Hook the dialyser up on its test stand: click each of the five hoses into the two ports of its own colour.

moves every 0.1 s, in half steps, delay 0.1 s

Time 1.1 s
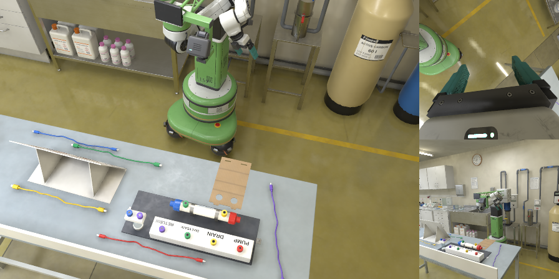C553 R551805608546588504567467433094e534770686

hold
R500496500
R500490500e500490500
R500480500e500480500
R500470500e500470500
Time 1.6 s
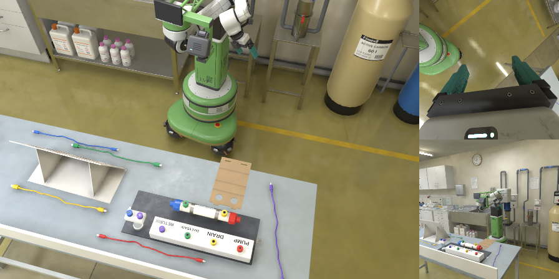C553 R551803608546588504567468433094e534769685

R500462500e500464500
R500454500e500458500
R500448500e500454500
R500450500e500454500
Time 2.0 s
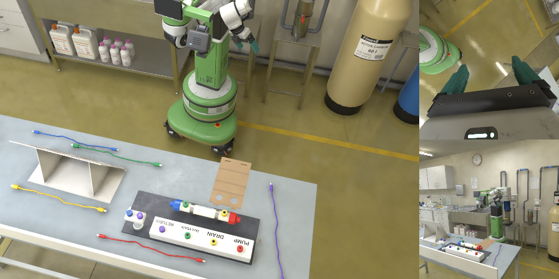C553 R551794608546589504567468433094e534762685

R500456500e500456500
R500456500e500458500
R500460500e500460500
R498462500e500460500
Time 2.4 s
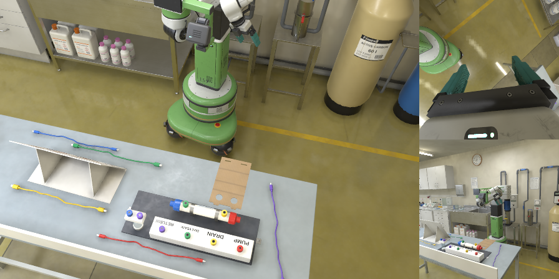C553 R551784608546589504567468433094e534752685

R500460500e500460500
R500460500e500460500
R500462500e500460500
R500460500e500460500
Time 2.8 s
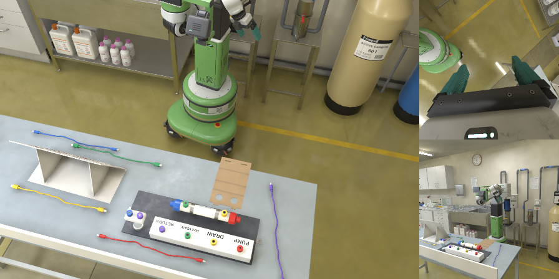C553 R551776608546589504567468433094e534743685

R500458502e500460500
R500458500e500458500
R500458500e500458500
R500458500e500458500
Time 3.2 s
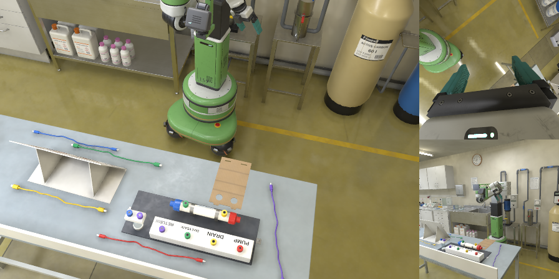C553 R551766608546588504567468433094e534732685

R500458500e500458500
R500460500e500460500
R500460500e500460500
R500460500e500460500
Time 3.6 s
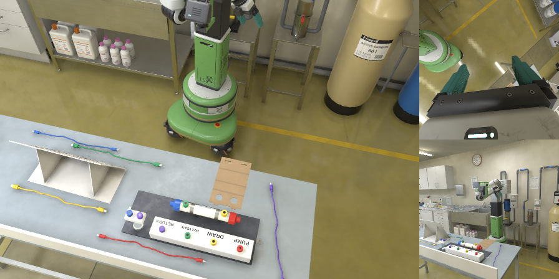C553 R551757608546588504567468433094e534723685

R500458500e500460500
R498460500e500462500
R498464500e500464500
R500470500e502466502
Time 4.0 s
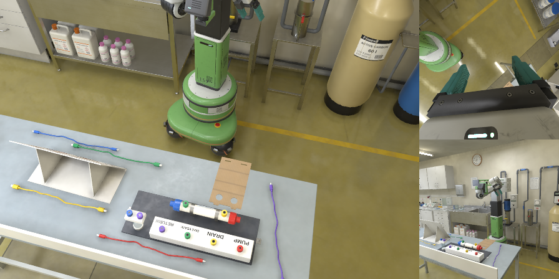C553 R551749608546589504567468433094e534717685

R500476502e502470502
R500486502e502482502
hold
hold
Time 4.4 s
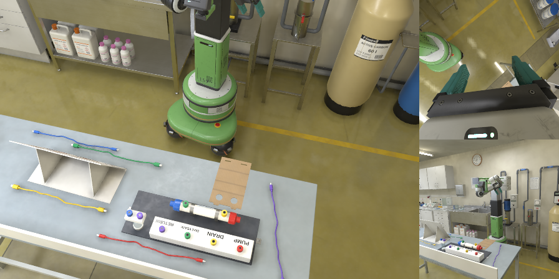C553 R551745608547588504567467433094e534711686

hold
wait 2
B501500501
B503498503
B507495507
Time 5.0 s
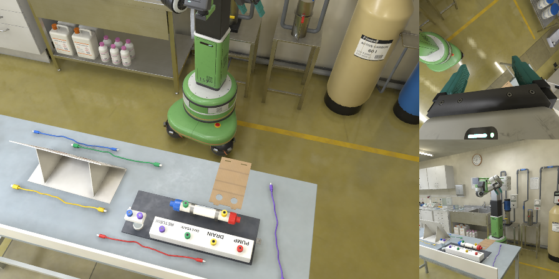C553 R551745608546588504567468434094e534711685

B512493512
B516491516
B519488520
B523486524
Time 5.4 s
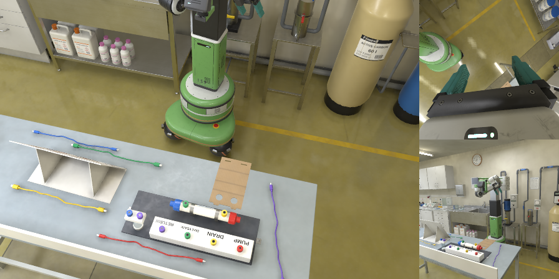C553 R550745606546589505569468436094e530711684

B527484527
B530482530
B533480534
B537479537
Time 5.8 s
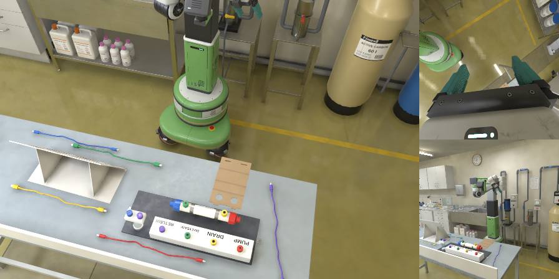C553 R547745603546589509575468442094e521711679

B540478539
B541476541
B543475544
B545474546
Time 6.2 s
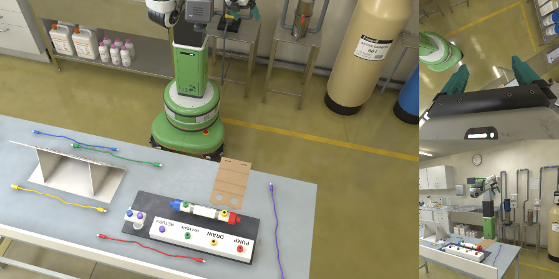C553 R543745598544589515581468451094e509711670

B547474547
B548473547
B548472548
B548472549
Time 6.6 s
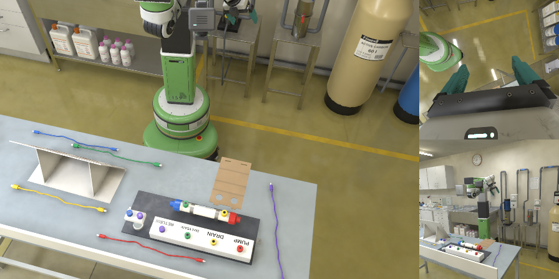C553 R540745592542589521587468463094e495711658

B548473549
B548473548
B547473547
B546474546
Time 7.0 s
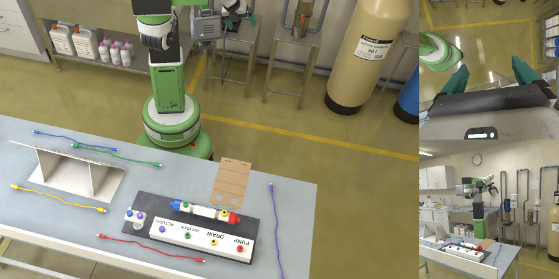C553 R538745585538589527592468477094e483711643

B545475544
B542476542
B540477540
B537478538
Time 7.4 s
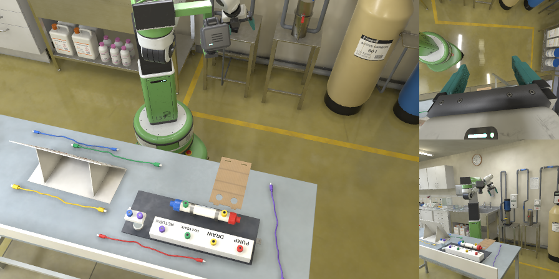C553 R536745577533588532594468491094e473711624

B535480535
B532482532
B528484529
B524485525
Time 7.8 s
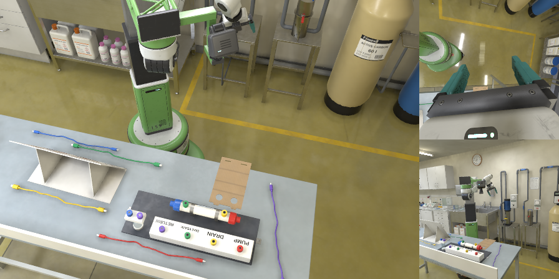C553 R536745572530588535595468500094e469711615

B521487521
B517490517
B513492513
B509494509
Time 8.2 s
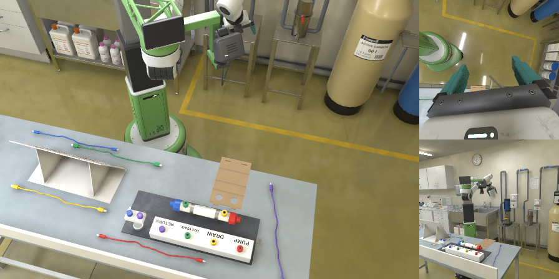C553 R536745568528588537594468507094e466711607

B505497505
hold
hold
hold
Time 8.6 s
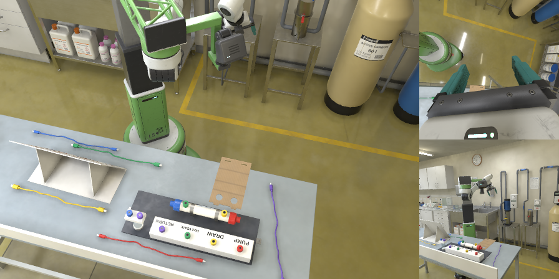C553 R536745568527588538594468509094e466711605

hold
hold
R519516485490492509460
R540536466479486519460
R561552449466480525460
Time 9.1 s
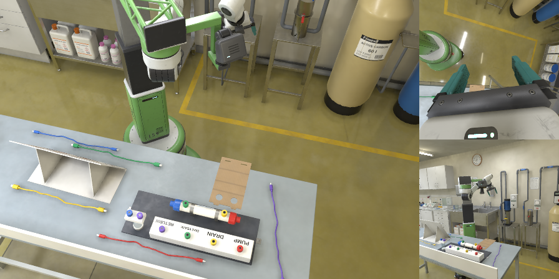C553 R537746567524590536595470511094e469711605

R571560437457474525500e604538485
R580566430452472522500e588532480
R585566429449472516460e576548484
R587564427444472509460e568582491
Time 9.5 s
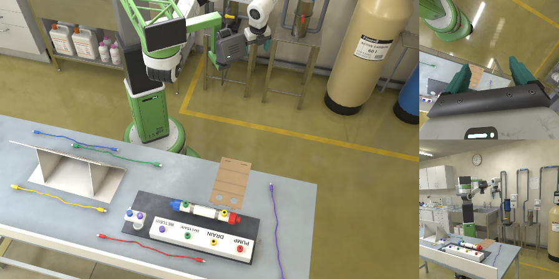C553 R553759554503600510594494534079e490717602

R589562426443472503462e562612492
R584564421444472497500
R575564413445472491500
R556564404447474487500e514618490
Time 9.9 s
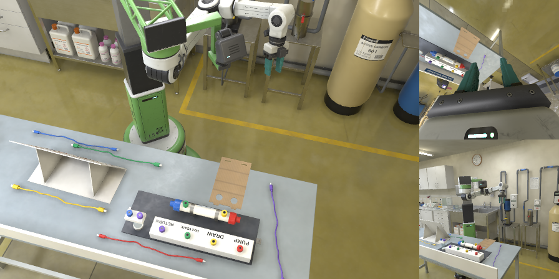C553 R573775536502593464584518552038e505745599

R535562398454476486500
R503558393463482490500
R475552393471488493500e486588488
R448544396480494497500e486566489
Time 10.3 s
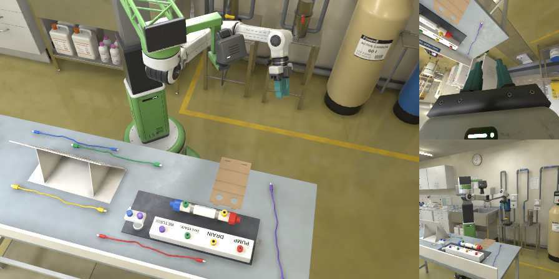C553 R579787516515580441577528557032e505763596

R429536403488500500500e489548490
R418532407491504505500e498534489
R413530411495506507500
R413532413496506510500
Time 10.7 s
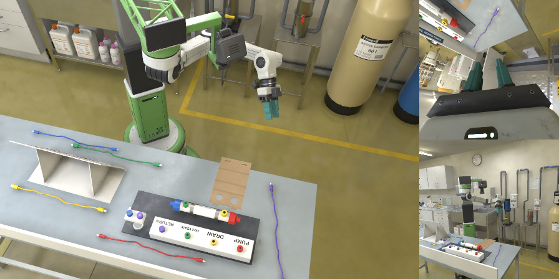C553 R566796495516573433576534555032e504774594

R413532415496506510500e518524477
R413532415496506510500e525520472
R413530413498506510500e534522463
R413530411498506510500e540526454
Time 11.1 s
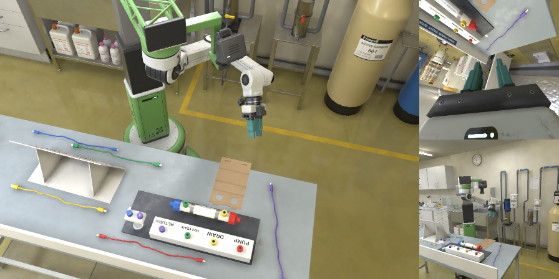C553 R547803476508572431576541551032e508779589

R413532413499506508500e541528448
R413532415499508508500e542532440
R413532413498506510500e542538430
R413532413498506510500e540542419
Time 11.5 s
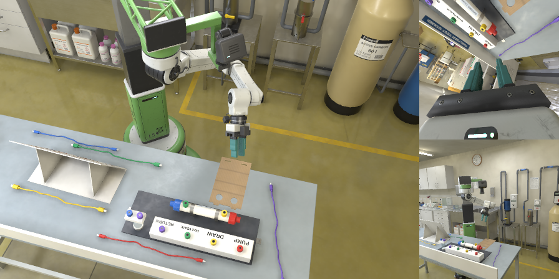C553 R529810456500571430575546547032e517785577

R413530415498506510500e535546412
R413532415498506510500e528548405
R413532413498506510500
R415532413501506508500
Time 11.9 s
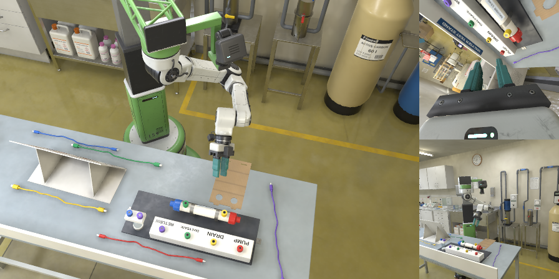C553 R510817437491570429573553543032e525795559

R415530415501506508500
R413530415500506510500
R413532415500506510500
R410532416502506514500
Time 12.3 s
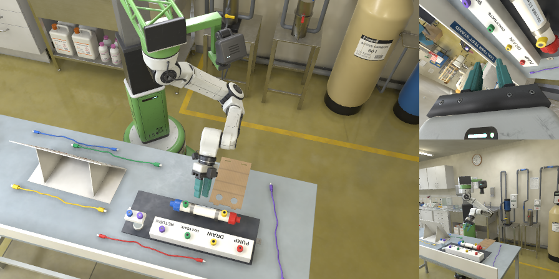C553 R492824418483569430571558540032e526805535

R408532420505506519500e472532400
R400534429511506532500e467528405
R396534442519504544500e459528414
R399534459530502550500e458524422
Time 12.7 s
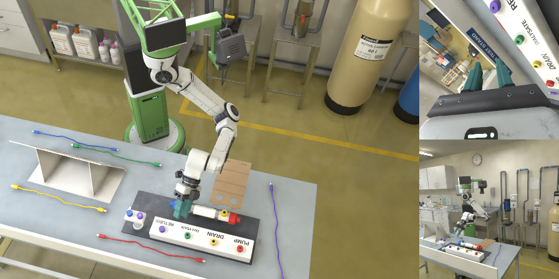C553 R469833399465569436560568541032e518815508

R407530472538502551500
R417526486545502548500
R424522495550502543500
R431520503555502535500e479490432
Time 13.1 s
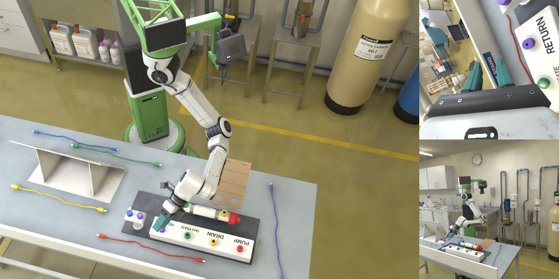C553 R449839394440568457535570562032e510817493

R438518508560502530500e481482430
R443518511561502522500e481478428
R445516513562502514500
R451514514560502506500
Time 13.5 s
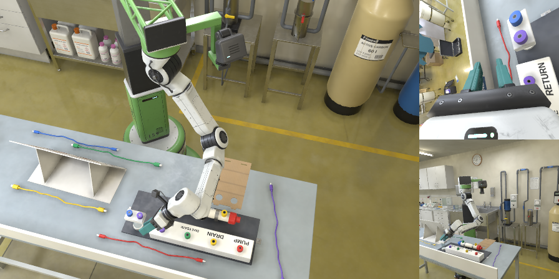C553 R437843395426566485525547585032e508814481

R459512516555502501500
R467512515547500496500
R476508512537500494500
R487502508521500497500
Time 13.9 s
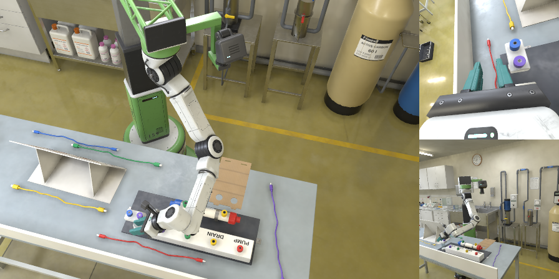C553 R428846398425565513525509596032e502809467

R495502503506500499500
R500500500
hold
R496500501
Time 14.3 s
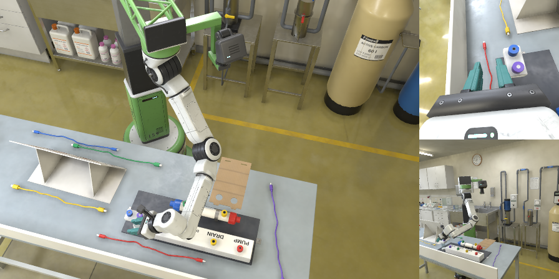C553 R426847399426564519525500597032e500807464

R471510503500504500500
R440522504500506500500
R410534505500508500500e452502472
R393542509498510500500
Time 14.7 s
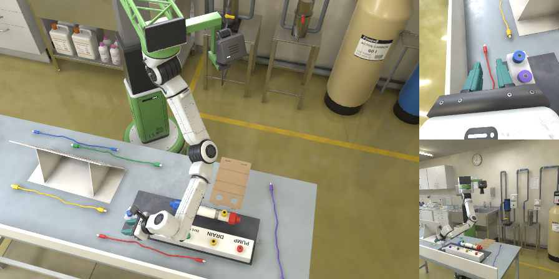C553 R417850399426564521528500596032e496808462

R393550511498510500500
R405558511500508500500
R434568509
R458574509
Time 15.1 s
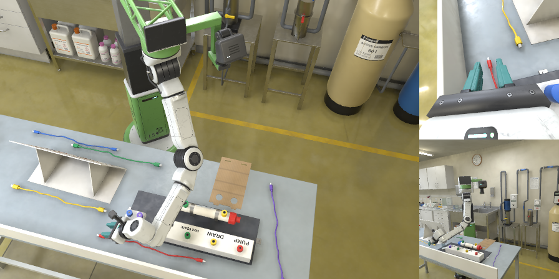C553 R396861401428564527535500594032e482809456

R474564508
R481552507498500500500
R485542506
R487536506
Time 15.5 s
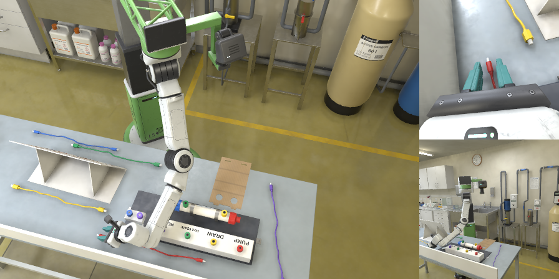C553 R391875402428564526535500594032e472812456

R491522505
hold
hold
R499500496
R499500496500500500468
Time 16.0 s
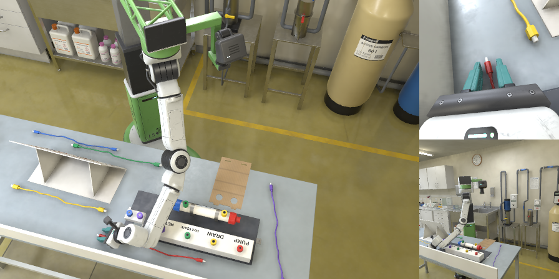C553 R389878403428564526534501594032e469813456

R499498496
hold
hold
hold
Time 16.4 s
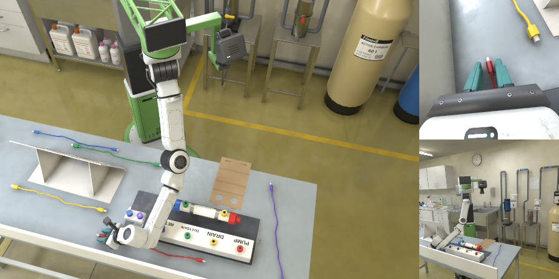C553 R389878402428564526534500594025e468812455

hold
hold
hold
R500496500
R504470501e524496500
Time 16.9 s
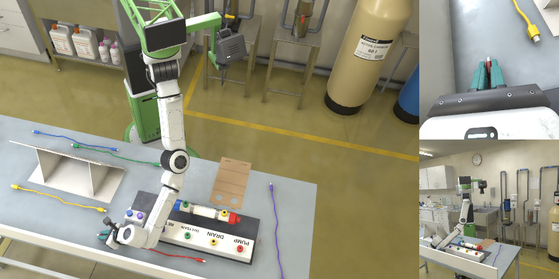C553 R389878402428564526534501594013e468812455

R512442498498498502500e548496506
R540428490489492506500e573504526
R567428485482486511500e586516547
R593434479476482512500
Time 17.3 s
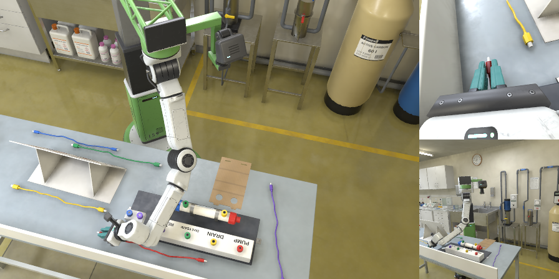C553 R395866401425564519530507595013e483813461

R605438477470480511500
R609432479464482506500
R606424487461484502500e566514578
R598414496462488496500e562502567
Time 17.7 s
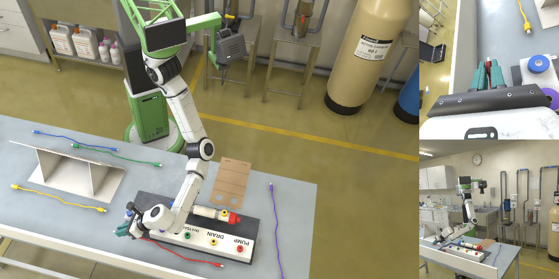C553 R417852397421561493516532594013e499818479

R591408503463492490500e558494556
R584402508464496486500e556484544
R579396511466498482500e557476534
R574394516469500479500e559464524
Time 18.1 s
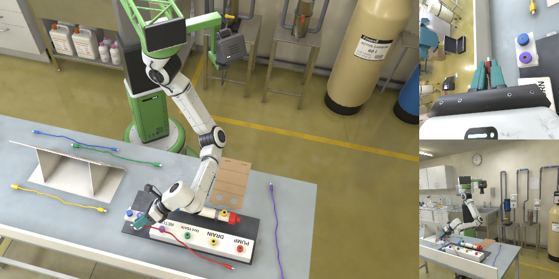C553 R434834398426561473514553584013e508817488

R570394518469502477500e562456516
R570392520472504475500e563446510
R567392521474504475500e564440506
R569392522476504474500e562430504
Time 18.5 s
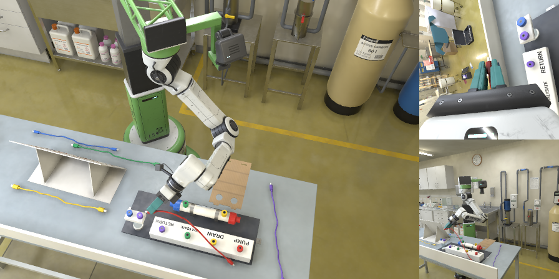C553 R452808402438566458527568568013e524804493

R570392520478504472500e561424502
R570390520479504470500e559416502
R571394522481504470500e556410507
R581400524481500466500e554408519
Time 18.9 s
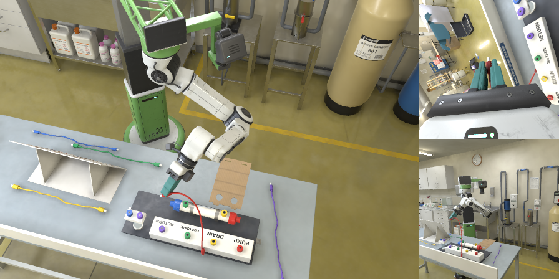C553 R467785407452571448544571556013e537786494

R593416524484494463500e548412530
R608460524488480462500e538438555
R618508524490464460500e526470573
R609558518495454467500e511506571
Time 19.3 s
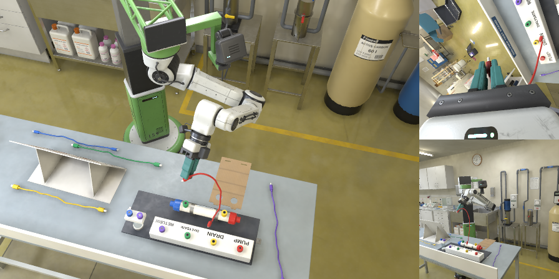C553 R489772412478575437557562554013e545773505

R589594511498452475500e494534558
R572614504501452482500e485550542
R565618501503454484500e480552525
R560618494505460483500e478548509
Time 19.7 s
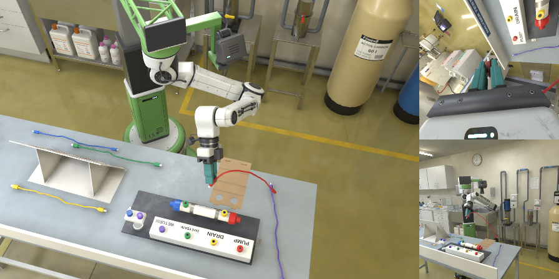C553 R506789415510575435547554569013e544780514

R559618485509466481500e479542492
R558616471514474478500e485528471
R554612456518484475500e488514449
R547602439525500474500e490498427
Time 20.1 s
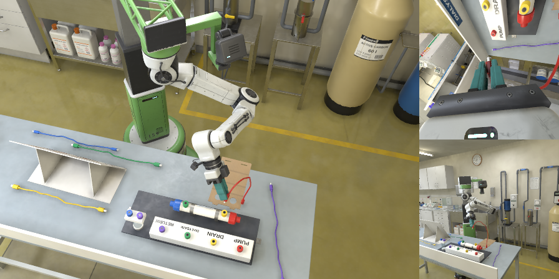C553 R519814412536575445535544583013e540788513

R541592424529512472500e491486409
R537586411533520473500e487478396
R531580410533524475500e479478395
R522574429525520482500
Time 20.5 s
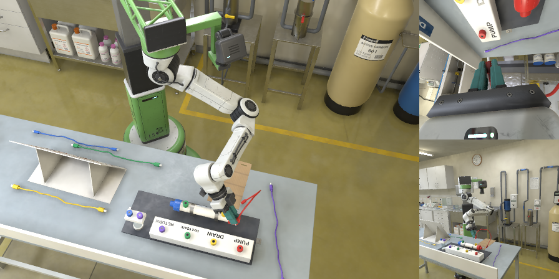C553 R529834396549576458546518587013e538786495

R514568454518514489500
R506562477
R500554488504504499500
R497532495
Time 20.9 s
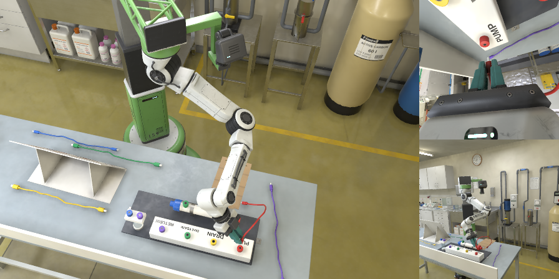C553 R534849385552577464555501583013e533787483

R498510500
hold
hold
R498500500
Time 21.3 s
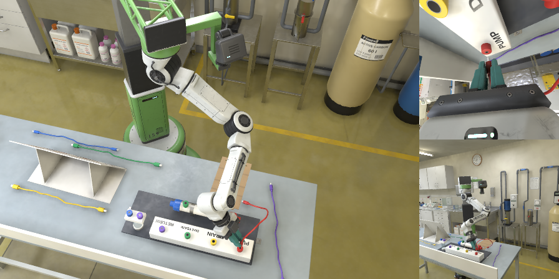C553 R533853385552578464556500583013e531789482

R498502500
R498510498e499496494
R498518498
R498522498
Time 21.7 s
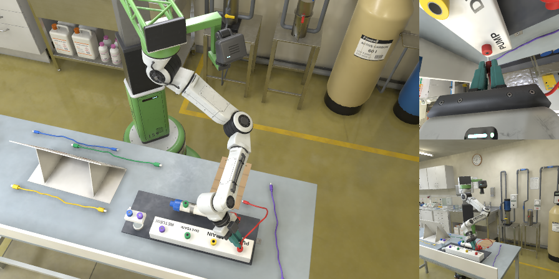C553 R533854385552578464556500583013e531788482

R498520500
R500512500
hold
R500506502500500500500
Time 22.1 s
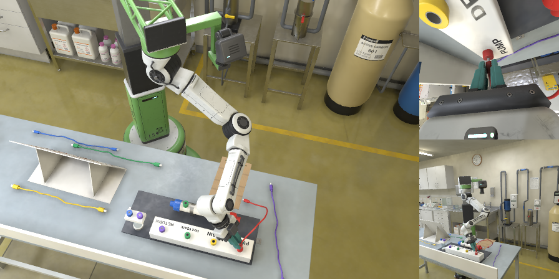C553 R533857384552577464556500583013e530790481

hold
hold
hold
hold
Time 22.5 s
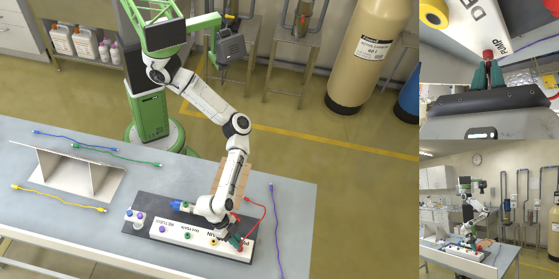C553 R533857384553577464556500583013e530790481

hold
R498510500
R500514500
R500518500
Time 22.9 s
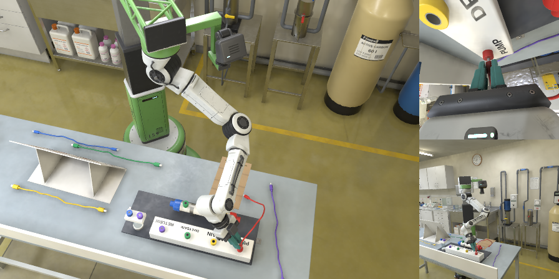C553 R533858384553577464556500583013e530790481

R500522500
R500522500
R500528500
R502532498
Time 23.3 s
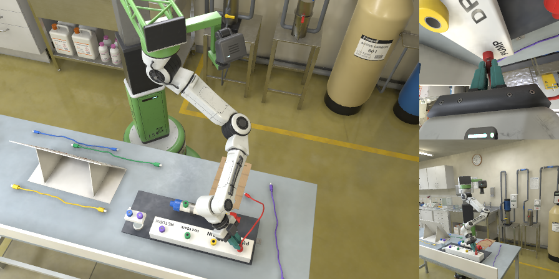C553 R533859384554576464556500583013e529791481

R502536498
R502540500
R500542500
R500540500
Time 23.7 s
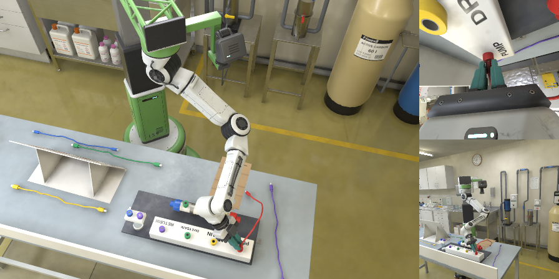C553 R534860384554575463556500583013e529792481

R500502498500500500500
hold
hold
hold
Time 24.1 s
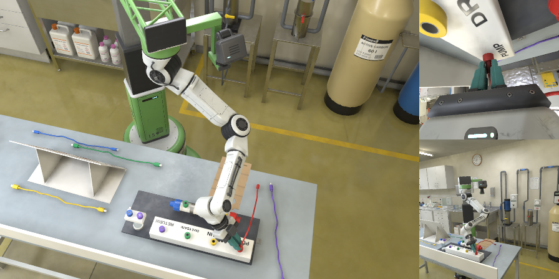C553 R534860384555575463556500583013e529792481

hold
hold
R500500498
R500498498
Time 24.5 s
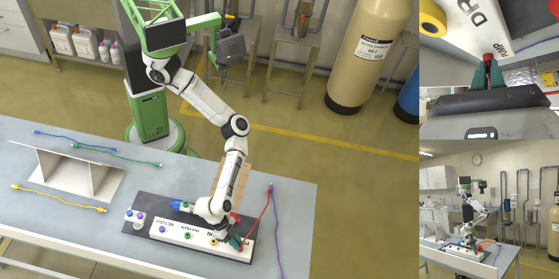C553 R534860384555575463556500583013e529792481

hold
hold
hold
hold
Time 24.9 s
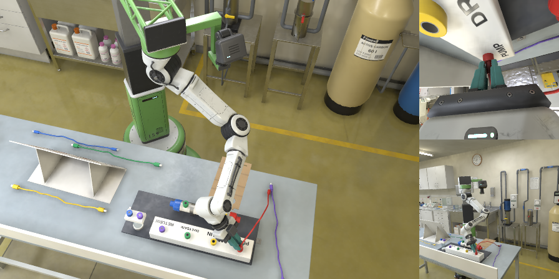C553 R534860384555575463556500583013e529792481

R500500500500500500500
hold
hold
hold
R500500500500500500519
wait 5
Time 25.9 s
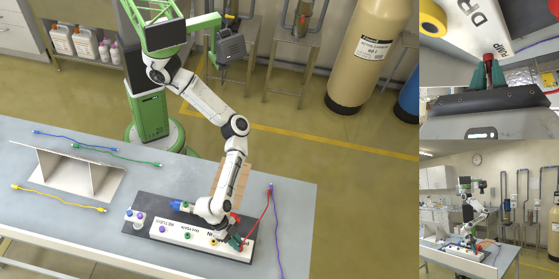C553 R534860384555575463556500583021e529792481

hold
hold
R495490503
R484468514502502502500
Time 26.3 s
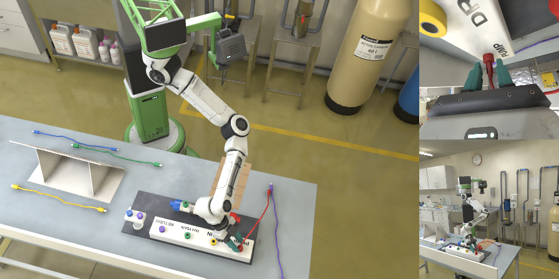C553 R534860384555575463556500583032e529792481

R479452529508504501500
R486452550522506500500
R498466571538512500500e532456513
R514486585552520507500e535452520
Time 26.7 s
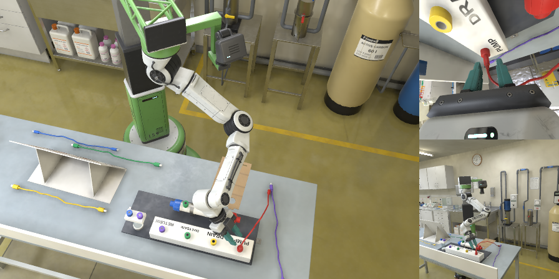C553 R530851392553579469559492580032e534786485

R528502598557528513500e535456532
R534510603557534522500
R537512605552538529500
R537512607541542535500
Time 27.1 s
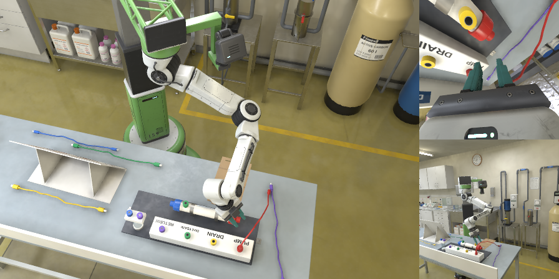C553 R535851410542590490574473561032e540779491

R537510609530546539500
R537510609519550544500
R535510605505552543500
R538508604492552539500
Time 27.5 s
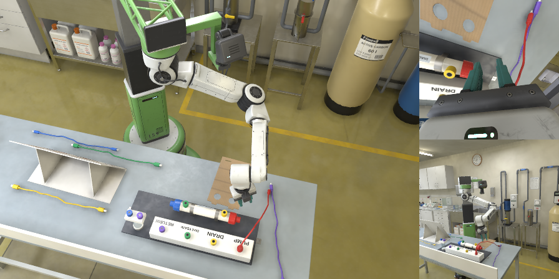C553 R542853433513599503596487526032e545777512

R536506601478552535500e483512637
R539506598467552527500
R539506594461550516500
R538504587456546507500
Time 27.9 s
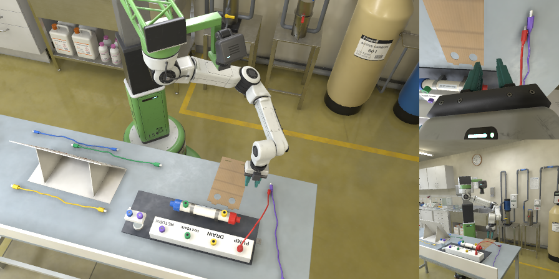C553 R550855455486598488598512488032e541780541

R534504577456538499500
R527502557464528494500
R518500537477518492500
R509500518489510494500
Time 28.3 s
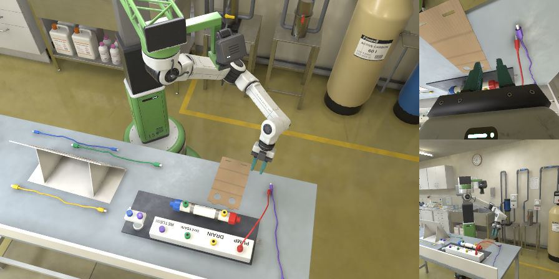C553 R557855471479591464591504458032e527788562

hold
hold
R511502486500488490500
R521504469499476480500e502496500
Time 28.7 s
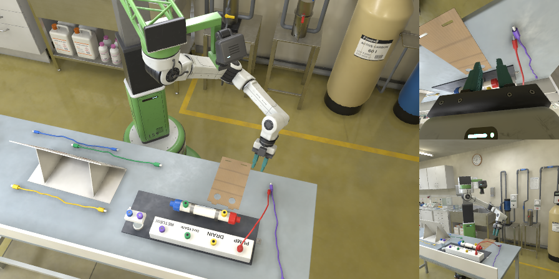C553 R558856473481590460589499455032e525789565

R532506457505466468500
R539510450510458463500
R539526448516458466500
R536544455518464475500
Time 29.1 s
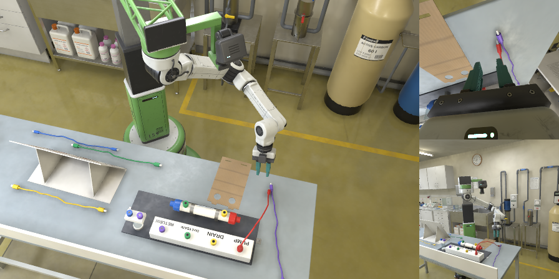C553 R565858464512592464596479479032e530788559

R526558468512478486500
R513564480
R509558485
R509546485
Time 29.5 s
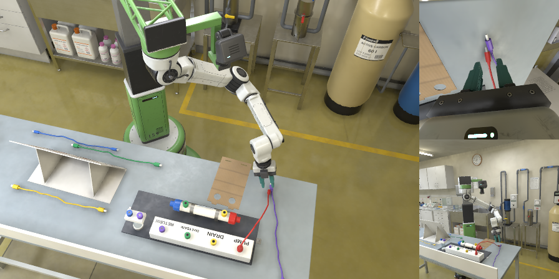C553 R570871458525593473595472490032e531793548

R509538485
R507532485
R504520490
hold
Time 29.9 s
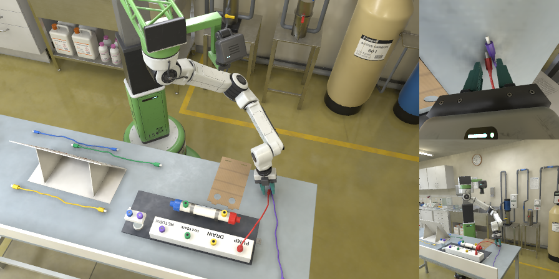C553 R572878454525593473595472490032e531797543

hold
R500498502
R500498502500500500468
hold
hold
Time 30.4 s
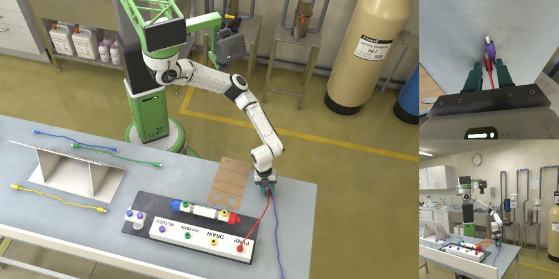C553 R572879454525593473595472490031e531796544

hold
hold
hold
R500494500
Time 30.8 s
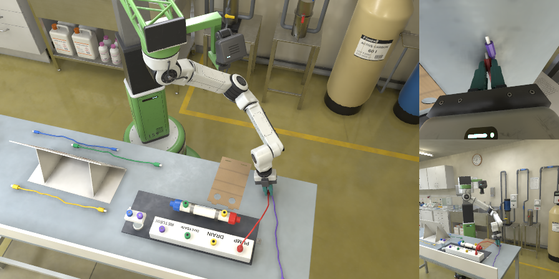C553 R572879454525593473595472490013e531796544

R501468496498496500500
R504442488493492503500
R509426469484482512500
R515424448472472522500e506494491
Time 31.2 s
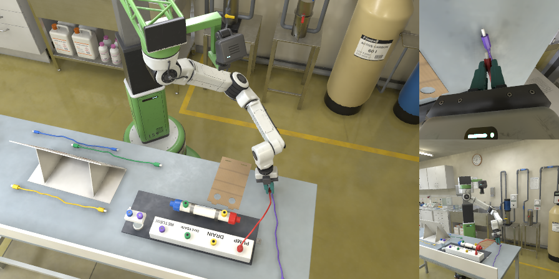C553 R573870452524593471596473496014e531795545

R515434432466464533500e504506474
R516446428465460541500e500516462
R510458429470462548500
R501466433475464553500
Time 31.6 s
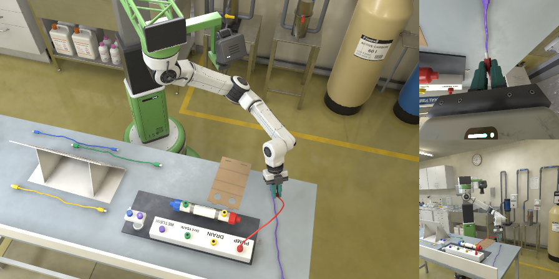C553 R576857438511588454597501526013e533796540

R488480437483466556500
R479490442488468559500
R468502446496472562500
R459512451504474563500
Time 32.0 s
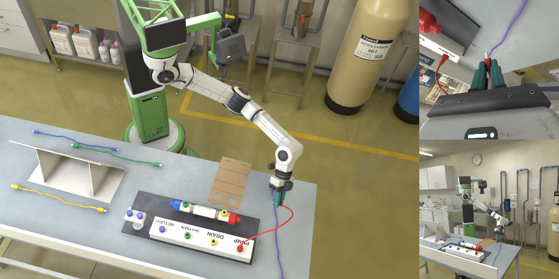C553 R574853425487581443577544545013e533798527

R451522455512476563500
R444528460518480562500
R441532466525482557500
R440534470528484549500
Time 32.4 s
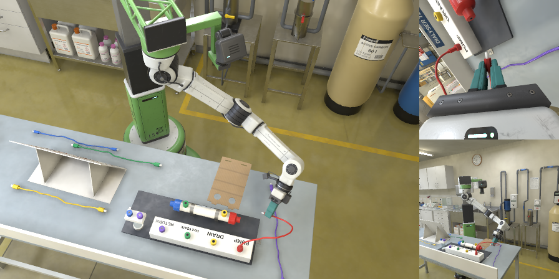C553 R563858415459574447541567561013e533799509

R440536482524490536500
R444536495518494525500
R451534504e489520502
R458530507503500505500
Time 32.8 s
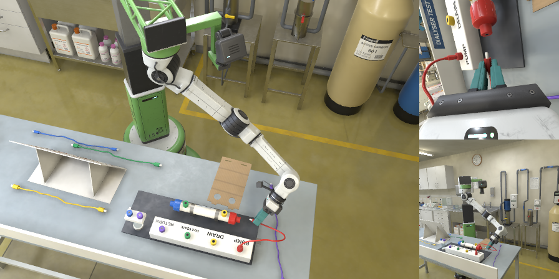C553 R551866412444569455519564574013e530799495

R475518506
hold
hold
hold
R489498502
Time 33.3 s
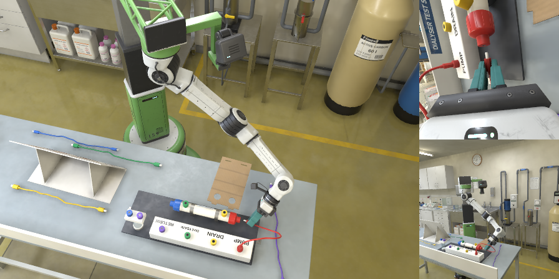C553 R546869413443569455519564575013e528802498

R479498505
R477500506
R479500505
hold
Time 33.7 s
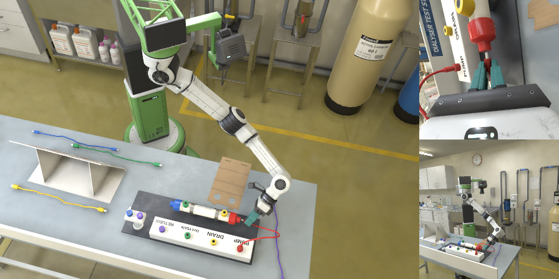C553 R543869413444569455519564575013e527804502

R488498502
hold
hold
R491500503
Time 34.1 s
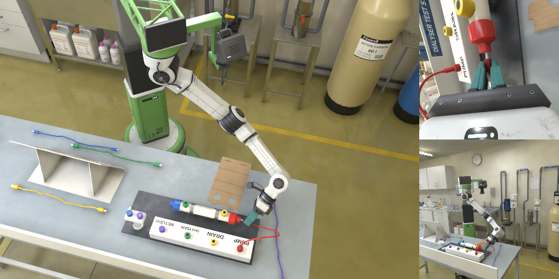C553 R543869414445570454519564575013e527805504

R494500501
hold
hold
hold
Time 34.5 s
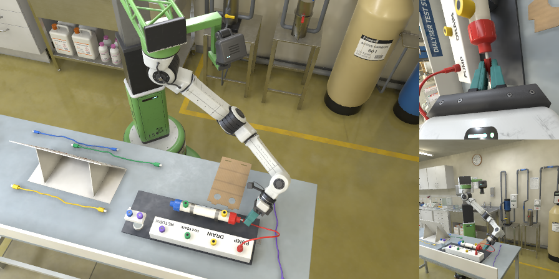C553 R543869414444570455519564575013e527805503

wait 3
R492500501
hold
R492498499
R492498501
R493498503
R493500503
R494500501
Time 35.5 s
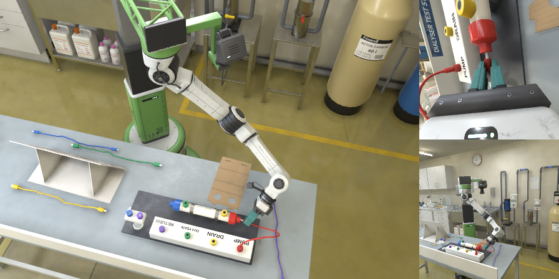C553 R543869413444569454519564575013e527805503

R492500501500502502500
hold
R494500501
R494500501500502502500
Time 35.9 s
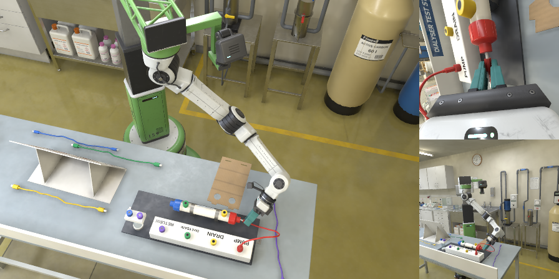C553 R543869413444569454519564574013e527805503

R493502503
R495504505
hold
R493506503
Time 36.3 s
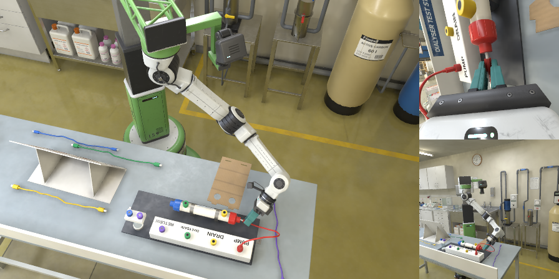C553 R543869413444568453518565574013e527805503

hold
R493504505
R495502505500502500500
R493500503
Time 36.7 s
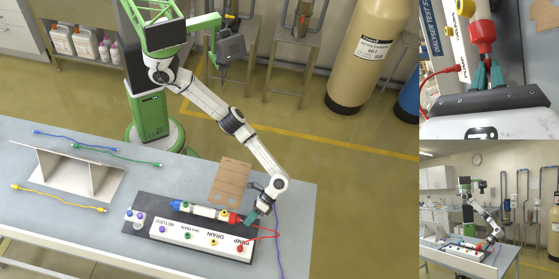C553 R542870413444568453518565574013e526805503

R494500501498504502500
R495500503498504502500
R496500501498502502500
R494498501
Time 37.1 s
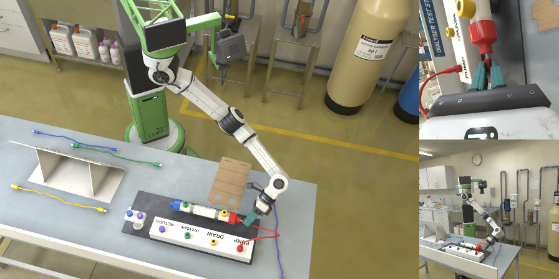C553 R542869413443567452518567572013e526806503

R493498503500500502500
R491498503
R492500501499500504500
R492500501
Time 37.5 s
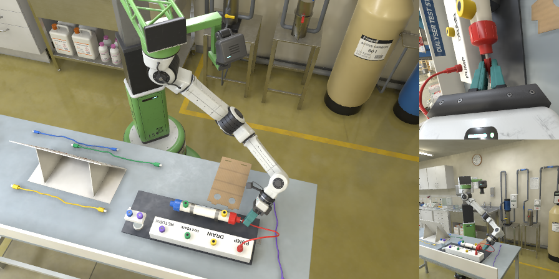C553 R542869413444567451517567572013e526806504

R490500500
hold
R489500502
R490500500
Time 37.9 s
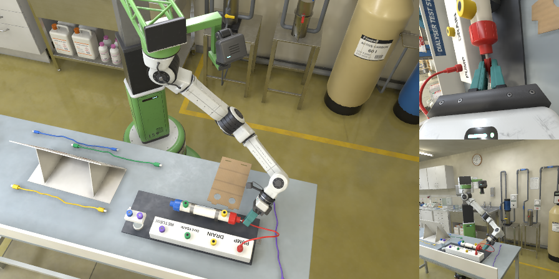C553 R542869413444566451516567572013e526807504

hold
R492502499
R492500499
hold
R492500501
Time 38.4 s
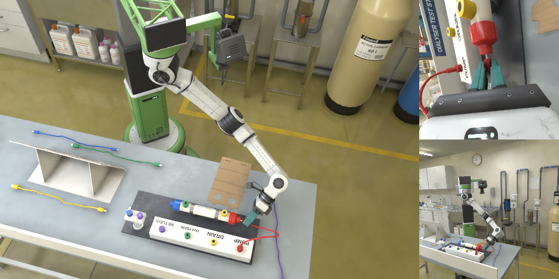C553 R542869413443566451517567572013e526806504

hold
hold
R492498501
R492498499
R492498501
R493498503
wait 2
R493500503
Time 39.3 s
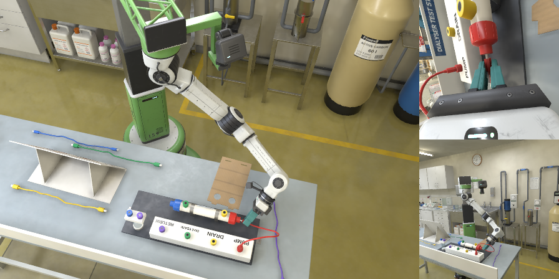C553 R542869413444566451516567572013e525807504

R493502503
hold
R494502501
R492504501502502500500
R492504499
hold
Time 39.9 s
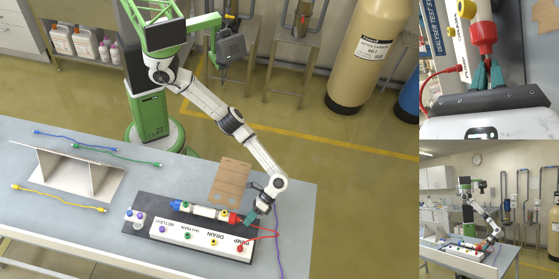C553 R542869413443566451516567572013e525807504

R492502497
hold
R490500496
hold
R491498494
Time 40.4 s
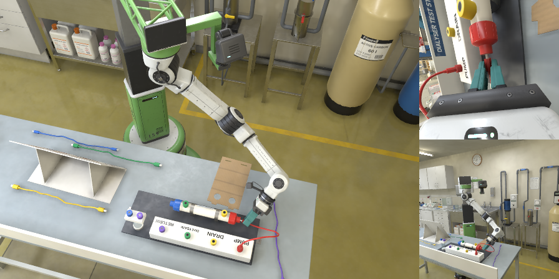C553 R542869413443567451517567572013e526806503

R490496496
hold
R490494498
R492494499
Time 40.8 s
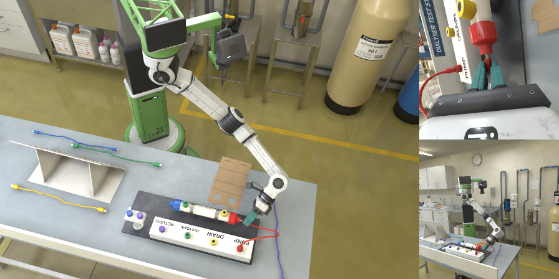C553 R542869413444567452517567573013e526806504

R492494501
hold
R493494503
R493496505
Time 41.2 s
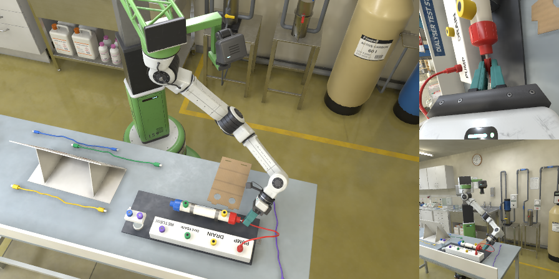C553 R542869413444567451517567573013e525807504

hold
R495498505
R495498503
R494498501
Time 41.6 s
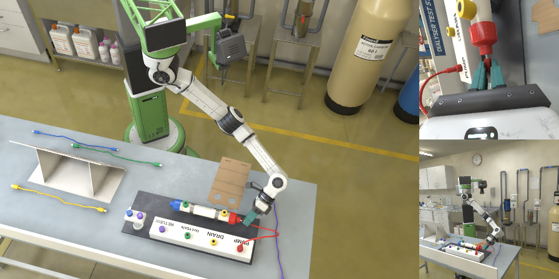C553 R542869413444567451516567572013e525807504

hold
R494498501500502502500
hold
R495500503
R495502503500502502500
R493504503
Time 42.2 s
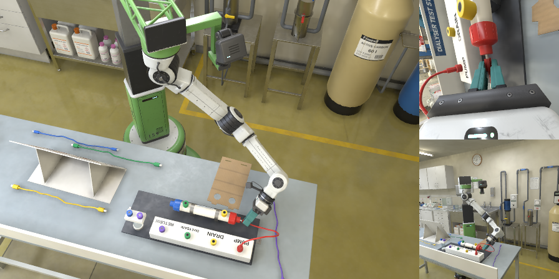C553 R541869413444566450516568572013e525807504

hold
R493506503
R493508503
R492510501
R492510499
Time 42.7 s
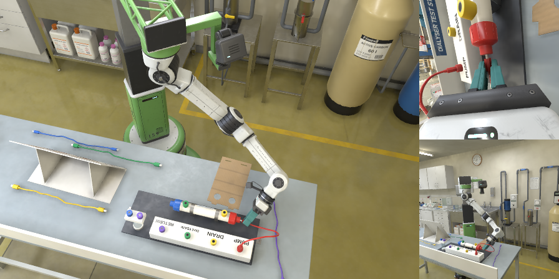C553 R541869413443565450515568572013e525807504

hold
R490510498
R490506498498502500500
R490502498
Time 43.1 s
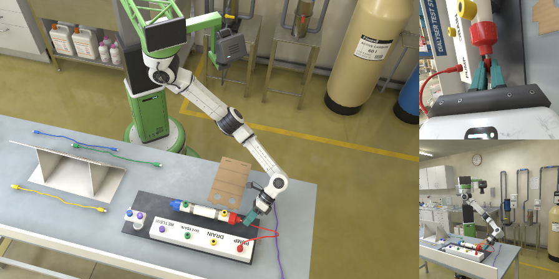C553 R541869413443565450515569571013e525807504

R492500501498502500500
R492496501
hold
hold
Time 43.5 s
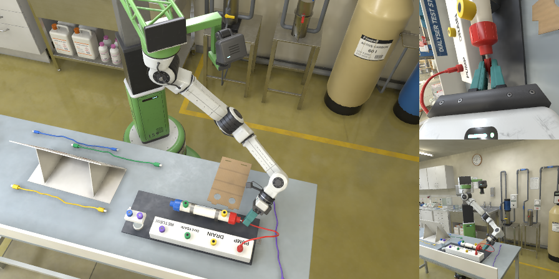C553 R541869413444565449516569571013e525808504

R491498503
R492498501
hold
R492496499
R492494499
R492492497
R490492496
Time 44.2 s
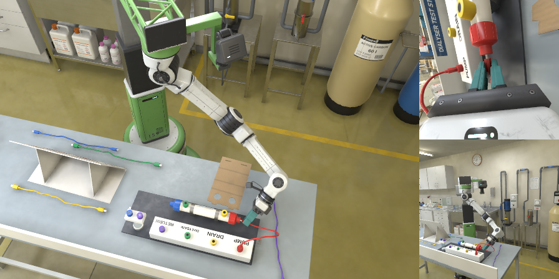C553 R541869413444565449516569571013e525808505

R492488497
hold
R500498500500500500500
hold
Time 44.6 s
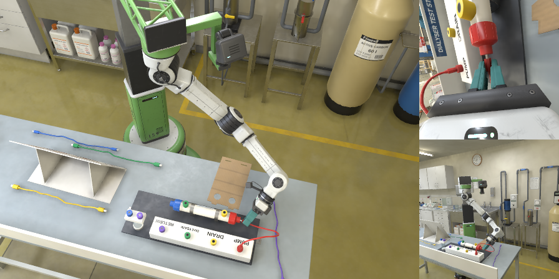C553 R541869413444566450517568571013e525807505

R498498500
hold
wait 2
R494498501
R489498502
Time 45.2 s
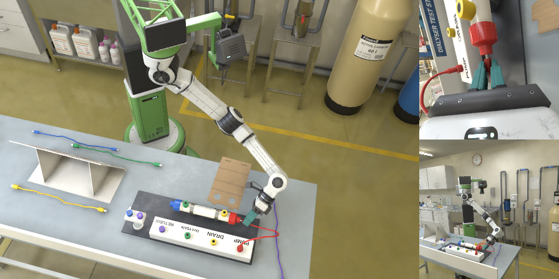C553 R541869413445566450517568571013e525808505

R485498504
R481500505
R477500504
R473500506
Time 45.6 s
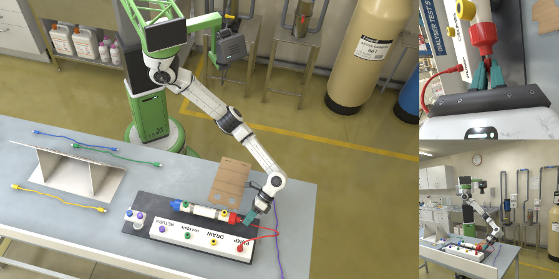C553 R541869413446567448517569571013e524809507

R468500507
R464502508
R460502508
R456502509
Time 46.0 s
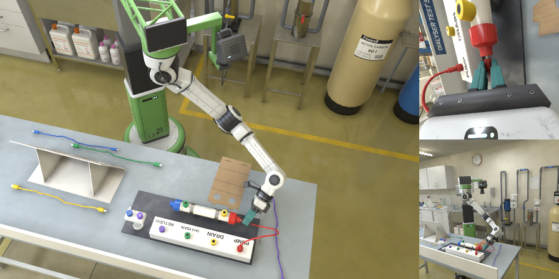C553 R541869414449567447516569571013e523810510

R452502508
R450504510
R502498498500500500500
hold
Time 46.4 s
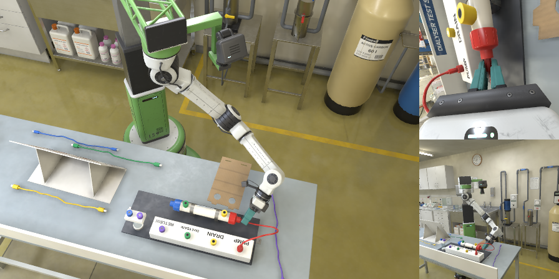C553 R540869414449568446517569571013e523811511

hold
hold
hold
hold
hold
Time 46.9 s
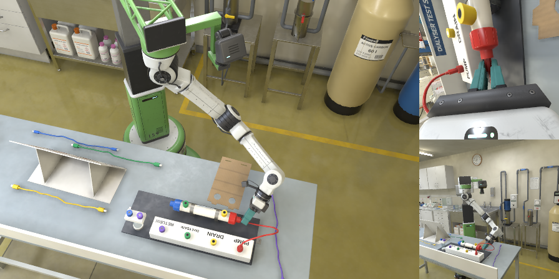C553 R540869414449568447517568571013e523811510

R503498496
hold
hold
R500500500500500500500
hold
hold
hold
R500500500
hold
hold
hold
R500500500500500500524
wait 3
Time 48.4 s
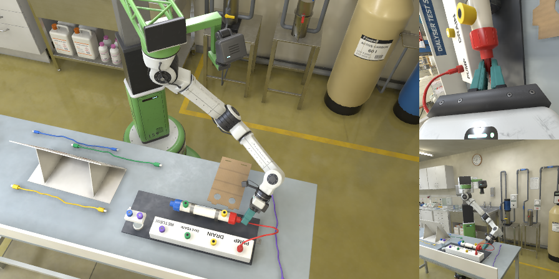C553 R540869414449568447517568571013e523811511

hold
hold
hold
hold
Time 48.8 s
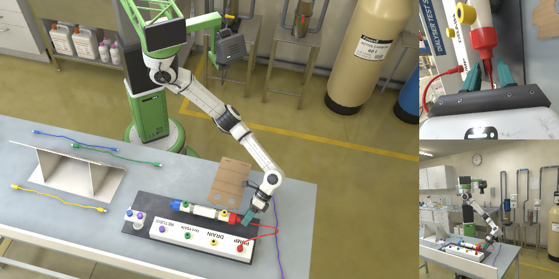C553 R540869414449568447517568571037e523811511

hold
R508486511
R520464528
R526446541497504495500
R520438550493512491500
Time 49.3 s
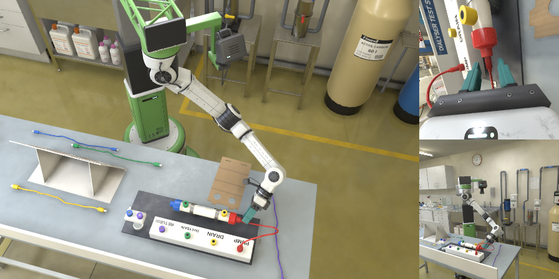C553 R543864418450568447518568571037e524810516

R513428559488526484500
R505414566484542473500e523474558
R491412565481550466500e520470560
R470420558480554464500e513476555
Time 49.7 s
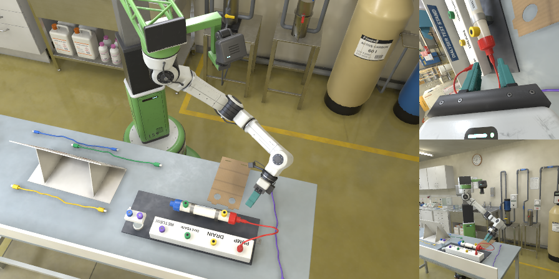C553 R545850429449570450538570560037e526807525

R441434541482556463500
R411450524484554459500
R389464508486550461500
R377476498492546464500e499500504
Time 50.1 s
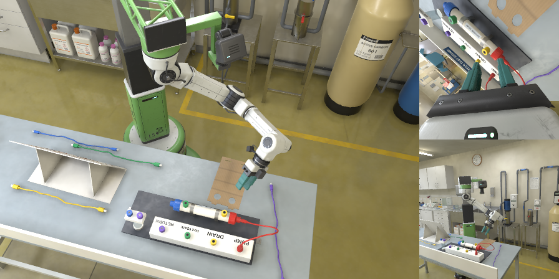C553 R530835438455580461579556525037e526804536

R374486489495542467500e509494485
R373492485497540469500e514492466
R373496483499538471500e517492446
R375496483500536474500e518488426
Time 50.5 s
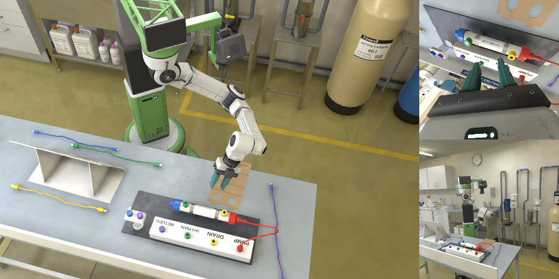C553 R507832436464588470593537499037e528803533

R375494483502536474500
R375494483502538474500
R375496483504540476500
R375494483506538479500
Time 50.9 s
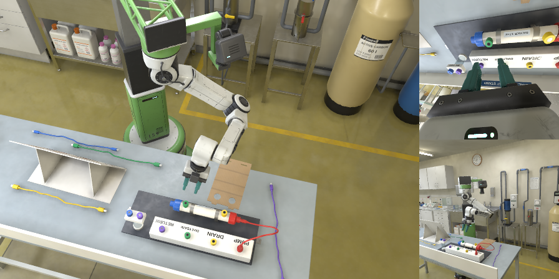C553 R480831432476595480595518473037e532800513

R375494483508538479500
R375494485508540479500e455452330
R375494485510540479500e441434328
R373494485511540482500e420420333
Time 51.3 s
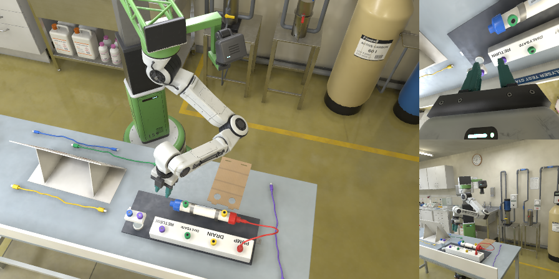C553 R450830428490599492583504444037e523790469

R373494483513542484500e395434353
R373492483513542484500e375454376
R372494487514540486500e364448392
R374498491516540486500e357444409
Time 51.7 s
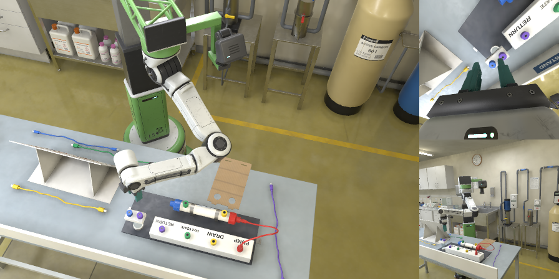C553 R423829424502600503563501422037e497777440

R375506494517540485500
R376518502519540483500
R381530511520538479500
R387542520518536477500
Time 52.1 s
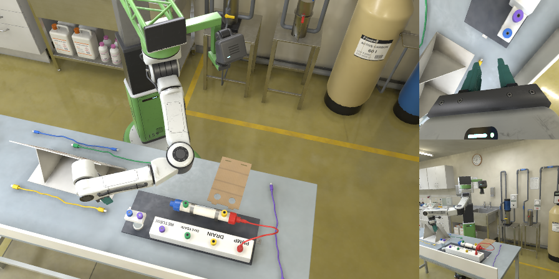C553 R399831422515598513541506409037e472772430

R396556527513534472500
R407568533507534469500
R419576539500532465500
R428582543491528466500
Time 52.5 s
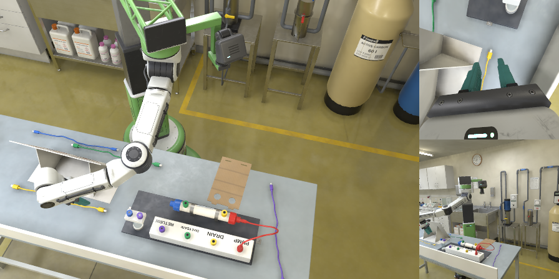C553 R376842427539591517518511402037e433773433

R443572537488524472500
R461556528487520480500
R479536515490512488500
R491514507
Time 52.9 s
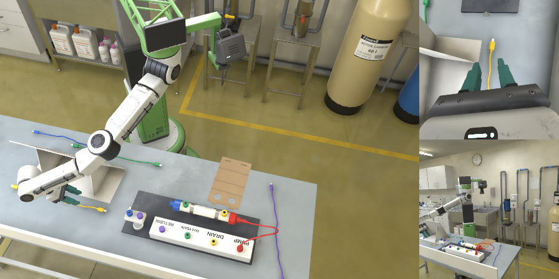C553 R364857435559580503502503400037e404778450

R498502500498500500500
hold
hold
R504502499
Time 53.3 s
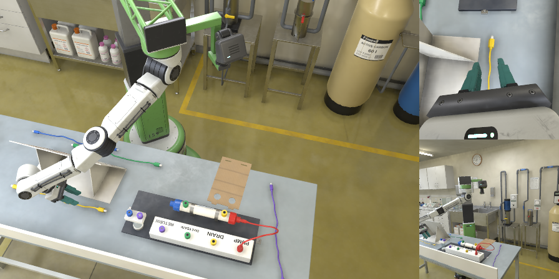C553 R363858436561579500500500400037e400779453

R521512497500502500500
R542526493e537508474
R558538491500502500500
R562542490500502500500
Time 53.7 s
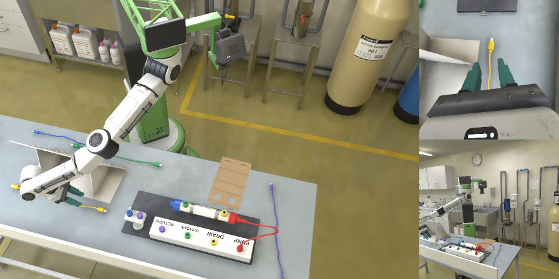C553 R367861435561579499499500400037e404780451

R556544491
R544542493
R533540495498502498500
R525536498
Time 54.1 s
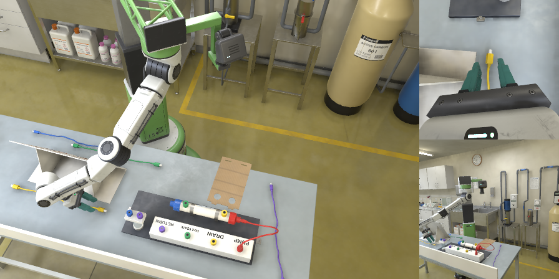C553 R379871433561579499498500400037e415785446

R518534499500500500500
R514530498
R506518499
hold
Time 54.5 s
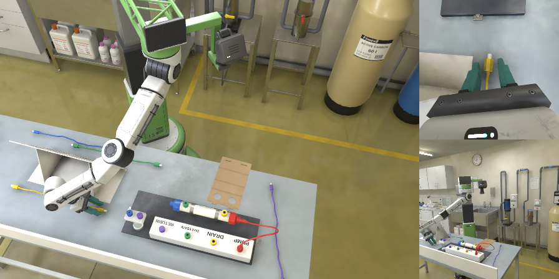C553 R384879433562579498497500400037e416789448

hold
R500500500
hold
R500500500500500500463
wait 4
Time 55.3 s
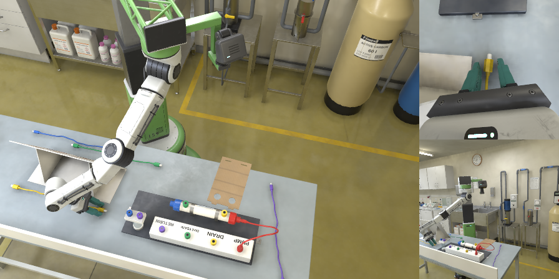C553 R384879433562579498497500400032e416789448

hold
hold
hold
R502484500500500502500
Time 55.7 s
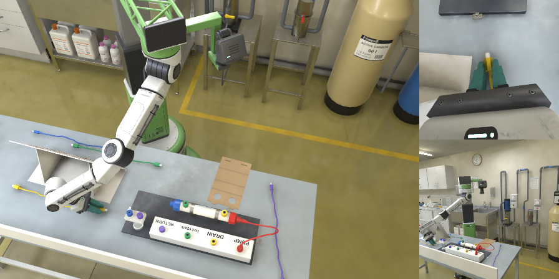C553 R383879433562579498497500400018e416789448

R502458498
R510432489500504510500e553458450
R520418479503508521500e588446433
R536410467507510534500e629444428
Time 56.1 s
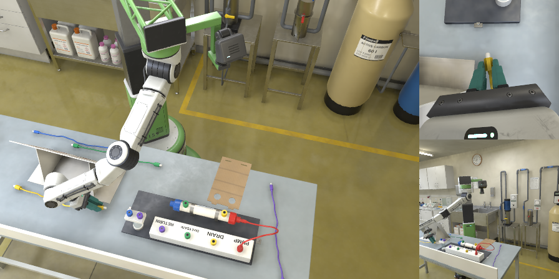C553 R386866430555584496494500400017e428782438

R548410457509514546500e662446438
R556410453509518554500e685452458
R560410457511520557500e693460483
R562412468511522559500
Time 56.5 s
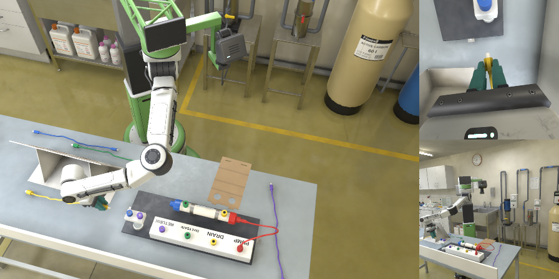C553 R395850422524597497483501401017e456773430

R566418481512524561500
R571428498512528561500
R577436515513532557500
R586442530510534550500
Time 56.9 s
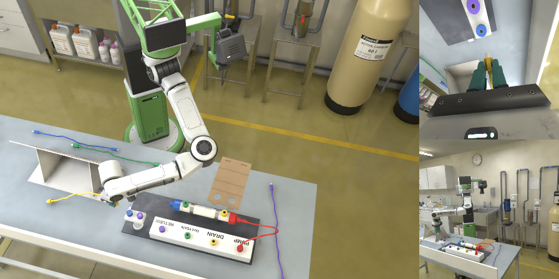C553 R412831421475597506461496408017e505774444

R595442538507538542500e620524605
R600442543503540533500e599512599
R602444545500540526500e584504595
R604444546496538522500e570498591
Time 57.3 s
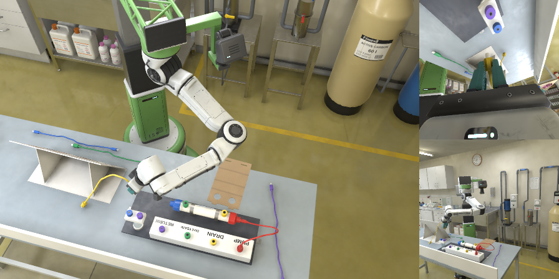C553 R433818430454587518439484422017e527777466

R606444546493538517500e560494589
R609450542493534515500e551490585
R612456535496528513500e545490584
R617470517500512514500e535496583
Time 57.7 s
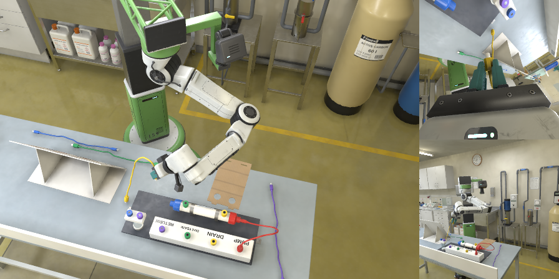C553 R456807439448582524426471440017e539776486

R619490493504494513500e525506579
R611514468508472511500e514514563
R596538445514454511500e503522543
R579554428519442509500e494528523
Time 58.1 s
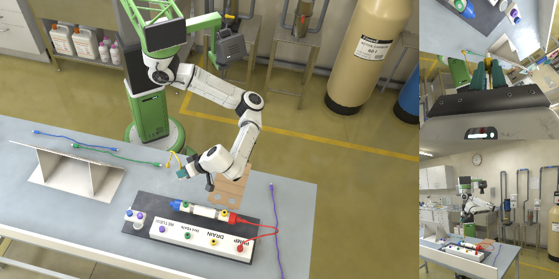C553 R480809433436575518441467426017e542779500

R562562421521436508500e488530510
R550564419521434506500
R546566418521434506500
R546568416521434510500
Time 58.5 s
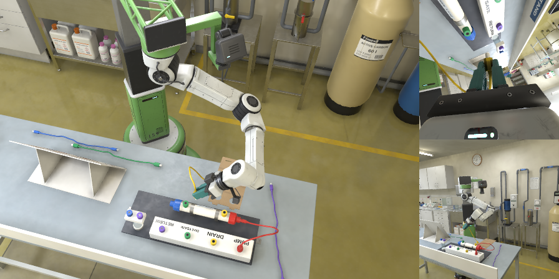C553 R491820419429570499478476405017e540784501

R545568414520434511500e480532487
R544568416518434513500
R546568416518436513500
R538570427516446513500
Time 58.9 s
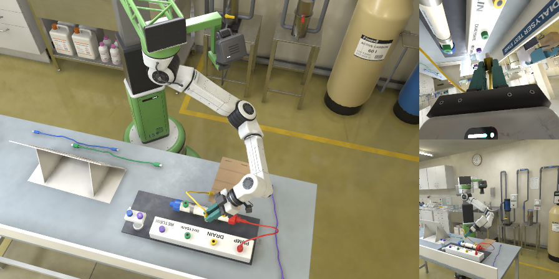C553 R501835401428565474526490404017e536791499

R527570448511460510500
R515564468507474505500e478524486
R507558485504488503500e484516487
R501542494502496500500
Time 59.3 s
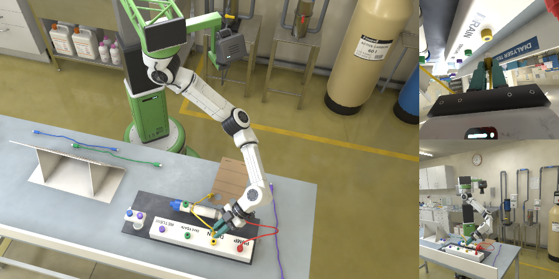C553 R507849391433563461550499413017e530798495

R498520498
hold
hold
hold
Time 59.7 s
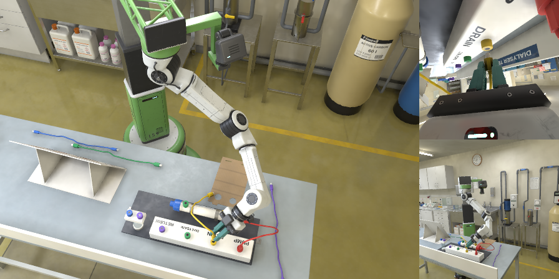C553 R507853391433563460551500414017e528800493

hold
hold
hold
hold
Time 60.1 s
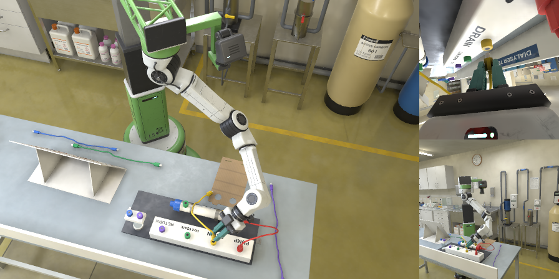C553 R507853391433563460551500414017e528800493

R498504498
R498512498
R500518498
R500518500
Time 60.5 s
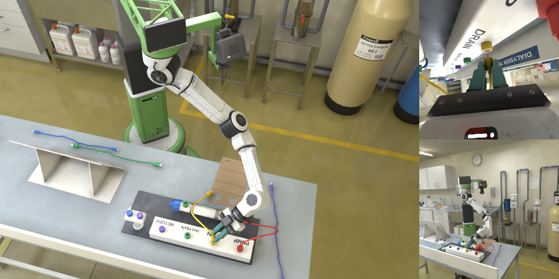C553 R507855390433563461551500414017e528800493

R500512500
hold
hold
hold
R500508500
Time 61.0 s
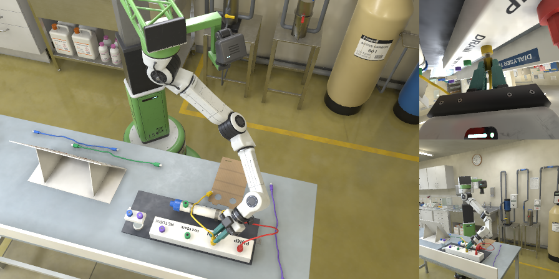C553 R507856390432562460551500414017e527801492

R500514500
R498518500
R498518500
R498522500
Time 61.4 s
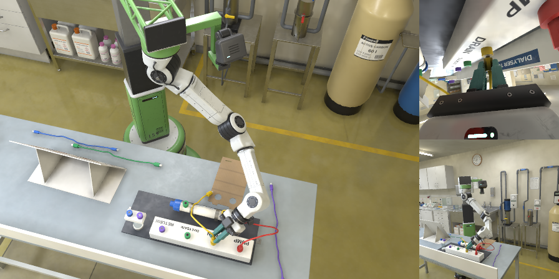C553 R507857390432562460551500414016e526802491

R496526499
R496530499
R496530499
R496530499
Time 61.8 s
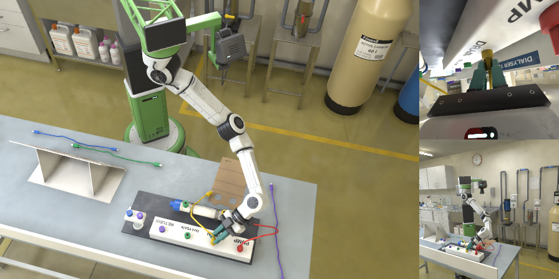C553 R507858390431561460551500414016e525802491

R496536499
R494540499
R500502498500500500500
hold
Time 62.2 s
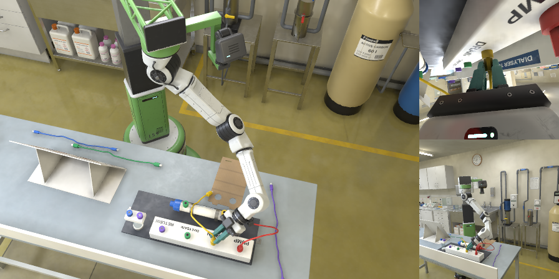C553 R507858390430559460550500413017e524803491

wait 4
R500500498
hold
R500498498
hold
hold
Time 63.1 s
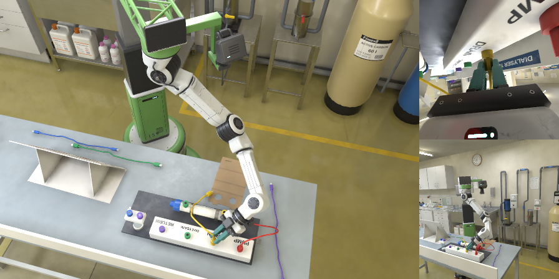C553 R507858390430560460550500413017e525803491

R500500500500500500500
hold
hold
hold
R500500500500500500519
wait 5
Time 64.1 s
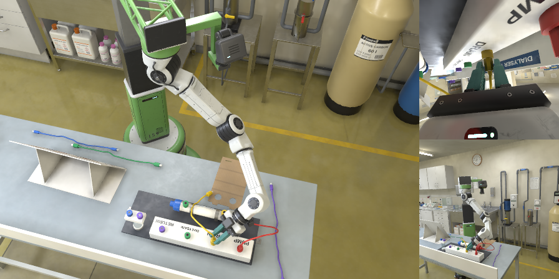C553 R507858390430560460550500413032e525803490

hold
hold
R506492503
R520472511498498498500
R533454522497494495500
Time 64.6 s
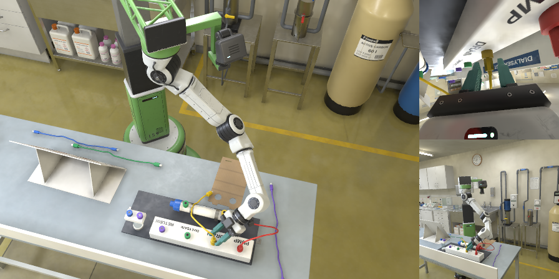C553 R508857391431560460550500413036e526802492

R537444533492490489500
R532444540485484479500
R525446547481476468500e523498619
R516448551482470463500e518490625
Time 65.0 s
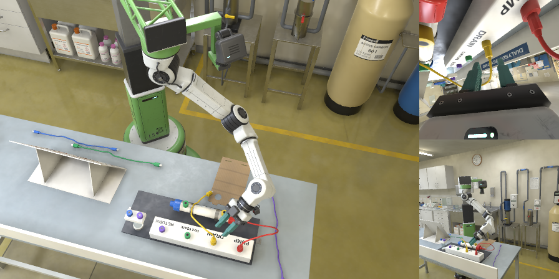C553 R515846398443564448558487420036e531802512

R511448557485468455500
R508448562490466448500
R505450568501466445500e526446573
R505458570511468447500e520458540
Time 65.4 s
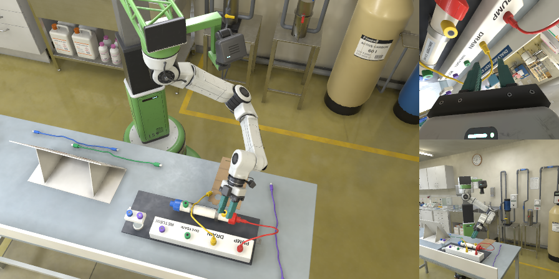C553 R518836409477571434566461435036e534796531

R503474569523466449500
R501490569532464453500
R495512568541464460500
R487532567550466470500
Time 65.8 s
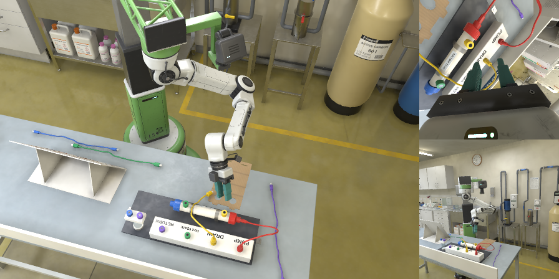C553 R518831424521581445563445444036e538789533

R477554565556468483500
R468570560556468495500e488518403
R468570545544474503500e490510423
R473556530532484505500e495500446
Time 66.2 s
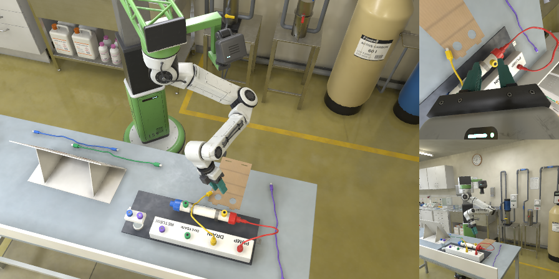C553 R513843439542590489571460442036e538791511

R485532516517492505500e499498471
hold
R498502502
hold
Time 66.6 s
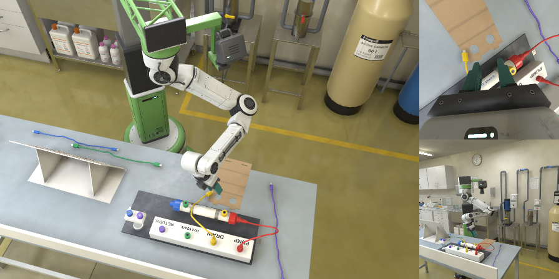C553 R510849442539592500575468443036e538791508

hold
R500498500
R495510507500500502500e504492503
R486530524497498504500e508488511
R479548539495498503500e503502529
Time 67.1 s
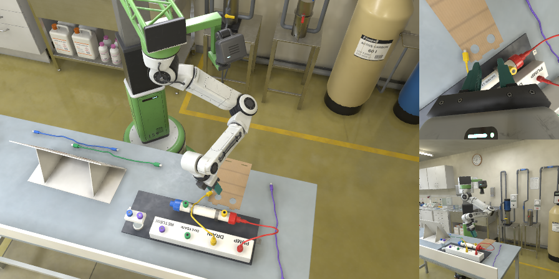C553 R509850443538592500576468443036e539790509

R474556546495498505500e493520543
R475562542495498507500e488526547
R480566535495498505500
R486560522497500504500
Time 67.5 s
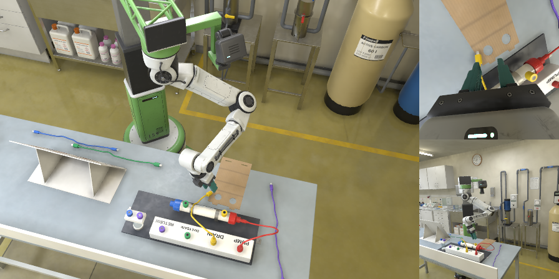C553 R505861451536593497578469445036e537793516

R492550509
R498542500500500502500e484524512
R501538494e482526511
R503528494e487518506
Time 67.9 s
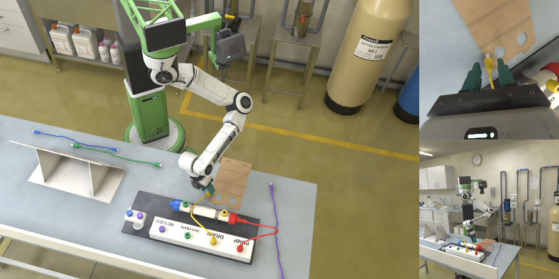C553 R503873454534594496578470446036e534798519

hold
hold
R500500500
hold
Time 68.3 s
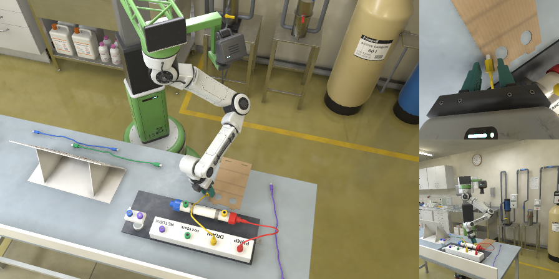C553 R503877453534594496578470446036e532800520

R500500500500500500463
hold
hold
hold
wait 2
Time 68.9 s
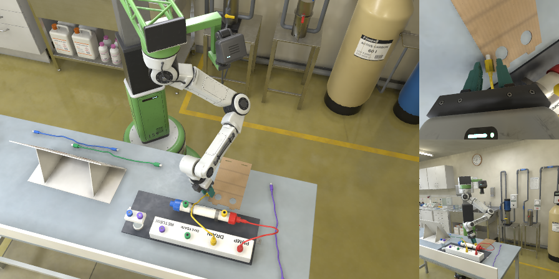C553 R503877453533594496578470446027e532800520

hold
hold
R500484500500500502500
R500458498501500504500
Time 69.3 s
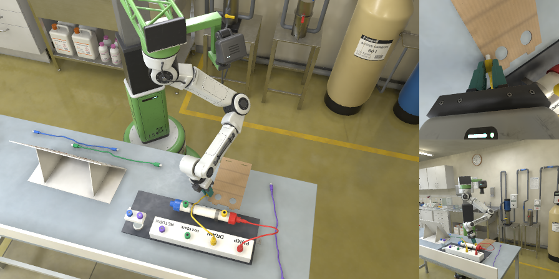C553 R503877453533594496578470446017e532800520

R504436490504504513500
R510424479510510528500
R513424472509516542500
R516432462505520554500
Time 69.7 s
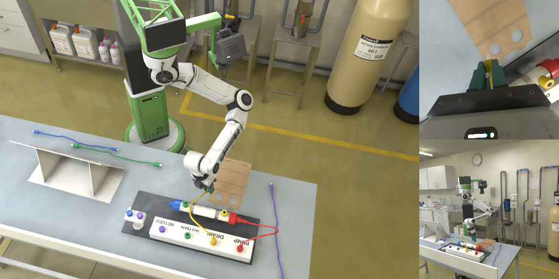C553 R505863450519598499579484441017e538792521

R517438456498522561500
R520442451488522561500
R523446447476522557500
R524452443469520554500
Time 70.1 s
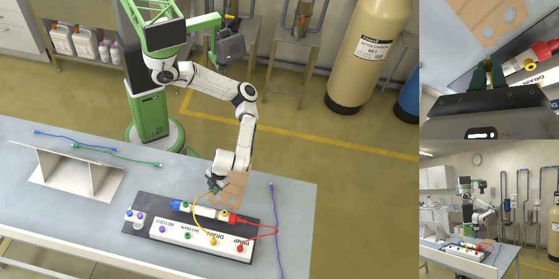C553 R509849441476597495568513428017e538790525

R526460439461516550500
R530470438456514545500
R530486442453510537500
R527506448457506529500
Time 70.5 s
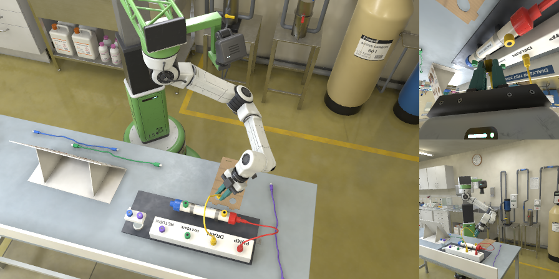C553 R514842429445580477555513418017e534797525

R520526463466504519500
R510540479482502509500
R501536492494500501500
hold
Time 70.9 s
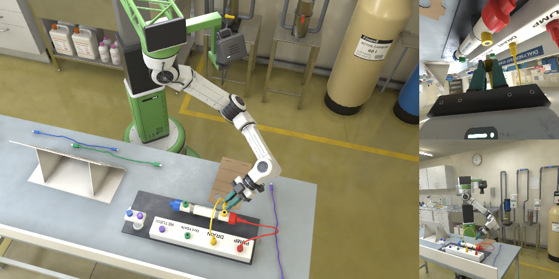C553 R519847421433563461551501414017e527807520

R500504502
R500500502500500500500
hold
hold
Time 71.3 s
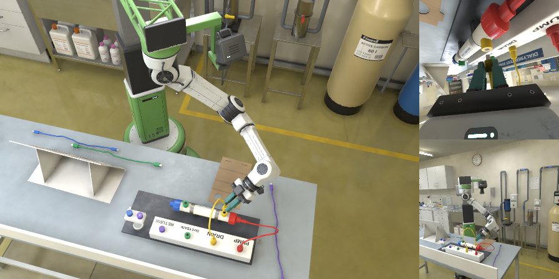C553 R519849421433563460551500414017e527807520

R500510500
R498520500
R498522500
R498520500
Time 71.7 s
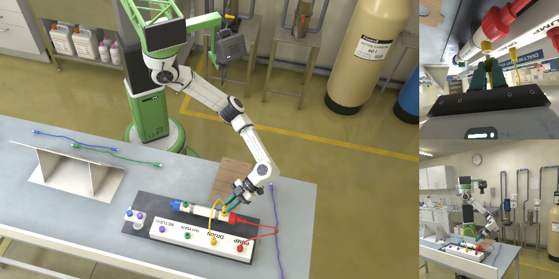C553 R519851421433563460551500414017e526808520

R500512500
hold
hold
R500508500
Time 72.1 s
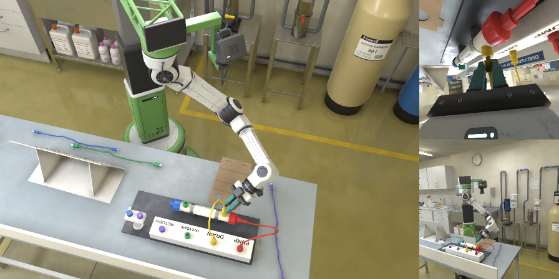C553 R519853421433562460551500414017e525808519

R500514500
R498518500e502498500
R498518500
R498522500
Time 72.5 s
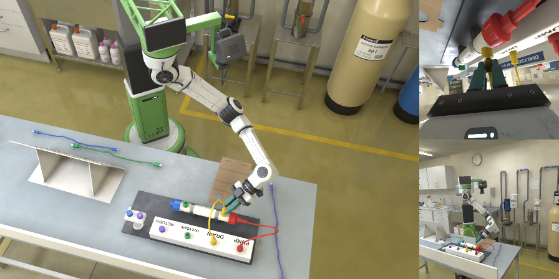C553 R519854421432561460551500414017e525808519

R498526500
R496530499
R496530499
R496532499
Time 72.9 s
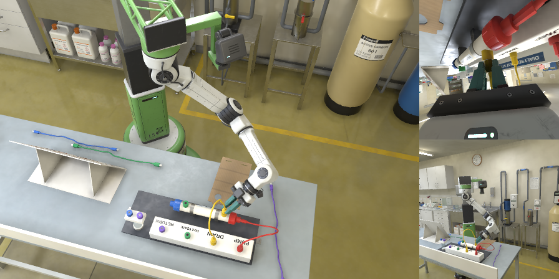C553 R519855421432561459551500414017e525809519

R496536499
R494542499
R500500498500500500500
hold
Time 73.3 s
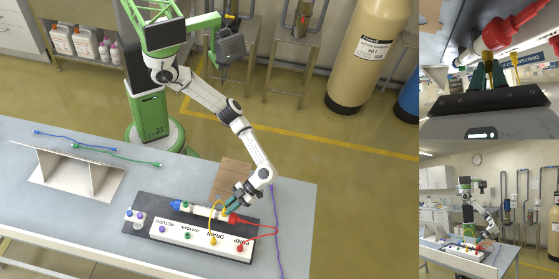C553 R519855421430559459551500414018e524810518

hold
R500498498
hold
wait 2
R500496498
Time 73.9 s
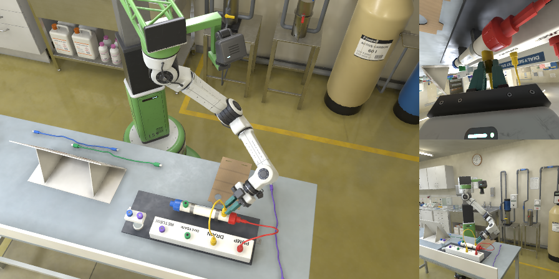C553 R519855421431560460551500414017e525809518

hold
hold
R500500500500500500500
hold
hold
hold
R500500500500500500518
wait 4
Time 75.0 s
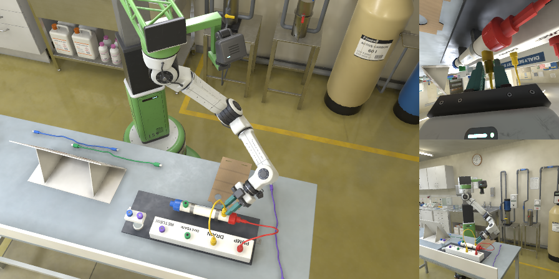C553 R519855421431560460550500414028e525809518

hold
R506492503
R518472511
R531456521
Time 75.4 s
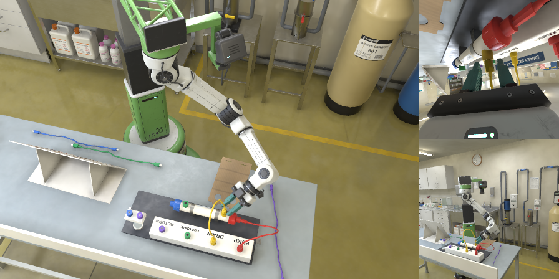C553 R520854421431560460550500414035e525809518

R538448531
R536448542
R533446558e514480551
R526448565500500500496e509482556
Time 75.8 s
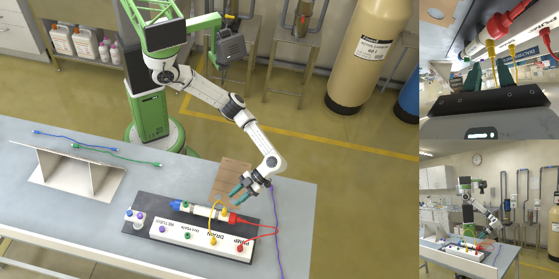C553 R528843429431560459551500414035e528806524

R519460558e502488547
R510474538e499494532
R503488519
hold
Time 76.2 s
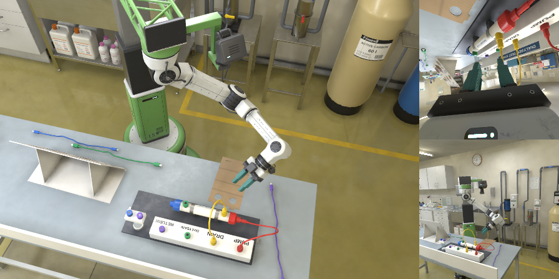C553 R531836440431560459551500414035e529803534

hold
hold
hold
hold
hold
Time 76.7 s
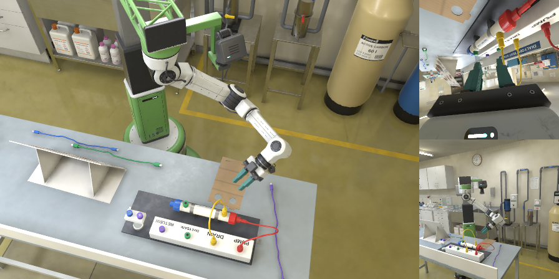C553 R531836440431560460551500414031e529803534

hold
B500501500
B500506498
B500514496
B500523493
B501531491
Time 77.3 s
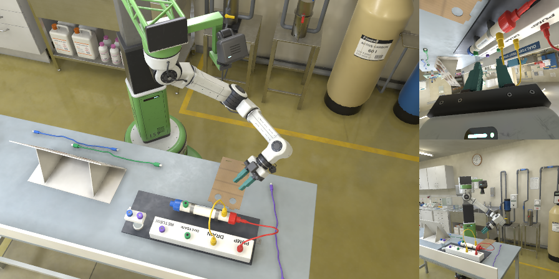C553 R533836440431560460550500413031e531803535

B501537490
B501542488
B501546486
B501548486
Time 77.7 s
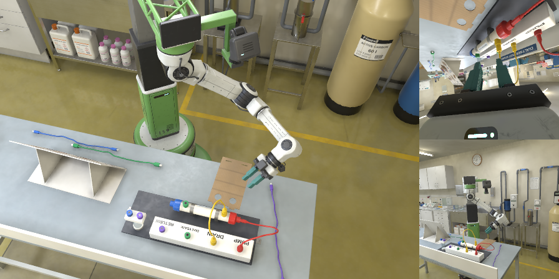C553 R544836444429560463547500412031e548803538

B501549486
B501549486
B501548486
B501544487
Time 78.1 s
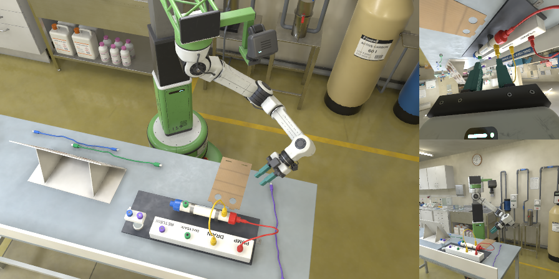C553 R558836447428560466543500410031e566803541

B500539489
B500533491
R500498500 B500527492
B501519494
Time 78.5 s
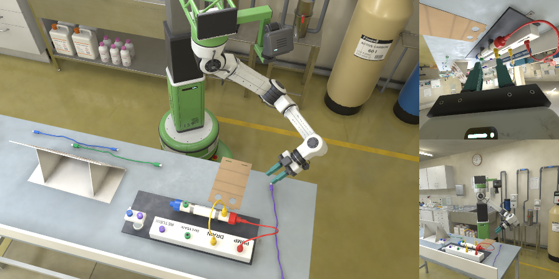C553 R567836449427560468540500408031e576803543

B501510497
hold
hold
hold
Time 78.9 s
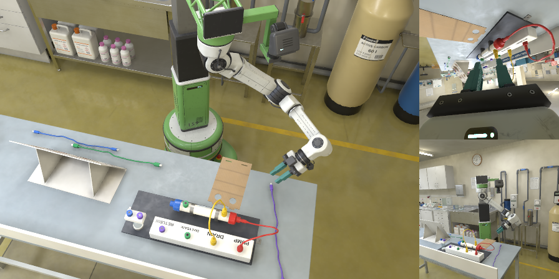C553 R570835449426560469539500408031e580803543

hold
R498504500516500503500
R498510498533500508500
R499516496549500508500
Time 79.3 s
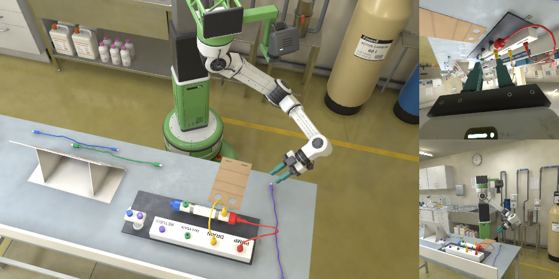C553 R570836449425561474539508408031e582800539

R499520496558500504500
R501520496563500498500e524452417
R501522496566498493500e519450412
R503522496565498484500
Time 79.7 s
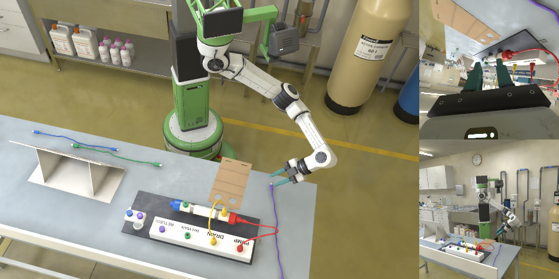C553 R570840448423564497538543418031e586794527

R503522496564496478500
R505522495561494472500
R505524493558494465500
R507524493554494458500
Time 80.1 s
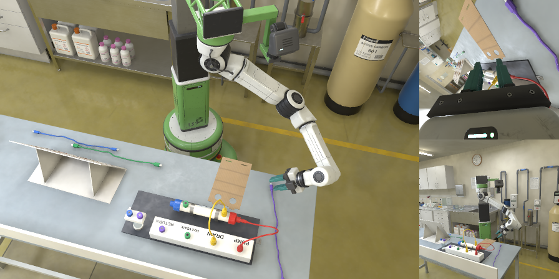C553 R571846447434569531552571452031e585784503

R508522491548494453500
R508522489541492448500
R508524489535490445500e471478441
R510526487528488440500e474478449
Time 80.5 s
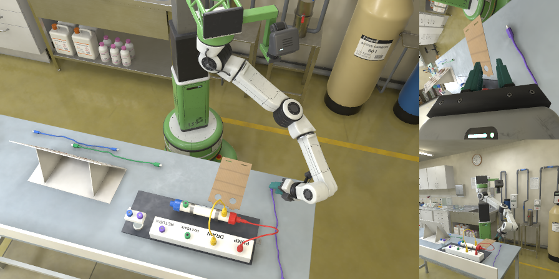C553 R572850445454573551574563477031e580780491

R511524486520488438500
R511524486514488439500
R511522486508488440500
R506518487502488452500
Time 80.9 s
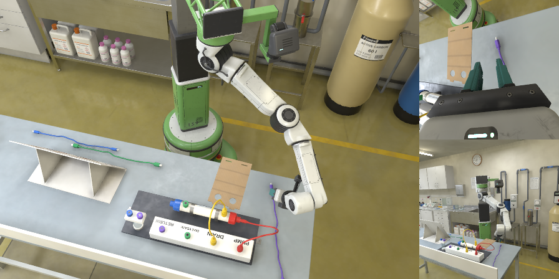C553 R575856443482577562596527494031e575777481

R504512488498492465500
R503506494497496481500
hold
hold
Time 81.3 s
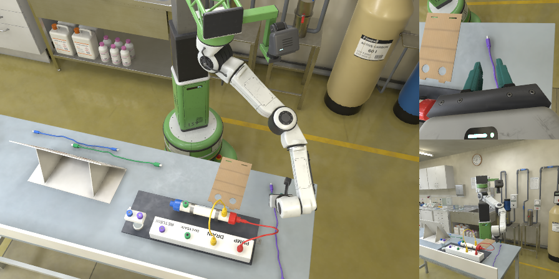C553 R576859440500579561600500500031e573776478

hold
R500512524
R502526549502498500500e526506537
R501536565
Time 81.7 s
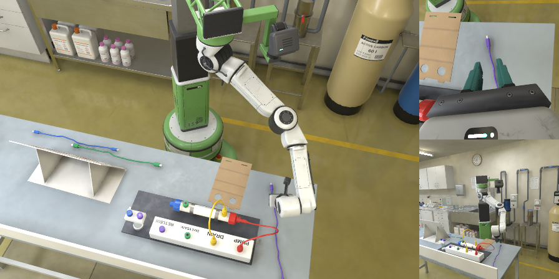C553 R576860442500579561600500500031e574777480

R501540567
R500544563
R502542551
R500540536500498500500
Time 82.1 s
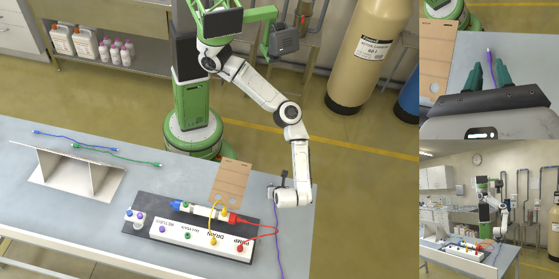C553 R576868456500579562600500501031e580780491

R500536526
R501536518
R502532514
R499520508
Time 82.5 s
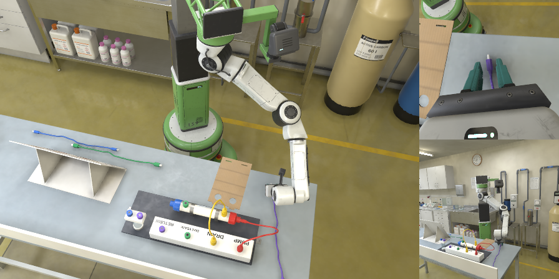C553 R576878462499579562600500502031e580786495

hold
hold
R500500500500500500468
hold
hold
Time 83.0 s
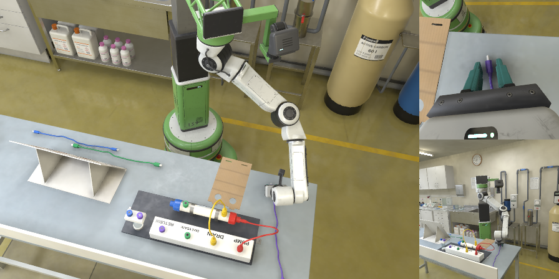C553 R576879463499578562600500502031e580787495

hold
hold
hold
R499486504
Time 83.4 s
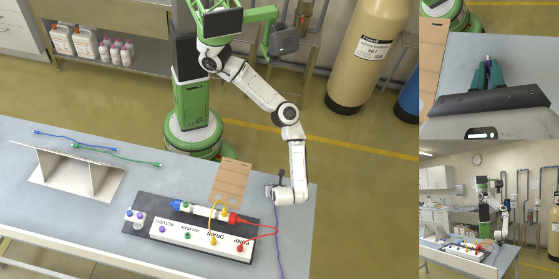C553 R576879463499579562600500502013e580787495

R495458507500500498500e521474508
R480444523506500489500e526464512
R455452549512502476500e518476511
R435472572514504464500e507490505
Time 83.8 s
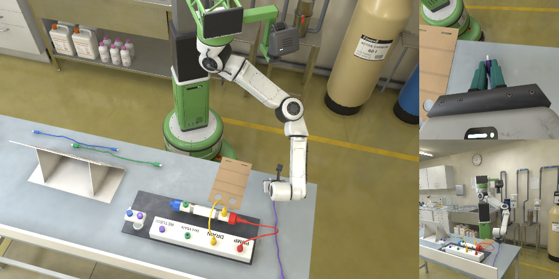C553 R573871467504577564600494501013e583782497

R425488583513504456500
R419498588510506449500
R415500587503508446500e468524462
R414498581493510444500e457516444
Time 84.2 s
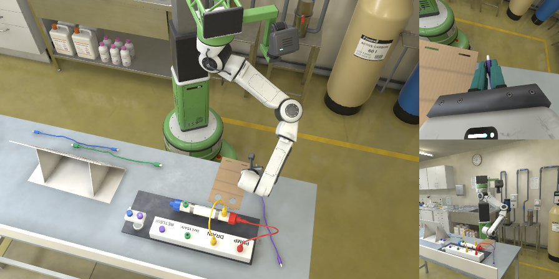C553 R554869487536564568590456495013e581784495

R411494574483512446500e441514427
R404490565469512454500e425512415
R398484554458512463500e410510408
R392474539447508475500e397506410
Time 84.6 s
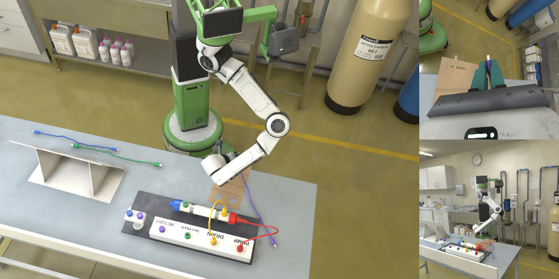C553 R537867499560559554571429498013e571786482

R386466526439506490500e389498413
R383460511438502506500e388484419
R381454499442498523500e398472430
R381448486448494532500e410466445
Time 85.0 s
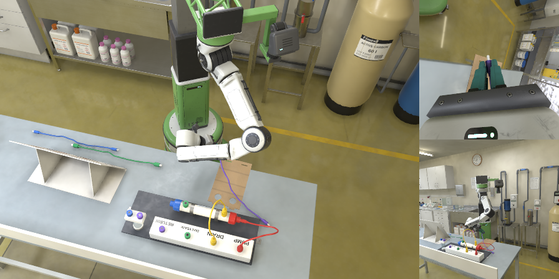C553 R509858503562576519570435530013e543783460

R382446476456492533500e422474459
R387446463463494528500e413466461
R390448451466496519500e395452458
R394452440471498505500e371428458
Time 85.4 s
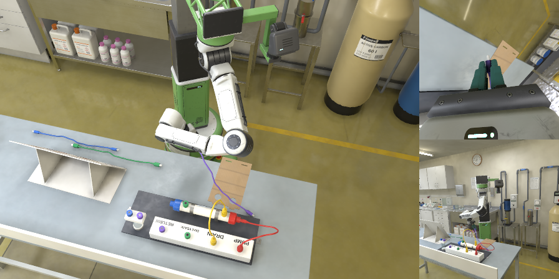C553 R484846495545589496579462549013e523775450

R402456429469502493500e352408465
R410458416464506484500e336394485
R416462407458510475500e337404505
R420464398450516473500e339414528
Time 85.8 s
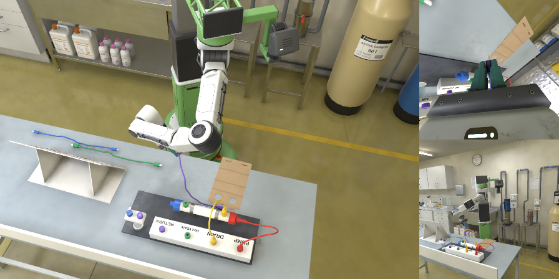C553 R467838480552582476577467555013e498760445

R423466392443520474500e360440540
R425468388442524482500e392462541
R428472385446528493500e421472536
R430478381455534503500e453470525
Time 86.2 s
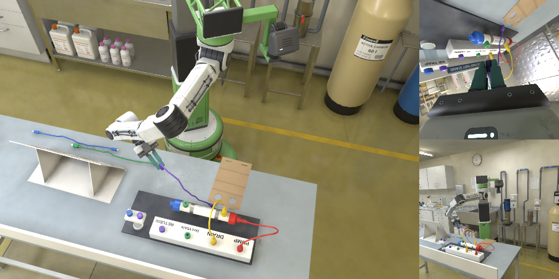C553 R451831456557555439580477555013e468746452

R435484380469538513500e491476505
R441494379489542518500
R452504376513544522500e586474459
R463520391525540520500e613494452
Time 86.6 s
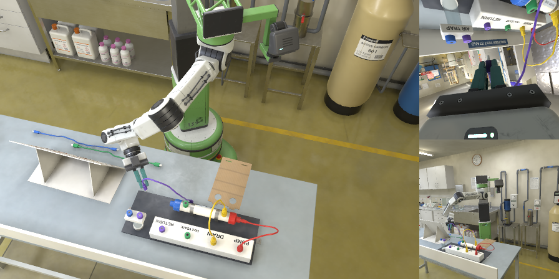C553 R437829430532548418594493533013e465740454

R478534415524532514500e602516462
R486548449517522509500e562534478
R494552475509512506500e528536490
R501544492e507528497
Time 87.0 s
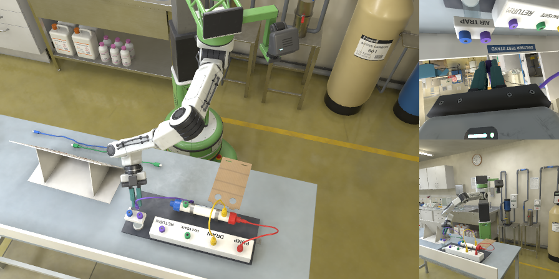C553 R431836415511562422599500514013e483742447

Re502514498
R502504500
hold
hold
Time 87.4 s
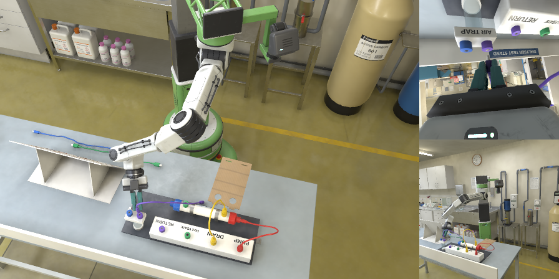C553 R432840414510562422599500513013e484746446

hold
R502510500
R502518498
R502522498
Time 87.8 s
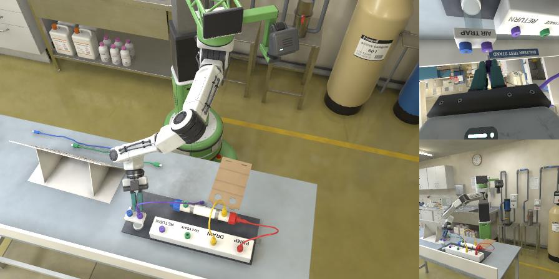C553 R432842414510562422599500513013e484747446

R502520500
hold
R502506502
R502504502502500498500
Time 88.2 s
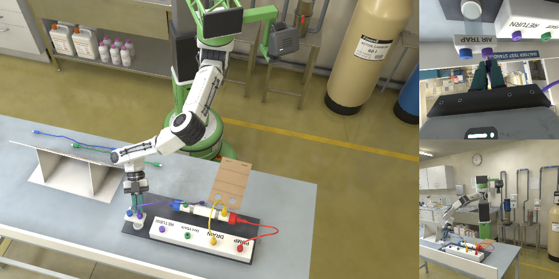C553 R432845414510562422599500513013e484749447

hold
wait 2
R502508502
R502514500
R502518500
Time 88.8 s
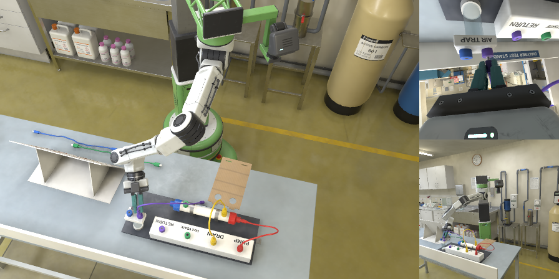C553 R432845414510562422599500513013e483750447

R502518500
R502522500
R502526498e498512502
R502528498e498512502
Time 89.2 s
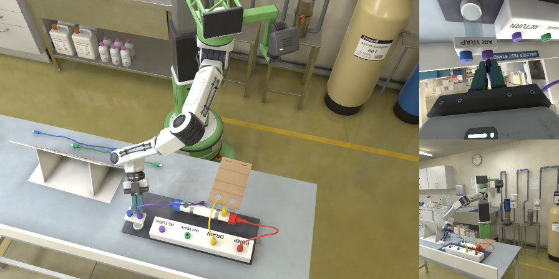C553 R432846414511561421599500513013e483751447

R502526498e498512502
R500530498
R500536498
R500502498500500500500
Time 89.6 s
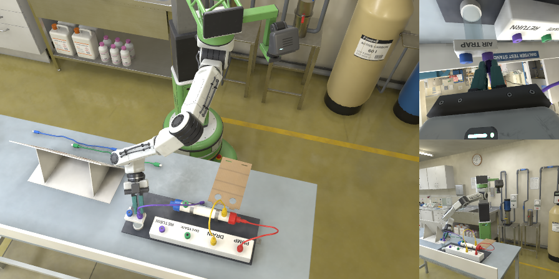C553 R432847413511560421599500513013e482751447

hold
hold
hold
hold
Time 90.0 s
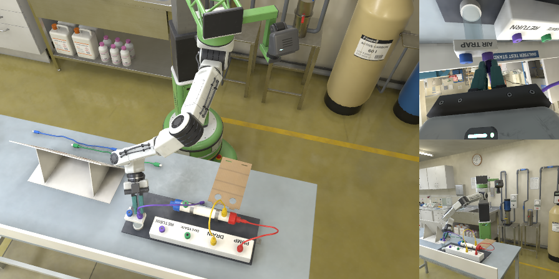C553 R432847413511560421599500514013e482752447

hold
R498500498
R498498498
hold
hold
R498498498500500500519
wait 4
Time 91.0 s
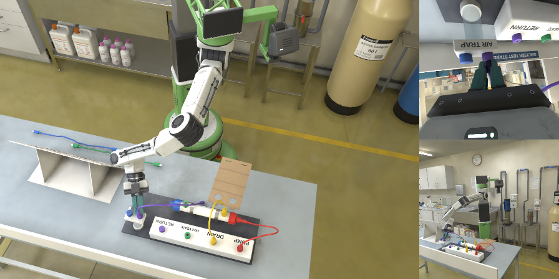C553 R432847413511560421599500514017e482752447

hold
hold
hold
R500488512
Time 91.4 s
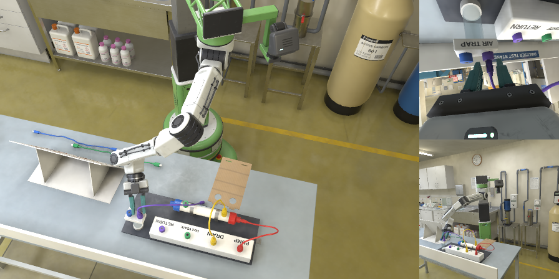C553 R432847413511560421599500514032e482752447

R499470530e496474499
R508458548507500497500e500458498
R526458561514500490500
R558470566527502482500
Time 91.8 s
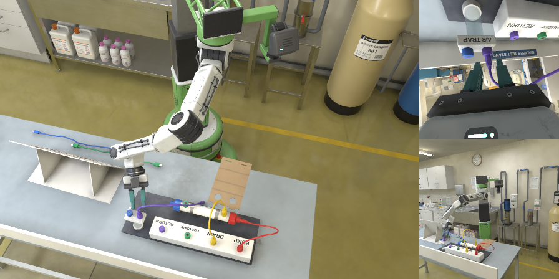C553 R432841419511561422599499513032e482747447

R590490570542506477500e569460485
R608514569553508476500e592468485
R610538569556512479500e599488488
R605558566557514487500e609508492
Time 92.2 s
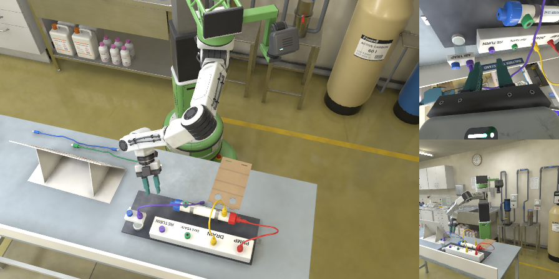C553 R449839434519578441598481506032e496738444

R595570562556516495500e608522498
R576568553546516502500e597526502
R556554540534512506500e576526506
R533534524521508506500
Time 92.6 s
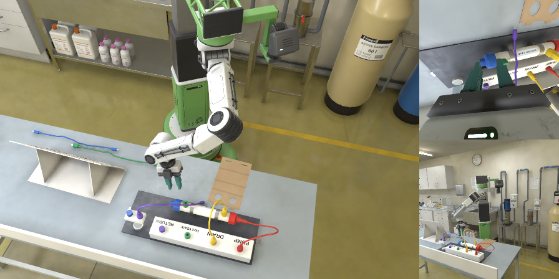C553 R469852447517595473597478487032e517742444

R514516511
hold
hold
hold
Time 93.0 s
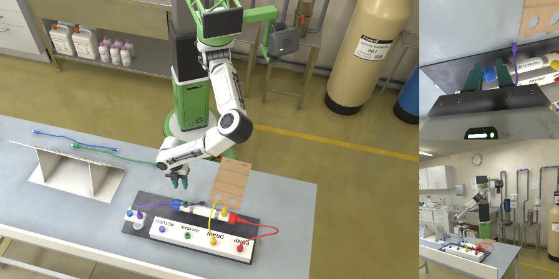C553 R473857450514597481597482481032e524744445

hold
R525512496503508496500e532518505
R550524492505516495500e557528511
R568534491505520495500e576534519
R571536489507520495500e585540526
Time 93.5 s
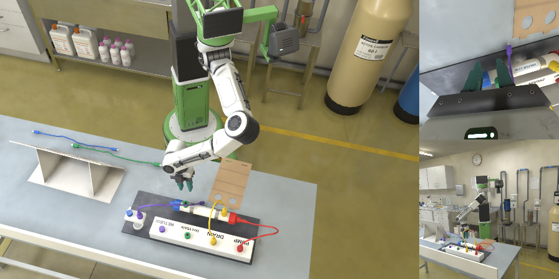C553 R480860449515597482594481473032e530747446

R567542485507520495500e574542529
R558544481505518495500e556546528
R539540482503512496500e541542523
R521538481502508498500e522538516
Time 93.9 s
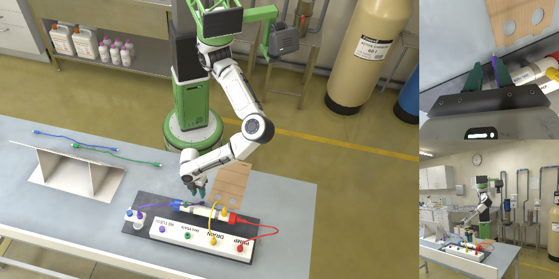C553 R493869446516597485589479460032e545756452

R509534481
R503530482e503532509
R502518488e503522507
Re502508502
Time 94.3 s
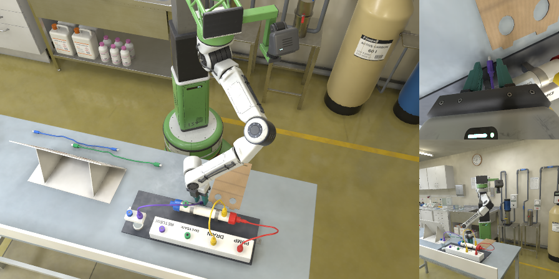C553 R496876442516598485588479457032e548764455

hold
hold
R500498500500500500468
hold
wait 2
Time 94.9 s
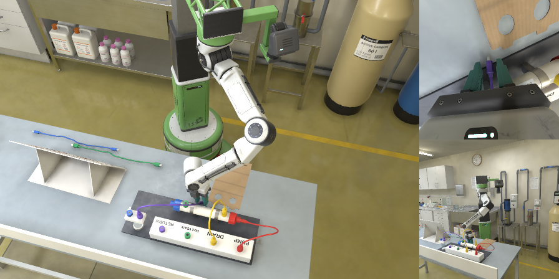C553 R496877442516598485588479457032e548764455

hold
hold
hold
R500500502
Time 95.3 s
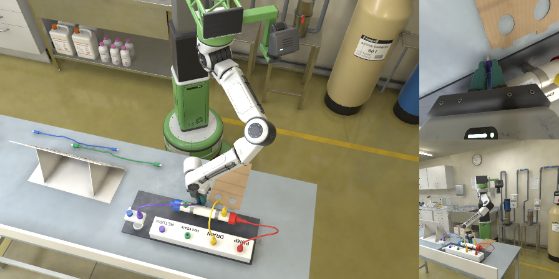C553 R496877442516598485588479457013e548764455

R500496500
R496472499
R491442492496500499500
R479422478488498498500
R463416464480494497500e475446480
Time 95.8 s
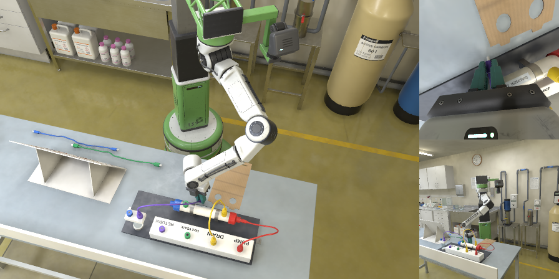C553 R495870441516597484588478458013e549761455

R442416446471492501500e460450475
R424420433464492508500e455466478
R413430423459494517500e458480483
R408442418457496525500e465496488
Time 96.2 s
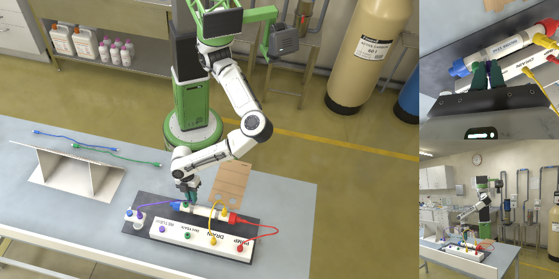C553 R481851428515591462591472469013e540750449

R403462415462498536500e481518495
R400482417468500543500e484538499
R416508433477502539500e491550503
R437528451485502530500e493560507
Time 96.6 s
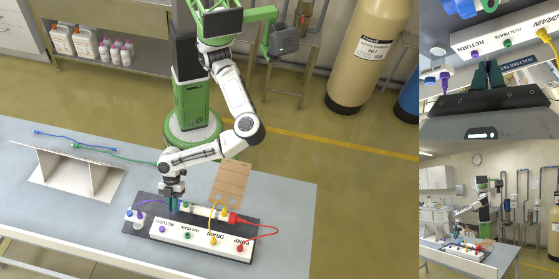C553 R463844412497581442596487476013e536754448

R464544474491502519500e495554507
R486546489496502510500e495538505
R498532500e499522504
hold
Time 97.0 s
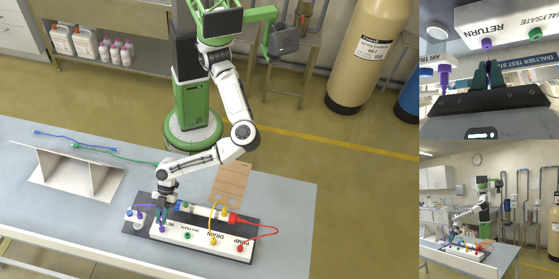C553 R454853405484575436597500475013e534765450

R500502500
R500500500
R500502500
R500508498
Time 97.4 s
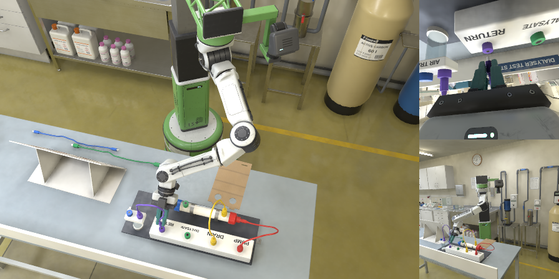C553 R454853405484575436597500475013e534765450

R501518496
R500522498
R502522500
hold
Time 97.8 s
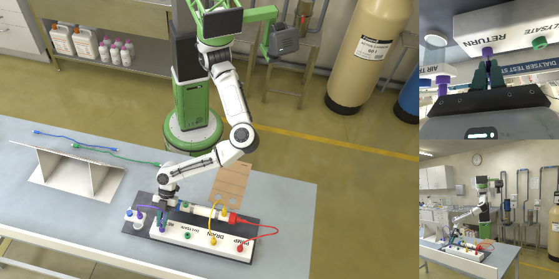C553 R454858404484575436597500475013e534768450

R500506500
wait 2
R500506500
R500512500
R500516500
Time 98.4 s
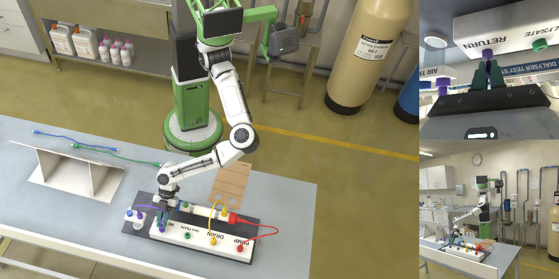C553 R454858404484575435597500475013e534769451

R500518498
R500520498
R498524498
R498528498e490510500
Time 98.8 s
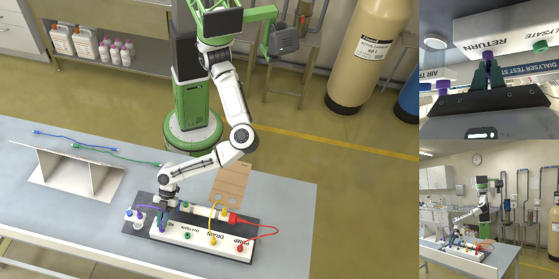C553 R454859404483574435597500475013e534770451

R499532496e488510500
R499530496
R499534496
R499540496
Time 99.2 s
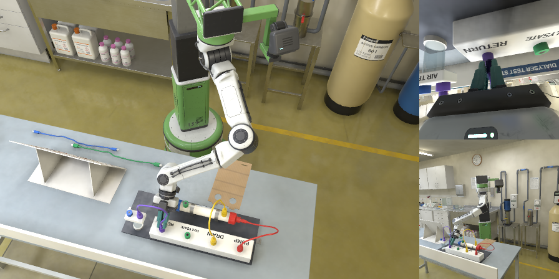C553 R454860404484573434597500475013e533771451

R498502498502500498500
hold
hold
hold
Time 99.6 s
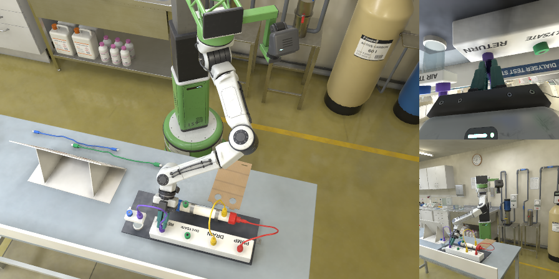C553 R454860404484574434597499476013e533771451

hold
R498502498
R498502498504502501500
R498500498
hold
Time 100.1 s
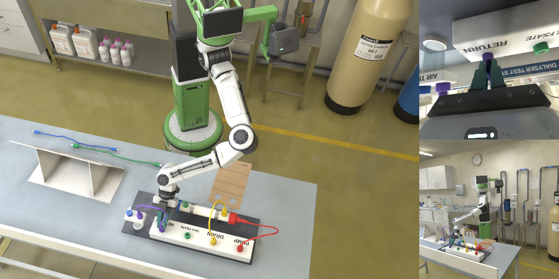C553 R454860404484574435597499475013e533771451

hold
R500500500500500500500
hold
hold
hold
R500500500500500500524
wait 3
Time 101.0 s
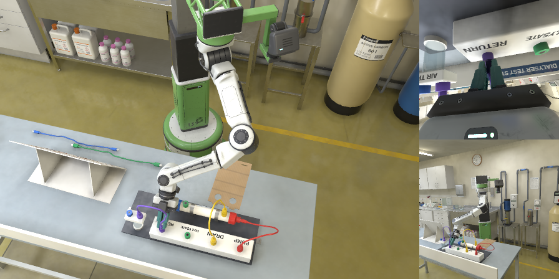C553 R454860404484575435597500475016e534770451

hold
hold
R499494504
R503474517
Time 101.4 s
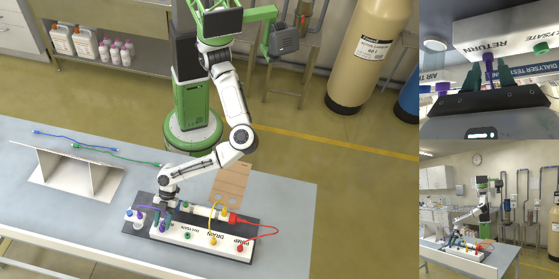C553 R454860405484575435597500475037e534770451

R505456531501502496500
R500452549498506488500e496464489
R491462565496510475500e466466482
R479480580495516459500e421472475
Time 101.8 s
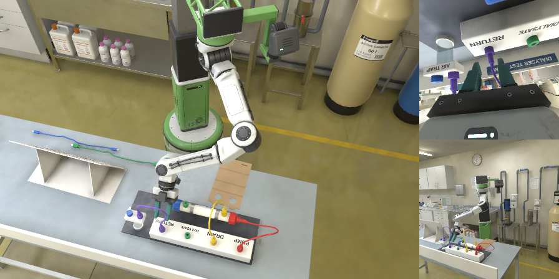C553 R454851414488575435595490471037e533764449

R469496588497520445500e383482475
R462508593500524439500e363492481
R462510593504526438500e357500495
R464512595510526437500e363506506
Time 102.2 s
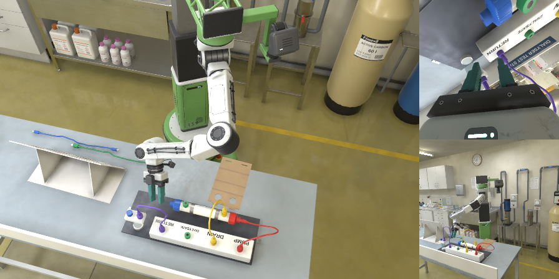C553 R447851433509576436576453455037e507761445

R462510595516524440500e369512517
R462512595522524443500e380514525
R462510595525526445500
R460510597531526448500
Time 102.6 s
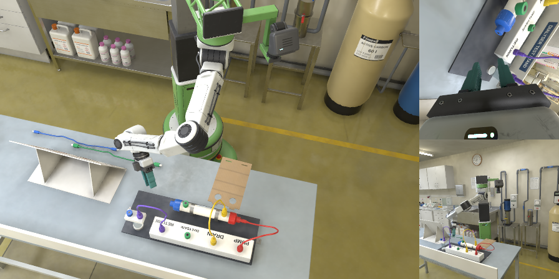C553 R440853451528577443546437438037e486763448

R460512597534526451500
R462512597538528454500e418524545
R462510597544528457500e423524548
R459510599547528461500e433526550
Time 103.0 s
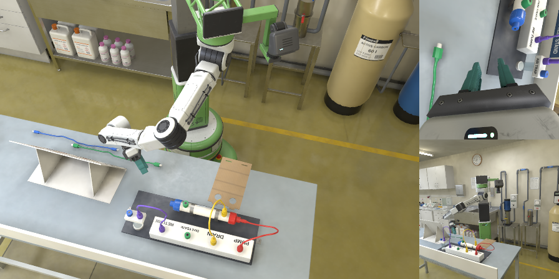C553 R430855475547578458505451413037e462770459

R459512599548526467500e430514553
R460510595549526474500e439510551
R461508587548526478500e454520547
R470508570539520484500e469522538
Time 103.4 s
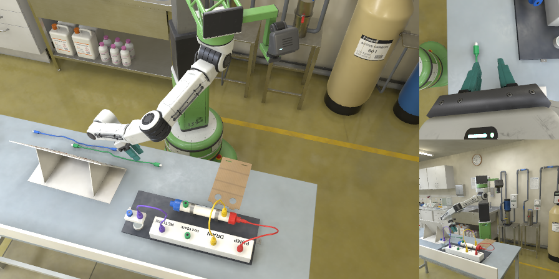C553 R421858495558578477479486403037e449774470

R480506549528514490500
R490502525515508496500
hold
R500500500
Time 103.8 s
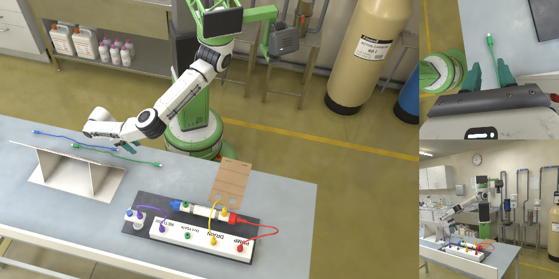C553 R418858502560578483472500404037e446776474

hold
R505504497
R524514490500498500500
R546526481
R563534476500498502500
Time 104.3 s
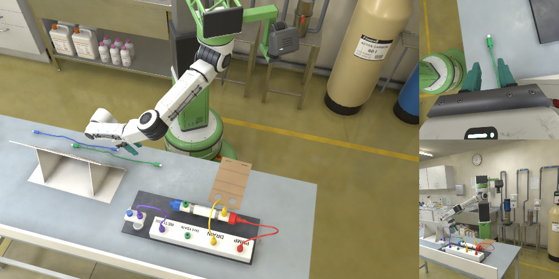C553 R421861500560578483473500404037e448777472

R565538474500498502500
R561542476
R548546482500498500500e533516485
R535542487
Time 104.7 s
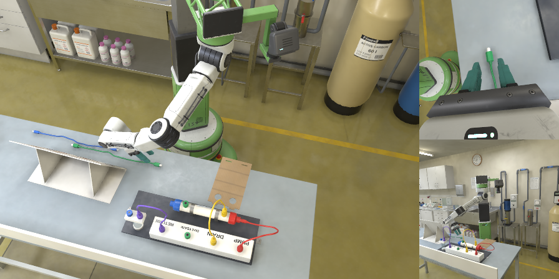C553 R434869495559579484474500403037e459781466

R526536490
R519534493
R513532496
R507518497
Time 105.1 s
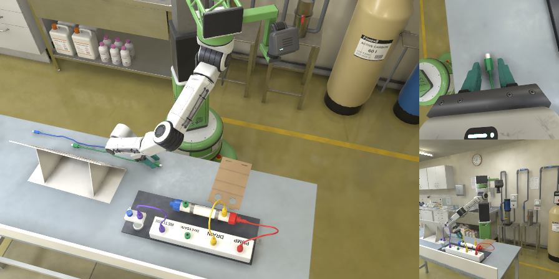C553 R440878493559579484475500403037e463785466

hold
R500500500
hold
R500500500500500500463
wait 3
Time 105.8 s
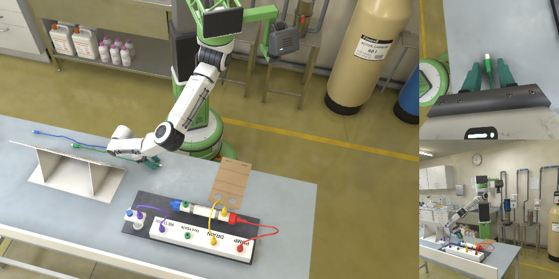C553 R440879493559579484475500403037e463787466

hold
hold
hold
hold
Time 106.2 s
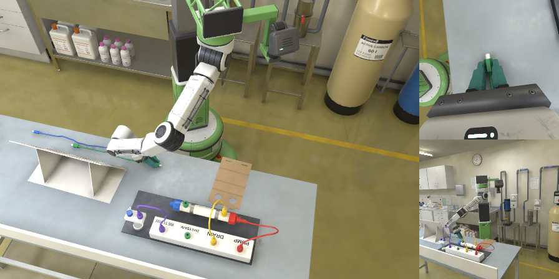C553 R440879493559579484475500403018e463787466

R500494500
R502468500500500502500
R506438501497500504500e511460471
R516414501492500511500e519442461
R528404501487500516500e532434453
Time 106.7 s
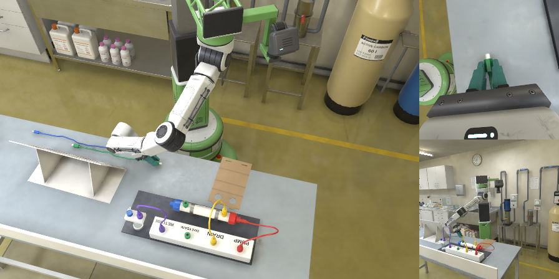C553 R441872493558580484475499403018e465782463

R550400494480494521500e551430448
R570404483474486524500e565430448
R585416465468476523500e579436452
R595430453464466520500e588442458
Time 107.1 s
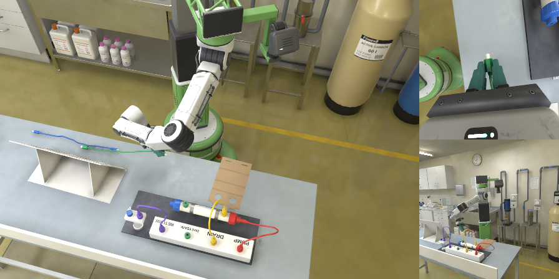C553 R451852492546585474481481404018e475767452

R601440442460462520500e591442464
R599450431458462521500e577424474
R587464415453462525500e574426482
R575478401450464530500e581442487
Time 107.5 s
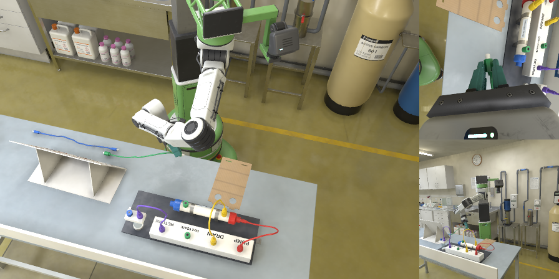C553 R474837477540582458515449415018e498749444

R558494392450470534500e582464493
R541506385449476538500
R524516378452480545500
R514528377455486551500
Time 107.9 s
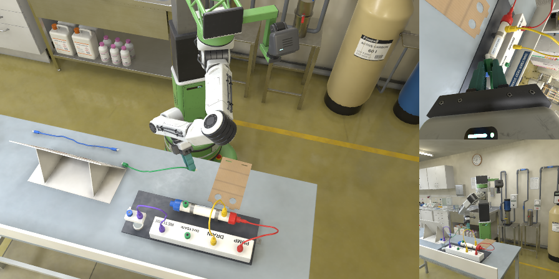C553 R486837454531571437547431445018e517745444

R504532375458492556500
R496534378464496559500
R491532381471498562500e625554539
R489528383481500566500
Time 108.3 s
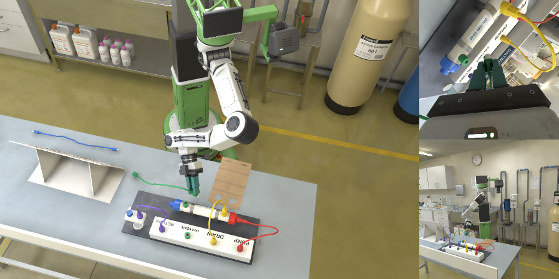C553 R487844427509559420576444468018e539752449

R487518384491500569500
R479510391503498565500e567516535
R474502413520494550500e524490512
R470502438531492533500e491474492
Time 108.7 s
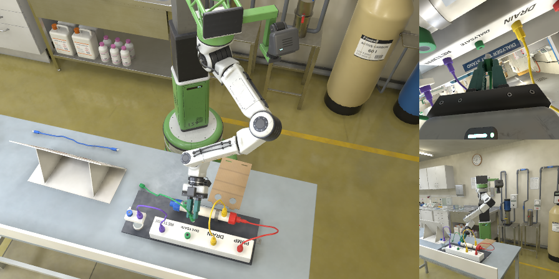C553 R485847406486553416594480472018e553757456

R477520466523492518500e483500491
R488536486511496508500e487522496
R496528499e492520499
hold
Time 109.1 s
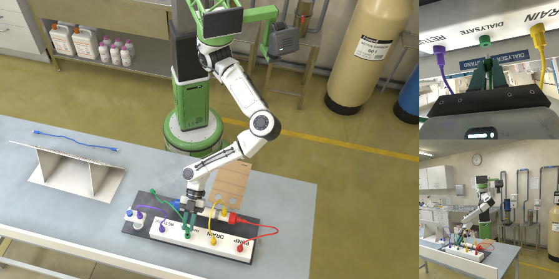C553 R481852397481563424597500475018e551757455

R500500500
hold
hold
hold
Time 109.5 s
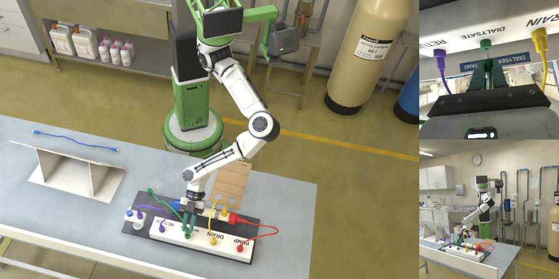C553 R481853397481563424597500475018e551757455

hold
hold
hold
R498508500
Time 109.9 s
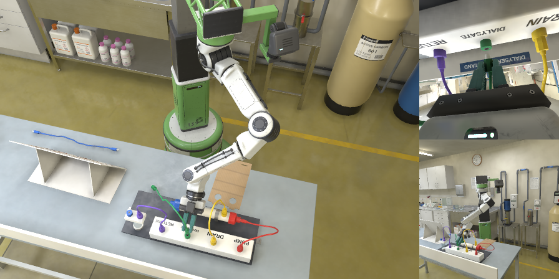C553 R481853397481563424597500475018e551757455

R498516498
R498520500
R500520502
R500512500
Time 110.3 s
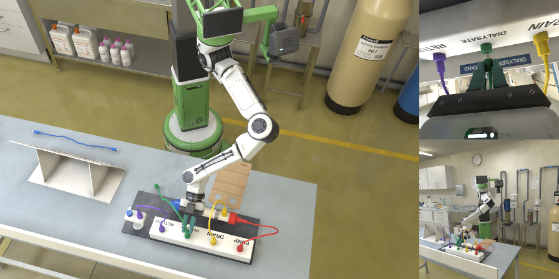C553 R481856397481563424597500475018e550761455

hold
R500504500
hold
hold
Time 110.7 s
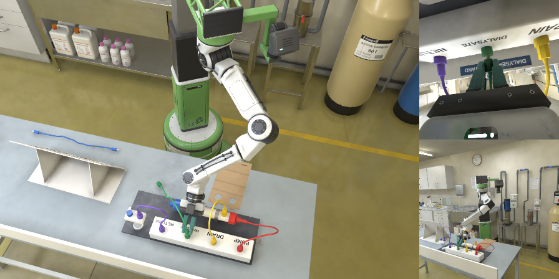C553 R481857397481562424597500475018e550761455

hold
hold
R500508500
R498514500
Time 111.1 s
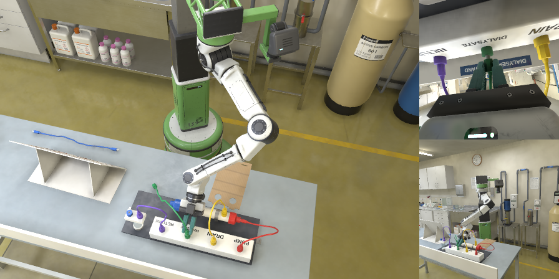C553 R481857397481562424597500475018e550761455

R498516500
R498516500
R498522498
R498524498e492512499
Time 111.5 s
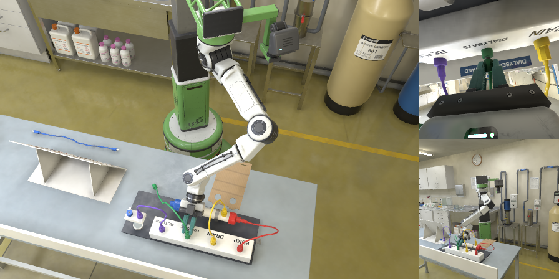C553 R481858397481562424597499475018e550763456

R498528498e487510496
R498526498
R499530496
R499536496
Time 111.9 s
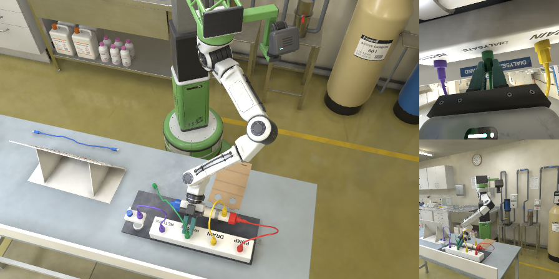C553 R481859397481561423597500475018e550763456

R500502498500500500500
R498502498504500499500
hold
hold
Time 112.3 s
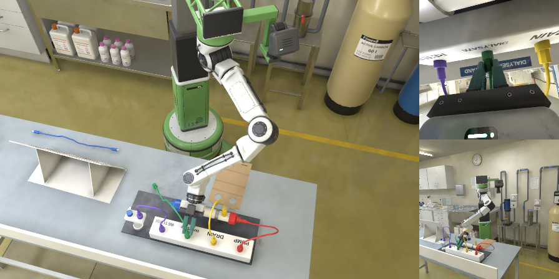C553 R481859397481561423597500475018e551764456

hold
hold
R496500497504500501500
hold
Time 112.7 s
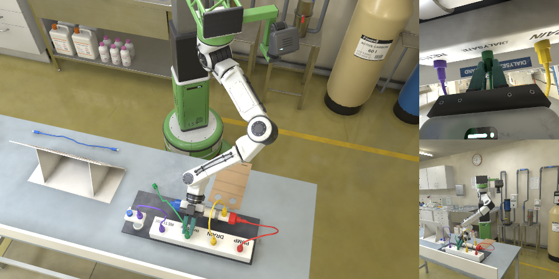C553 R481859397481561423597499475018e550764456

hold
hold
hold
R500500500500500500500
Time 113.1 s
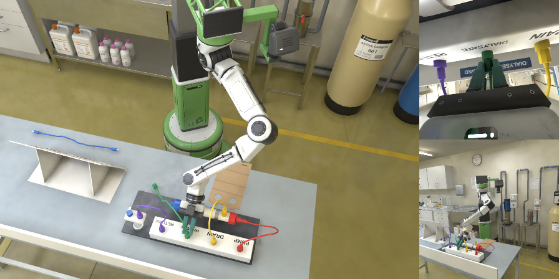C553 R481859397481562424597500476018e550763456

hold
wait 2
R498500500500500500519
hold
hold
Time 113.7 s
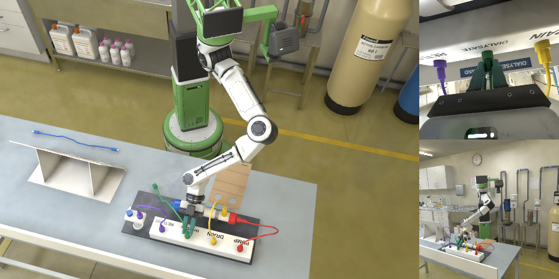C553 R481859397481562424597500476018e550763456

hold
hold
hold
R503492507
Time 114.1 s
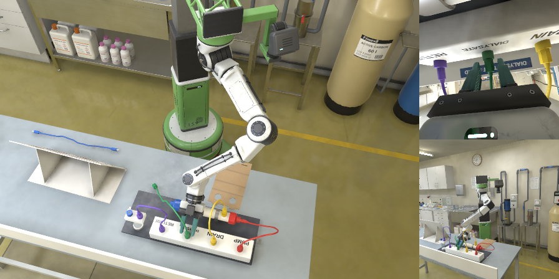C553 R481859397481562424597500476037e550763456

R506474523
R505458543504498499500
R500458563512494498500e511456498
R491470580523486496500e490460488
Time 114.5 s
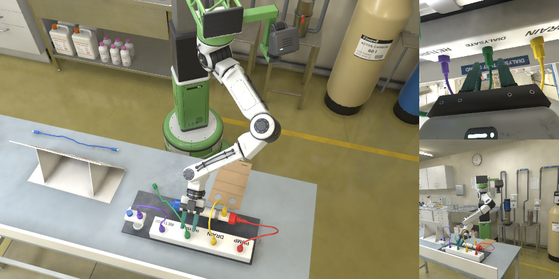C553 R481853404482564426597500477037e553757456

R477488600537476494500e465472478
R465504616550470494500e452488474
R457510625556466495500e449510477
R454510628559464500500e456524485
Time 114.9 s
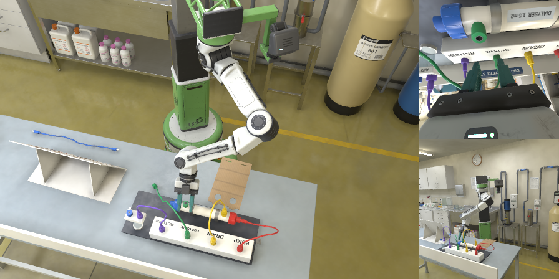C553 R477851422494581441600501492037e547753453

R452510628560464504500e465536492
R452508628560464506500e478550500
R451508624557464509500e489562508
R453506612551468512500e496562513
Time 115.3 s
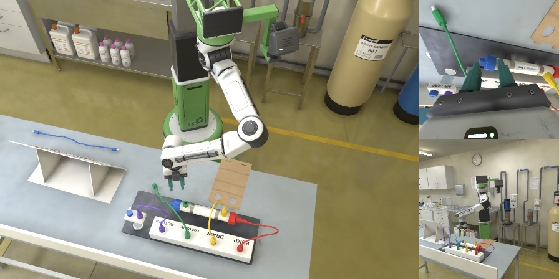C553 R467852449503598480598501519037e540761451

R463502587539476510500e502552514
R474500559525484508500e502538512
R487500528513492506500e503520509
hold
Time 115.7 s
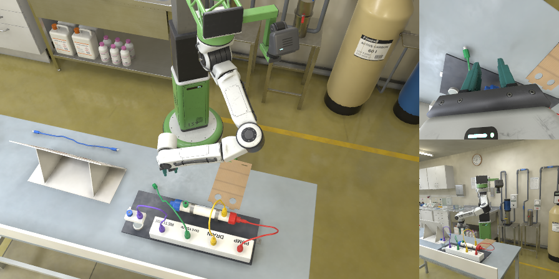C553 R459853468496600509593500536037e540771453

hold
R500500500500500500500
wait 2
R500502502
hold
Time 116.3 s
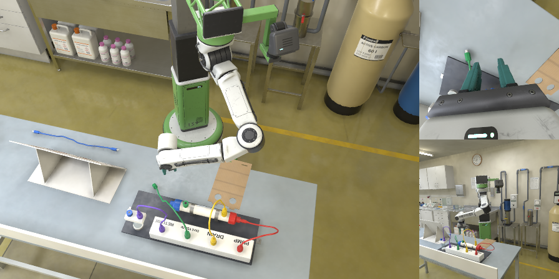C553 R459853469495599511593501537037e540772454

hold
hold
R482518497507504509500
R463538494515508519500
R451550490515510529500
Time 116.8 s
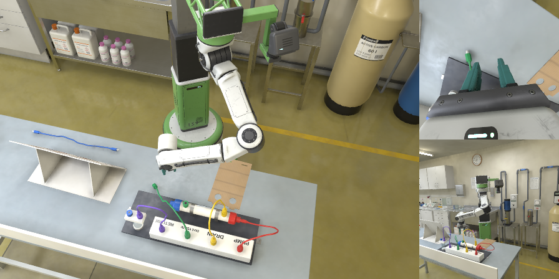C553 R457855469493599512593502536037e541774455

R445554487511510534500
R451554488505508531500e501558531
R462550488502504525500e498548526
R471544489499502518500e494538521
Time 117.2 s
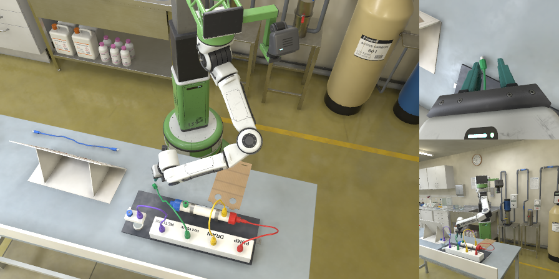C553 R445867466471593522593522530037e541789462

R479540490498502512500
R485536491
R489530494
R492518497498500502500
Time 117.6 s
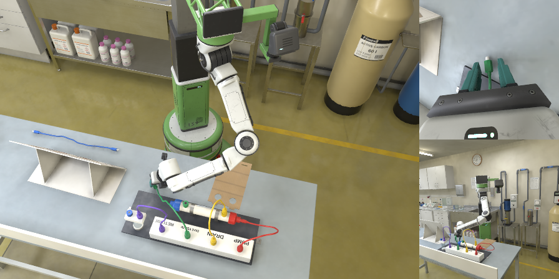C553 R441876464464591522591529529037e538795465

hold
hold
hold
hold
R500498498
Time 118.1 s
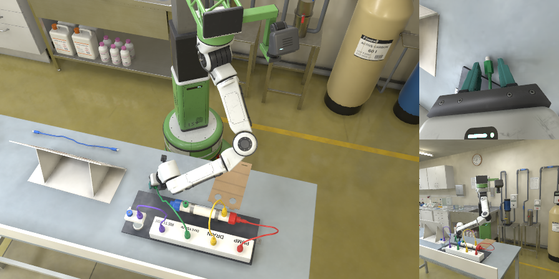C553 R440878463464591521591530529037e538796465

R500498498500500500463
hold
hold
hold
hold
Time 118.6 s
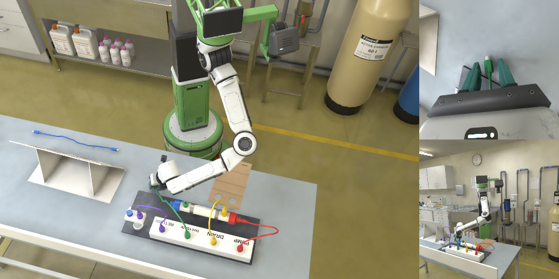C553 R441877463464591521591530529037e538796465

hold
hold
hold
R502494500
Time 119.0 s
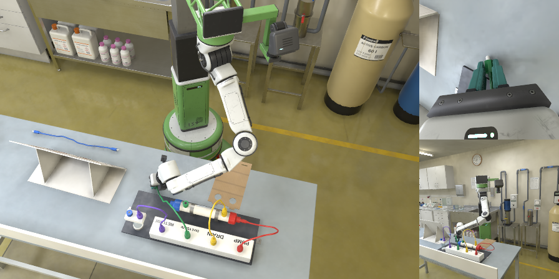C553 R441877463464591521591530529018e538796465

R504470499500500498500
R509442493497502491500
R525424482491504478500e494426452
R541416470484504465500e480398438
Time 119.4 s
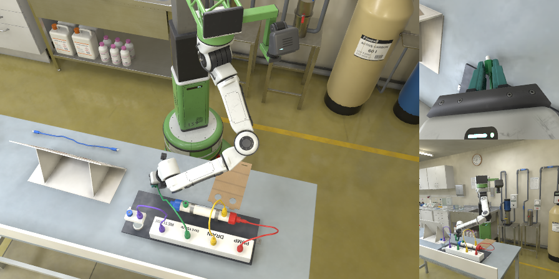C553 R442871463466592521592527528018e539792463

R560416457473506455500e470384438
R570422445459508451500e462378445
R576428435448506457500e468386460
R576434432441506466500e482398475
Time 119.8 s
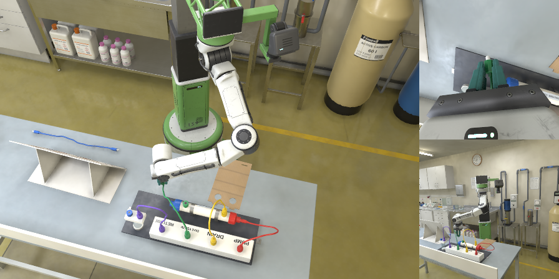C553 R456852452500600498598501520018e533762449

R581448426437508477500e502420490
R577462426435508487500e514440498
R568484434441508498500e527470507
R551508448453508504500e531500509
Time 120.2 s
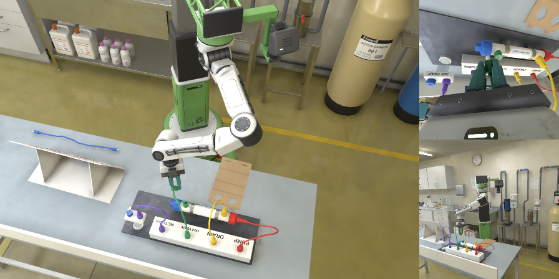C553 R472842437512588453598495517018e536749448

R529530470471506503500e515524507
R512542490488504502500e504530503
R505530497
hold
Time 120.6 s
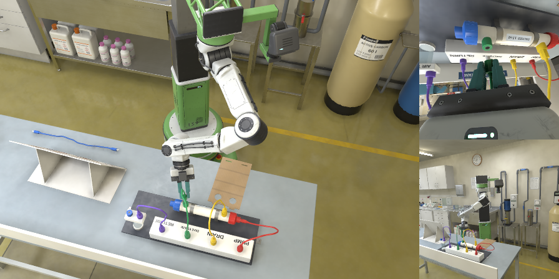C553 R478848432508578438599500513018e538754449

hold
hold
hold
R500508500
R498516498
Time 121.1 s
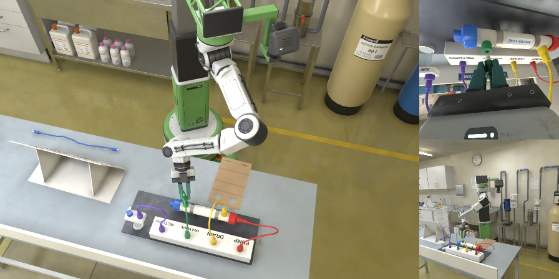C553 R478850431508578438599500513018e538755449

R498522498
R500520500
R502512502
R500504500
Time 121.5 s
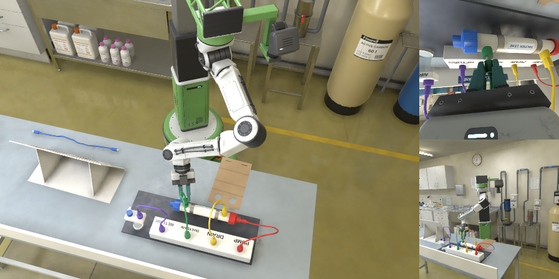C553 R478853431509578438599500513018e538758449

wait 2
R500506500
R500510500
R498514500
R498516500
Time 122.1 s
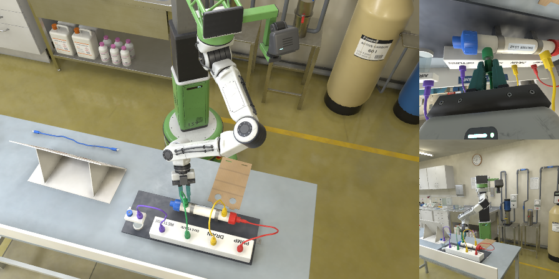C553 R478854431509578437599500513018e538759450

R500518498
R500522498e494506499
R500526498e492508499
R499526496e498514502
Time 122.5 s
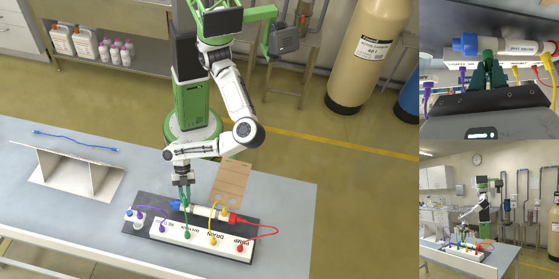C553 R478855431509577437599500513018e537759449

R499528496
R501532496
R500502498500500500500
R500502498504500501500
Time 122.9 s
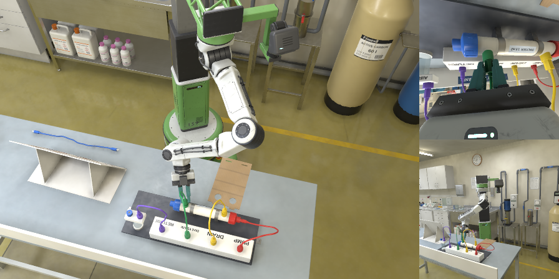C553 R478855431509576435599500514018e536760450

hold
hold
hold
hold
R498502498504500501500
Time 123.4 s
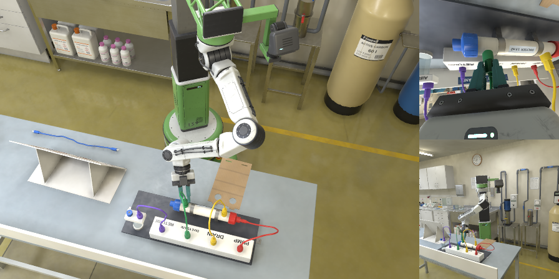C553 R478855431509577436599500514018e537760450

R500500498
hold
R500500498
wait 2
R500500498502500500518
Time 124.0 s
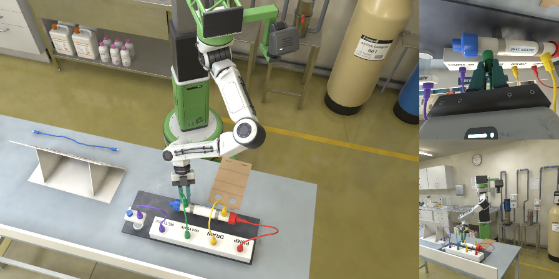C553 R478855431509578438599500514018e537760450

hold
hold
hold
hold
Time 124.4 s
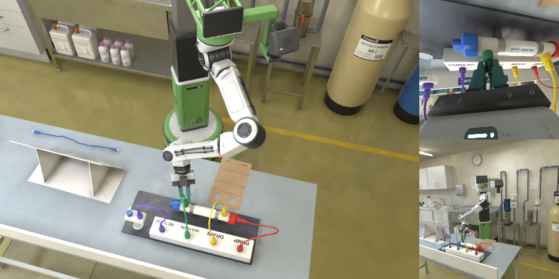C553 R478855431509578438599500514023e538760450

hold
hold
hold
R499486508
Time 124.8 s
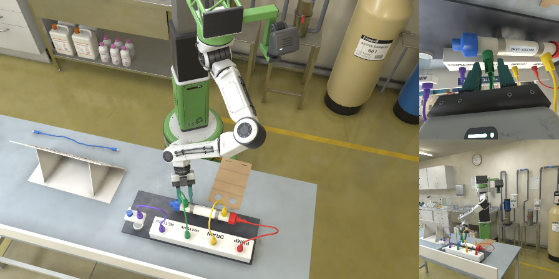C553 R478855431509578438599500514036e538760450

R494464523e497478495
R488450538501504496500e485472491
R473448550504508488500e460474485
R454458559508516477500e422484479
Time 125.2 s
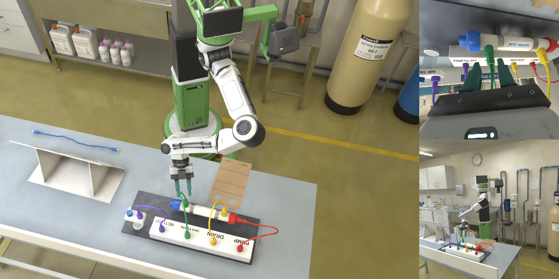C553 R476848437509578439599498512036e537756449

R427474571514526464500e378496476
R412484579519534457496e353500482
R406488580522536455500e349504493
R406492580525538458500e357506507
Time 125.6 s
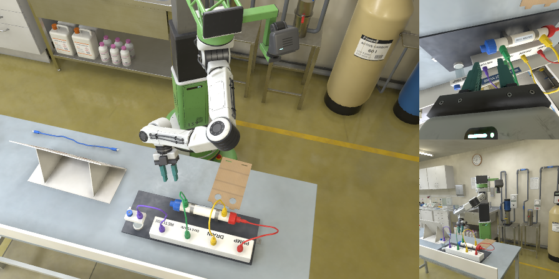C553 R460842452518581445595471489036e514754444

R403494581527540460500e368510517
R403492581529540462500e374512528
R403494581532540465500e383512535
R403500581533542469500e392512541
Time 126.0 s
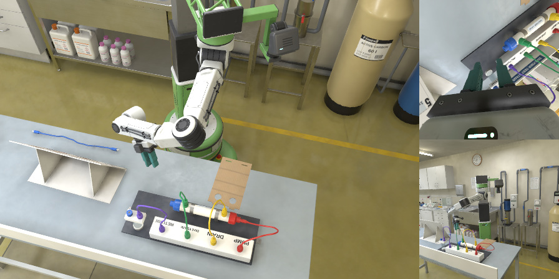C553 R439840469529585456575451455032e484756447

R403506581533544471500
R403510581534544475500
R401514581536544478500
R404518579535546482500e414524565
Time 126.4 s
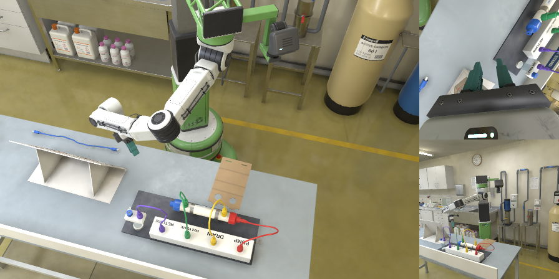C553 R418842486534588468545455423032e461760457

R404524579535548484500e420520570
R404528577535548487500e424528577
R404534577534546491500e432532582
R406538576534546493500e437532587
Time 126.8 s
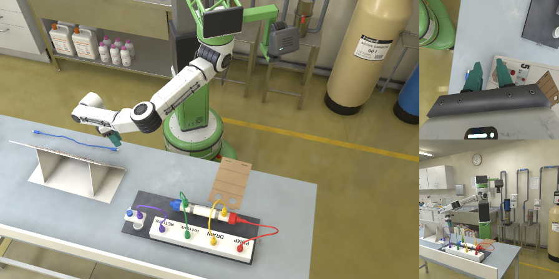C553 R397847503536591480510475404032e443765472

R407540572533546495500e442530594
R419534562527542498500e453524588
R440528547520532501500e466516571
R463518526512520502500
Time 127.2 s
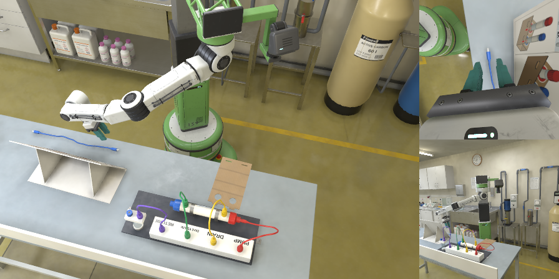C553 R378855518535593490478497402032e430772492

R484508510
hold
hold
hold
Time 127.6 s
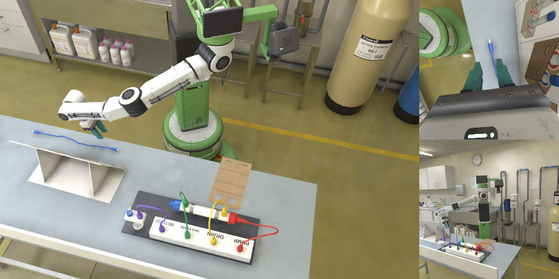C553 R375856521534594491473500404032e427773498

hold
hold
R498498498
hold
hold
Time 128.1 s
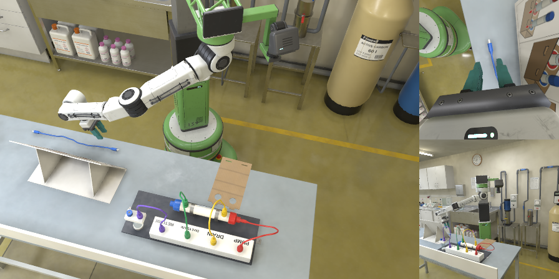C553 R375856520534594491473500404032e428773498

hold
R513526494500498502500
R529552486500496502500
R533566483
R529568485500496500500
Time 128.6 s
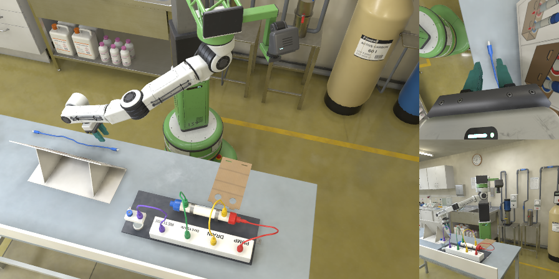C553 R379863518533594491474500403032e431778495

R522560489
R517550493
R511544496
R509540497
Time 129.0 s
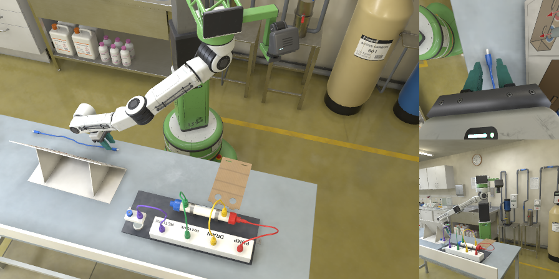C553 R383876516533594492476500403032e433785497

R504522499
hold
hold
R500500500500500500468
hold
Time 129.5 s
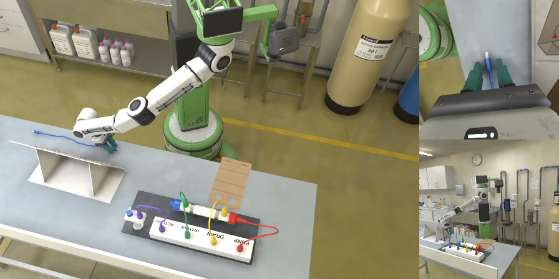C553 R384880516533594492476500403032e434786498

hold
hold
hold
hold
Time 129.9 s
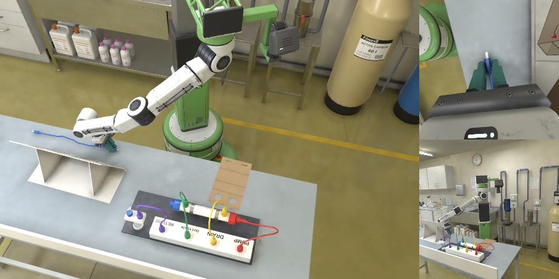C553 R384880516533594492476500403014e434786498

hold
hold
R500494500
R503470496e500478478
R510442489498500498500
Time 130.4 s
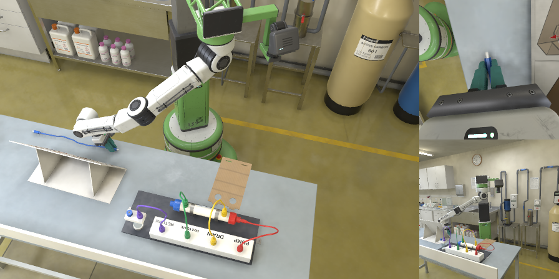C553 R384879516533594492476500403013e434786498

R532428467491502490500
R554430444485506483500
R572444421478506484500e525460435
R584460407474506488500e536460429
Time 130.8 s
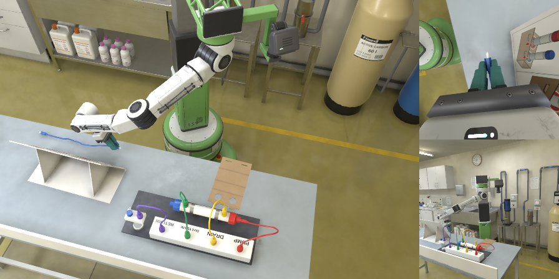C553 R392865507539590483473494404013e436778487

R588470397473504493500e547462425
R586476397471502501500e555462424
R584478396469504505500e560462429
R584478396468506507500e561458435
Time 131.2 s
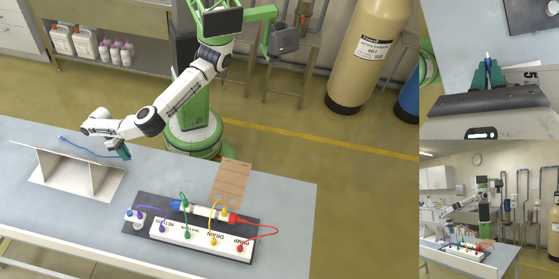C553 R411859486540584464470475408013e446769471

R582476394468508509500e560452441
R580478394468510511500e559450447
R575490393469508515500e565460452
R569504392472504520500e570474457
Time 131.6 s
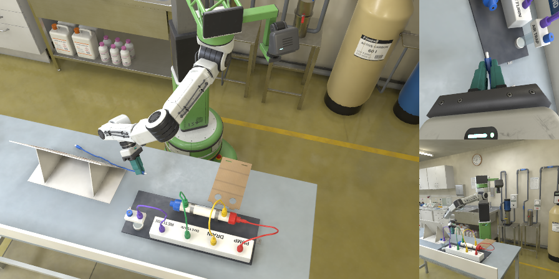C553 R429854463531576443467452419013e460760458

R557524398480498523500e569490465
R547542411488494524500e578520470
R543546434493492517500e579540477
R543542459496496510500e563538486
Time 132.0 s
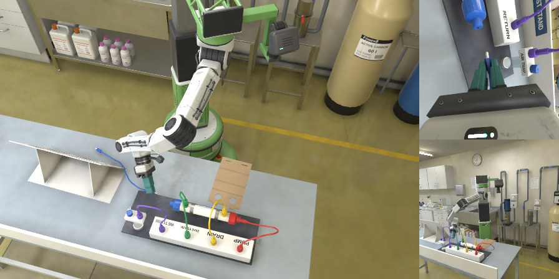C553 R443862441520572433479437426013e480761449

R540536478499498504500e550532492
R538530488e550530494
R525518494e535524498
hold
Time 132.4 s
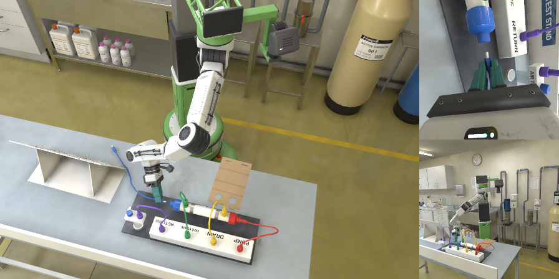C553 R450868438520572433481436426013e490767448

hold
hold
R511500496
R521500493
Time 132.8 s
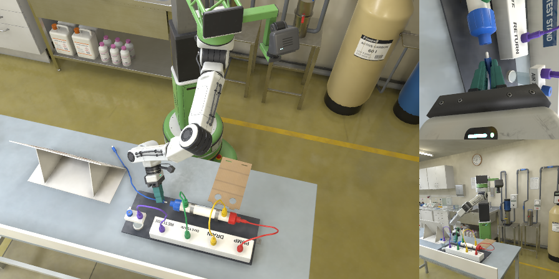C553 R450868438520572433481436426013e490767448

R526500492
R519498493
R511498496
hold
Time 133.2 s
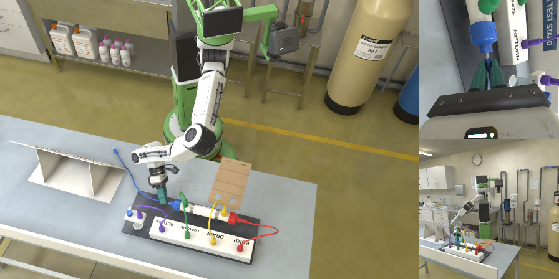C553 R454868437519572433481436426013e494766447

R504500499
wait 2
R509500497
R513500496
R517500495
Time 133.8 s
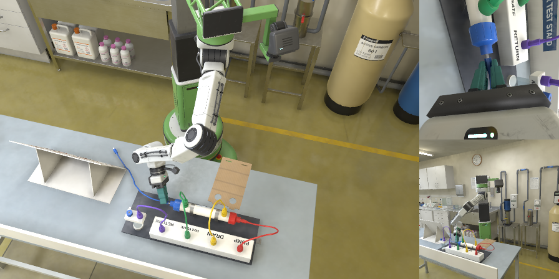C553 R455868437519572433481436426013e494766447

R519500493e523506498
R521502493e529512499
R524502492e529510499
R528502490e524508500
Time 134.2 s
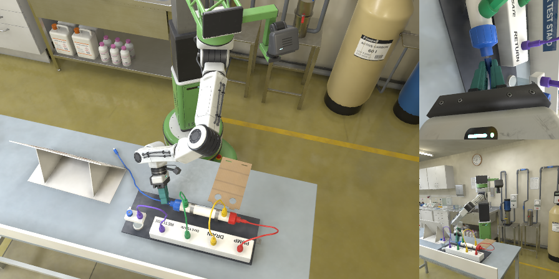C553 R456868437517573433480436426013e498767447

R532502489e518502499
R532502489
R533502487
R537504486
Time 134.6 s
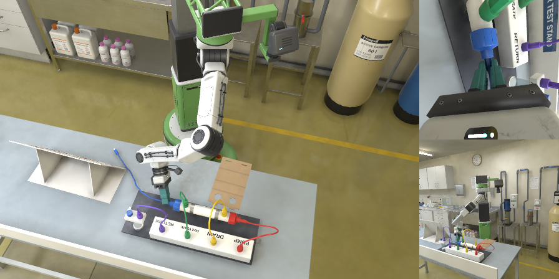C553 R457868436516573433481436426013e500768447

R541504484
R547504483
R502500500500500500500 B500500500
hold
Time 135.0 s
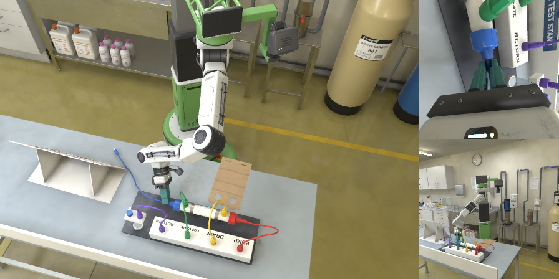C553 R457868436513574434481436425013e502767446

hold
hold
hold
hold
R502500500
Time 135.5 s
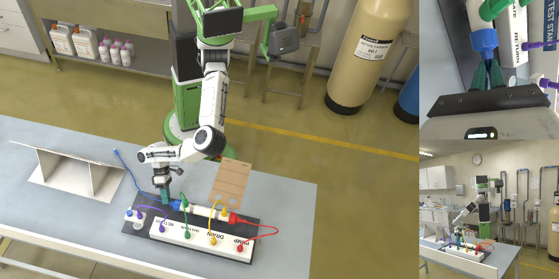C553 R457868436514573434481436425013e502767446

R500500500
hold
hold
hold
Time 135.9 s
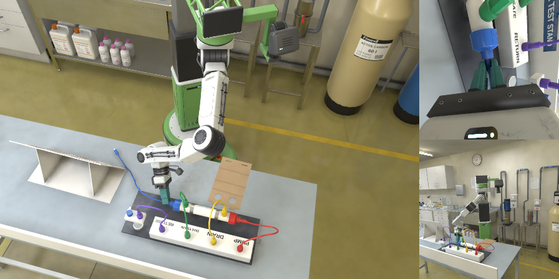C553 R457868436515573434481436425013e502768447

hold
R496500501
hold
R495500503500500500500
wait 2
R500500500500500500500
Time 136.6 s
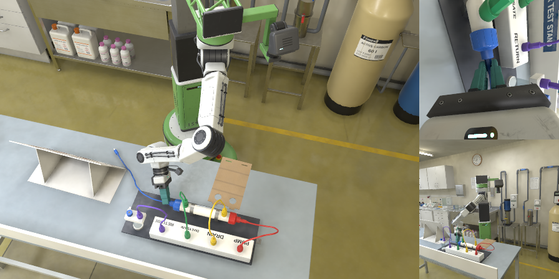C553 R457868436515573433481436426013e501768447

hold
hold
hold
R500500500
hold
hold
hold
R500500500500500500519
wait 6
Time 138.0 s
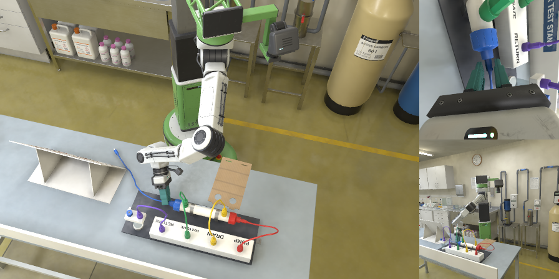C553 R457868436515573433481436426029e501768447

hold
R499494506
R498476524500500502500
R501462543499496504500
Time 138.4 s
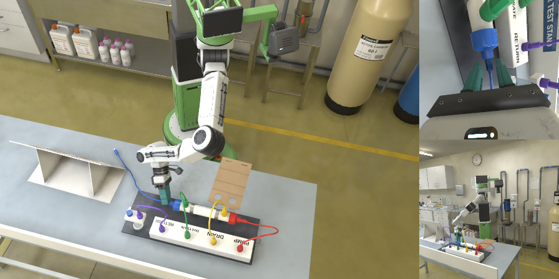C553 R457867437515573433481436426032e501768447

R508476552496480513500
R510502552494464525500
R500524551494454534500e513566520
R484532548500446538500e512570524
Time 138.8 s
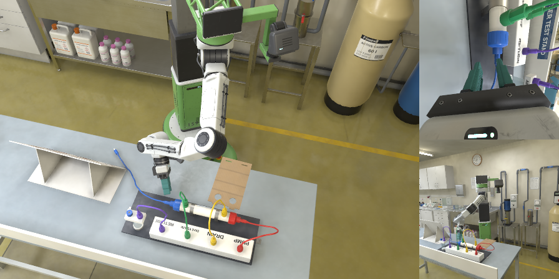C553 R457865449518574435509433427032e504775449

R461526550510444540500e510570528
R444514556516444539500e505566529
R431504560520446536500e497562532
R425498563525446534500e490558535
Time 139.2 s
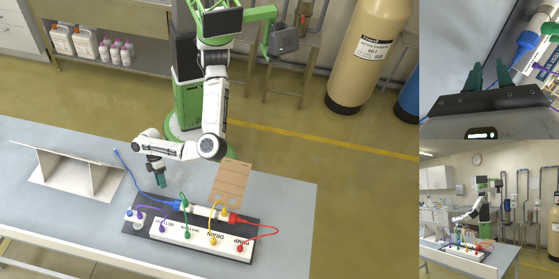C553 R448869459520583448551446434032e505786453

R424492565527446535500e488556537
R427490563527444533500e488554538
R432490558527444531500e490554539
R438488557530444529500e493552541
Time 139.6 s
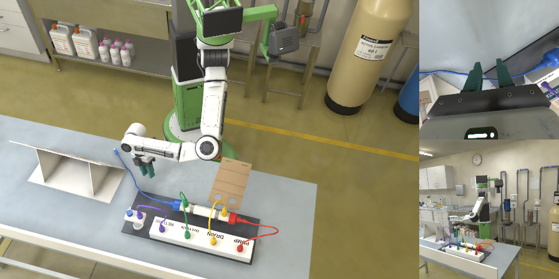C553 R430867474513596476589478459032e501801463

R445486554530444527500e499550542
R449486550530444525500e503548545
R453486549533444524500e506548548
R456486547535444522500e510546550
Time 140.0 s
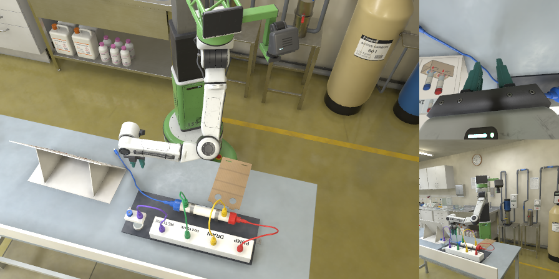C553 R419864485499600502600501498032e501812473

R460484546537446520500e511546555
R462484544537446520500e515548559
R465482543538446518500e516548563
R465482541540446517500e515544569
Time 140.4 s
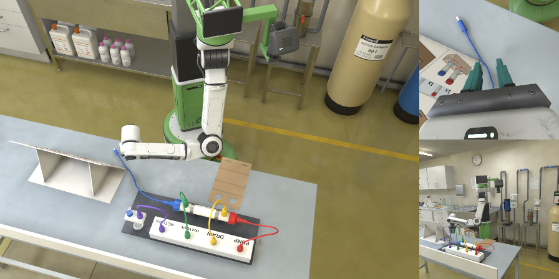C553 R411861494481596522593510535032e503819482

R469482538540450515500e515542571
R474482534538456514500e512538573
R479484529533464511500e508530564
R485488520525474508500
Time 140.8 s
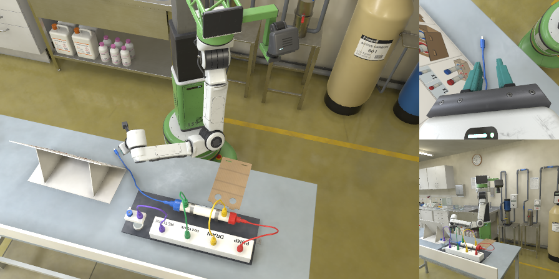C553 R405857501460583538573504568032e506828497

R492494511513486504500
R497498504
hold
hold
hold
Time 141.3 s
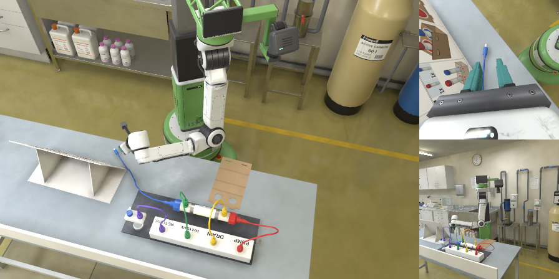C553 R403856503454579541567500574032e506831504

hold
R502500500
hold
R502500502
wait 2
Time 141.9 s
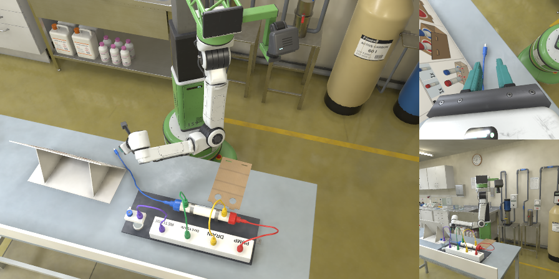C553 R403856503454579541567500574032e506831504

R498502502
R485516508
R469534517
R458548523500498500500
R453552525
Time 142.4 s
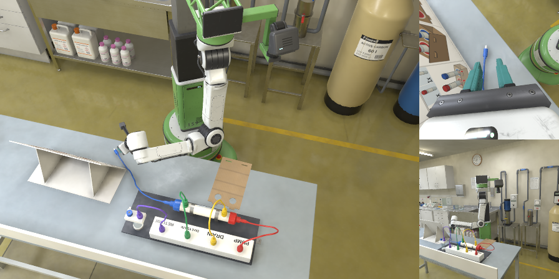C553 R400860505455579541567500574032e504831504

R460550524
R470546519
R480540513
R484536512
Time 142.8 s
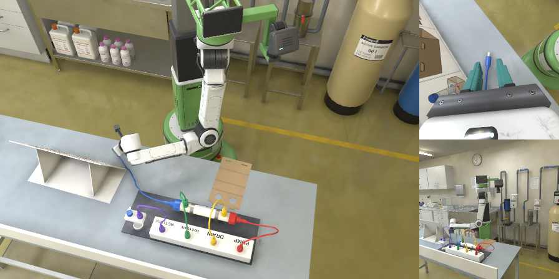C553 R391872510454579541566500575032e498831504

R486534510
R489530508498498500500
R493518503
R498506502
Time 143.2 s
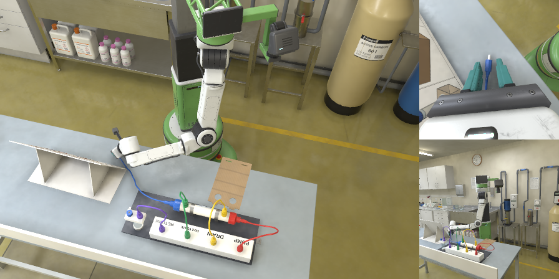C553 R389878512454579540566500575032e497831505

hold
hold
R502500500500500500468
hold
hold
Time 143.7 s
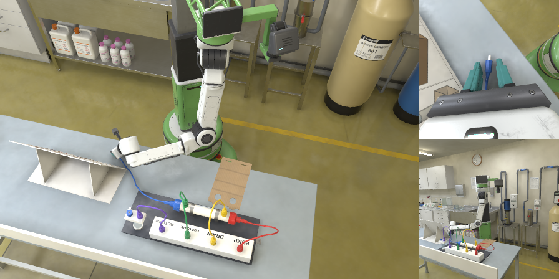C553 R388879512454579540566500575032e497831505

hold
hold
hold
hold
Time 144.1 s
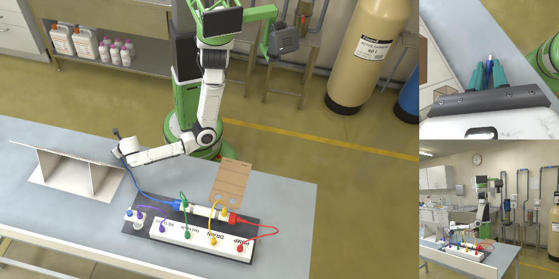C553 R388879512454579540566500575014e497831505

hold
R500494500
R498470498498500502500e504498488
R499442492493500505500e507496485
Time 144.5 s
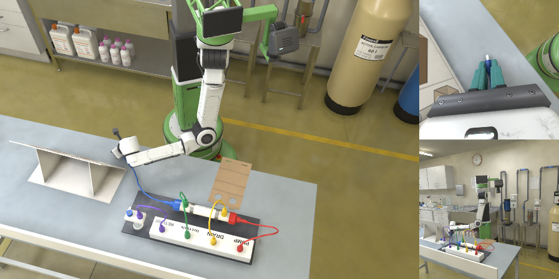C553 R388879512454579540566500575013e497831505

R500422476480500509500
R503414460465502515500
R515422444451512516500e526494478
R529436436445522513500e534488463
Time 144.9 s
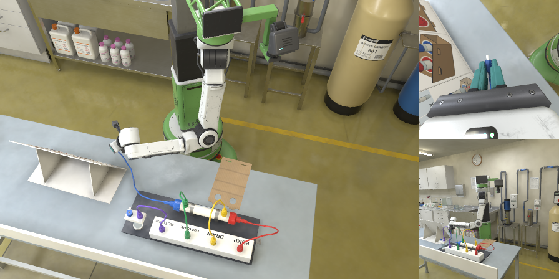C553 R389864507449581528566516574013e500830503

R542448432446532509500e543480450
R552454434446540505500e550472441
R559460435449546502500e555462434
R561462435453548500500e558454431
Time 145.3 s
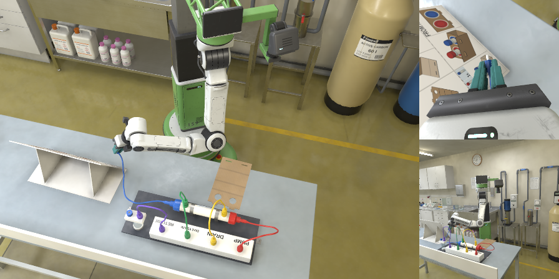C553 R397851493446584506577546544013e509826493

R561464437456550499500e560446429
R561466437454550496500e562440431
R563466435454550494500e563434435
R564466434454550494500e566428442
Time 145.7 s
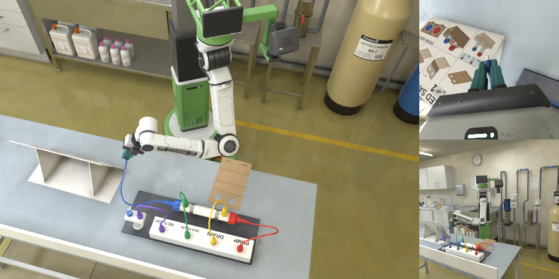C553 R413843478447585495585552489013e526812475

R561466427453548492500e565422448
R558464416451544492500e562418456
R549466399447534489500e553422460
R538468383445518491500e537434470
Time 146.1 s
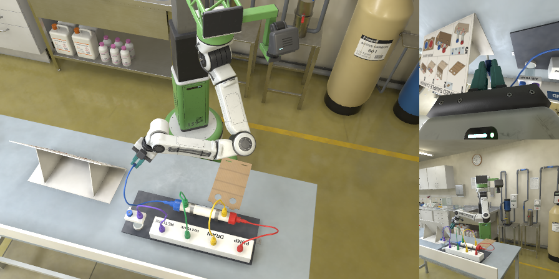C553 R426835461449584482576535445013e539795465

R513474374448492493500e503468480
R488482374454468498500e464502486
R469492381457452501500e427524488
R463500395463444502500e406532491
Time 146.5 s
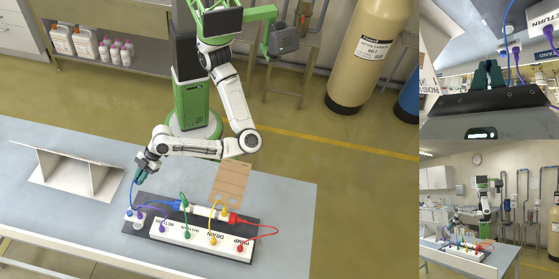C553 R428831434457574448583510445013e534792461

R467514418469450501500
R478530440478462498500
R487544465486476498500
R494548487
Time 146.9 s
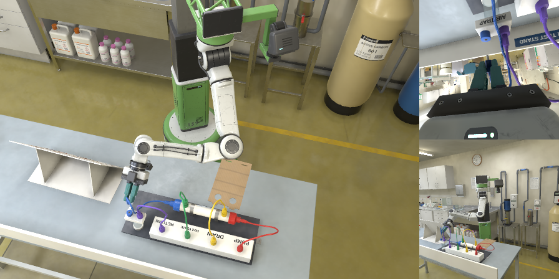C553 R422834418476562425596501470013e520797461

R498532500
hold
R500502502500498500500
hold
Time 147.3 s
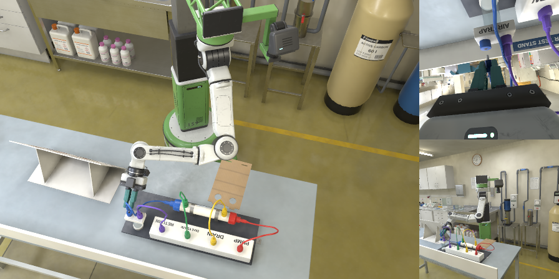C553 R422840416480560423597500475013e518800463

hold
R500508500
R498518500e498502502
R498524502e498504502
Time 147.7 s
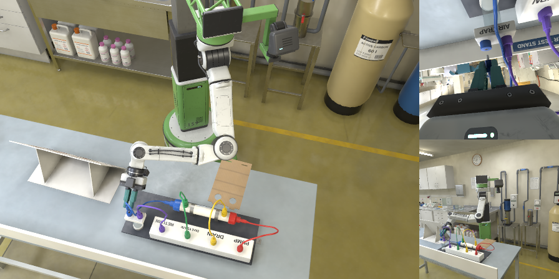C553 R421841416481560422597500475013e517800463

R500520502
R500512500
hold
hold
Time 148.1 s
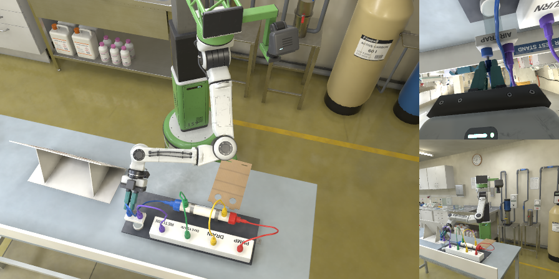C553 R421845416481560422597500476013e517801463

hold
R500510500
R500514500
R498516500
R498518500
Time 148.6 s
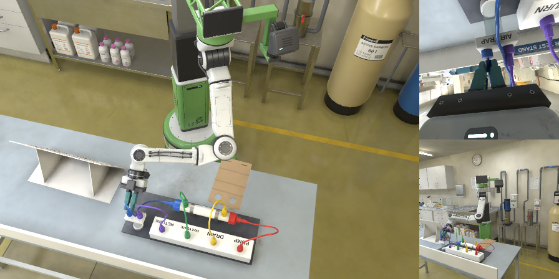C553 R421846416481559422597500476013e517802464

R498522498
R498526498
R498526498
R498526498
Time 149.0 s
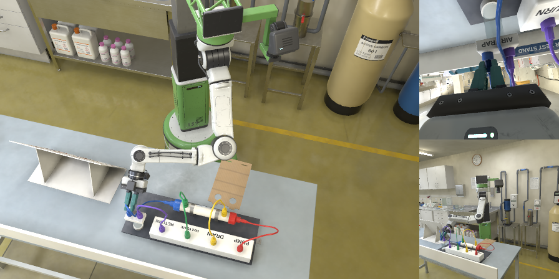C553 R421847416480558421597500476013e516803465

R498532498
R498536498
R498540498
R498502498502500500500
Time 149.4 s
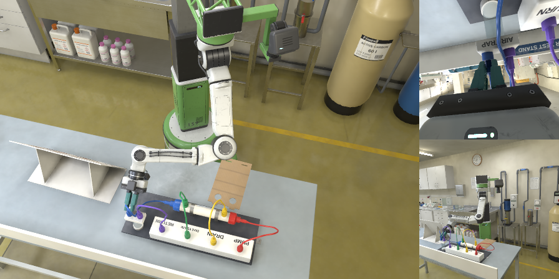C553 R421847416480556420597500476013e517803465

hold
hold
hold
hold
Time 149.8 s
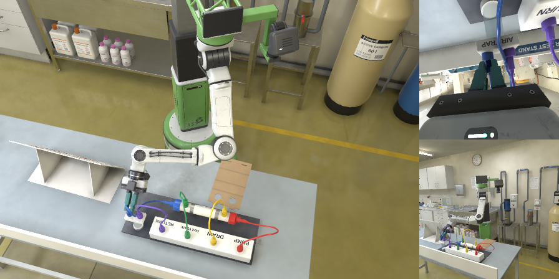C553 R421847416480557420597500476013e517804465

hold
R498500498
R498498498
hold
hold
R498498500500500500519
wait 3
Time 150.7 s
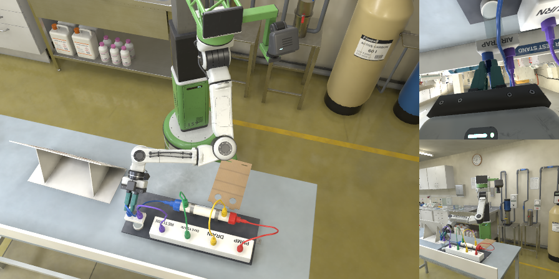C553 R421847416480558421597500476013e517803465

R500500500
hold
R503490509
R508474526
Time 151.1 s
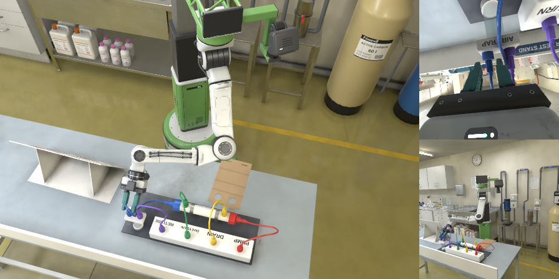C553 R421847416480557421597500476032e517803465

R511460542e513492496
R514454553
R517452559500500500523
R519452570
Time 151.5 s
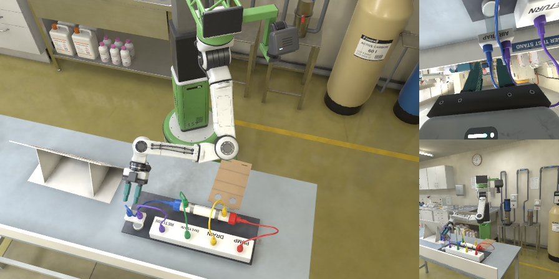C553 R423839424480557421597500476032e519802465

R517458570e504500501
R515470557e498498498
R510482536
R504492515
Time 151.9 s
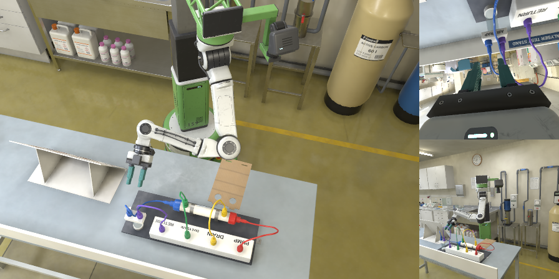C553 R427831438480557421597500475042e521803465

hold
hold
hold
hold
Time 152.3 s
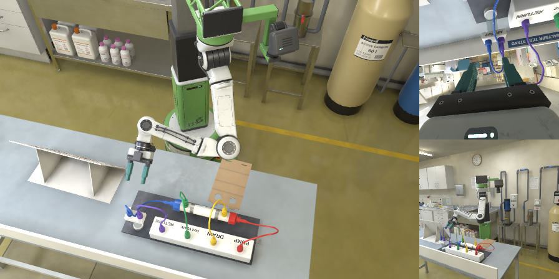C553 R427830440480557421597500476055e520803465

hold
hold
hold
hold
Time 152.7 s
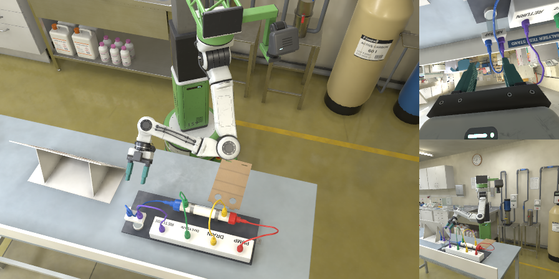C553 R427830440480557421597500476055e520803465

hold
hold
hold
hold
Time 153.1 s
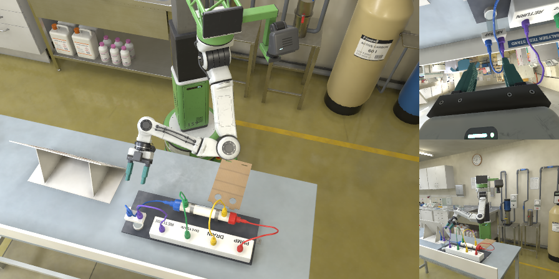C553 R427830440480557421597500476055e520803465

done
